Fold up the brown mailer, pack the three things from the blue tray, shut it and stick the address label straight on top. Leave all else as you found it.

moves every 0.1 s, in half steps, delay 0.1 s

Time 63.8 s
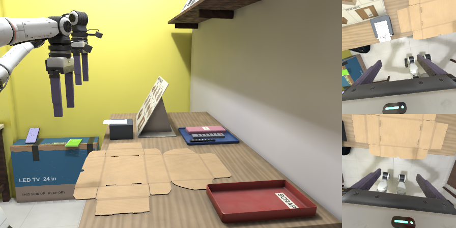C513 R416552474500600500509500400128e388496405 L406537556500600500508500400128e341488589

hold
R500496500 L500496500
R500484500e500484500 L500484500e500484500
R500470500e500468500 L500470500e500468500
R500456500e500458500 L500458500e500458500
R500448500e498456501 L500448500e500454497
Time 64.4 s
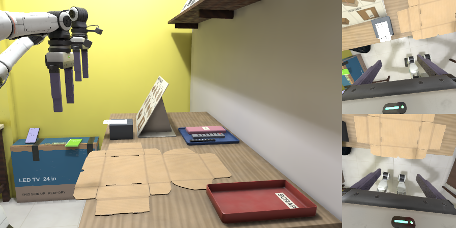C513 R416545474500600500509500400128e388490405 L406531556500600500508500400128e341482589

R500450500e498456501 L500448500e500456497
R500458500e500458500 L500458500e500460500
R500460500e500458500 L500460500e500458500
R500460500e500458500 L500460500e500458500
R500460500e500460500 L500460500e500460500
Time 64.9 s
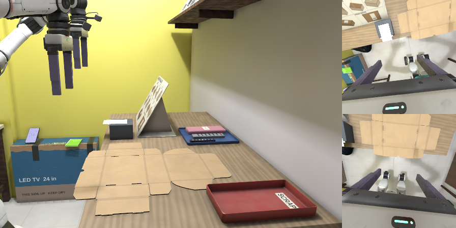C513 R416534474500600500509500400128e388481405 L406519556500600500508500400128e341473589

R500462500e500462500 L500462500e500460500
R500464500e500462500 L500464500e500462500
R500470500e502464499 L500470500e500464503
R500482500e503474498 L500484500e501476504
R500496500 L500496500
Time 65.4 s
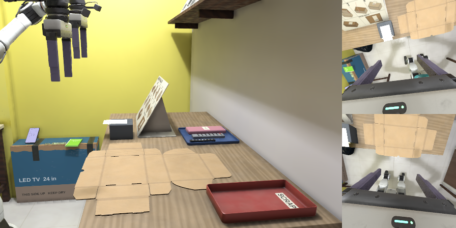C513 R416524474500600500509500400128e388470405 L406510556500600500508500400128e341462589

hold
hold
hold
hold
hold
R495502504502500503500
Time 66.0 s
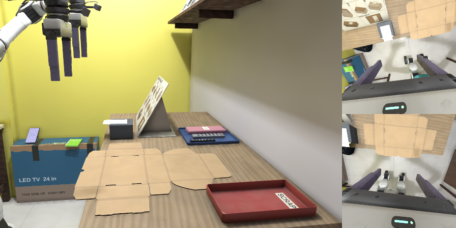C513 R416524474500600500509500400128e388469405 L406510556500600500508500400128e341461589

R488506511506502508500
R479508519510504510500
R471508525514506515500
R461508532519508521500e507514490
R452506539521510527500e509520488
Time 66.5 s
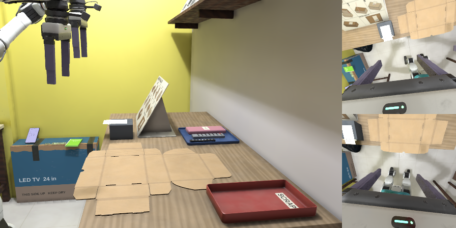C513 R410526479490599509505510401128e390471403 L406510556500600500508500400128e341461589

R445502544524512532500e510526487
R441494548526514538500e511530484
R436482551527516542500e512534483
R433470554529520548500e514540479
R433456554530524555500e512542476
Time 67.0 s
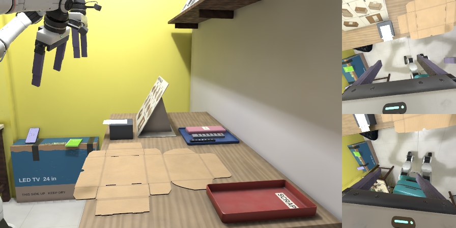C513 R394524491461585535484531406128e392478400 L406510556500600500508500400128e341461589

R439440552529526561500e511546474
R448424547528526567500e509552473
R461408542527528575500e508552474
R478396534525528582500e504556469
R501386522521528587500e503558470
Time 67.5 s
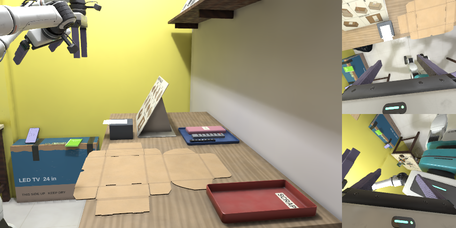C513 R380501505434531568437525427128e395493391 L406510556500600500508500400128e341461589

R524382509517528592500e500560470
R552386498515526599500e496562468
R579394488513522603500e491566464
R606410477511520607500e489560466
R630434469508518612500
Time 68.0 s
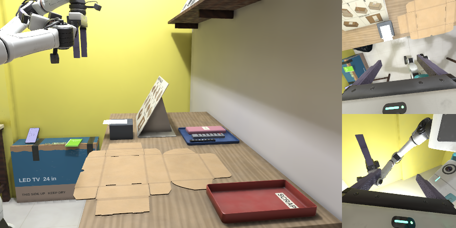C513 R393473505451471582424470443128e394506384 L406510556500600500508500400128e341461589

R652464465506518616500
R666500464501518617500e477544463
R664542471493520613500
R645576480485520602500
R619600485479520589500
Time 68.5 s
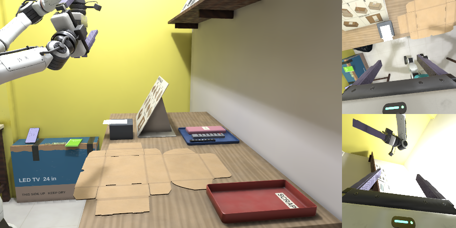C513 R439475496520455587490411456128e388519373 L406510556500600500508500400128e341461589

R595612486472522576500
R571618484465520567500
R550620477462518559500e491474484
R536618468463520553500e491480484
R517622459462518552500e491480484
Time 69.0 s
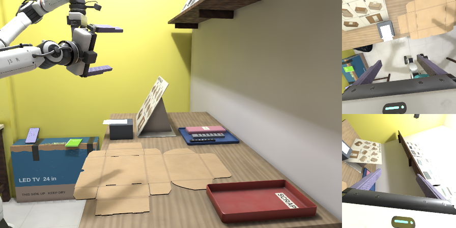C513 R456504491549500587538410478128e385516369 L406510556500600500508500400128e341461589

R504616449460518550500e493482490
R489608443461516547500
R476604438464514545500
R466598433465514544500
R458582429464512542500
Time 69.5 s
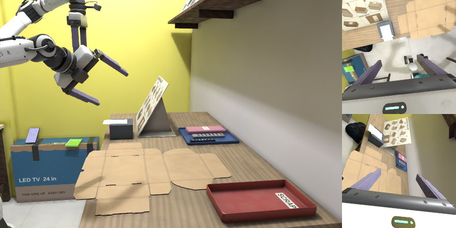C513 R453537474549555567576435499128e382511364 L406510556500600500508500400128e341460590

R450572428465510539500
R446562428467510535500
R445552431470510533500
R446544433471508532500
R446534436473506528500
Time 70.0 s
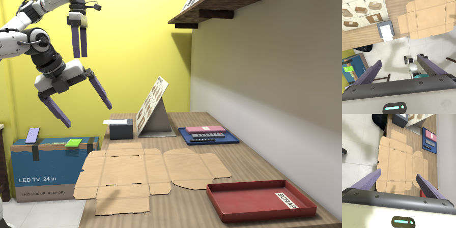C513 R439552456532583545592461506128e380507362 L406510556500600500508500400128e341460590

R448526442477506525500
R453520448480504523500
R459514453480504520500
R464510459482504516500
R470506467485502514500
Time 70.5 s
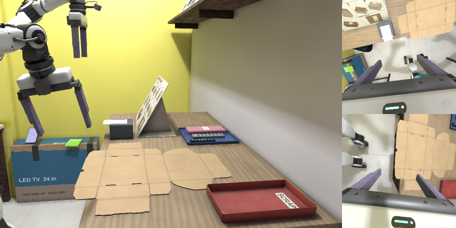C513 R425559440513596524599485507128e378504360 L406510556500600500508500400128e341460590

R475504474490502510500
R483502481493502508500
R490502490496500505500
R498500497
R500500500498500501500
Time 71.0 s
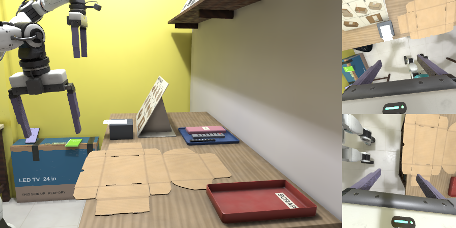C513 R421559436507598518599491506128e377504360 L406510556500600500508500400128e341460590

R500500500
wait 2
L500500503
L498500507
L494498515502500499500
L491498524e480504507
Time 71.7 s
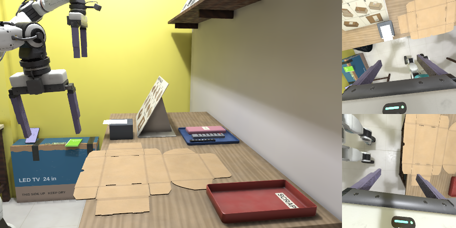C513 R421559436507598518599492506128e378504360 L406510556500600500508500400128e341461590

L489498531502502496500e474502509
L485500539502502496500e468504514
L479502546502502496500e463506518
L476504551502504496500e459510521
L474506555502506496500e455512524
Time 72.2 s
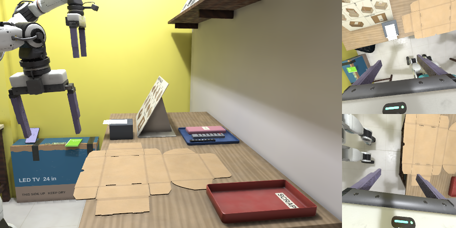C513 R421559436507598518599492506128e378504360 L402510566504600502507501400128e333462594

L470510556500506497500e453518524
L464516555500508497500e449524526
L463522553500510497500e448530527
L464530548498512497500e451536528
L465538539496516498500e452544526
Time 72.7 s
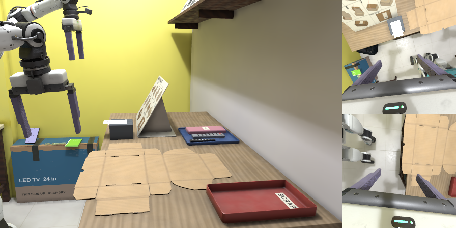C513 R421559436507598518599492506128e378504360 L392514582508600501498501400128e316471603

L466544531495520496500e457550525
L469548519493524498500e462558526
L475554507493530498500e473562523
L481558495492534496500e480564520
L491560482491536494500e487570520
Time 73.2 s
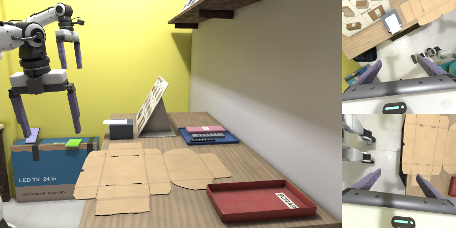C513 R421559436507598518599492506128e378504360 L384526588511599493478495403128e308484609

L503560468490536493500e503574518
L517560457486532491500e521578514
L534560446480526493500e533582510
Re498500501 L548556434477522493500e552580506
L555550420478520494500e563576500
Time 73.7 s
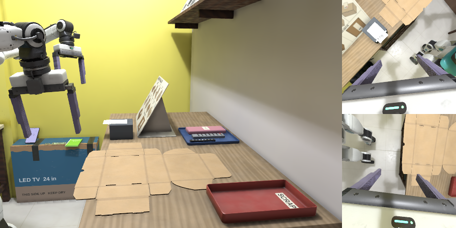C513 R421559436507598518599492506128e378504360 L387543578514596476448486416128e311505613

L558538408481524492500e572558493
L557532399484528492500e582544485
L553526394490528493500e585536480
L549518392494530492500e586524475
L540512391498532491500e585510470
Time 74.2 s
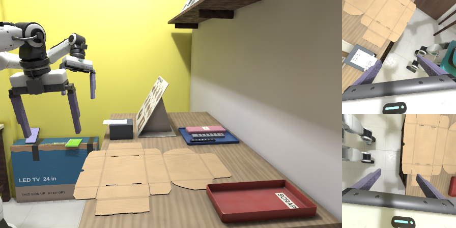C513 R421559436507598518599492506128e378504360 L403554552511590457428477434128e332521610

L533510395503530490500e585494466
L526508402506530491500e581482464
L521506411510530490500e577478459
L517504419512528489500e570474457
L513504428513526490500e561464458
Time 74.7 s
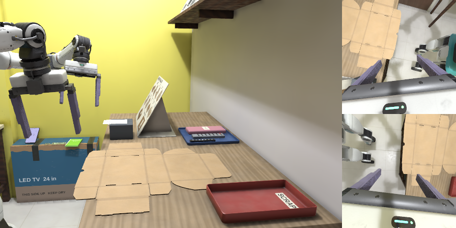C513 R421559436507598518599492506128e378504360 L412556522504592460409487461128e360518598

L510506440514524489500e553460460
L510506450516522488500e543458465
L507506460516520491500e536462465
L506504468516516491500e530462467
L506504475514514492500e524466472
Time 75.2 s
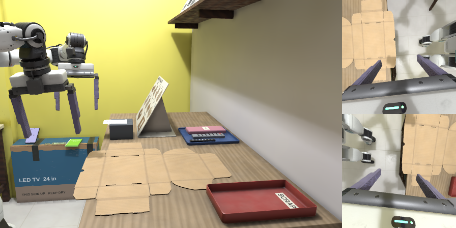C513 R421559436507598518599492506128e378504360 L414558508505596472402499479128e370509589

L505504481512512493500e519472475
L506502485510508493500e514474479
L503504490508506494500e509482486
L501502494505506496500e506490491
L502500496503504498500
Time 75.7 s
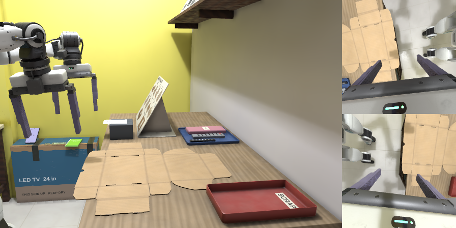C513 R421559436507598518599492506128e378504360 L416559503510598483401508490128e376501582

hold
hold
hold
B505500502
B518500506
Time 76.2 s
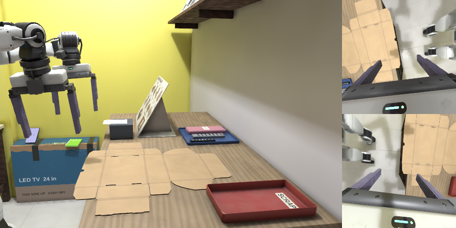C513 R421559436507598518599492506128e378504360 L416559503510598483401509491128e376501581

B533500510
B545501514
B551501516
B550501515
B542500513
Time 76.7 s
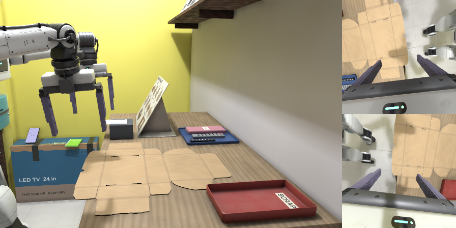C513 R441559442507598518599492510128e401504365 L433559509511598484401509487128e390501586

B528500509
hold
hold
hold
L500500500
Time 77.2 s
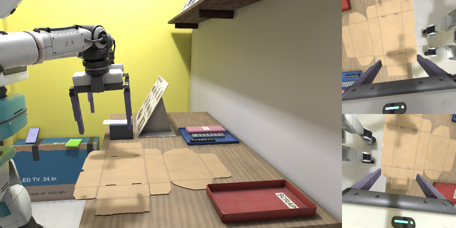C513 R454559447506598518599492513128e416504369 L444559514511598484402509484128e399501589

hold
hold
hold
R474528515497500502460 L518530481496500501460
R449554532492500503460 L538560464492500503460
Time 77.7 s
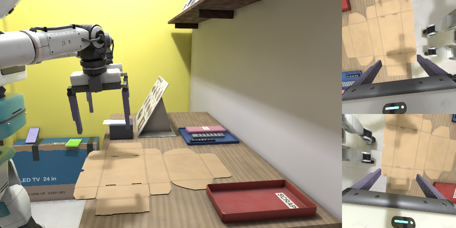C513 R454559447506598518599492513128e416504369 L444559514512598484402509484128e399501589

R441564538491500504460 L543572457491502504460
R439564536489498506500 L543568457491502502460
R439564536489498506460 L543568457491500502466
R439562536491500504460 L543570457488500501500
R439562536492500506460e527520545 L543570457488500501500e521540459
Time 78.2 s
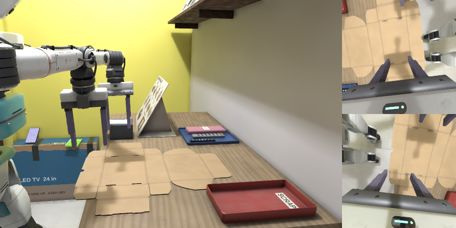C513 R439576457502600509599497514075e422509377 L456577503508597477401504485060e407512580

R441562538492500506460 L543568457491500502500e519536455
R444560535491500504465 L540564460491502502500
R446558531492498503500 L535562466493500500500
R461554525495498504500 L526552475494500499500
R475550517497500502500 L517544482496500498500
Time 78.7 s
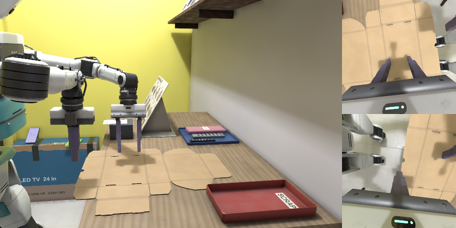C513 R422594467497600500599503515000e430519393 L467597492505595468401500485060e412525566

R490546507 L510536490
R501538504 L505534496499500498500
R503522500 L503530500
L500528500
R502502499 L500528500
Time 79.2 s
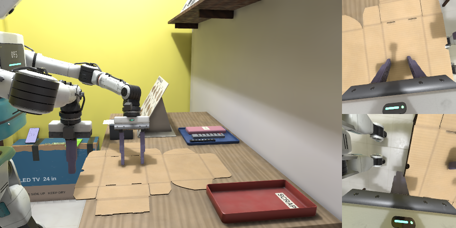C513 R420603469497600499599504515000e431523396 L469604490505594466401500486060e412529564

hold
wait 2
R503500500
hold
R506500501
hold
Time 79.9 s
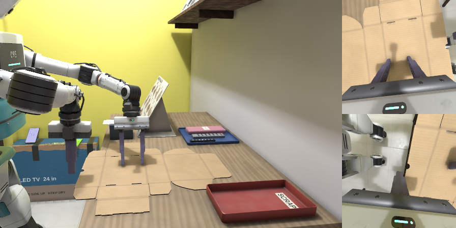C513 R420604469497600499599503514000e430523395 L469604490505594466401500486060e412529563

hold
hold
R507512500
R511520502
R516516501
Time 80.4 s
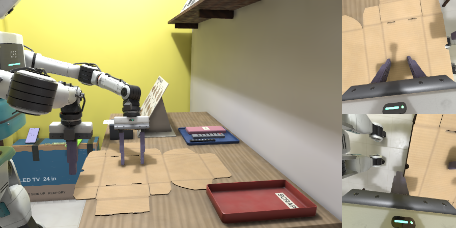C513 R421605469497600499599503514000e430524395 L469604490505594466401500486060e412529563

R521506501
R522502503
R522498503
R522488503
R521478504502500496500
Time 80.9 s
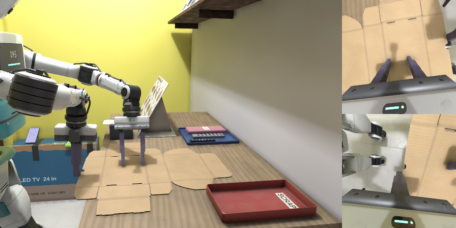C513 R424606469495600499599505515000e430524396 L469604490506594466401501485060e412529563

R524472505506500488500 L494528499
R528468507513502478500e495478476
R537464509518502471500e491474462 L494528499501500502500
R547462509524502469500
R552462513525502476500 L490528497
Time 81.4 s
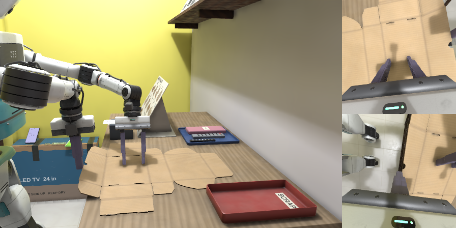C513 R427598469509599508598490514000e429520392 L470604490506594466401501485059e412529563

R557466512522502486500
R562472513523502500500
R570482512524500512500
R571496511522496516500
R568510511521496517500
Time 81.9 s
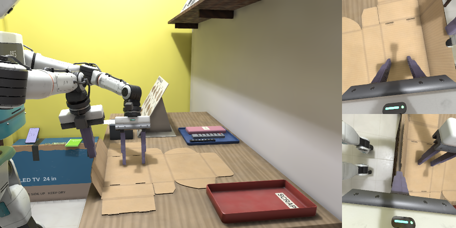C513 R440589471508596528599488511000e424517380 L470604490506594466401501485059e412529563

R558524506516496518500
R544538505512494519500
R531542501508496514500
R517544499506498508500
R505540496
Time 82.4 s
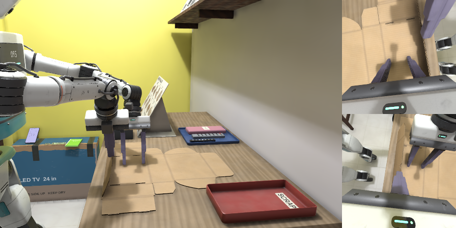C513 R454590474495590543599498515000e423521379 L470604490506594466401501485059e412529563

hold
hold
hold
hold
R454522485492498506500
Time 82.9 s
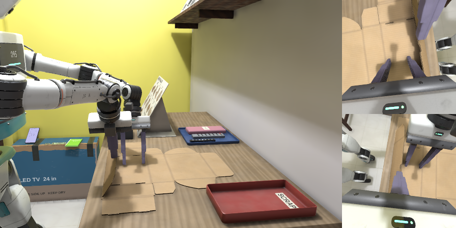C513 R455590474497590543599497515000e423522379 L470604490506594466401501485059e412529563

R425516477488496507540e491490484
R417526460486496508540e483492475
R431538442488496507540e472500463
R447548414486500505540e457500447
R460550397489502506540
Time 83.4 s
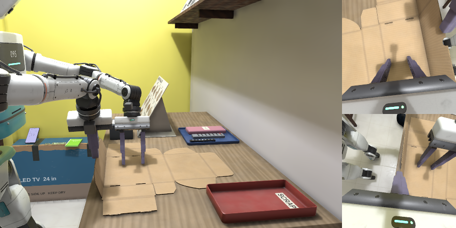C513 R439589468495592539598497519005e419519373 L469604489506593465401500485060e412530563

R477552387489504506540
R494544389494506505523
R495526408
R508518411
R526514432
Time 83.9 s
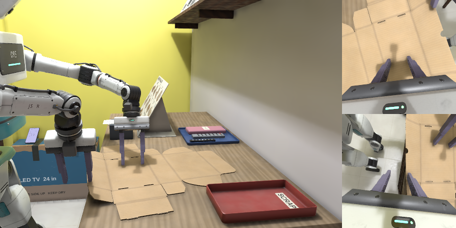C513 R434598441495594534598499517060e402518356 L469604489506593465401500485060e412530563

R539510458
R552506488
R557504512
R555502526
R549502535e548504536
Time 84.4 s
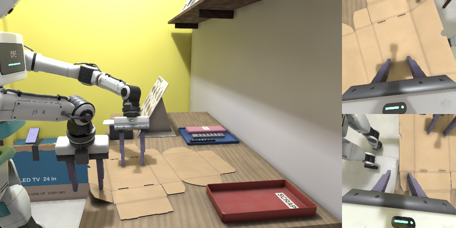C513 R445600436494594534599500517060e401519356 L469604489506593465401500485060e412530563

R538502544e545500536
R526502551
R511504554
R502502559
R493506560
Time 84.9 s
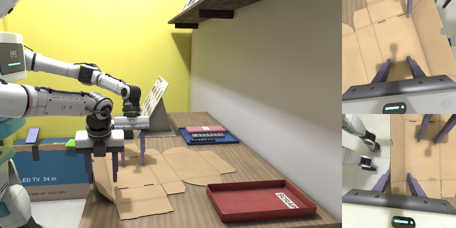C513 R452599448493594533598501518061e412520366 L469604489506594465401500485060e412529563

R490506556
R493504533
hold
hold
R502502499500500500460
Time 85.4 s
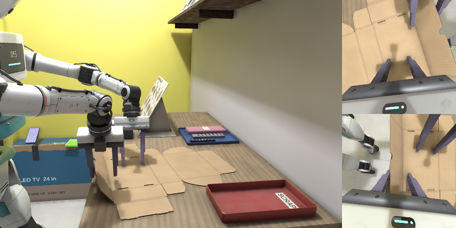C513 R450600458495594534599500517060e417521371 L469604489506594465401500485060e412529563

R503502500500500500460
R503502500498500501460
R504502499500500500460
R504504499501500502472
hold
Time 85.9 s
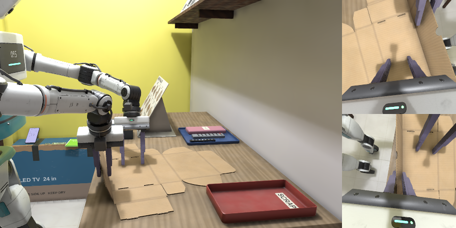C513 R450599458495594534598499517021e417521371 L469604489506594465401500485060e412529563

hold
hold
hold
hold
hold
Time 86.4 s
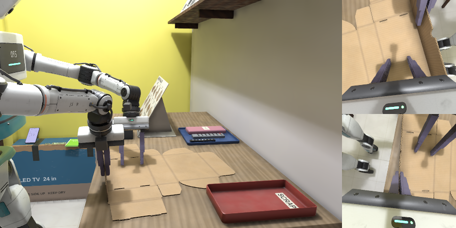C513 R451599458496594535598497520004e417521371 L469604489505593465401500486060e412530563

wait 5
L502508509
R492508496 L502490509
R490506503 L504488505
R487506512498508504500 L502490496
R485504519 L502498496
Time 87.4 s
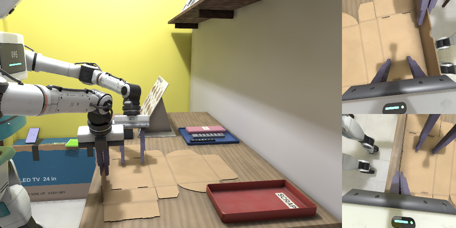C513 R450599458495594534598499518003e417521371 L469603490505594466401500485060e412529564

R486502521 L503500498
R484502522498502501500 L503500498
R487500520 L503502498500502500500
R491500512 L502512499e504500492
L500522500e501504494
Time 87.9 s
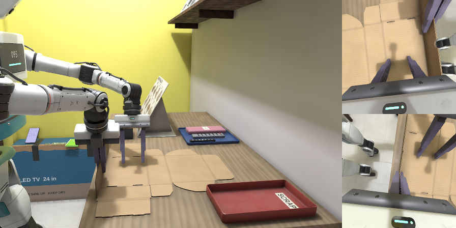C513 R446599464496594534599499514003e419522374 L470603489505594466401500486060e412528563

L500526500e499510496
Re503492500 L500532500
R500500500500500503500 L500534500
hold
hold
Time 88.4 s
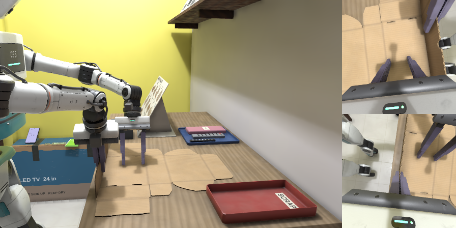C513 R446599464496594534599499514003e419521374 L470604489505594466401500486060e412529562

R501500502500500503540
R501500502500500503540
R501500502500500503540
R503500500500500503540
R504500499500500500525
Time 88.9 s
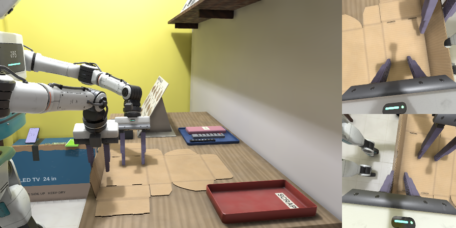C513 R445599465495594534599500514046e419521374 L470604489505594466401500486060e412529562

R504502499500500500500
R504502499
hold
R507500500
R510494500
R517486502
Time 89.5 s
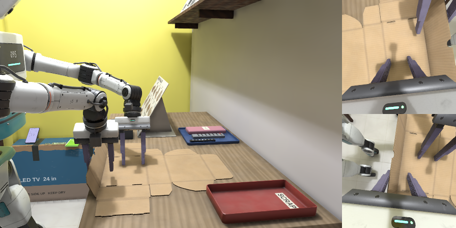C513 R446598464496594534599500514060e420521374 L470605489505594466401500486060e412529562

R525480503
R532476506
R540474507
R542480509
R540494507
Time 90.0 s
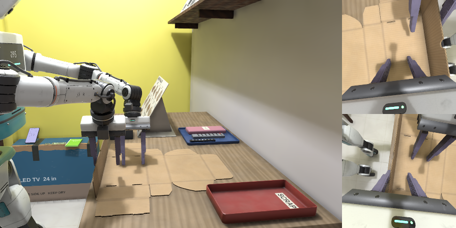C513 R452592466495594534599500514060e422519377 L470605489505594466401500486060e412529562

R539506505
R538514504
R532516503
R527518502
R521516501
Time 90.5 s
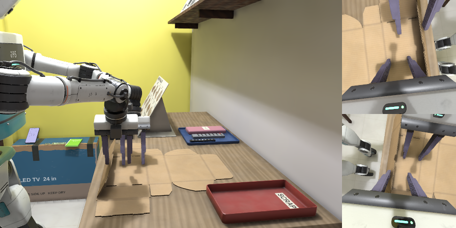C513 R460593467495594534599501514060e425520382 L470604489505594466401500486060e412529562

R516512501
hold
hold
R504492499
R502468499
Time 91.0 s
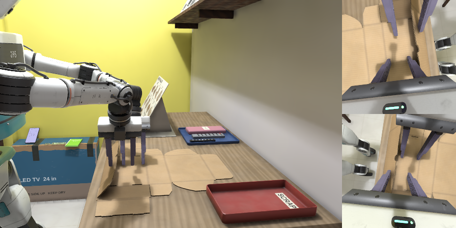C513 R463594467495594534599501514060e425521383 L470604489505594466401500486060e412529562

R495450496e497472490
R490440493e493462480
R476448478e483470468
R453472455
R441486439
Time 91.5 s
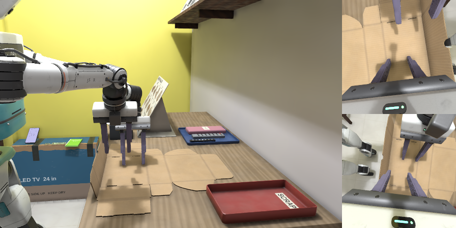C513 R459581465496594534599499514060e423514378 L470604489505594466401500486060e412529562

R434498430
R432502426
R430502425500500503500
R430500425
R430502428
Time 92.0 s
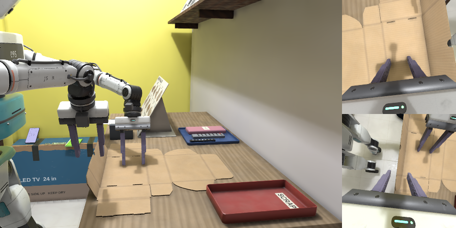C513 R440579446497594534599499513060e405513359 L470604489505594466401500486060e412529562

R445504444
R475504474
R498502494
hold
hold
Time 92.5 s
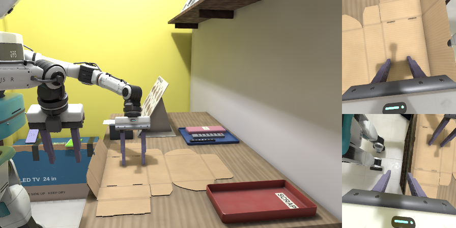C513 R429579435496594534599499513060e390512350 L470604489505594466401500486060e412529562

hold
hold
R504506499
hold
hold
hold
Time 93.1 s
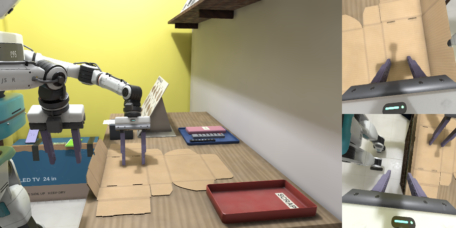C513 R429579435496594534599500514060e391512350 L470604489505594466401500486060e412529562

R499538483
R497574467
R505584474
R520574493
R534554505e532512516
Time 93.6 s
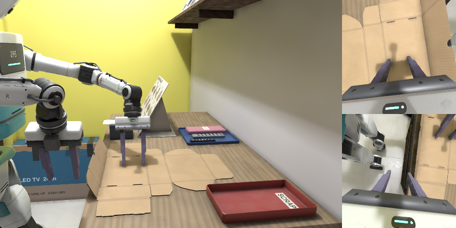C513 R429591430495594534599500514060e388514349 L470604489505594466401500486060e412529562

R546536511e540508520
R555520516e543510523
R559510518e546506528
R558506524e543508527
R554504532e543512530
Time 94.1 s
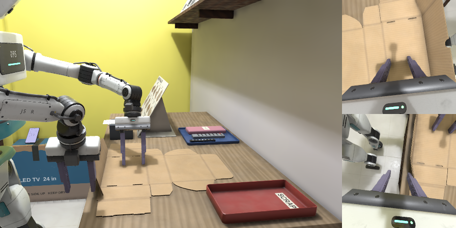C513 R440600433495594534599500514060e399517354 L470604489505594466401500486060e412529562

R543504540e547506535
R535502549e545504536
R520502555
R505502559
R493504560
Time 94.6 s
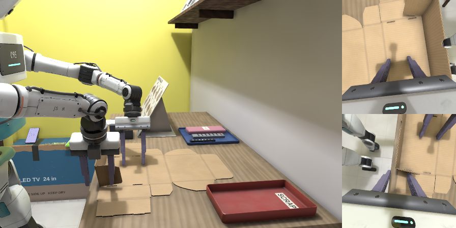C513 R450600447495594534599500514060e412520365 L470604489505594466401500486060e412529562

R489502558
R493502543500498500460
R500502513500500500460
R503504498501500502460
R503504498501500502500
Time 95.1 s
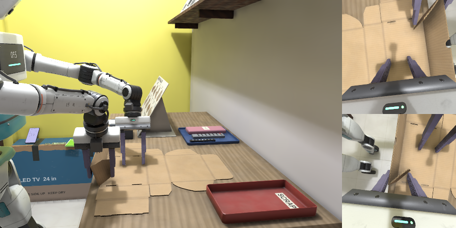C513 R448600457495594533599500514060e416520370 L470604489505594466401500486060e412529562

R503504498500500500460
R503504498500500500490
R503504498500500500490
R504502499500500500490
R503502500500500503490
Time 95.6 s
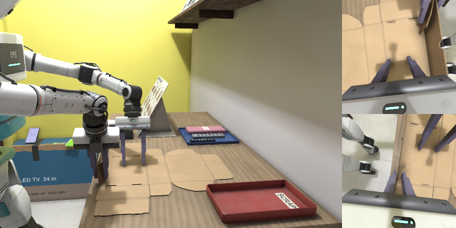C513 R448600456496594534599499514020e416521369 L470605489505594466401500486060e412529562

R503502500500500503493
R503502500500498500495
R504502499500498500495
hold
R503502500
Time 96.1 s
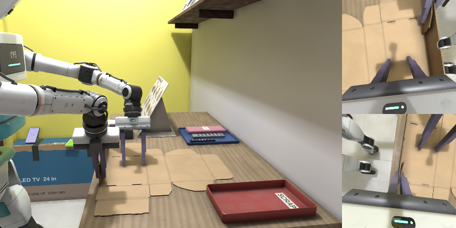C513 R448600456496594534599500513008e416521369 L470605489505594466401500486060e412529562

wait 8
R503502500501498502539
hold
hold
hold
hold
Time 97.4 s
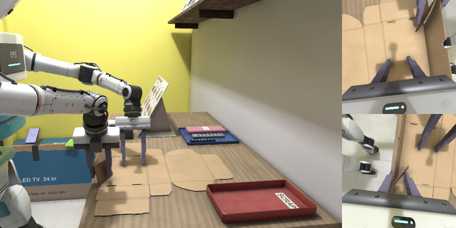C513 R448600456496594534599500514047e416521369 L470605489505594466401500486060e412529562

hold
hold
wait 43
R503486500
R503452500
R507432500500502500500
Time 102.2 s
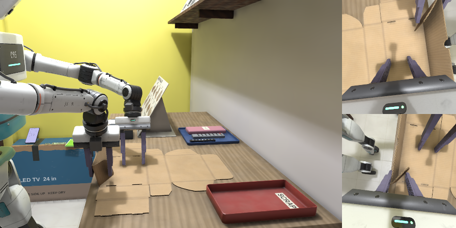C513 R448597456495594534599500514047e416520369 L470605489505594466401500486060e412529562

R510434497498504501500
R515450494495510504460e505474504
R523468487494520505460e504476502
R531482484495526506460
R535494481493530508500
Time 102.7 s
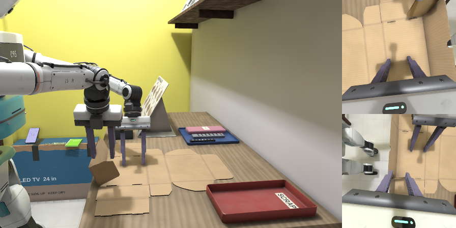C513 R451582454497595531600502502038e416513368 L470604489505594466401500486060e412529562

R538498481490532507473
R537500479490534507500
R539500478490534507500
R539500478490534507500
R540500480490532507500
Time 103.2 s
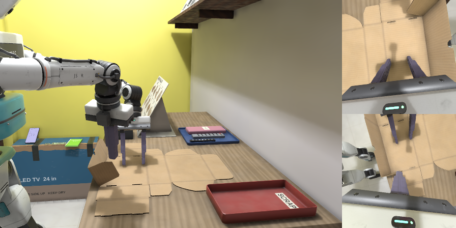C513 R461581449500597524595508471000e418512371 L470605489505594466401500486060e412529562

R539500478489532506500
R537500479489534506500
R537500479492534506500e512486516 Le498512497
R537500479492534506500
R539502478492534506500
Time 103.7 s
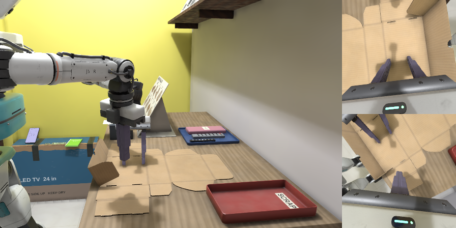C513 R471580442500599515578509439000e422509376 L470604489505594466401500486060e412528562

R540508480491532504500
R540516480491532504500
R539524483491534502500
R540532480491534502500
R541536481493534500500
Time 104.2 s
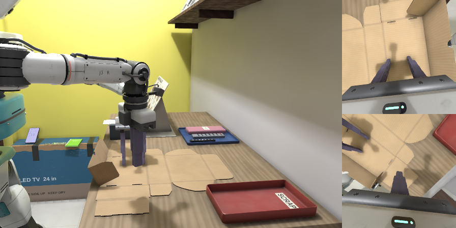C513 R481584437500600507555506416000e426510383 L470604489505594466401500486060e412528562

R543538480492534499500
R543538480492534499500
R542538483493534500500
R538540484493532500500
R533540485494528499500
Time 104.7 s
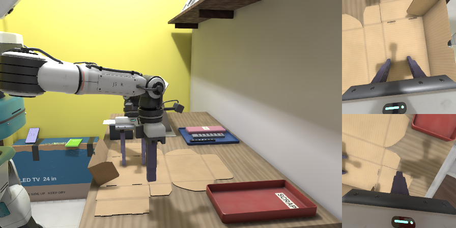C513 R492594432500600499525499403000e430514392 L470604489505594466401500486060e412528562

R529540488494522499500
R521542494496514498500e511512527
R512542499497508500500
R506542501
R503534508
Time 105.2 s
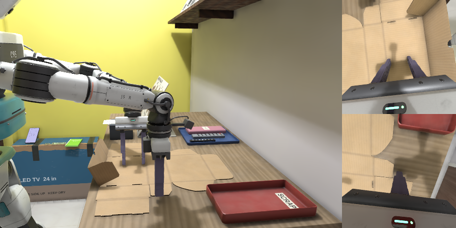C513 R496605430500600496512496401000e432519399 L470604489505594466401500486060e412528562

R501516514
R502504516
R502502519
R501494514
R501480512
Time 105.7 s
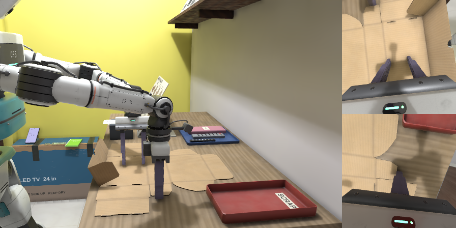C513 R495606434500600496512496401000e432520400 L470605489505594466401500486060e412528562

R500468520508498501500
R499462528520498503500
R498464537528500504500
R496472548531500504500
R495482559525498503500
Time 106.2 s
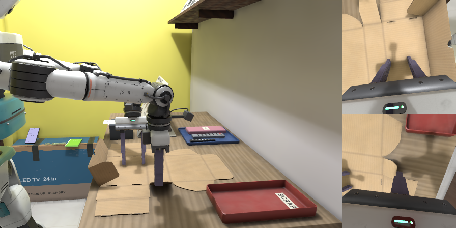C513 R495595438499599511512511401000e431517395 L470605489505594466401500486060e412528562

R494496568
R492510572e509498528
R496508561
R497512552
R498522547498500501500
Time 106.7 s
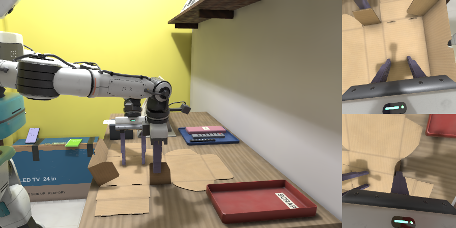C513 R493595455498599516513516402000e433517402 L470604489505594466401500486060e412528562

R497530540
R499536531497500500500
R500540523497500500500
R502542513
R502534506
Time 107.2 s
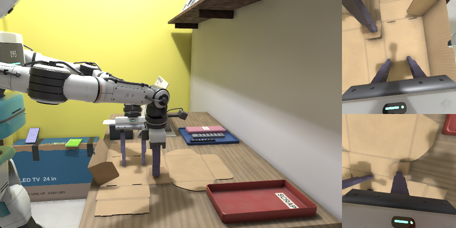C513 R492602463498599514513514402000e434521409 L470604489505594466401500486060e412528562

hold
R503510500
R503510500498500501500
hold
hold
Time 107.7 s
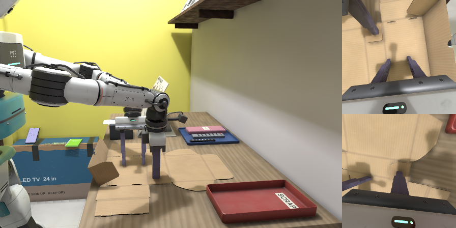C513 R492604463498599513513514402000e434522410 L470604489505594466401500486060e412528562

L494490509
L489448521
L485418526499502498500
L475418529
L456438531
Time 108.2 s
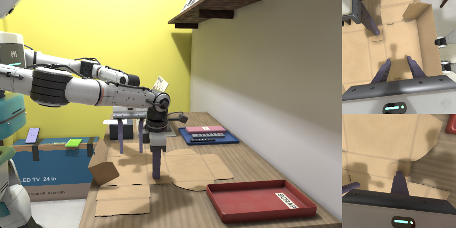C513 R492604463498599514513514402000e434522410 L467592494505594466401501487060e411524568

L435456534
L421472538e462480569
L412480539e456480568
L406486539
R501506502 L406486539
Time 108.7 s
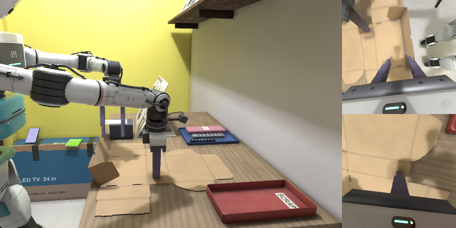C513 R492604463498599514513514402000e434522410 L446582504506594466401501487060e402517586

R498484511496500498500 L406486539
R491462522490500497540 L407490540
R470462530490500493540e502464493 L414504543
R447480533490500487540 L424524545
R435502530492502486540 L444548542
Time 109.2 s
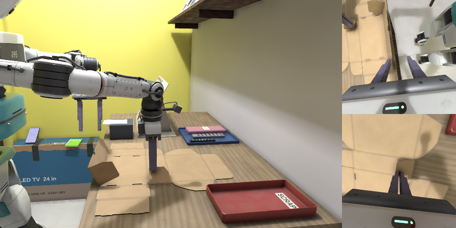C513 R485598469504600506513506401028e435516409 L420582516506594466401501487060e381516605

R432512529494502485540 L465566537
R444520525494500489540 L490576523e480520507
R461524517497500492533 L507574510
R480530510 L510546503
R492532503 L508516501
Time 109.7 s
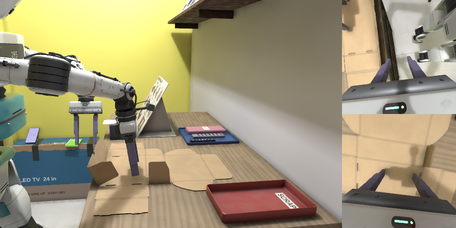C513 R473602475514599502513500401100e434515407 L417598521504594466401500487060e375521608

R498532501 L526504501
R500530500 L548506501
R500532500 L559506498
L564506494
L563504490
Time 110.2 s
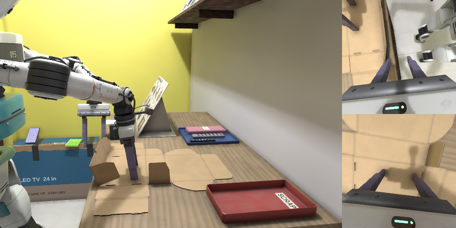C513 R472605475514599502512500401100e434518408 L427599521505594466401500487060e380523605

L559504482
L553504470
L545504461
L531502451e539498465
L519500445
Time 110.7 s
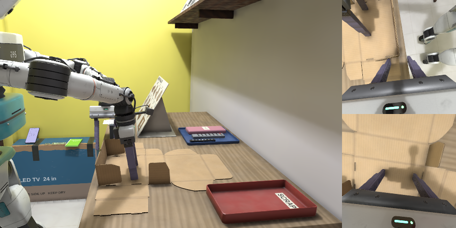C513 R472605475514599502512500401100e434518408 L440600514504594466401500487060e391525596

L508502441
R498532501500500500500 L507500437497500500460
L505502464500500500460
L504502489500500500460
L503502500500500500460
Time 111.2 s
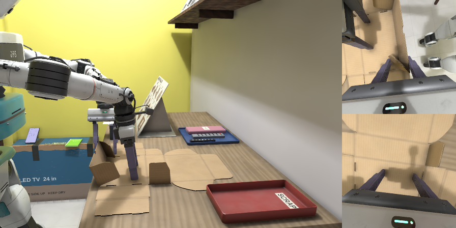C513 R473605475514599502513500401100e434518408 L441600501505594466401500487037e400525587

L502502503500500500463
hold
hold
L497504500
hold
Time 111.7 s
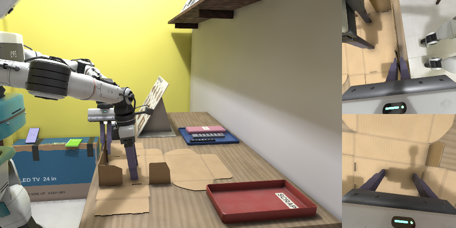C513 R472605475514599502513500401100e434518408 L442600501506594467401502486008e400525587

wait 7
L497504500498502504538
hold
hold
hold
hold
hold
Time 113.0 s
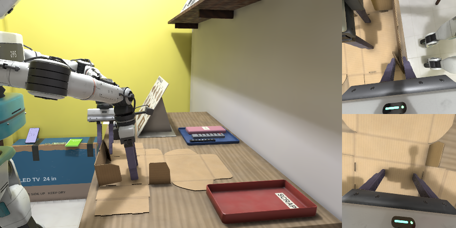C513 R472605475514599502513500401100e434518408 L441600501505594466401501486038e399526587

L503502500
hold
L503484500
L503452500
L507432502501498502500
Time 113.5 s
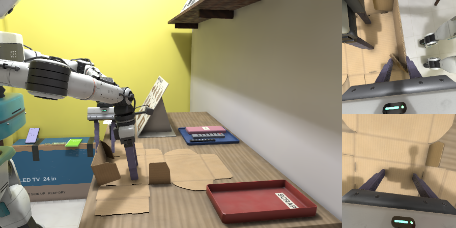C513 R472605475514599502513500401100e434518408 L441597501505594466401500487046e399525588

L509434506501496502500
L513448510502490503460
L519466518505480506460
L525484523506474508460e506478495
L531494527506470508500e505484496
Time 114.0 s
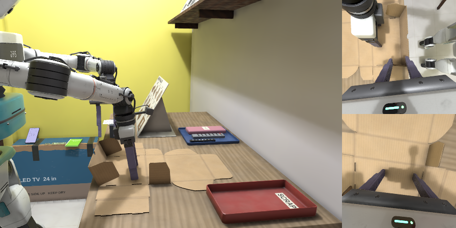C513 R472605475514599502513500401100e434518408 L444582504506595469403498476046e400518589

L533498530506468508500e503490498
L533500530507468510473e507488492
L531500531507466510500
L531500531507466510500
L531500531507466510500
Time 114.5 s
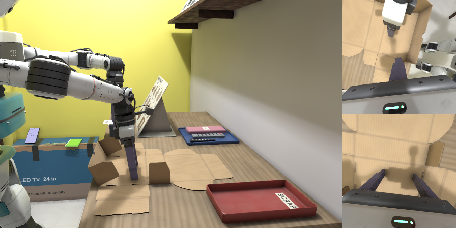C513 R472605475514599502513500401100e434517408 L453581513506597478418492444000e402513587

L533498530506468508500
L531500531506468508500
L531500531507466510500
L530500530507466510500
L530502530509468508500
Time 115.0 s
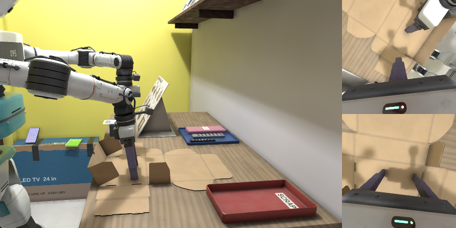C513 R472605475514599502513500401100e434517408 L460580521504599485438490422000e404512584

L531508531508468507500
L533516530506466505500
Re500514503 L535524529508466504500e511498482
L536532528508466504500e515502476
L536536528507466502500e513510478
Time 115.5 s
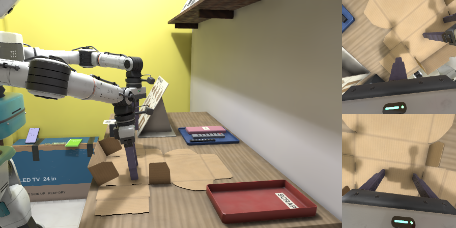C513 R472605475514599502513500401100e434517408 L469584530502600494469494405000e408512578

L535540529507466502500
L535540529508466501500
L536538528508466501500
L535538526508468501500
L530540523507472502500
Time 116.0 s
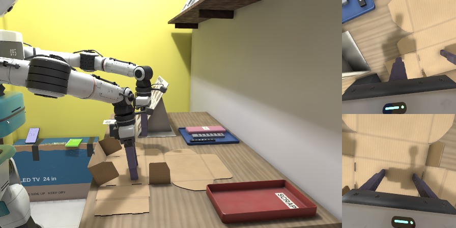C513 R472605475514599502513500401100e434517408 L477593537501600500498500400000e410515572

L524540515506480501500
L517540509503486500500
L511542504502492499500
L507542500
L504534492
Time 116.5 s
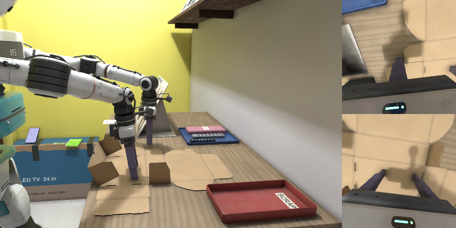C513 R472605475514599502513500401100e434517408 L481604539500600504513504401000e413522564

L505516486
L505506484
L505502484
L506494488
L506478485
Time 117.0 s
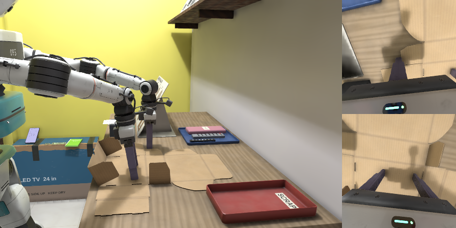C513 R472605475514599502513500401100e434517408 L481606537500600505514505401000e413523561

L506466478490500500500
L507462470479502499500e498482524
L509464458472502496500e494482532
L511470449469502496500e493496523
L513480438473502498500e497506502
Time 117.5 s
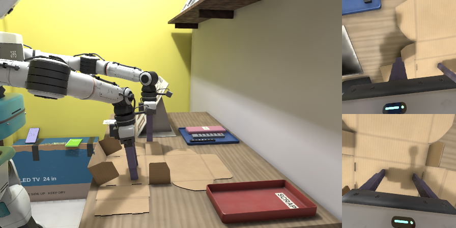C513 R473605475515599502513500401100e434518408 L482596533501600492514492401000e413519566

R498532501 L512496430e504504479
L510510427
L512506443
L511512449
L511522452502500499500
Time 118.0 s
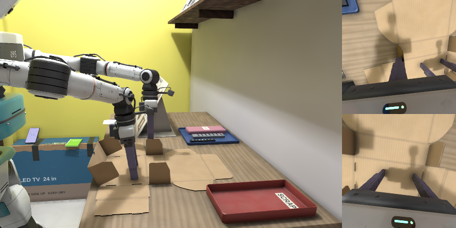C513 R473605475514599502513500401100e434518408 L484594515502599483513483402000e415520557

L509530458504500499500
L506536468504500502500
L506540478
L505542486
L505532494502500499500
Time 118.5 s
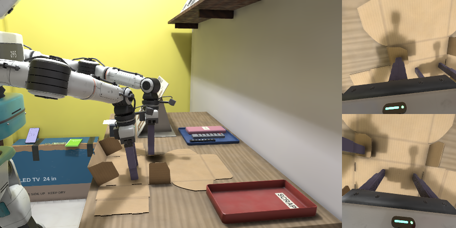C513 R473605475514599502513500401100e434517408 L485602507501599486513486402000e416523547

hold
L504510499
hold
hold
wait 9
L507508500
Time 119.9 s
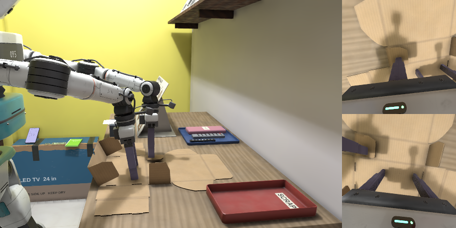C513 R473605475515599502513500401100e434518408 L485604507502599487513486402000e416525545

L528494501506498491500
L552478506511498482500
L562474513513498480500
L563480520511498482500
L558488526511498484500
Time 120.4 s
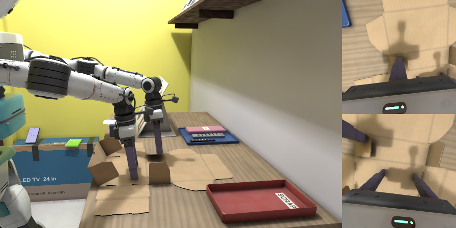C513 R473605475514599502513500401100e434517408 L495599509514599494513492401000e417522541

L545496533510500490500
L522502539511500494500
L500504540509500498500
L485506526e500488576
L475506507e500486566
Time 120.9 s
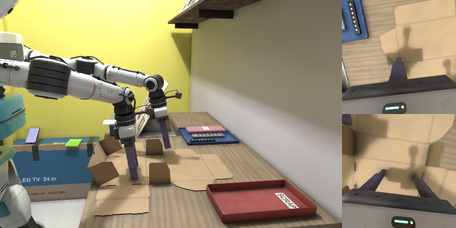C513 R473605475514599502513500401100e434517408 L501598518521598503513500401000e417521539

L473504498
L471504495500500503500
L474504495500500503500
L476498495500500503500
L475490494500500503500
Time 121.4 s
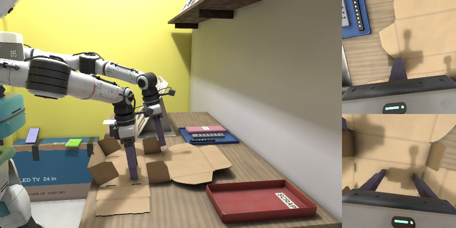C513 R472605475514599502514500401100e434517408 L496595518524597503513500401000e417517552

L472482493500500503500
L468478491500500500500
L461480492500502500500
L453486491500502503500
L448492492500500503500
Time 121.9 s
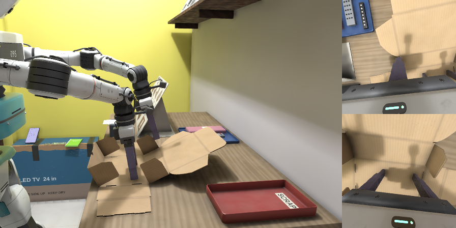C513 R472605475514599502514500401100e434517408 L489587517528596504513500401000e415512562

L446500491500500503500e488486534
L447508493500500500500e489486528
L451520492
L457528493500500503500
L464536495500500503500
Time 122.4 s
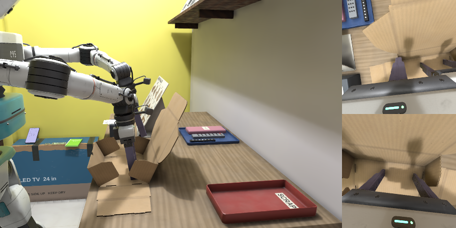C513 R472605475514599502514500401100e434518408 L476585515532595504513500401000e411508571

L473542498
L483540501501500504500
L492536503
L502532506
hold
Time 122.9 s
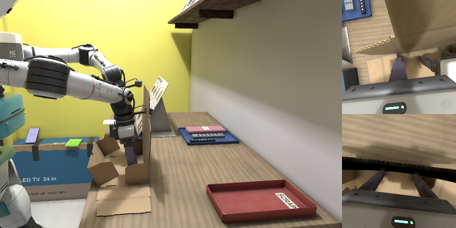C513 R472605475515599502514500401100e434518408 L469587513531595503513499401000e410509574

hold
hold
R492500496497488500500
R481468495496472498500
R476436495498466497500e497456470
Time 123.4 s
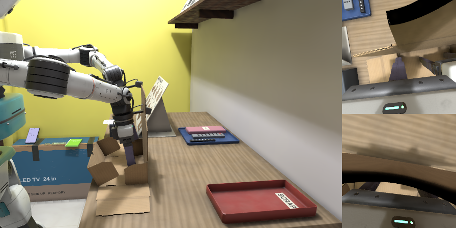C513 R470604475515599502521499402100e434517407 L470588514531595503513499401000e410509574

R478424497498466497500e497452472
R478436494496464498500e493458475
R477448490496464498526
R477464480496466498500
R477474477496466498500
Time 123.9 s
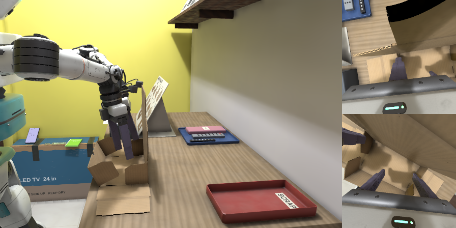C513 R463585471518598505555494416104e432505397 L470588514531595503513499401000e410509574

R475484474495464496500
R474488472495464496500
R475490471495466496500
R477490470495466496500
R474490469495466496500e481486465
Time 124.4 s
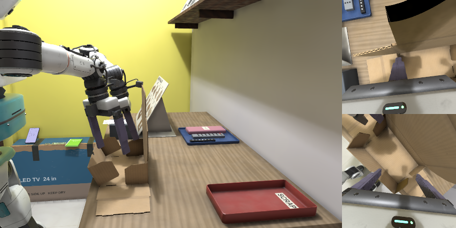C513 R456581464520598507577488437126e428503388 L470588514531595503513499401000e410509574

R474488469496466498500
R475490471496464498500
R477496473495466496500
R483510475494468495500
R490526477492468493500
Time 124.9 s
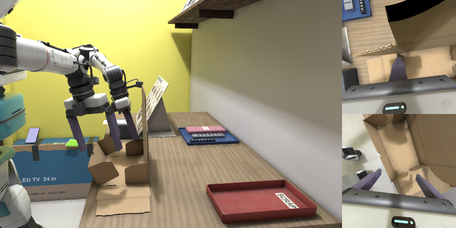C513 R448578456522597510593482467126e422501377 L470588514531595503513499401000e410509574

R494542479494468492500
R499550483494472492500
R508546487495476494500
R520534493495482496500
R534518499495490504500e510496513
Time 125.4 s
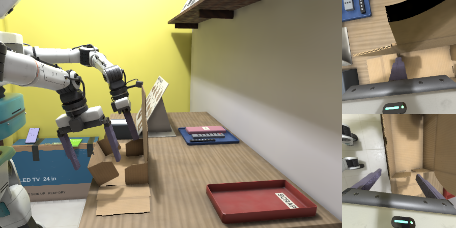C513 R448589451526596511596474493126e419505372 L470588514531595503513499401000e410509574

R545504506497496510500
R549496508499498508500
R544498509499500508500
R538506507500500507500
R529514505500500503500
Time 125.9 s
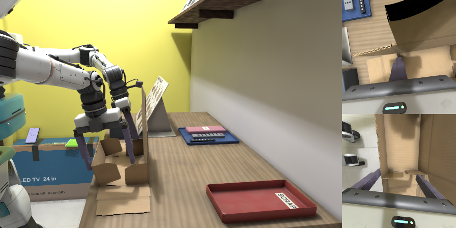C513 R458590452519598510598481498127e422505377 L470588514531595503513499401000e410509574

R517524502
R508530501500500500496 L503522508
R507532500 L504510512
R504538499 L500496520501500504500
R499536496 L486490541500498510500
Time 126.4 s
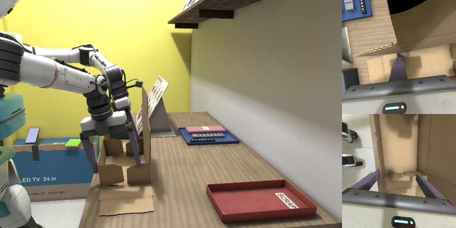C513 R462592453521597511598479498127e423507378 L469588515531595503513499401000e410509574

R492534493 L470490556499498516500
L458498570499498521500e469488549
L451504578497498525500
L449506582497498525500
L451510580497498525500
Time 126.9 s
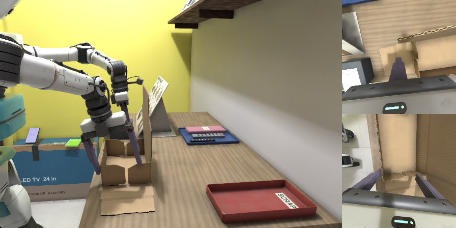C513 R463593454524596511597476498123e423507378 L458586533514599502515500401000e402507586

L457520578499498521500
L467534575502498516500
L480550566504498509500e475512524
L490558556505498504500
L498554537
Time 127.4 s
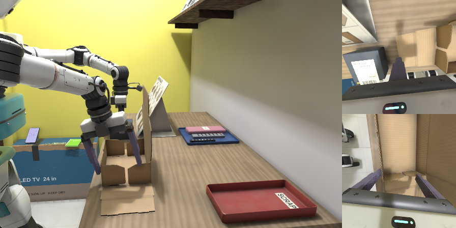C513 R463593454524596511597476498123e423507378 L448595553500600502517502401000e392510597

L501548517
L502542503
L503536498
L503522498
hold
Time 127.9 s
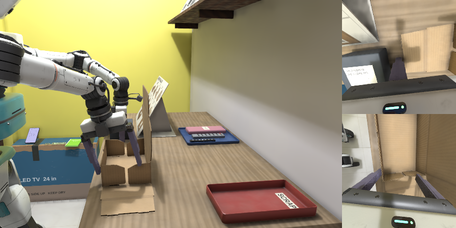C513 R463593454524596511597476498123e423507378 L448606556500600503517503401000e392515598

L503502498
L503502498501500502500
hold
hold
hold
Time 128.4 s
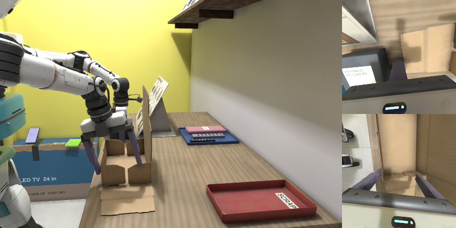C513 R463593454524596511597476498123e423507378 L448606556500600504517504401000e392516597

hold
L504504499
L506504501
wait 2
L511504494
L516504488
L513504485500498500500
L508502484
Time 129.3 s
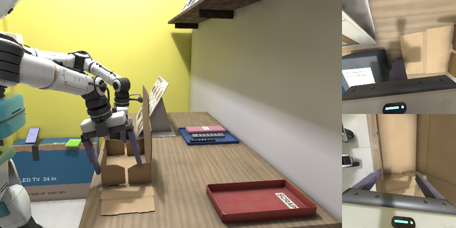C513 R463593454524596511597476498123e423507378 L449606555499600504517504402000e394516596

L505490486
L505474484494502499500
L506462478483502498500
L508458471472500496500e475484524
L509462463465500494500
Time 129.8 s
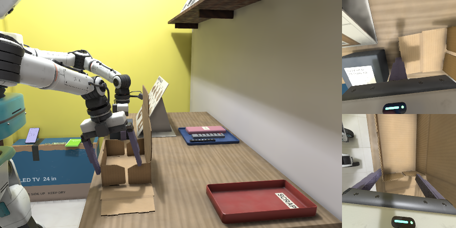C513 R463593454524596511597476498123e423507378 L450600553500600498518498402000e391513598

L510470457461502492500
L510494457460502493500
L510522460460500493500
L507530467461500495500
L508518474464500495512
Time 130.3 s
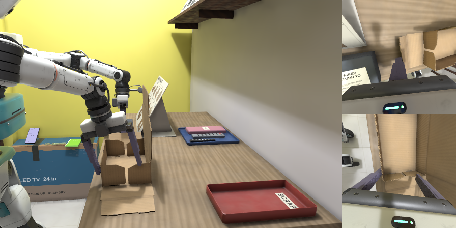C513 R463593454524596511597476498123e423507378 L451596546506594468516467407000e384517603

L506494475474500495500
L506472475482500496529
L508462474489500498500
L508462474494500499540
L507466467494500499523
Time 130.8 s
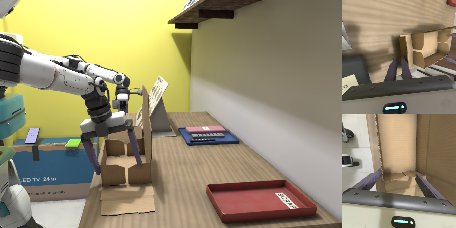C513 R463593454524596511597476498123e423507378 L453592539509584447514446417036e380520605

L509472463492498499500
L510480457490500500500e512494493
L512488453492500499500
L513494445492500499500
L514500436492500499500
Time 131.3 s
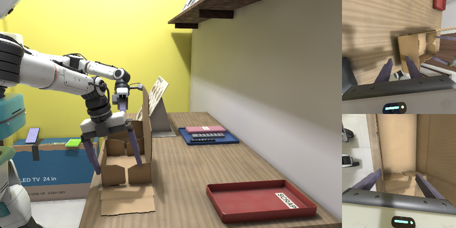C513 R463593454524596511597476498123e423507378 L454585529510580441514440421048e383520604

L514508436493500500500
L515512441496500501500
L513512448
L512510453503500500500
L507512467514500502500
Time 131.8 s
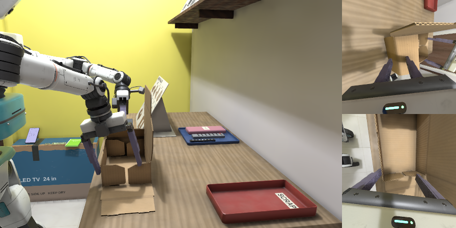C513 R463593454524596511597476498124e423507378 L457585512511577437513436424048e391523597

L505516481525500503500e540470467
L504518492530500507500e542464463
L504522492532500506500e545470456
L504524492535500506500e544472452
L504524492536500508500e545474443
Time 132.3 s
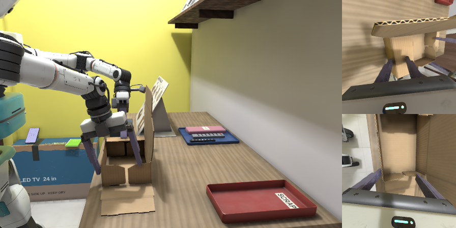C513 R463593454524596511597476498124e423507378 L458587509508589455515454412048e399516590

L502526493536500508500
L502528493535500506497
L504534495535500506500
L504538495532500506500
L504540495524500505500e524502446
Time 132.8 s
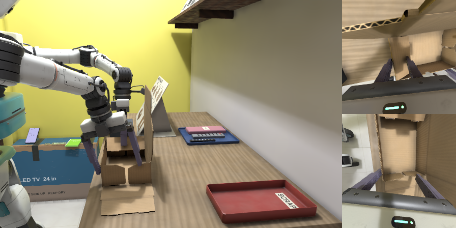C513 R463593454524596511597476498124e423507378 L458593508501600491517491402047e412509569

L502540496512500503495e513506465
L502540499503500500500
L502538499499500498494
L501530502
L501520504498500501484
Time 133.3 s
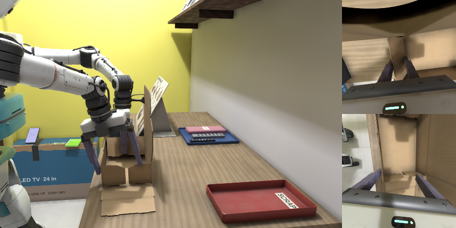C513 R463593454524596511597476498124e423507378 L458599509501600501517501401037e414510565

L500512510
L498510511498500501490
L498506517501500502490
L498504517501500502490
L498502517501500502491
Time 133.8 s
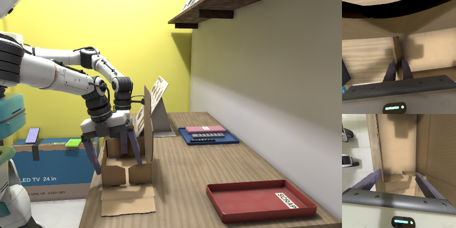C513 R464593454524596511597476498124e423507378 L458601511501600500517500401015e413511568

hold
hold
hold
L500504510502500503497
L500504510502500503497
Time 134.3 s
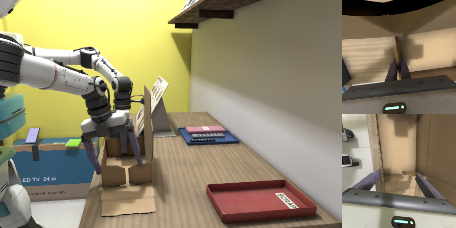C513 R464593454524596511597476498123e423507378 L457601512501600499517499401011e412511568

L500502510501500502497
hold
hold
hold
L500502507501500502500
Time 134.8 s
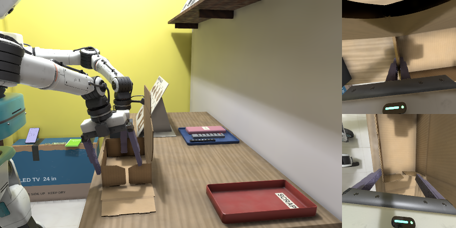C513 R464593454524596511597476498123e423507378 L457601512501600499517499401009e412511568

hold
hold
hold
hold
hold
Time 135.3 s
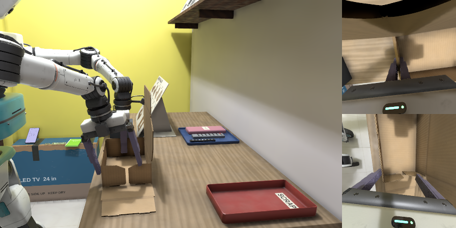C513 R464593454524596511597476498123e423507378 L457601512501600500517500401009e413511568

hold
hold
hold
hold
R485500494496502515504
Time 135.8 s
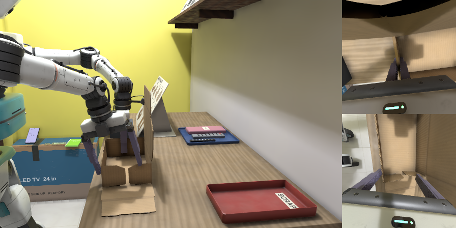C513 R464593454524596511597476498123e423507378 L457601512501600500517500401009e413511568

R482468493498502517500e500476503
R488444504501504514500
R490440510503506510460
R489458518507512512460 L500502503
R489478528509518516460
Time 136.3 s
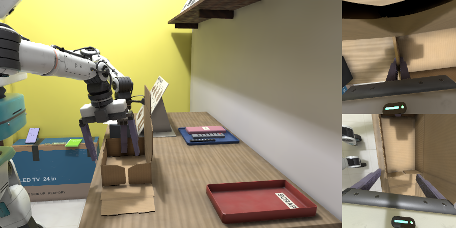C513 R460581455515598512599486492127e423501378 L457601513500600500517500401009e412511569

R489490538512520519460
R489498541513524520500
R487500542515526519460
R489500541515524519460
R490498543515524519460
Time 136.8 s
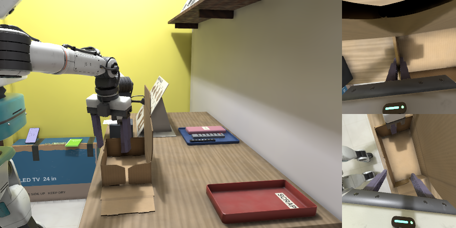C513 R457579466500597522595507470087e426504383 L457601513500600500517500401009e412511569

R488498544515524519460
R488500544515524519460e507506512
R490500543515524519460e507510512
R490498543515526519460e506512511
R490498543515526519460e504516505
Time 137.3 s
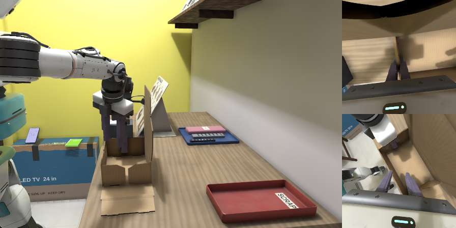C513 R454579477490593535584527452047e428506386 L458601513500600500517500401009e412511569

R490496543515524519460
R491496544515524519478
R491500544515524519500
R493498543515524519500
R493500543515526519500
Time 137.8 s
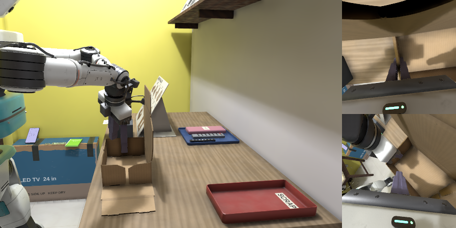C513 R451578490483584552561550439000e429512389 L457601513500600500517500401009e412510568

R490502543515526519500
R490506543515524519500e501522504
R490508543516524521500e501522504
R491512542516524521500e498524501
R491512542515524519500
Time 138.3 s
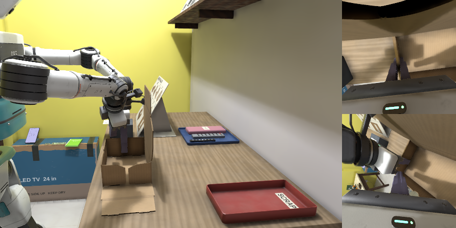C513 R449579501482574565537566435000e429517390 L457601513500600500517500401009e412511569

R491512542513526518500
R492512539513524518500
R495516529511518514500
R499520521507512510500
R498526511504506505500 L500506500
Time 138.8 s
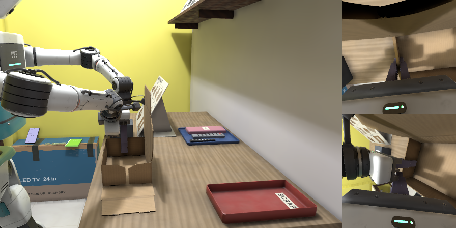C513 R447583511485563576513578438000e429524391 L458601513500600500517500401009e412511569

R500528503 L500510500
R500530497500502500500 L500516500
R501540494 L500520500
R501548494 L500524500
R502554493 L500528497
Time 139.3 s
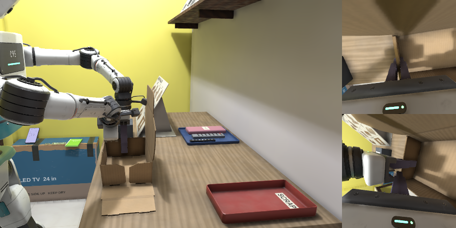C513 R447585512487560579510580441000e428528391 L458601513501600500517500401009e412511569

R501556494 L499530498
R501562492 L499534498
R501562492 L499534498
hold
hold
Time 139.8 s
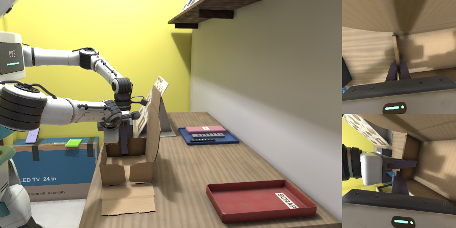C513 R447586512487557581510582444000e427531391 L458602513501600500517500401010e412512568

hold
L499530498
hold
hold
R502526486483500498500e512468506
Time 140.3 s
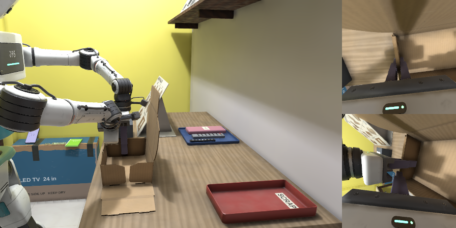C513 R447586512486557581510582444000e427531391 L458602513501600500517500401009e412512568

R505496476479500499500e516442501
R513466465478500497500
R523460437475498494500 L499522498498498501495
R527478417474498495500 L499518498
R531490406472500496500 L499514498
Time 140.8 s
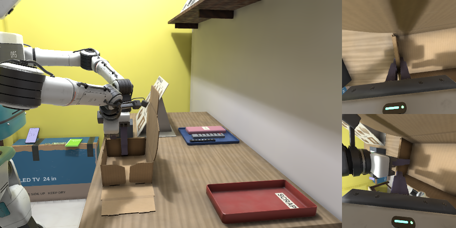C513 R451581498488573567513568428000e427517386 L458603513501600500517500401009e412513568

R532492400472500496500e486454468
R531494399471500495500e486456475
R531494399471500495500e486460478
R531496399472498496500 Le502504496
R531500399472498496500
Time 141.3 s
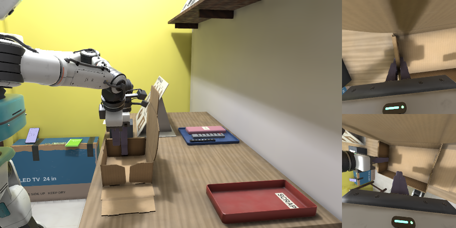C513 R458579473492587548515549414000e424507379 L458603513501600500517500402009e412513569

R529506400472500496500
R529514400475500497500
R531516399476500498500
R528518398476500498500
R528518398476500495500
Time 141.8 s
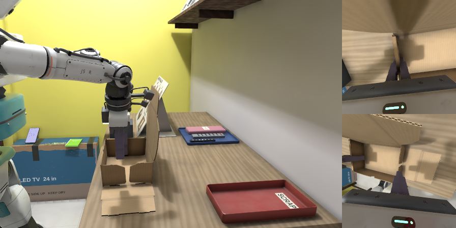C513 R466581445495596526516527405000e419503373 L458603513501600500517500402009e412512568

R529518400476500495500e488488487
R529520403476500495500
R527530409478500497500
R524544416479500499500
R521558429483500498500
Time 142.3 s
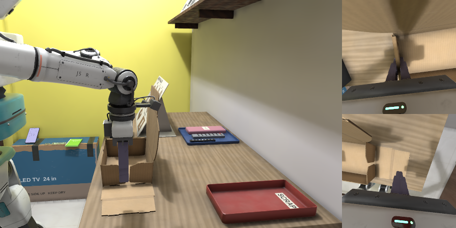C513 R473587418499600506517506402000e416502369 L458603513501600500517500402009e412512568

R518564444488500497500
R512560463490500497500
R507552482e510514510
R503544498
R502538503499500498500
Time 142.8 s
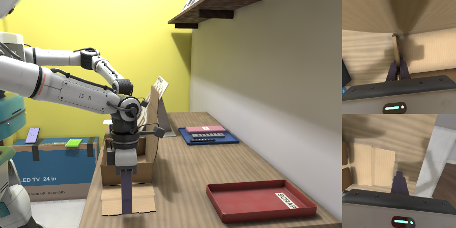C513 R476603407500600497517497402000e418508370 L458603513501600500517500402009e412512568

R501524502
hold
hold
R500504510
R502504519
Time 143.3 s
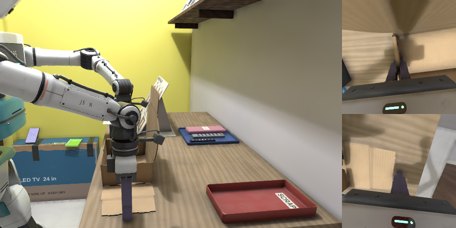C513 R476606407501600496517496402000e419509372 L458603513501600500517500402009e412512568

R501504527
R500500523
R499488516
R498474514504498502500
R497462520515498504500
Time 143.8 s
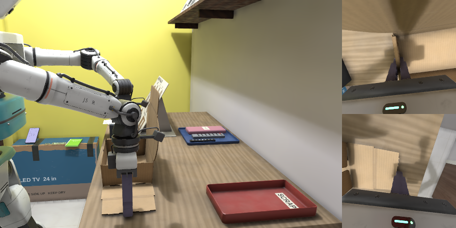C513 R476605410501600495517495402000e420509373 L458603513501600500517500402009e412512568

R496458528529500505500
R495460536538500507500
R494468542539500508500
R493494540539498508500e486514485
R493520538539498508500e491524492 L499514496498500501500
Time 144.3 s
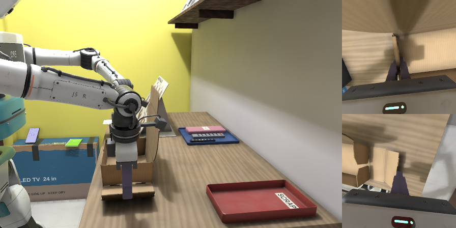C513 R475594416496598522517522404000e415509367 L458603513501600500517500402009e412512568

R494530532539500508500
R497518530538500507512
R499492528528500504500
R498468527517502502529
R497460525511502502500
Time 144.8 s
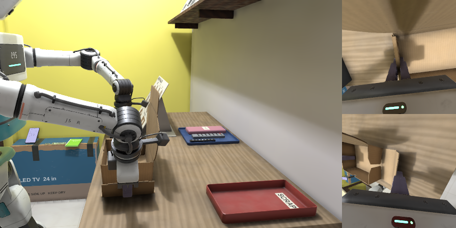C513 R474596424491586550515551415000e413516366 L458603513501600500517500402009e412512568

R495462524507500502540
R494466532507498502536
R493470540508498501500
R493480543510500503500
R492490546510500503500e508496507
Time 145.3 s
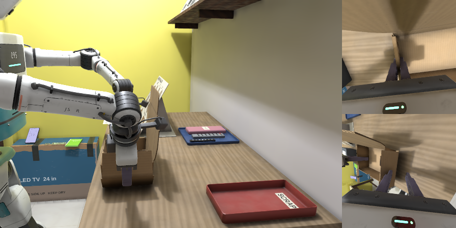C513 R472586432490582557515557419048e412514365 L458603513501600500517500401009e412512568

R492496556510500503500
R490500566507500502500
R490506566506500501500
R490512560504500502500
R492514552
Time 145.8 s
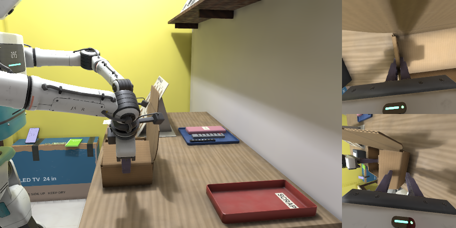C513 R469585448489577563513564424049e414514367 L458603513501600500517500401009e412512568

R494512545497498500500
R496512531486498498500
R498514517475500497500e521472524
R500516507468500494500e523464527
R499520506468498494500e527468535
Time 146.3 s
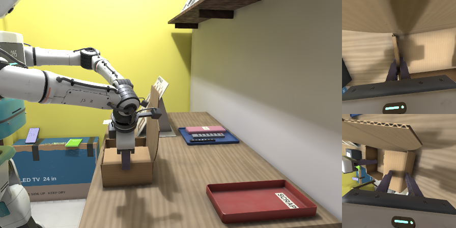C513 R468587456491584553514554417048e419513372 L458603513501600500517500401009e412512568

R499522506466500495500
R501522504464500495500
R501524504462500493500
R501526504462500493497
R500530503465500494500
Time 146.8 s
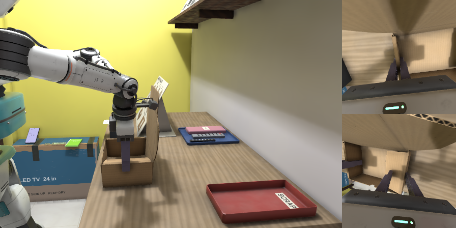C513 R468591457496597522517522404048e426504383 L458603513501600500517500401009e413512568

R501534502468500494500e525486566
R503536500478500497500
R504536499488500497492
R502536499
R500534500500500500495
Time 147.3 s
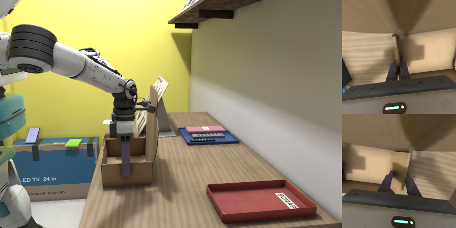C513 R468598456501600499518499402042e432501397 L458603513501600501517500401009e412512568

R502528496
R502518496501500502490
R503510490501500502484
R503506490500500500490
R504504485500500500490
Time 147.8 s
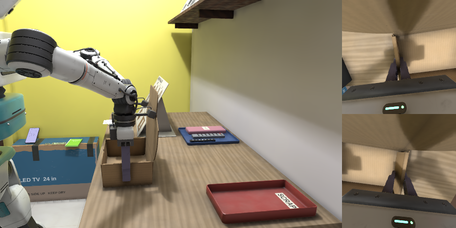C513 R468601454500600501518501402024e431503395 L458603513501600500517500402009e412512568

R504502482497500500490
R505504486494500499490
R504504492494500499491
R504506495
R502506499497500500497
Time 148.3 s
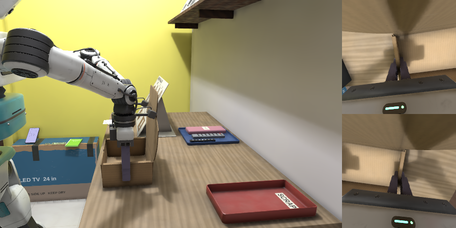C513 R469600452500600500518500402009e431503394 L458603513501600500517500401009e412512568

hold
hold
L503502500500500500500
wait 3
L500500500
hold
hold
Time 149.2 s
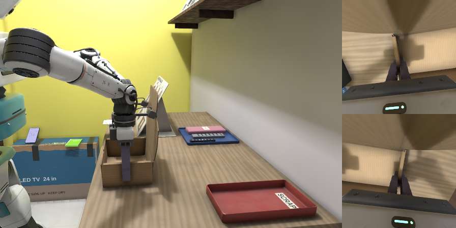C513 R469600452500600500518500402009e431503394 L458603513501600500517500401009e412512568

hold
L502500499500500500521
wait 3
L501502502
hold
L498494501
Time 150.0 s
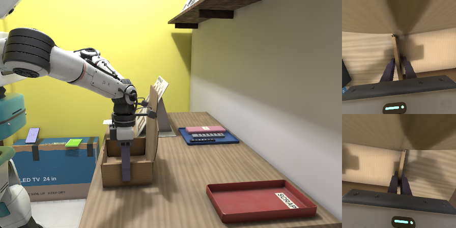C513 R469600452500600500518500402009e431503394 L458603513501600500517500401030e412512568

L496466498496500501500
L495438496490500500500
L495426494486500498500
L496426485483500498470
L496440465480500497500e491480517
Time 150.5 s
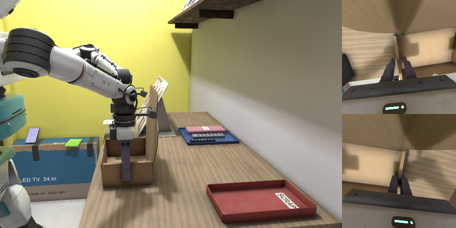C513 R469600452500600500518500402009e431503394 L457591512502600494517493402030e410507574

L498456444478500497500e493486510
L498474424472500496500
L498484408466500495500
L498490401464500495500
L498492401462500493500
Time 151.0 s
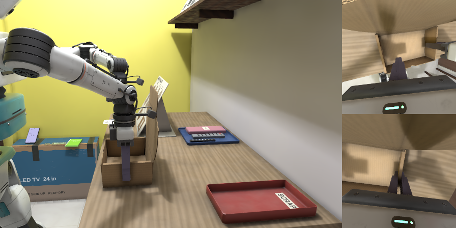C513 R469600452500600500518500402009e431503394 L456580493506594467516466407000e409509576

L498492401465500494500e502534493
L499494403465500494500e506530485
L503498405465500494500
L505506411465500494500
L510512417468498494500
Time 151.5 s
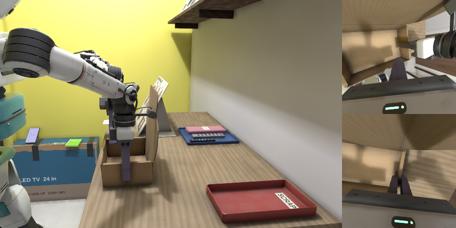C513 R469600452500600500518500402009e431503394 L455578468510580441514440421000e410517573

L510520424471498495500
L508522438476500495500
L507526457484500495500
R502510499 L505528476490500497500
R502516499 L502530493
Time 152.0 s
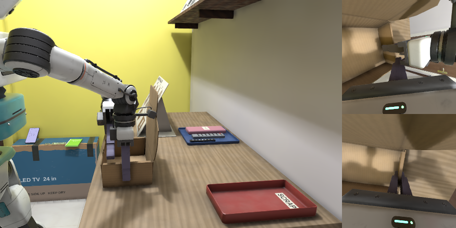C513 R469600452500600500518500402009e431503394 L458583450514563423511422438000e410532565

R502520499 L501530502
R502524499 L500538503e498510497
R502528499 L501546504
R502532499500500500505 L499552506
R502534499 L499560506
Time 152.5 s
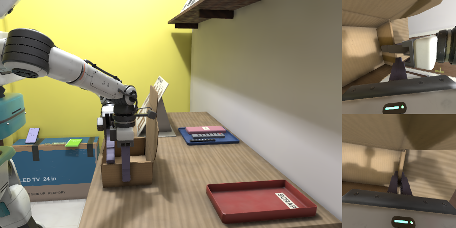C513 R469601452500600500518500402010e431504394 L458585449515559421510419442000e409535565

R502538499 L499564508
hold
L499562508
hold
hold
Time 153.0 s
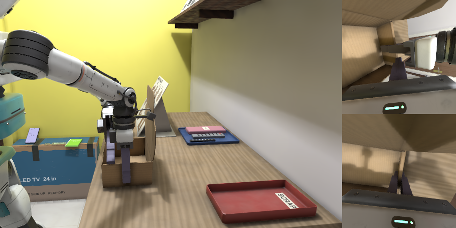C513 R469602452502600500518500402010e431505394 L458586449515557419510418444000e408538566

hold
R499528498
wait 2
L498524514518500504500
L497492525522500506500
L501464542522498503500e514426522
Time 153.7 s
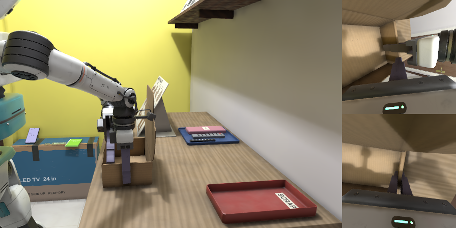C513 R469603452501600500518500402009e431505394 L457588452513562422511421439000e408536566

R499522498500500503510 L499456571527498502500
R499518498500500503508 L496470594530498503500
R499516498 L496480604532498503500
R499514498 L498484610534500505500
L496484611534500505500e484446535
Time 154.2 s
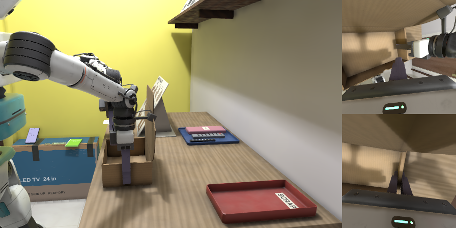C513 R469604452500600500518500402018e431505394 L456578473514579441514439422000e408518576

R502502499e500500500 L491482610532498503500e479446536
R500498500e501496502 L488482610530498503540e475452534
R500490500 L485484609528500501540e472460536
R502478499 L482484609526500501540e466468541
R502472499 L480484609524500499540e461470542
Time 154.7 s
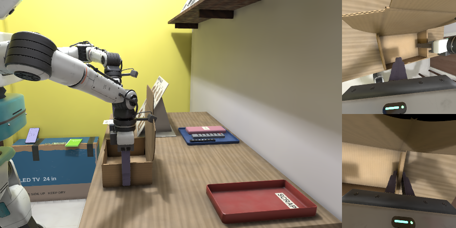C513 R469603452500600500518500402017e431505395 L454573503514593465516463408000e402505587

R500476500500500500483 L477486608524502499540e459476541
R500486500 L478486607524502499540e459476536
R500496500 L480484609524500499540
L477484608524500499540
L477482608524502499532
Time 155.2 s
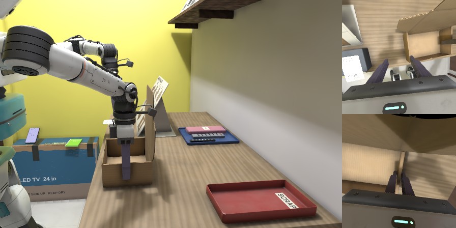C513 R469599452500600500518500402009e431502394 L448568533516598486515483403089e390498598

L478482607524502499500
L479484599522500499500
L486492561514500499500e472488513
R498502501 L496498521506500501500e492492503
R493500508500502500500
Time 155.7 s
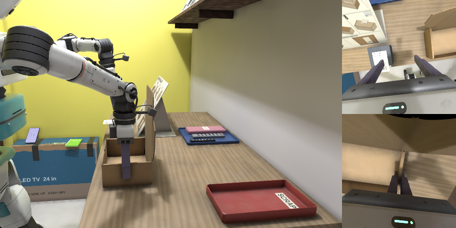C513 R469599452500600500518500402009e431502394 L443564555518598502514500401110e378496606

R487496515
R483494521500502500500
R483492521500502500500
R485492519500504500500
R483494518
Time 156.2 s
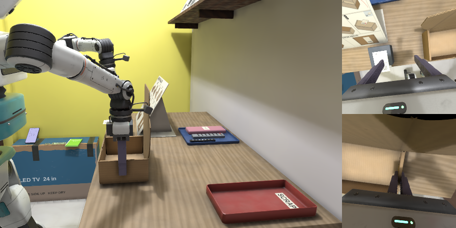C513 R465597456500600499515499401009e431501396 L443564555517598502514500401110e378496606

R490496510
R498498504
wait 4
R498500501
R498498501 L498498501
R498498501
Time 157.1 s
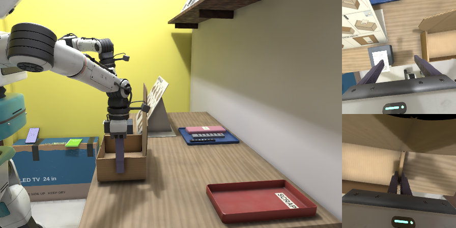C513 R463597458500600499515499401009e431500397 L443564555517598502514500401110e378496606

hold
hold
hold
B503500495
B512500483
L502502499 B521499471
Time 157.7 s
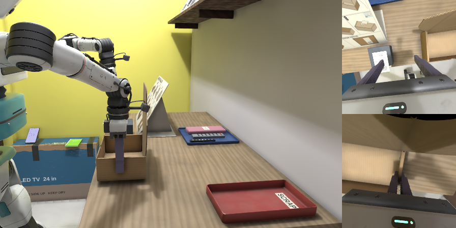C513 R464596456500600499512499401009e432500395 L446563553518598502512500401110e383496606

R503502498 L505504496 B522499469
L503502498 B513500481
R497496502
L492496503 B500500500
B501500498
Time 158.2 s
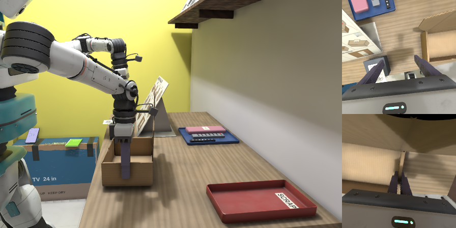C513 R469596449500600500506500400009e433500390 L457564547517599501506500400110e397496603

B503500496
R502502499 B504500494
B505500493
B505500492
B506500491
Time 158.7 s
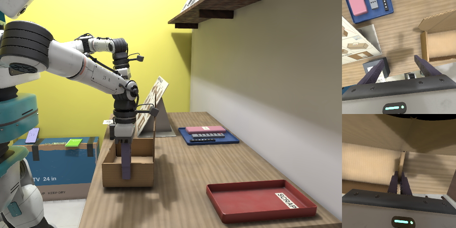C513 R470597446500600499504499400009e433500389 L460564545517598501504500400110e400496602

B507500490
B508500489
B508500488
B509500488
B510500487
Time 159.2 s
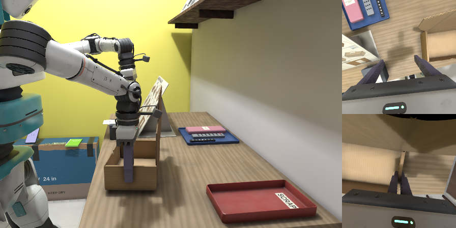C513 R473597441500600499500499400009e433500385 L467564540517598500500500400110e409496600

B510500486
B510500485
B510499485
B510499485
B510500485
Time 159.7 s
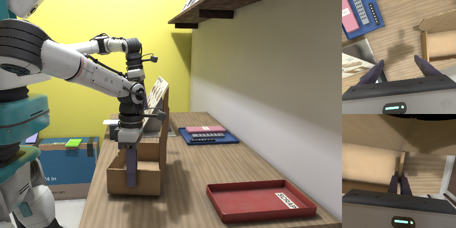C513 R476597434500600499495499400009e433500381 L476564533517598499494500400110e421496597

B511500485
B511500485
B510500485
L500500500 B510500485
B510500486
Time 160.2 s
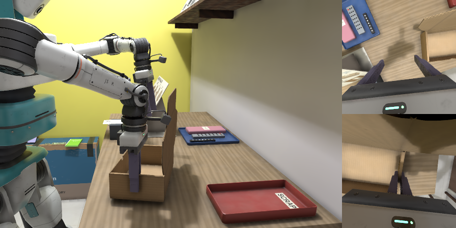C513 R479597426500600500488499401009e433500375 L485564525517598498488500401110e436496591

B510500487
B509500487
B508500487
B508500489
B507500490
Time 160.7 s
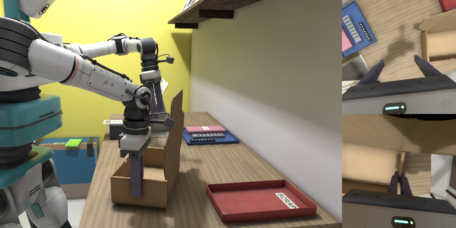C513 R481597421500600500484499401009e433500372 L492564519517598497484500401110e444496588

B506500491
B506500491
B505500493
B504500494
B503500495
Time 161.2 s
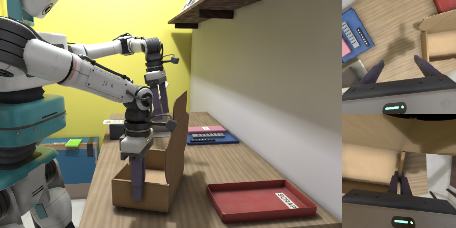C513 R483597416500600500481499402009e432500369 L496564514517598496481500402110e452496585

B502500497
B502500498
hold
hold
hold
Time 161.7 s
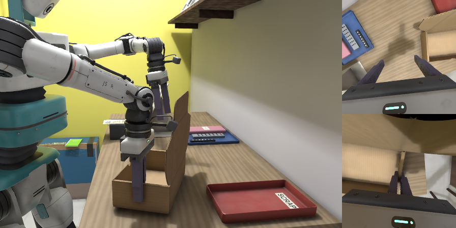C513 R483597415500600500480499402009e432500368 L498564513517598496480500402110e454496583

hold
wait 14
L505500504500500500490
R500502500 L532506526500496500500
R500506500 L560512550500492500500
R500508500 L574516562499490498500
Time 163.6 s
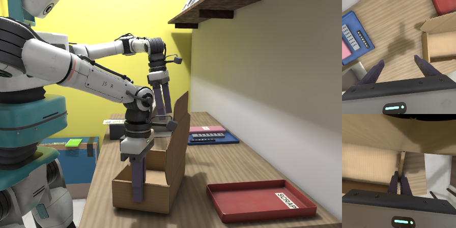C513 R483597415500600500480500402009e432500368 L501564515517598497481500402102e454497584

R500506500 L577516562500490497500
R500506500 L576514560500490497500
R500506500 L575514559500490497500e507502492
L573514563500490497500
L571514564502490496500
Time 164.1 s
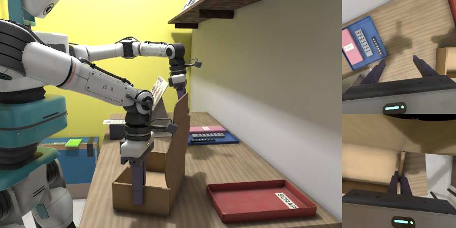C513 R483599415500600500480500402009e433501368 L521569532518598497490499400100e454500584

L564516567502490496500
L556516570500490497500
L548516574500490497500
L541518577500490497500
L533520583500490497500e501510502
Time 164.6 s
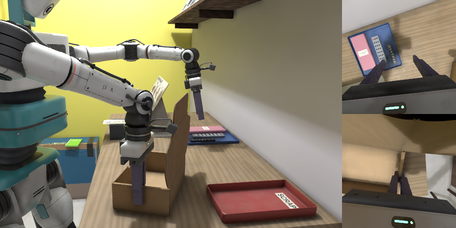C513 R483599415500600500480500402009e432501368 L539573553520598500500500400100e456504582

L527520588500490497500e500506503
L519520591502490496500
L513520593503490498500
L513520593502490499500
L513522593500490497500
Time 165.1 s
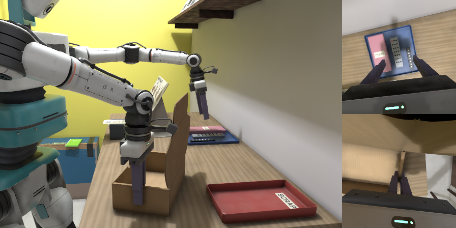C513 R483599415500600500480500402009e433501368 L545578576521598502509500400100e456506583

L511522594500490497500
L512520589502492499500
L508512554502494499500
L503504518
hold
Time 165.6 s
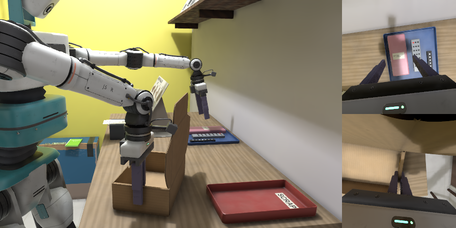C513 R483599415500600500480500402009e433501368 L547584598522598503517499401100e460512578

hold
hold
Le500488503
Le500482500
Re500502500 Le502476496
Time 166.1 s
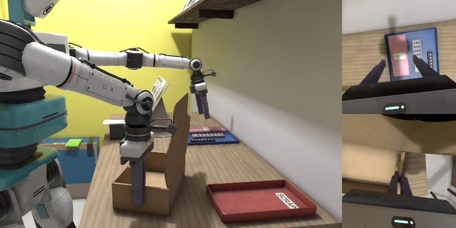C513 R483599415500600500480500402009e433501368 L547584598522597504517500401100e460512578

hold
Le502478496
Re498500501 Le504484495
hold
Le504482489
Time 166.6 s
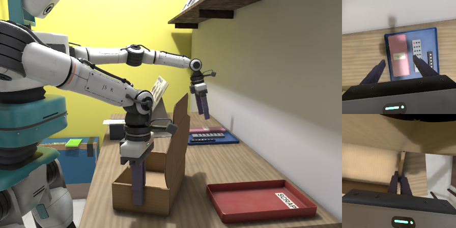C513 R483599415500600500480500402009e432502368 L547584598522597504517500401100e460508577

hold
hold
hold
hold
L492520496500500500494
L487538492
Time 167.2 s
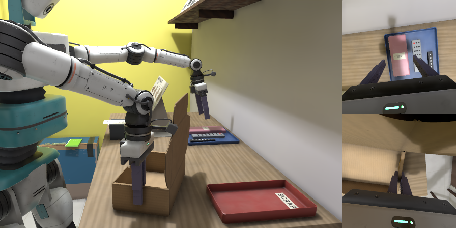C513 R483599415500600500480500402009e433501368 L547584598522597504517500401100e460505577

L487544492
L488542494500502500500e488516517
L489540496e489522516
Re500500500 L492534499e493524510
L496530498e495520504
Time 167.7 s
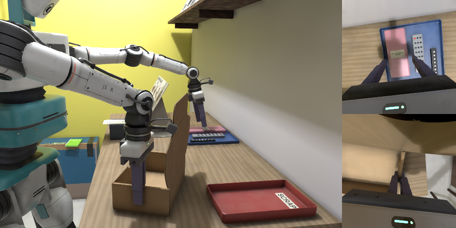C513 R483599415500600500480500402009e433501368 L544595597522597504516500401094e458508580

L497528500e502518499
L499526498e500518497
L500522500500500500484e500518497
L500512503
L500504503
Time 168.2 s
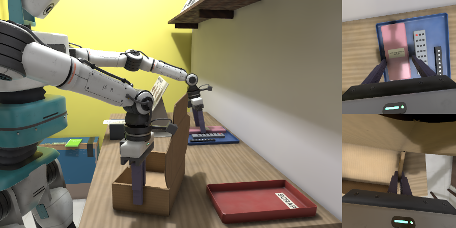C513 R483599415500600500480500402009e433501368 L543602596522597503516500401094e458514580

hold
hold
hold
L503478498
L506456495
L505448484500502500500
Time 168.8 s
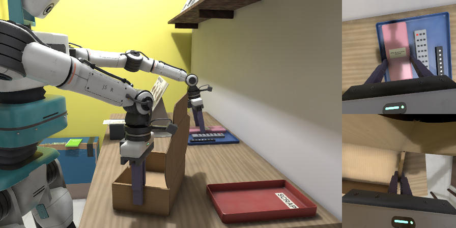C513 R483599415500600500480500402009e433501368 L544601597522597504516500401084e458513580

L505452464500506500500
L504460436500510500500
L504468416500514500500
L501472406500516500500e504472495
L496474405500518500500e502468493
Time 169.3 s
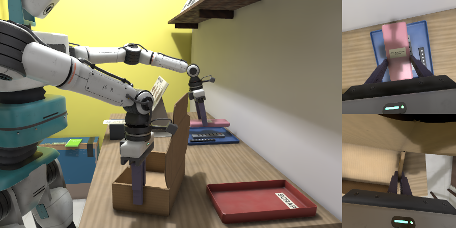C513 R483599415500600500480500402009e433501368 L545589583522597502509500400084e457506582

L487476410498520501500
L477478417498524501500
L466482425497528500500
L455486431497530500500
L444490440500532500500
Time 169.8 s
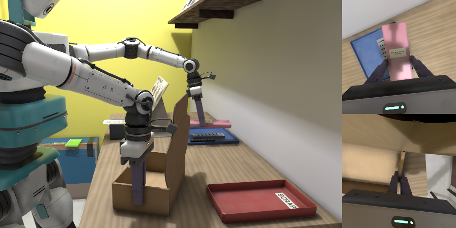C513 R483599415500600500480500402009e433501368 L540583560523597497488500401084e455499583

L436492443500534500500e472484526
L433492445498534501500e474490525
L432492446500536503500e477498523
L432492446500536503500e479498519
L432492446498536501500e479500519
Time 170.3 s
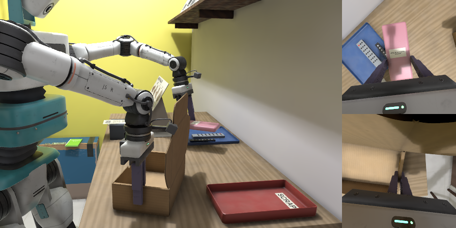C513 R483599415500600500480500402009e433501368 L521580542520597490454501411084e447497591

L432494446498536501500e484496512
L433492445500536500500e489496508
L435492444500536500500e494498505
L438494442498534501500
L447496437498534501500
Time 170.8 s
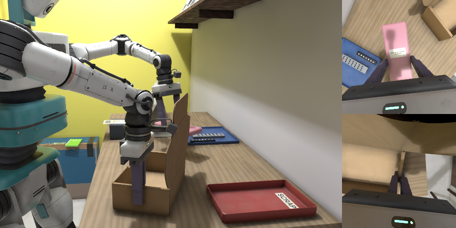C513 R483599415500600500480500402009e433501368 L504578528517597484429501430084e444496593

L452496431500536503500
L459498426501534502500
L465498421500534500500e537484459
L474500417497534500500e539482453
L481500412497534500500
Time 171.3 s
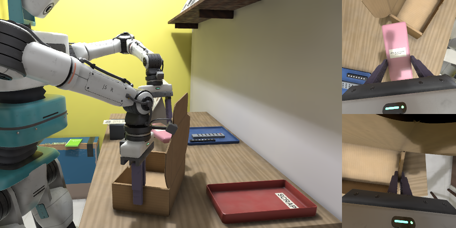C513 R483599415500600500480500402009e433501368 L492578509510598480410500457084e451493586

L487500407498534501500
L495500404500532500500
L498504401500532500500e547498416
L498504398497532500500e540498414
L501502396497532500500
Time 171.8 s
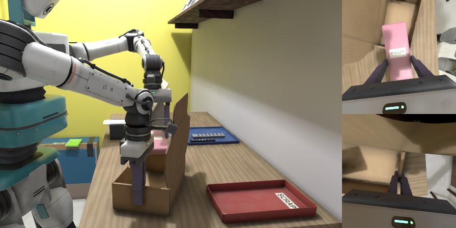C513 R483599415500600500480500402009e433501368 L488578483502598479401500488084e464492566

L502504400499532498500
L501510406499530498500
L501518419499526498500
L502538446499516498500e510524444
L504558472e506526468
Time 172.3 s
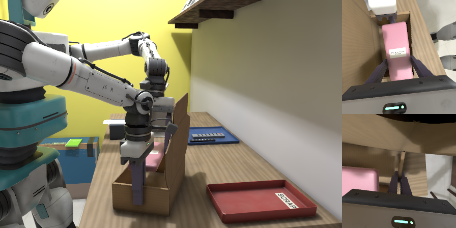C513 R483599415500600500480500402009e433501368 L488581457495598479402499518084e472496541

L503568488497502500500
L502566493
L502558496
L499546496
L499532496
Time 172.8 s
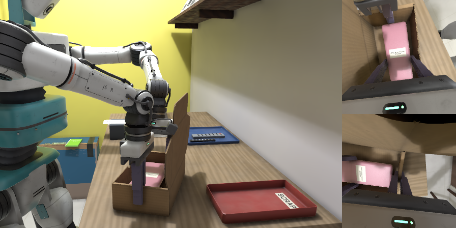C513 R483599415500600500480500402009e432501368 L489598452495597478402499521084e473506535

L500522497
L502512499
hold
hold
L500500500
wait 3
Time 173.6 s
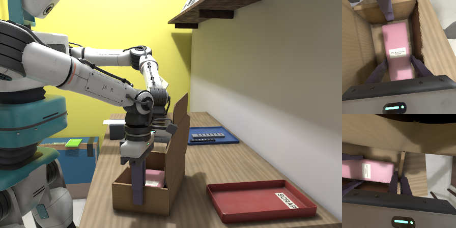C513 R483599415500600500480500402009e433501368 L489603451495597478402500521084e474509533

L500500500500500500513
hold
hold
hold
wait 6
L498488501
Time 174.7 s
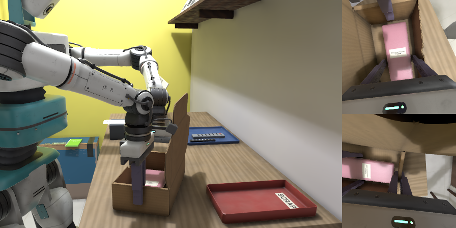C513 R483599415500600500480500402009e432501368 L489603451495597478402500521096e474509533

L498456501
L498428501
L501420504500498500500e496454515
L502428513500494500460e495454519
L506442531500488500500
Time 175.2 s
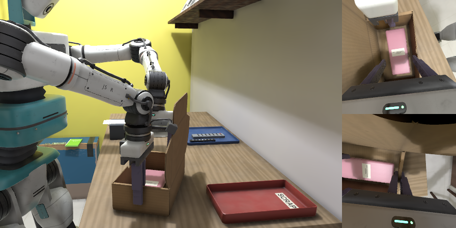C513 R483599415500600500480500402009e433501368 L489588452496597477402501519097e473502536

L508460550503480500500
L510476570503474500500
L513488583503470500500
L512492589501466502500e478482574
L513492590503466500500e473478573
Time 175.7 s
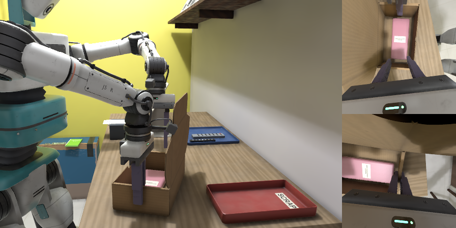C513 R483599415500600500480500402009e432502368 L491579470501598478400501496057e470495551

L511492590503466500500
L513494590503466500500
L518494589503466500500
L519496588504466502500e467496555
L524496585504466502500e468494547
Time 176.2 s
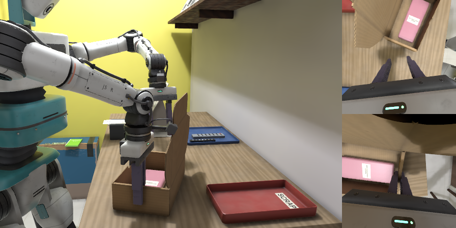C513 R483599415500600500480500402009e432501368 L495577494508598481407501464057e461492572

L531498580503466500500
L538500577503466500500
L546500573503464500500
L553500570503464500500
L561502567503466498500
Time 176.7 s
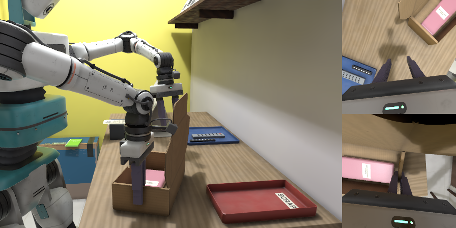C513 R483599415500600500480500402009e432501368 L507577518513598487426501433057e453493584

L566504563503466498500e500500500
L567506562503466500500e507500492
L569504561503466500500e512500486
L568506559503466500500
L569506561503466498500
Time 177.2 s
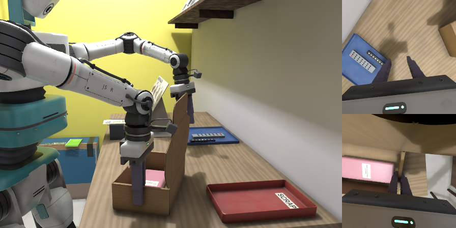C513 R483599415500600500480500402009e432501368 L524578533516598493449502414057e454494582

L569506561503466498500
L567504562503464498500
L564506562503464498500
L555508566502466499500
L544512572502466499500e518512474
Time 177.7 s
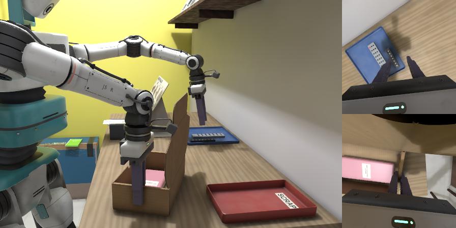C513 R483599415500600500480500402009e433501368 L542580551517599501480504402057e460498575

L532514579503466498500
L522516581503466498500
L514520588504466499500
L507518575504472499500
L505510539502484499500
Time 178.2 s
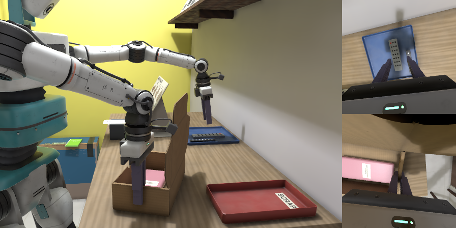C513 R483599415500600500480500402009e433501368 L549584573516598508512507401057e464503571

L501502512
hold
hold
L499524498499502498500
L496550498497502500500
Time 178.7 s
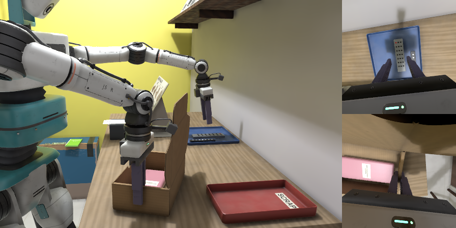C513 R483599415500600500480500402009e433501368 L549585576516598509517506402057e464505571

L494556499496500501500
L496550498496500498500
L498542497
L497536500
L500530500498502501500e503512488
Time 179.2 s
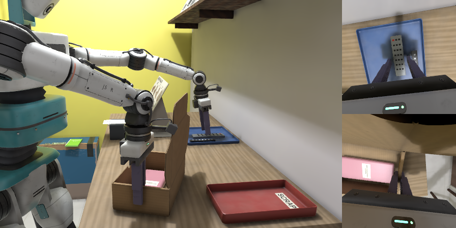C513 R483599415500600500480500402009e433501368 L548599575517598507516504401057e464512571

L500526500
L500514500500500500500
L500506500
L500500500
L500500500500500500479
hold
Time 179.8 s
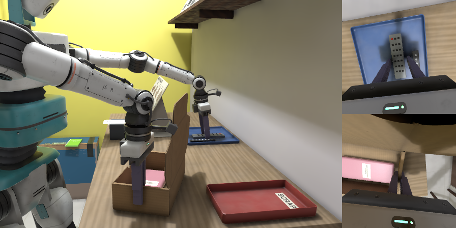C513 R483599415500600500480500402009e433501368 L547604575517598506516503401057e465514569

hold
hold
hold
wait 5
L503478498
L504454495
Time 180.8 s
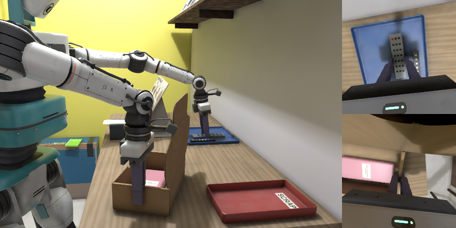C513 R483599415500600500480500402009e433501368 L547604575517598506516503401041e465514569

L502444486500504500500
L499444473500512500500
L494446449500520500500
L486448432500528500500
L470460430500532500500e483460523
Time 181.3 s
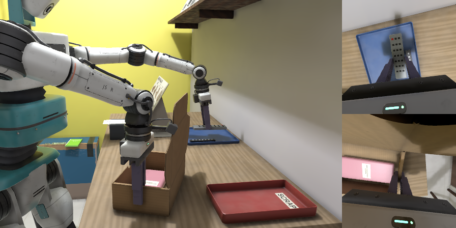C513 R483599415500600500480500402009e433501368 L548590569518598505507503400041e463506573

L455472434498534501500e477466530
L441484439498536501500e474474535
L435490441498536501500
L434494442498534501500
L434494442500534503500
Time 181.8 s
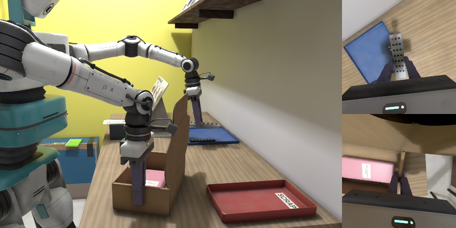C513 R483599415500600500480500402009e433501368 L533582549519598498471504404041e454497583

L434494442500536503500
L434492442498536501500
L432492444498536501500e482492516
L433494445501536502500e489490508
L435494441501534502500e494492505
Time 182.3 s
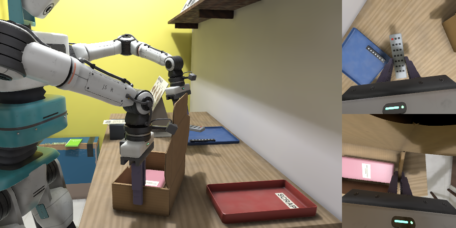C513 R483599415500600500480500402009e433501368 L514580534517598492441504420041e449495588

L437492440498534501500e497492500
L441494439498534501500
L448496434498534501500
L453496428498534501500
L458496424498534501500
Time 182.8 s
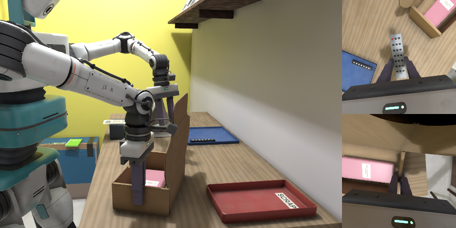C513 R483599415500600500480500402009e432502368 L498579516513598488418504443041e451493585

L464498419500534500500e535484453
L471500416500534500500e539484443
L478502411500532500500e540490437
L484502407498532501500e541496431
L489502403498532501500e540500424
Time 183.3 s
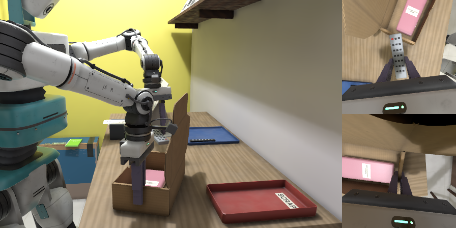C513 R483599415500600500480500402009e433501368 L490579493508598485404504472041e462490569

L492502400497530500500e537504417
L495504401499530498500e531506416
L497502400499532498500e528512411
L495502398500532500500e522514410
L498506401499530498500e516518412
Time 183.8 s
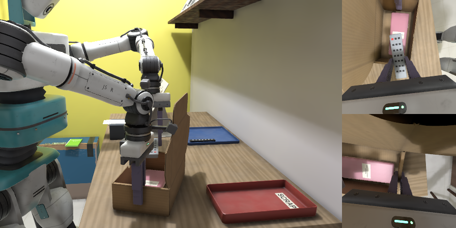C513 R483599415500600500480500402009e433501368 L488579468503599483400503499041e470492550

L499516416497524500500e510522424
L500530437497518500500e507528440
L501548464499510498500e505532464
L502560486499504498500e504532482
L502556496
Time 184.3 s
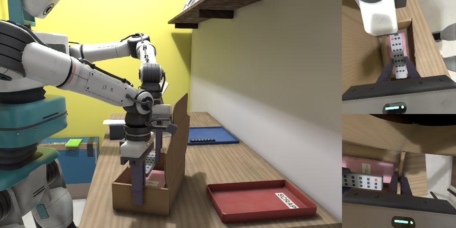C513 R483599415500600500480500402009e433501368 L487586448500599483402503520041e473499530

L502546499
L502534499
L502522499
L500512500
hold
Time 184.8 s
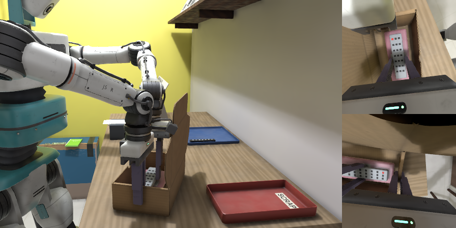C513 R483599415500600500480500402009e433501368 L488598447500598482402503520041e473505528

hold
L500500500500500500513
hold
hold
hold
hold
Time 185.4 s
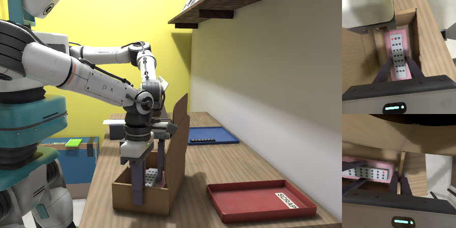C513 R483599415500600500480500402009e433501368 L488598447500598482402504520054e473505528

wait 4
L500498500
L500478500
L500444500
L502428506500498500500e496458515
L503432518500492500500e495456524
L505448534498486501486e495464536
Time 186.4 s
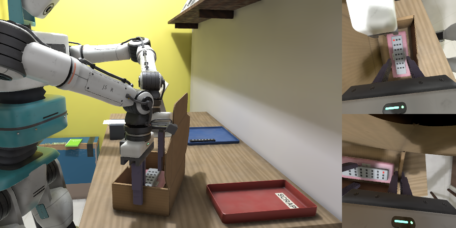C513 R483599415500600500480500402009e433501368 L488586448501598482402504518054e473497532

L507466552500478503500
L510482570501470502500
L512490579501466502500
L513494583501466502500e485482569
L511496584501466502500
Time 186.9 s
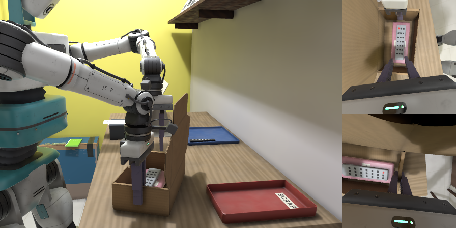C513 R483599415500600500480500402009e432502368 L490579463504598482400503496040e471492545

L511494584501466502500
L511494584501464502500
L513494583501464502500e473492563
L513494583501466502500e470494560
L515496582500466503500e468498560
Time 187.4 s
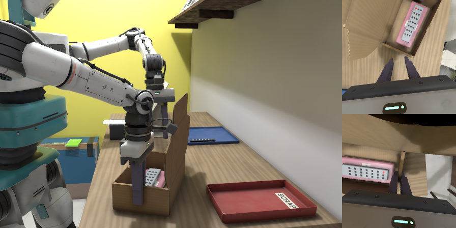C513 R483599415500600500480500402009e433501368 L494578486509598484407502463040e464490565

L519496581501466502500
L524498577502464503500
L530498573501464502500
L536500573501466502500
L542502571501466502500e481502525
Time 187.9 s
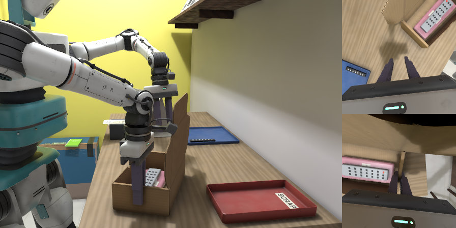C513 R483599415500600500480500402009e433501368 L499577508512599487425501434040e456491580

L546504568501464502500
L553504563501464502500
L556504563501466502500
L557504562502466499500
L556506560502464499500
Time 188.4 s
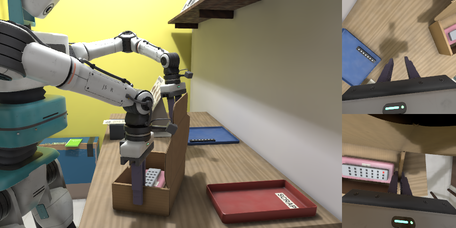C513 R483599415500600500480500402009e433501368 L514578529513599492453500412040e453493584

L556506560500464500500
L557504562500466500500
L557506562501466502500
L556508560501464502500
L556510560502464499500
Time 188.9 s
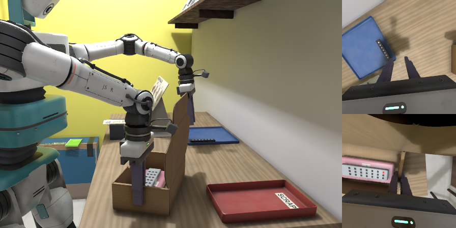C513 R483599415500600500480500402009e433501368 L528579544514599497482499402040e455496582

L556518558502466499500
L554530554502466499500
L540530540502472499500
L519514518
hold
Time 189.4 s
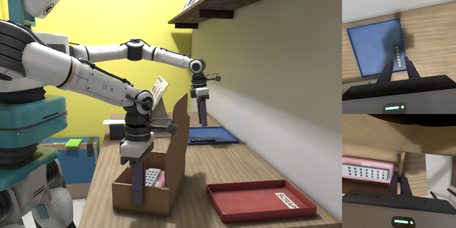C513 R483599415500600500480500402009e432501368 L543585559513599502515500401040e462502574

hold
hold
L498524501500500500496
L496548501
R500500500498500501500 L494556499
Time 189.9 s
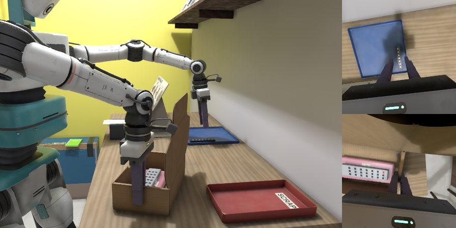C513 R483599415500600500480500402009e433501368 L543587559514599502515500401040e462503574

L493552498
L495544496
L497538500
L500532500e505510494
L500526500
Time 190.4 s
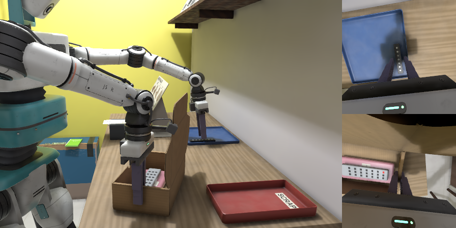C513 R483599415500600499480499402009e433501368 L541600559514599502515500401036e463509573

L500514500
L500506500
hold
L500500500500500500479
hold
hold
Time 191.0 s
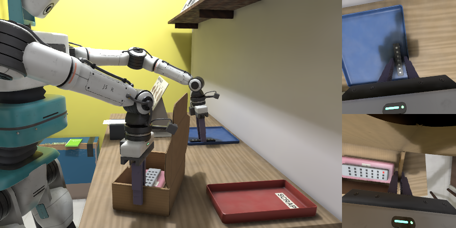C513 R483599415500600499480499402009e433501368 L541604559514599502515500401036e463511572

hold
hold
hold
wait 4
L503476498
L504452495
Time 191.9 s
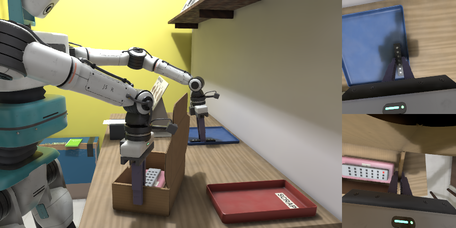C513 R483599415500600499480499402009e433501368 L541604559514599502515500401021e463511572

L504442485500506500500
L498444471500514500500
L491446452501522502500e496464498
L480448437501530502500
L467460437500536500500
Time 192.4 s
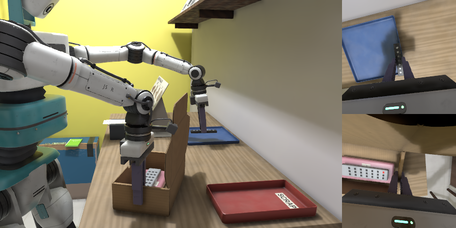C513 R483599415500600499480499402009e433502368 L541588550514599501502500400021e462501573

L454476447498536501500
L445488454498536501500
L443490455498536501500
L442492456498536501500
L440494458500536503500e485488516
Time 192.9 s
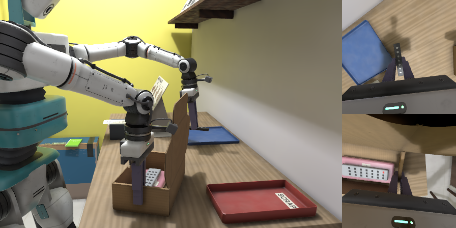C513 R483599415500600499480499402009e433502368 L529583537514599496471500404021e458498579

L440494458500536503500e487484512
L440492458500536500500e487492515
L440494458500536500500e488500514
L440494458500536503500e492498509
L442492454500536503500e497496502
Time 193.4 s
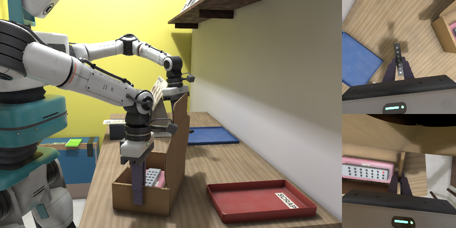C513 R483599415500600499480499402009e433501368 L512581526512599492440501420021e454496584

L445492451500536500500e500492497
L449496446500536500500e507492490
L455498441500534503500e517492477
L462498433500534503500
L467498427498534501500
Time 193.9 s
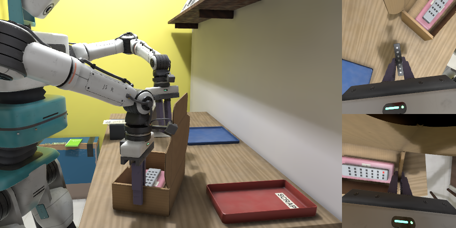C513 R483599415500600499480499402009e433501368 L498579511508599489417500445021e455494582

L469498420500534500500
L476500415500534500500e535492441
L483502408497532500500e535492431
L486502402497532500500
L492502400500532500500
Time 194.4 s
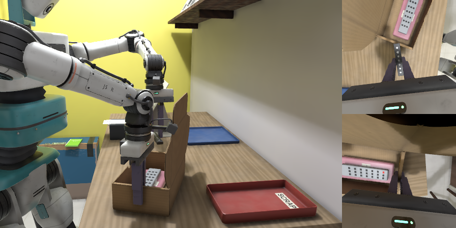C513 R483599415500600499480499402009e433501368 L490579489503599487403500474021e464492566

L493504398500532500500
L493504395497532500500e524512406
L494504396497532500500e517512407
L493506402499530498500e510512407
L495514411499526498500
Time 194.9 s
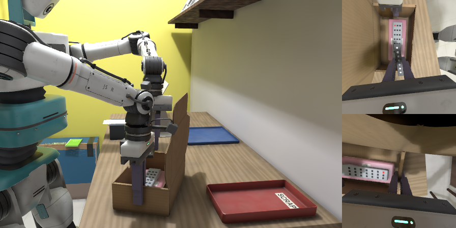C513 R483599415500600499480499402009e433501368 L488580460498599486400499505021e472495540

L499532436499518498500
L502550463499510498500
L504552485
L502544496
L502534499
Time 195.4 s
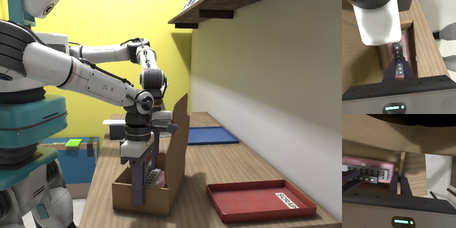C513 R483599415500600499480499402009e433501368 L487590445497599487402500521021e473503525

L502526499
L500512500
hold
L500500500
hold
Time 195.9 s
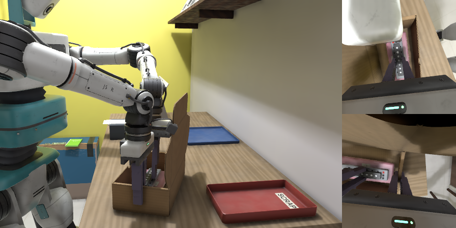C513 R483599415500600499480499402009e433501368 L487595445497599486402500520021e473506524

L500502500500500500511
Le499492498
hold
hold
hold
hold
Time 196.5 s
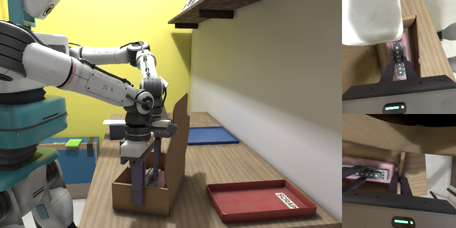C513 R483599415500600499480499402009e433502368 L487595445497599487402500520032e473505523

L500498500
L500496500
L500490500
L501462502
L502434506498500501518
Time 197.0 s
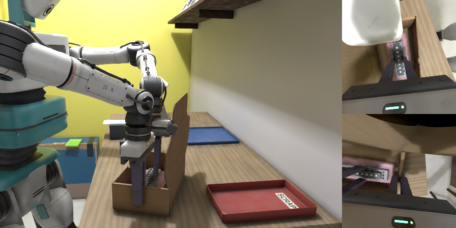C513 R483599415500600499480499402009e433502368 L487594445497599487402500520032e473505524

L507434522496500501500
L514448542493500500500
L521466567488498501500e497482592
L526478583484498502500e492496612
L527484592481498502500e482504619
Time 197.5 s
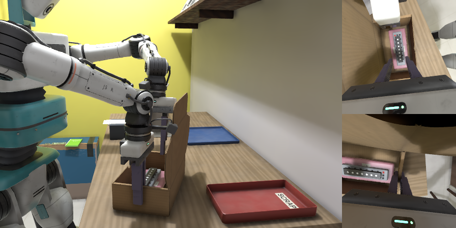C513 R483599415500600500480500402009e433501368 L491579456498598479402502519050e473498538

L527486592483498501500
L529484591484498502500
L531484590484498502500
L537482585483498501500
L548480576483496501500e466514561
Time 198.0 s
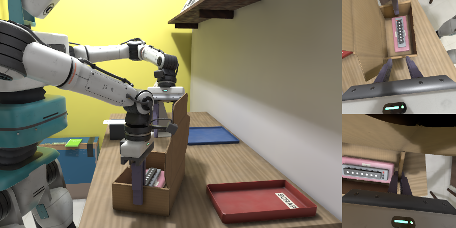C513 R483599415500600499480499402009e433501368 L499575482497593462402504517050e465501569

L564476562484496502500e480508533
L576476548484498502500
L583480533481496502500
L589488518479494499500
L590502497479494496500
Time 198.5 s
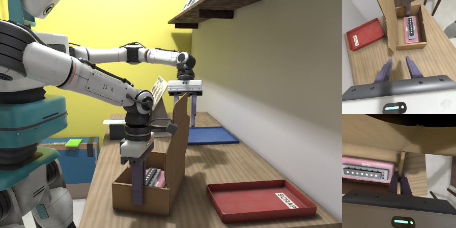C513 R483599415500600499480499402009e433501368 L519568495498584447401505512050e460506577

L583514477479494496500e526526455
L553516457485494496500e521520459
L519512445492496496500
L483506455497500500500
L462502473501502504500
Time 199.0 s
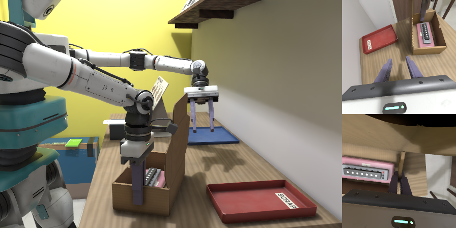C513 R483599415500600499480499402009e433502368 L533571486502576435401509508050e466513567

L452500489501504504500
L448500492501504504500
L448500484500506507500
L451500472500510510500e502490496
L457500460501512514500e512492476
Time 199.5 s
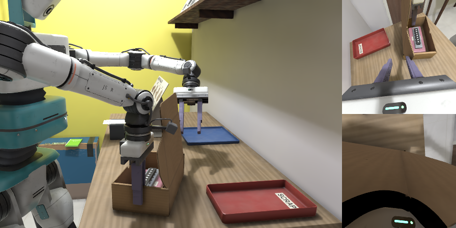C513 R483599415500600499481499402009e432502368 L519571482494577436401503513050e464512571

L464500449501512514500
L473502445501508512500
L483504445502506509500
L488506444
L489506446498500501476
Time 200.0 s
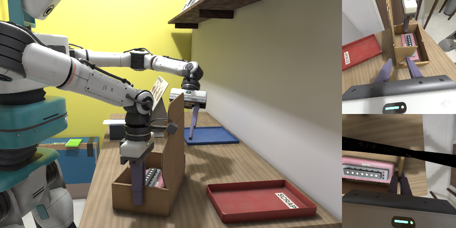C513 R483599415500600499479499402009e432502368 L512572470482577439402494521050e468512562

L488504464
L484500482500500500460
L492500493
L504500495498500501490
L508502494498500501494
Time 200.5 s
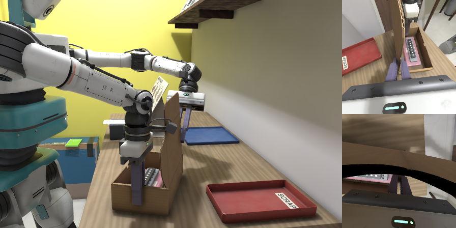C513 R483599415500600499482499402009e432502368 L510573464483577438402494520011e469513558

L511502494498500501495
L512502496500500500495
L515502496500500500492
L510502497500500500495e505494486
R500502500500502500510 L506502498
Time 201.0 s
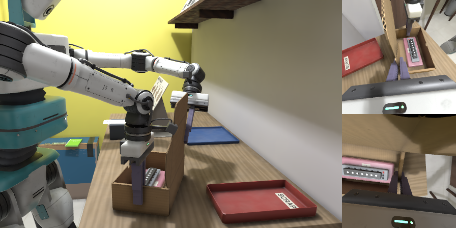C513 R483599415499600499480499402009e433502368 L513573463482576438402494521007e470514555

R502498499500500500506 L503506498
R499494498500500500500 L502508499
hold
L500510500
hold
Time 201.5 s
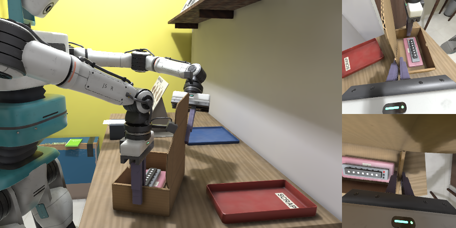C513 R483598415500600500480500402015e433501368 L514573462482576438402494521007e471513554

L501510502501498502500
hold
R502500499
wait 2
R500464500
R500426500
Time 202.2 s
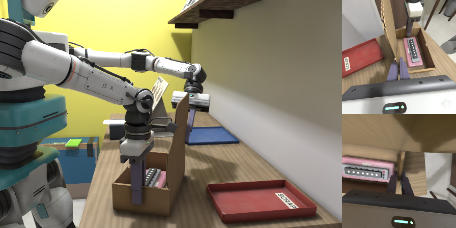C513 R483598415500600499480499402015e433501368 L514573462482576437402494521007e471513554

R500418497502496499500
R500432493500492497535
R501456484504482495500
R503476480506474491500
R501486474504470489500e467496470
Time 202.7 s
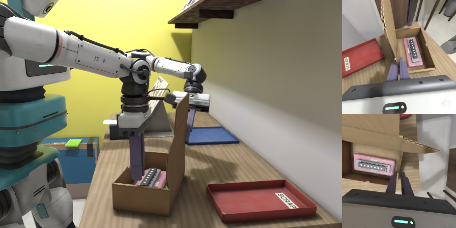C513 R483580413503600501487501401015e427493364 L514573462482576437402494521007e471513554

R501486474504468489500e464496469
R501488474506468488500e463506468
R502490476506468488500e459506466 L500510500
R502490476506468488500
R505490476506468488500
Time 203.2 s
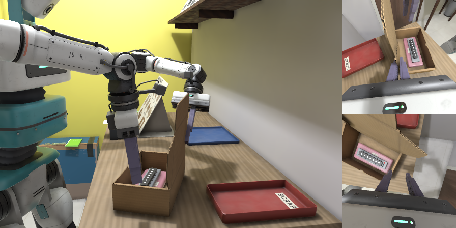C513 R483576406513599509518506402050e417494355 L514573462482576437402494521007e471514554

R507490477507468490500
R509490478507466490500
R511492479506468488500
R513492478506468488500
R516492478506468488500
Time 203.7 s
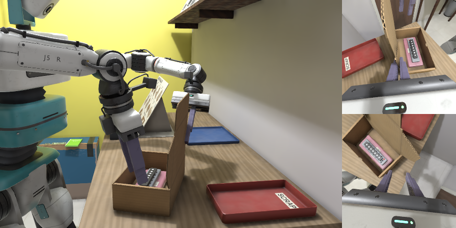C513 R485573400520596521551508414050e407499347 L514573462482576437402494521007e471514554

R520492480506468488500
R520492480506468488500
R520492480505468486500
R518492481505468486500e499506498
R518492481506468488500
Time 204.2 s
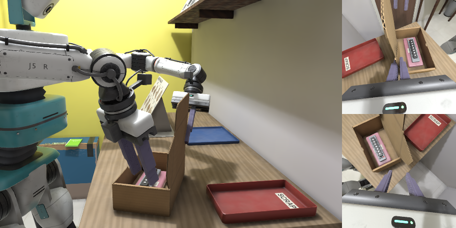C513 R489571395523592532573505432050e405502346 L514573462482576437402494521007e471514554

R520492480506468488500
R518494481506466488500
R518492481506466488500
R521494479506470488500
R534500479509476486500
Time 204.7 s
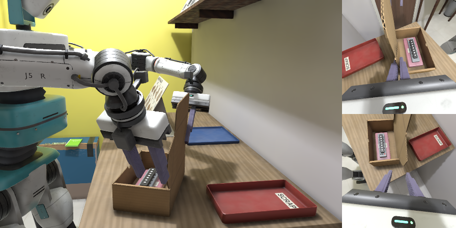C513 R494568389521587544591499459050e407505346 L514573462482576437402494521007e471514554

R549506482511484484500
R567512489515496486500
R577516499516504488500e550522532
R561516521511504492500
R533512543
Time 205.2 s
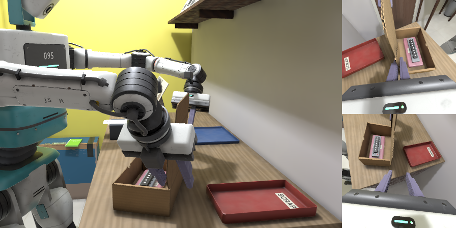C513 R509570386526578557595492469050e417511353 L514573462482576437402494521007e471514554

R499506546502500499500
R472502536502498503500
R458500527502496506500
R456500528502496506500
R462500536503494508500
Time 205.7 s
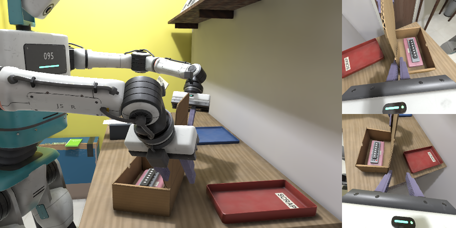C513 R507571396524577559595493469050e416512352 L514573462482576437402494521007e471514554

R469500546503492510500e504492502
R480502553504490512500e520490513
R491502557505488514500e534498525
R501504554503490510500
R507504555502494506500
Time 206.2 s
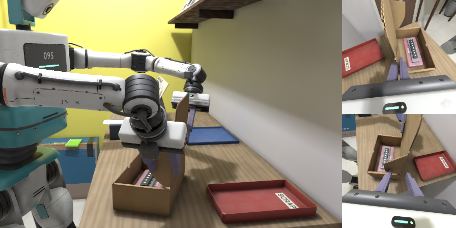C513 R500572408512577563597503477050e418511353 L514573462482576437402494521007e471514554

R511506554
R513508550501500502476
R502506536
R491502522500500500460
R496500508
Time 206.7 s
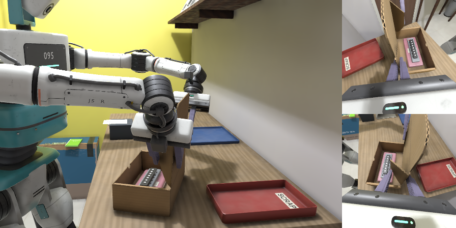C513 R502573421508577564598507480050e424512358 L514573462482576437402494521007e471514554

R507502500500502500460
R512502499501500502490
R511500502501498502494
R513500500501498502495
R513502500500500500495
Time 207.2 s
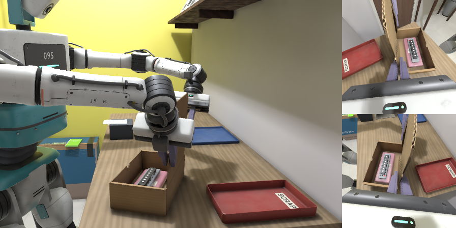C513 R503573421509577563598506479010e425513360 L513573462480576438403494523007e471514554

R510502497500500500478
R508502497
hold
R504500499
hold
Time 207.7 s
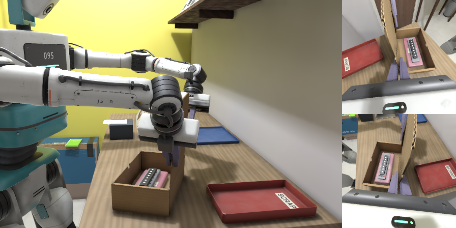C513 R505573421507577564598506481008e427513362 L514573462481576437403494522007e471514554

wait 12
R503500498500504500540
R503500498500504500540
R503500498500504500540
R503500498500504500540
R502502499500504500538
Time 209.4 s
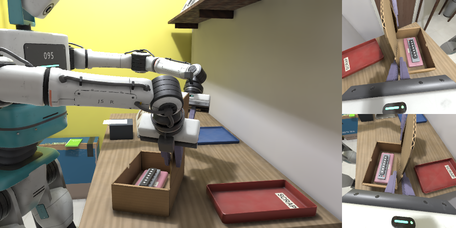C513 R505573421507577564598507481029e428513362 L514573462482576437403494521007e471514554

R501502502
hold
hold
hold
hold
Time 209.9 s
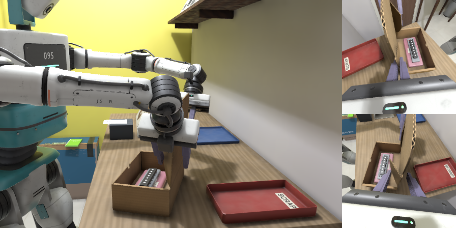C513 R505573421508577564598506479056e427513361 L514573462482575437402494521007e471514554

R500498497
R499482483e492484493
R499460466499500498500
R497444450498502497500
R499434443494504495500
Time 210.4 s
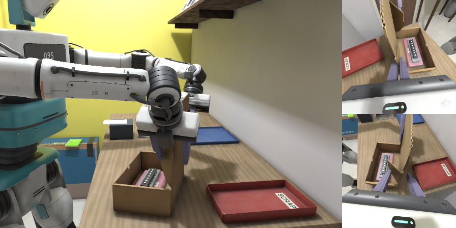C513 R505567416509577563598505479056e426510360 L514573462482575437402494521007e471514554

R514432446490506493500
R534436462486508491500e502458506
R557444482482510489500e515454523
R568450504479510486500
R558458534478506487500
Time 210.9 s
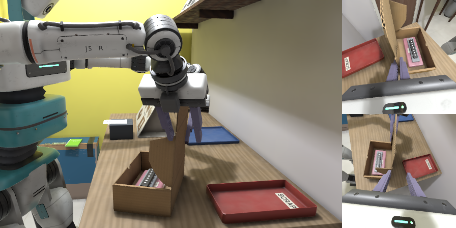C513 R514550406521583552596493472056e425500360 L514573462482575437402494521007e471514554

R540464560477502490500
R527470578478500491500
R519474588478498494500e529458558
R517478605479496496500e534456572
R521486617480498497500e535466582
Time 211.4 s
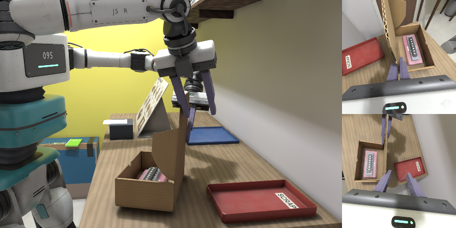C513 R522538421528590533595479475055e433489372 L515572465483576438402495520007e470513555

R522494621482498496500e535470592
R516502621482500496500
R495514606489502498500
R505516474508502501500 L505504496501500502500
R513524445 L505504496
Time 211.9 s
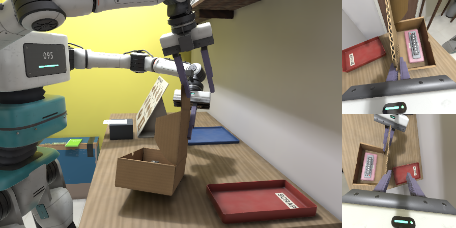C513 R524532438526594524596477484056e439482389 L515572468483574435402495520007e470515558

R515508454505508496500
hold
R499496506 L500498510
hold
R504504515499500498500
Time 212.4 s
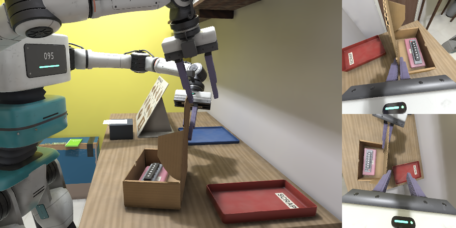C513 R525532432528593525595476481056e438483386 L517572469484575436402495519007e469514558

R505502546496498498500e510490533 L499502498
R508502567495496496500e515490546 L499504498
R511504567495494496500e515496549 L500508500
R506504564495494496500
R499502558
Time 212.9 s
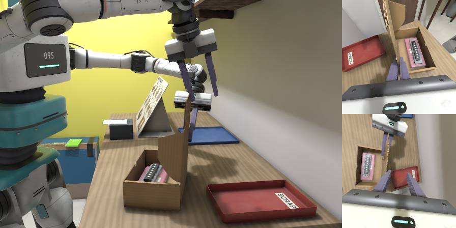C513 R527533446530593522595473485056e441482395 L517573468484575436402495519007e469515558

R483502543498498501500
R461506522500498507500
R450514510504500515500
R450526508505500524500
R456542508505498529500
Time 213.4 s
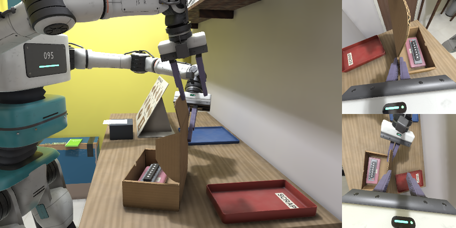C513 R520535454524595522597479486055e442481398 L517573468484575436402496520007e469515558

R463554508503498530500e513526520
R474560505503500523500
R485560504501500512500
R493556500501500504500
R496552501
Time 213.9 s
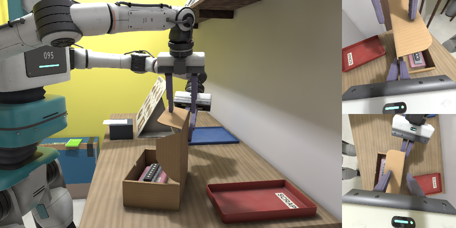C513 R512547455504597525599499487056e444487400 L517573468484575436402496520007e469515558

R497538500
R498522501
R502510499
hold
L501500502501498502540
L501502502501498502540
L501502502501498502540
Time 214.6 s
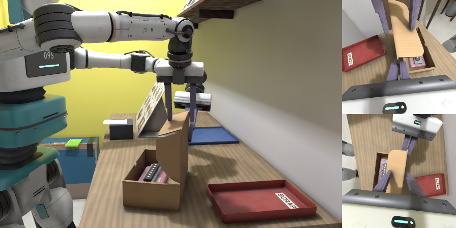C513 R511553455504597525599499486056e445491398 L517573468484575436402495520007e469515558

L503502500501498502540
L502500499500500500534
L499500498
hold
hold
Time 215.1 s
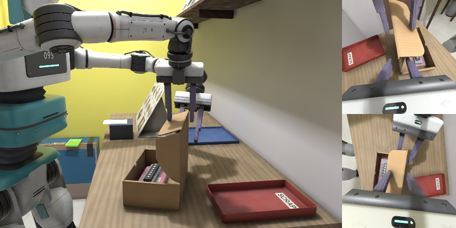C513 R511553455504597525599499486056e445491398 L517573469484575436402495519056e469515558

hold
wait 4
L502490509502496499500
L502472526503490498500
L505454544504488495500
L507442555504490495500
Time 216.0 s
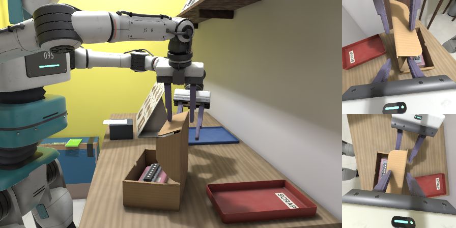C513 R511553455504597525599500486056e445491398 L517571471487576436401496516056e468513562

L501448557506494495500e477464545
L491462554508498494534e479464539
L471494547512500496500
L447530540516502498500
L438556524517504499500
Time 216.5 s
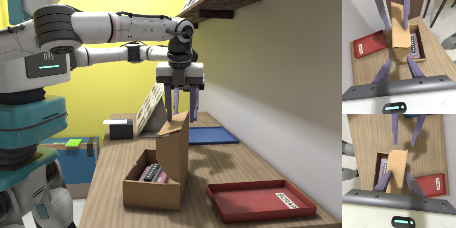C513 R511553455504597525599500486056e445491398 L513561487495582443401501510056e460505577

L437570510518504501500
L447574493517502499500
L457574477514502499500e516504478
L471566475513502500500
L485554484
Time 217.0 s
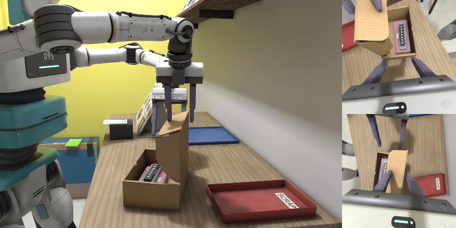C513 R511553455504597525599500486056e445491398 L500578487495589455401500512090e460506577

L495546494
L500540500
L500526500
hold
L501520502
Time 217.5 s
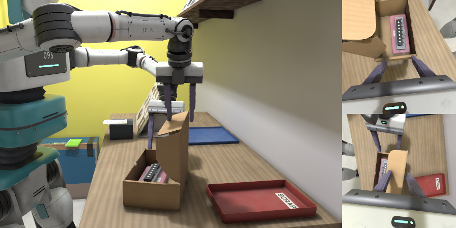C513 R511553455504597525599499486056e445491398 L498588484494590457401499513090e462510574

hold
hold
L498504507
L491480514
L488460514504494499500
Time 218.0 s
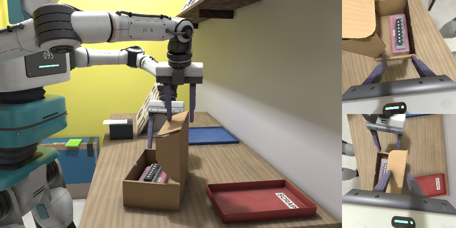C513 R511553455504597525599500486056e445491398 L497587486494590457401499513090e461509576

L490456510504488499460
L492472506504480502460e492472509
L497490502505472504460
L499498498505468504500
L499500496505468504500
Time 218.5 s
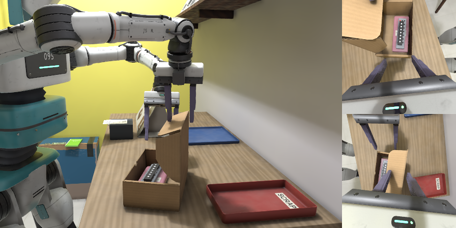C513 R511553455504597525599500486056e445491398 L495580487500592460400498495082e459504578

L498502497506466505465
L498502497506466505500
L498502497506466505500
L497504500506466505500
L497502500505466504500
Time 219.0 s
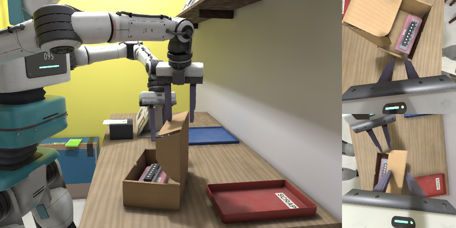C513 R511553455504597525599499486056e445491398 L494580486508594467407495463036e460501576

L499502498505466504500e508486484
L496502498505466506500
L496502498505466506500
L496502498506466505500
L496502498506466505500e511484474
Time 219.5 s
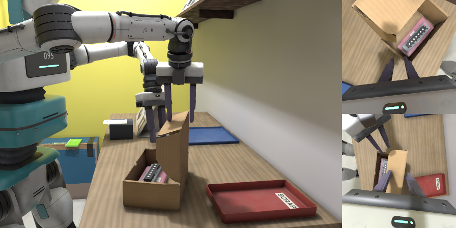C513 R511553455504597525599499486056e445491398 L493581486513596475425494435036e462497572

L496502498505466504500
L497502500505466504500
L497502500506466505500
L496500498506466505500
L495500496506466505500
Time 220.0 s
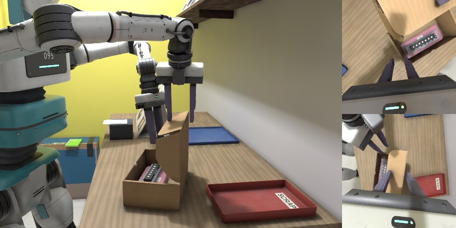C513 R511553455504597525599499486056e445491398 L492581486515598486450495413036e465494566

L494502499506466505500
L496506501505466504500
L496508498505470504500e508492474
L497520500505476504500e507496477
L497532500502482503500
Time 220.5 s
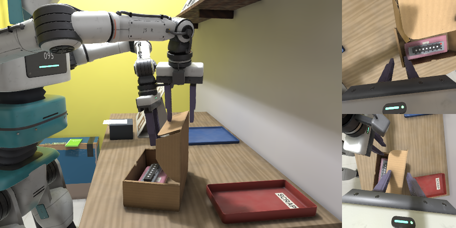C513 R511553455504597525599499486056e445491398 L491583485515599496479499402036e467493559

L497546502501490502500
L500556503
L501556502
L501550502
L501542502
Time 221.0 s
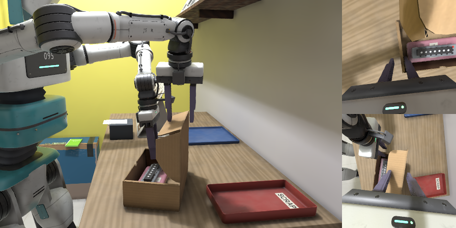C513 R511553455504597525599500486056e445491398 L490596486514599498486500401036e470498555

L500538503
L500526497e504510489
L500512490e503498488
L499502486
L498500484
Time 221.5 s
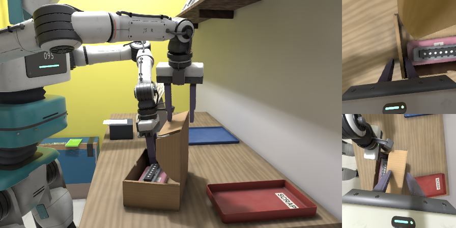C513 R511553455504597525599500486056e445491398 L490603484514599498486500401036e471502552

L500492490
L500484503
L502464509
L502440509
L502430506
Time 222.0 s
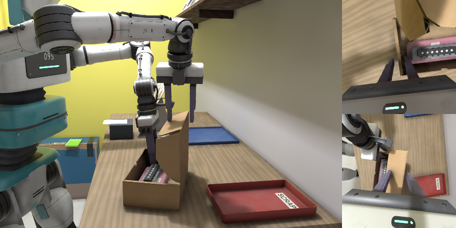C513 R511553455504597525599499486056e445491398 L490595484514599498485500401036e470498554

L501432504500502500540
L502444506500508500540e489470518
L504458505497516500540e489476518
L505474504496522498540
L504488502495528496540
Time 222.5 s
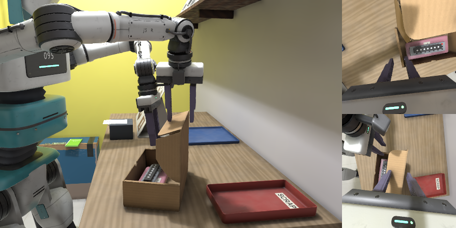C513 R511553455504597525599499486056e445491398 L491581486515599494474498403062e467492560

L506496501495532496529
L506500501495534496500
L506500501495534496500
L506498501494532495500
L506498501494532495500
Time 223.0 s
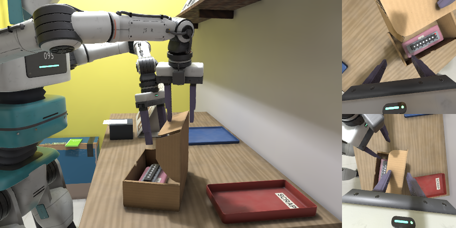C513 R511553455504597525599499486056e445491398 L492580486515598485448495415091e465494565

L504500502495534496500
L504500502495534496500e490504520
L506498501494532495500
L506496501494532495500
L503498500495534496500
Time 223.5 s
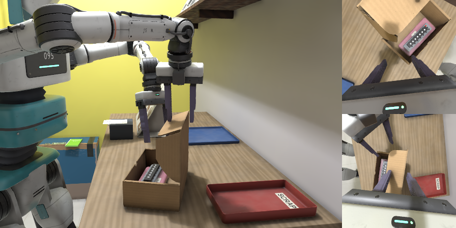C513 R511553455504597525599499486056e445491398 L493580486513596474422494438091e462497573

L503500500495534496500
L504500502495532496500
L504498502495524496500
hold
hold
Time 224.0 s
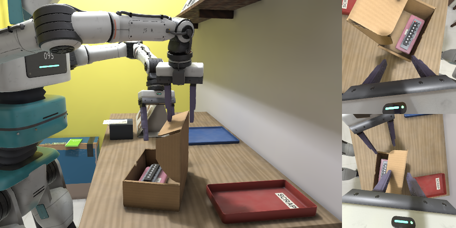C513 R511553455504597525599499486056e445491398 L494579487508594467409494459091e460499576

L500500500500502500500
L501500502499514498500
L504500502496526495500
L504498502495532496500
L501498502495534496500e498508504
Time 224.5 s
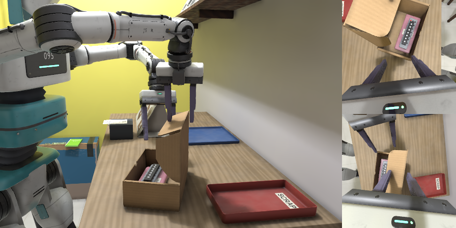C513 R511553455504597525599499486056e445491398 L494579487506593465404495472091e460501577

L501500502494534495500
L502498503494534495500
L502498503495534496500
L503502500495532496500
L513514488495524496500
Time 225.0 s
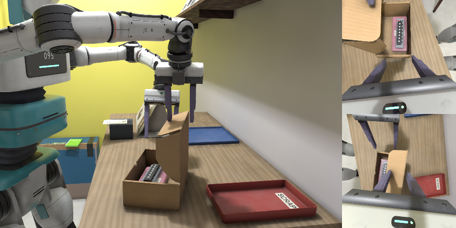C513 R511553455504597525599499486056e445491398 L495579488497591459400499505091e459504579

L521528479497514500500e521510469
L517536482500506500500
L507536492
L500536500
L501534502
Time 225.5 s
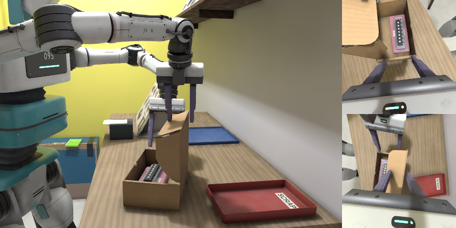C513 R511553455504597525599499486056e445491398 L498586484493591458401499514091e463508574

L501522502
hold
hold
R487512502500502500500e494494482
R466520505e486486465
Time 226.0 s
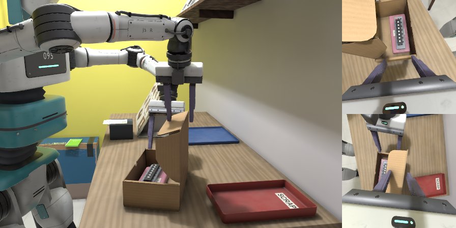C513 R510553455504597525599499486056e445491398 L498588484494590457401500514090e462509574

R458522507
R459522506500502500500 L501522502
R464524505499502496500
R466528505498500491500
R468534504498500487500
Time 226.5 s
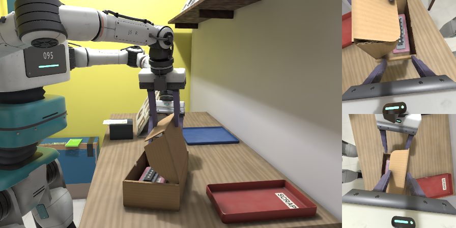C513 R499558457508597525599496484057e441488389 L498588484494590457401500514090e462509574

R471538502496500485500
R474540502495500481500
R478542501496500478500e486484485
R483540501497500480500e490484493
R487538500498500484500
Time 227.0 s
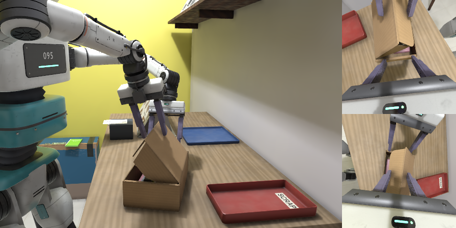C513 R490567459526594522596477485057e437485382 L498588484494590457401500514090e462509574

R490536500498500487500
R494534499497500490500
R497532500498500494500
R499530498
R499530498501500504500
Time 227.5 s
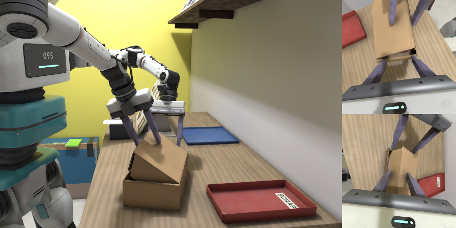C513 R486575459536591520593467485057e436484382 L498588484494590457401500514090e462509574

R494530499501500512500
R487524500501500522500
R478522501503500530500e508522501
R480524503504500532500e510526503
R487528502505500529500e512532506
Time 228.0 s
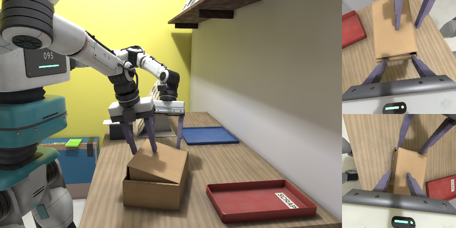C513 R482581460520595522597483485056e438488382 L498588484494590457401500514090e462509574

R494530502505500524500
R498528501504500515500
R503520500502500509500
hold
hold
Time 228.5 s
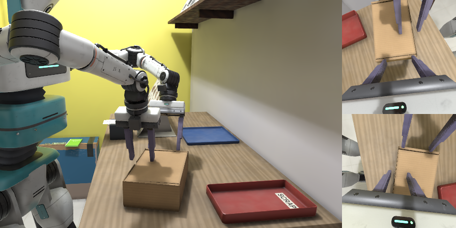C513 R481587460504597525599500485056e441496383 L498588484494590457401500514090e462509574

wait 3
R506502498
hold
hold
R503502500
hold
R503498500 L500518503
R502474496 L500492507
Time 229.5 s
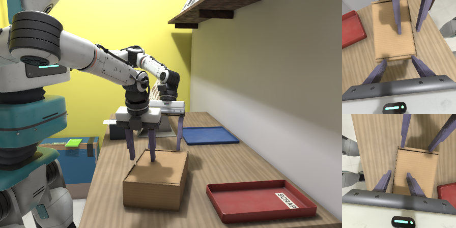C513 R481587460505597525599499484056e441496383 L498588484494590457401500514090e462509574

R501446492 L503464510
R498432491e485464487 L503436508
R497436492e487462492 L499434508
R499462496e492478496 L499460506500500500500
Re498494501
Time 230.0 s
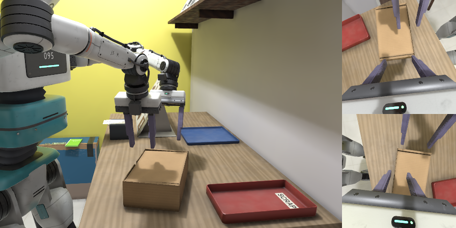C513 R481572458505597525599499484056e437489380 L498576486494591458401500514091e461504576

hold
hold
hold
hold
R498500501
R496500501
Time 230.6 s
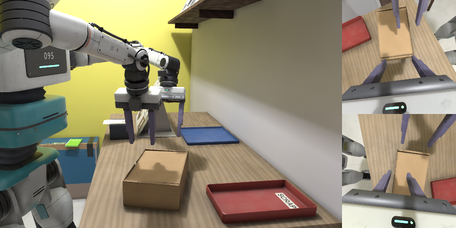C513 R481572458504597525599499484056e438488380 L498575486494591458401500514091e461504576

hold
hold
hold
B498500503
B489500510
R498500501 B476500522
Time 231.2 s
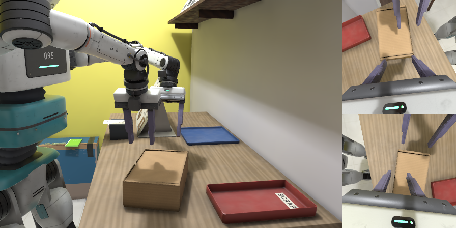C513 R480572459504597525599500485056e437488381 L498576487494591458401500513091e460504577

R495498504 B464499533
L495496504 B454498543
B446497551
R498500501 B440497556
L498498501 B438497558
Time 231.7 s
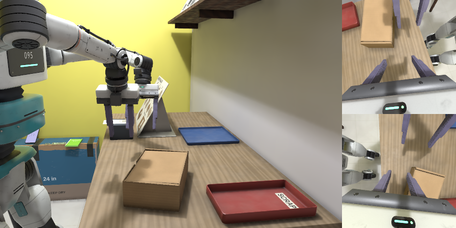C513 R455572482500597525600500503056e426488397 L467575512502591458400500496091e413504594

B439497557
R502500499 B442497554
B448498548
B457498541
B468499531
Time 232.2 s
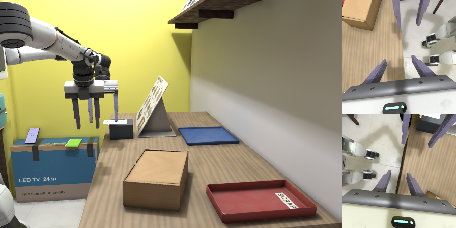C513 R422572501495597525597499522056e411488413 L427575534510590458403500476091e359504603

B480499520
R503502498 L503504498 B492500508
R503502498500500500500
hold
hold
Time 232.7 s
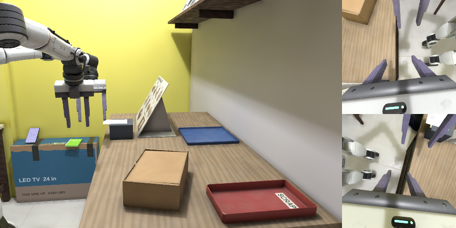C513 R416572503494597525597499526056e408488415 L421575536511590459404500473091e350504604

L500498500
hold
hold
hold
Le501524502
Le498542504
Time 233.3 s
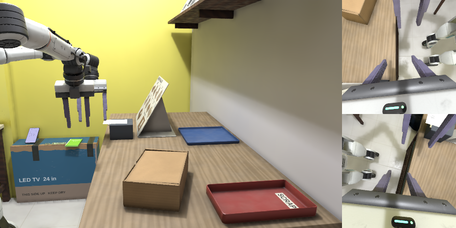C513 R416572504494597525597499526056e408488415 L421575536511591459404500473091e350504603

Re500506500 Le497548502
Le496554501
Le500548497
Le501546494
Le503550490
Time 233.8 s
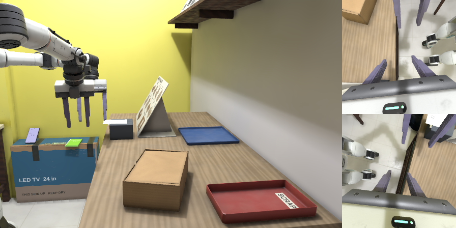C513 R416572504494597525597499526056e408489415 L421575536511591459404500473091e349517604

Le502550489
Le502554486
Le504552482
Le503556478
Le503554475
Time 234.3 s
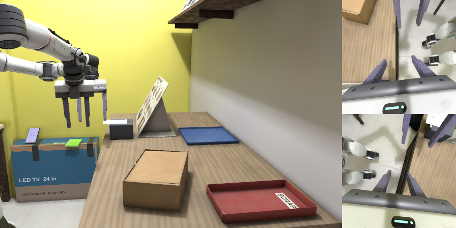C513 R416572504494597525597499526056e408489415 L421575536511591459404500473091e350531601

Le505550474
Le507550470
Le508552464
Le509552458
Le511548454
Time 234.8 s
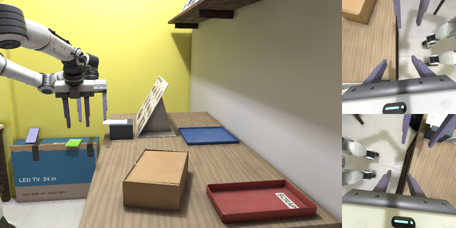C513 R416572504494597525597499526056e408489415 L421575536511590459404500473091e351546593

R505500496500500500460 L500502503502500499460e505540461
R523498480500504497460 L498502524504500492460e484516499
R542498466501508494460 L495502544505502484460e459498536
R550496460501508494460 L491504547506502475500e440500546
R553496457501508494500 L486506538508502471460
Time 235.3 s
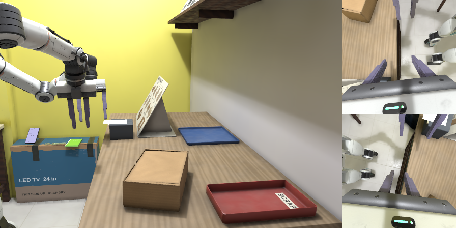C513 R421572500497597525597497523026e407488411 L420576541517590461404507473084e348553589

R553496457501508494500 L484504535509500468463
R552498456502508493500 L484502535509500468500
R552498456502508493500e493498470 L483504538509502468500
R551498458501508494500 L482504536509502468500
R551496458501510494500 L482504536509502468500
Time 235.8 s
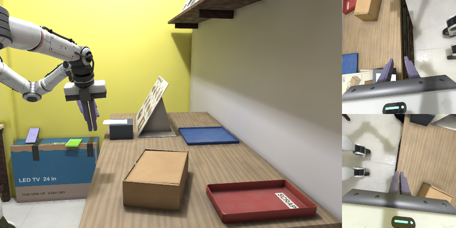C513 R435571488504596527598491515005e406489401 L416577552543584468410537476029e326555599

R552496456501510494500 L484502535509502468500
R552496456500508493500 L484500535509502468500e404502500
R553496457500508493500 L484500535509502468500e405508487
R553498457501508494500 L481502535509502468500
R553498457501508494500 L481502535509502468500
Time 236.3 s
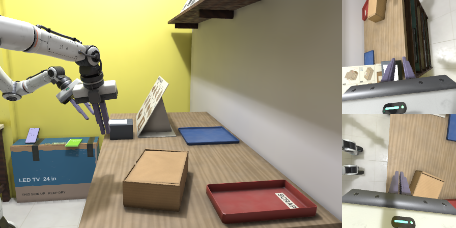C513 R450570476512596527599486507005e404490394 L411577562567570473425564482026e299555601

R553496457502510493500 L481502535509502468500
R551496458502510493500 L479502536509500468500
R550498457500508493500e494498489 L479500536509500468500
R552496456500508493500 L481500535510502470500
R553494457501508494500 L480500533509502468500
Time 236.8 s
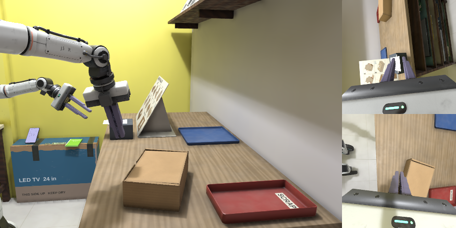C513 R465569463520594527598480498005e402492389 L405577572586546477451587490026e271555590

R553498457501508494500 L481500532508500471500
R553496457502508493500 L490500523507498482500
R553496457501510492500
R552498456500510493500 L500500500
R553496457501508494500
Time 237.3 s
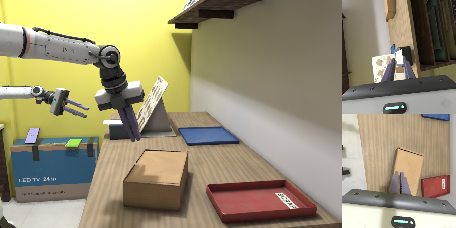C513 R479568452527593526596475491005e402495388 L402577578592532479466594495026e265553587

R553496457502508493500e504504505
R550496457502510493500
R552494456500510493500
R553496457500508493500
R553496457500508493500
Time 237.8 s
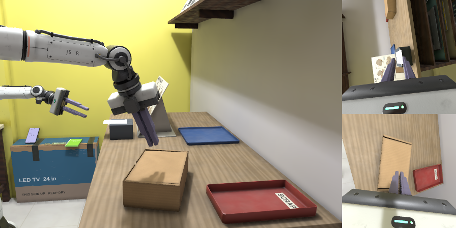C513 R493567440534591525594470482005e403498389 L402576578592532479466594495026e265553587

R552498456501508494500
R553496457502508493500
R547496462502508493500
R527498477499506496500
hold
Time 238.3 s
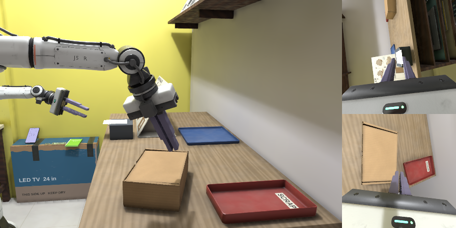C513 R507566428540588524590465475005e406503395 L402577578592532479466594495026e265553587

hold
hold
hold
hold
R502498499
hold
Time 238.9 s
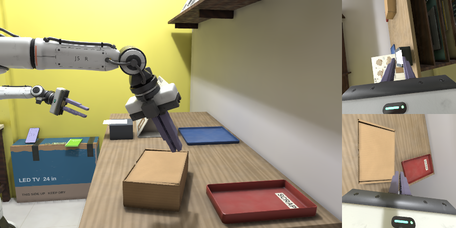C513 R508566427541588522590464474005e407503396 L402577578592532479466594495026e265553587

hold
L503504500
L526516501
L548528501
R503500500 L557532502
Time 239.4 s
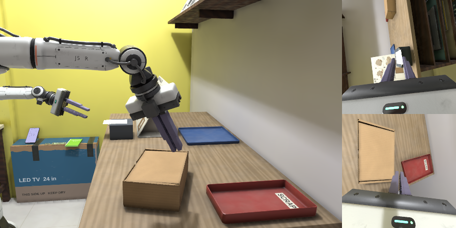C513 R508566427541588522590464474005e407503396 L406579578592532479466594495026e270556589

L554530502
L546522501
L540514500
L537510499
L533508500
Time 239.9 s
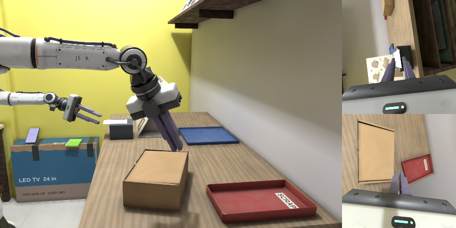C513 R508566427541588522590464474005e407503397 L419585578592532479466594495026e281561591

L518504501
L506500501
hold
L500500500500500500474
hold
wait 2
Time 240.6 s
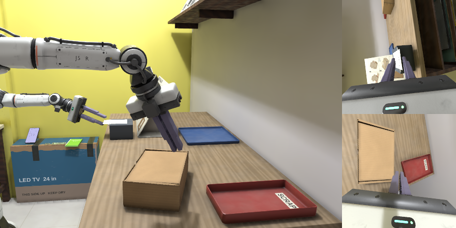C513 R508566427541588522590464474005e407503397 L423586578592532479466594495026e286563591

hold
hold
hold
hold
Le500490510
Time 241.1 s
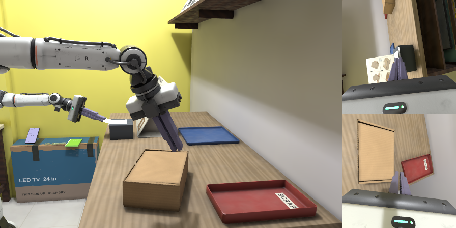C513 R508566427541588522590464474005e407503397 L423585578593531479467594496000e286563591

Le501464534
Le505446549
Le508444547
Le511452537
Le510460530
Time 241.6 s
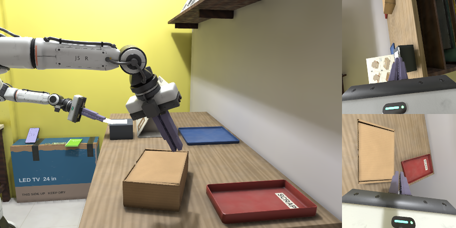C513 R508566427541588522590464474005e407503397 L423585578593531479468595496000e287551601

Le511468524
Le509474518
Le509476516
hold
Le507482512
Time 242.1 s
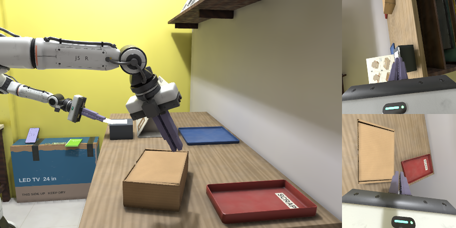C513 R508566427541588522590464474005e407503397 L423585578593531479468595496000e289546605

hold
Le507484510
hold
L497504500
L496490501e502474513
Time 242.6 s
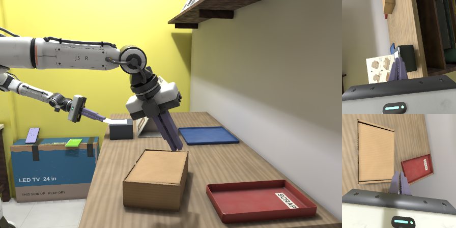C513 R508566427541588522590464474005e407503397 L423585578593531479468595496000e290543606

L493470500
L487454500
L486446495
L487442492
L494442482
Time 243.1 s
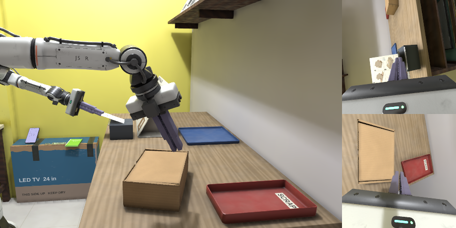C513 R508566427541588522590464474005e407503397 L421574577592532479466594495000e287533610

L507456462500502500500
L520474447500504500500
L531488439499504498500
L536496432499506498500e548566484
L541500421500506500500e559576475
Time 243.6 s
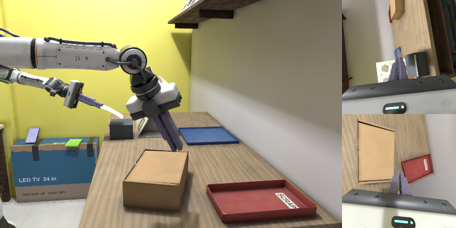C513 R508566427541588522590464474005e407503397 L424566567592532477466594496000e293536610

L545502413500506500500e570580467
L549502410500508500500e575578460
L549502410500508500500e578568453
L548502411500506500500
L546502412500506500500
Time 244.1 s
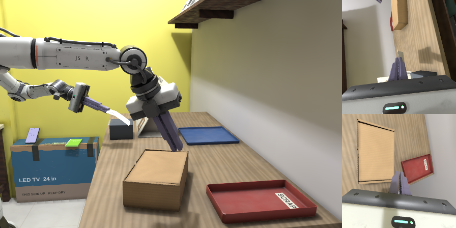C513 R508566427541588522590464474005e407503397 L437566543590532471466594498000e312557600

L548502411500506500500
L548500411500506500500
L546502412500506500500
L546502412500506500500
L548502411500506500500
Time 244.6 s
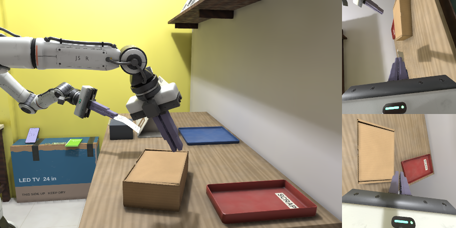C513 R508566427541588522590464474005e407503397 L450567518588532466466594500000e333568584

L548502411500506500500
L546502412498506501500
L546500412498506501500e553502427
L546500412500506500500e552496426
L549502412500506500500
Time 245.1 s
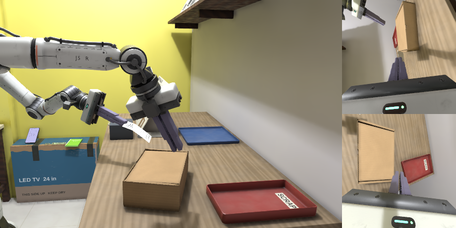C513 R508566427541588522590464474005e407503397 L463567493586533461465594502000e350570565

L549504412499506498500
L547502414499506498500
L547502414500504500500
L547502414498504501500
L546504412498506501500
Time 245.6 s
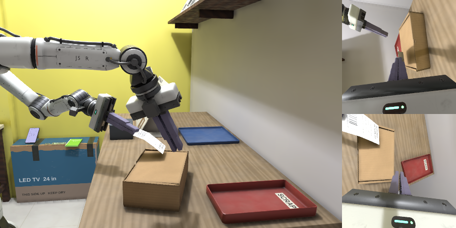C513 R508566427541588522590464474005e407503397 L477567469584532456466594504000e364563545

L546504415500506500500
L532502446
L511500482
hold
hold
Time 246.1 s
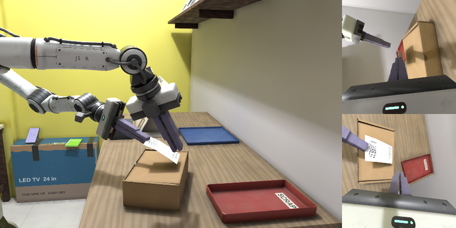C513 R508566427541588522590464474005e407503397 L486568451582532453466594506000e372553529

hold
hold
L501502502
L502502503
hold
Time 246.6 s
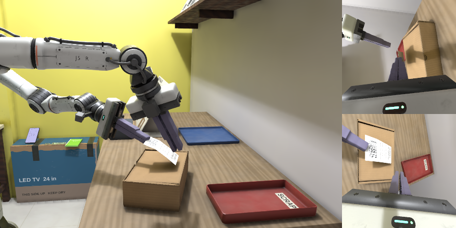C513 R508566427541588522590464474005e407503397 L486568451582532453466594505000e372553529

hold
R496506521 L500512500
R493512540 L500524500
R494516548 L497530500e500502507
R495516546e504496515 L494528499e502500513
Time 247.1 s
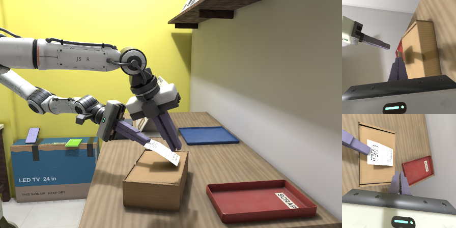C513 R508567432541588522590464474005e407503397 L486571452582532453466594505000e371554529

R495514546e505494516 L492528503e496506508
R494512548e505498516 L490528503e491512504
R493518543e505504516 L490528503e488516501
R496522538e503508518 L490528500
R499526528e501510514 L493528500
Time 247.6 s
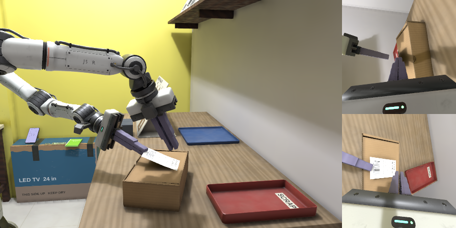C513 R506572445541588522590464474005e409503403 L484579452582532453466594505000e369557530

R499532521 L493526500
R498538514 L496516501
R500540510
R499542508
R499540508
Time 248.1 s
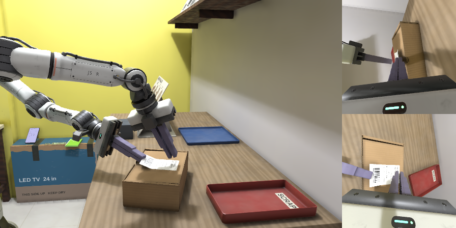C513 R506581450541588522590465474005e410507406 L483583452582532453466594505000e368559530

R501524504
hold
hold
L500500500500500500510
L500498500
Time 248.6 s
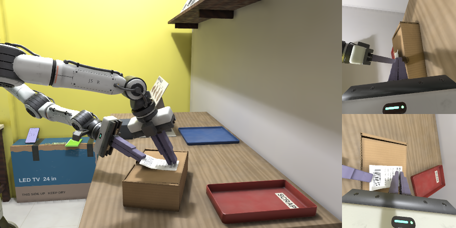C513 R505585451541588522590464474005e410510407 L483583452582532453466594505000e368559530

L500496500
hold
L498500501
L496502501
L479500506
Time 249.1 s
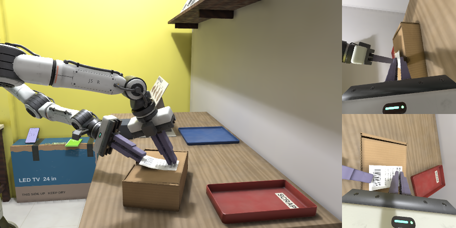C513 R505585451541588522590464474005e410510407 L482583452582532453466594505010e368559530

L464500512
L457500515
L457502515
L467514515
L479528516
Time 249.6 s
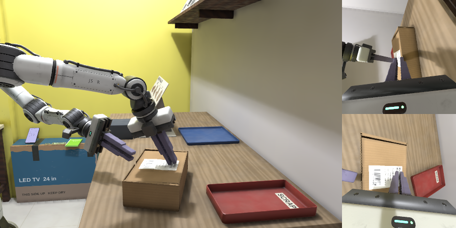C513 R505585451541588522590464474005e410510407 L472583456582532453466594505010e360568538

L495540516
L506544515
L514536512
R498506501 L519518508
R481506505 L515506504
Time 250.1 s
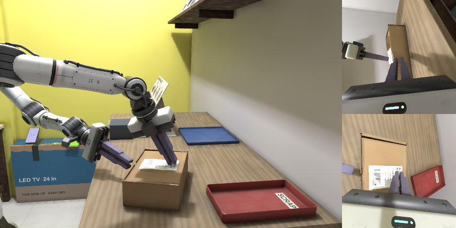C513 R505585451541588522590464474005e410510407 L471592459582532453466594505010e358569539

R460508507
R448508507e487468457
R443510508
R443512508
R443512508
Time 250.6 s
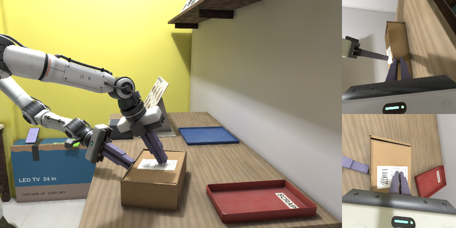C513 R497585452543588522589463474004e408504398 L473593460582532453466594505010e359568539

R442512506
R445512507501498504500
R462512503
R481512502
hold
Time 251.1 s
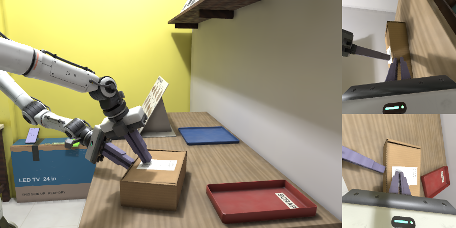C513 R485586454543587523589463474005e405500391 L473593460582532453466594505010e359568539

hold
R494484499498500504540e498488501 L490496507
R496458498498500504540e493472498 L479490519500502500540
R499442488500500503540 L483472538498504501500
R493448475501498504540 L495452549496508501500
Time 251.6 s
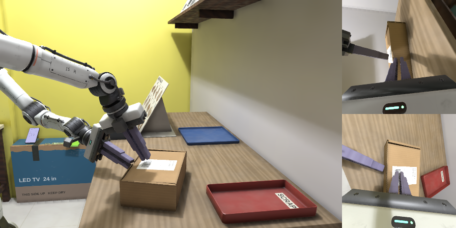C513 R485582454542588522590464475005e404497391 L471591462582532453466594505010e358569542

R489456456499498506540 L506446554496510501500
R483464438499498508540 L512448556498510501540
R478468424500498510540 L520450560498510501540
R474472419500498510540e467494450 L530454563496512501540
R477476427499496508519e469490459 L533462560496510501540
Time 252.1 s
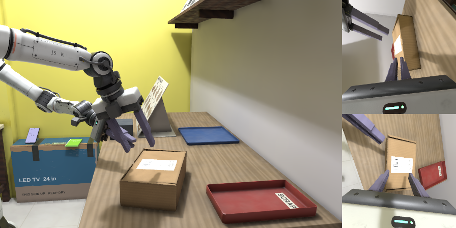C513 R481570440536590523592469476081e398494380 L473578477578531446466594505010e364558563

R480482437499496508500e477496470 L533468553497508500540
R482484446499498508500e481502475 L528474544498510501540
R486486455498500507500 L525478536497508502540
R489488463499500506500 L522482536
R490490467499498506500 L518486534498502501500
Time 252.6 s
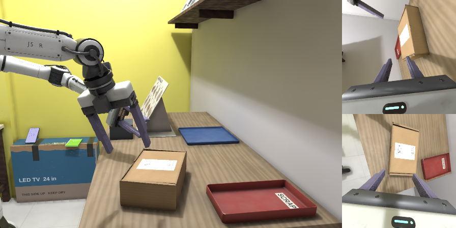C513 R475564423529593523595476479100e390493370 L482569491573529438466594505074e375523575

R491490469 L519486531498504501500
R491490472500500503500 L517486529
R486486458499500506500 L510494520501504502500
R480478435499498508500 L504498509
R480480437499498508500
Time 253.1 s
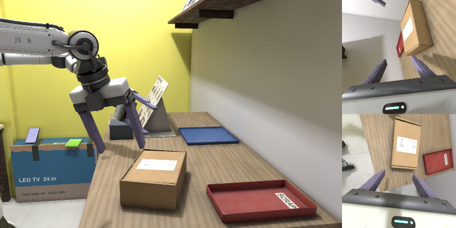C513 R472561414525594523596480480100e387494367 L486565498571529436466594505090e379509570

R490490470
R498498494
hold
hold
hold
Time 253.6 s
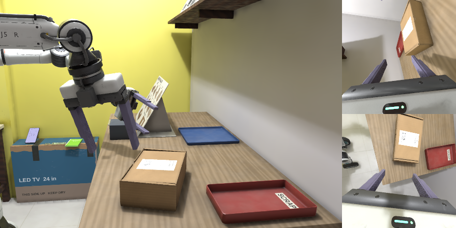C513 R470558406521595523597483481100e385494365 L486565498571529436466594505090e379509570

hold
L499500498
hold
hold
hold
hold
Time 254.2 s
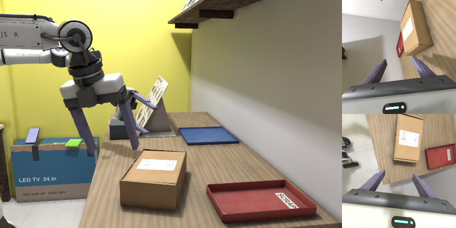C513 R470558406521595522597483480100e385494365 L486565498571529436466594505090e379509570

hold
hold
hold
hold
hold
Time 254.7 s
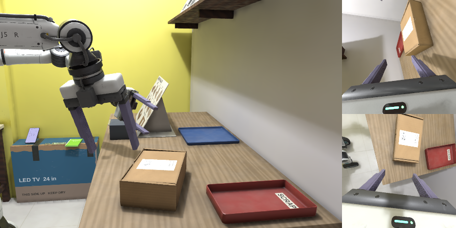C513 R470558406521595522597483481100e385494365 L486565498571529436466594505090e379509570

done
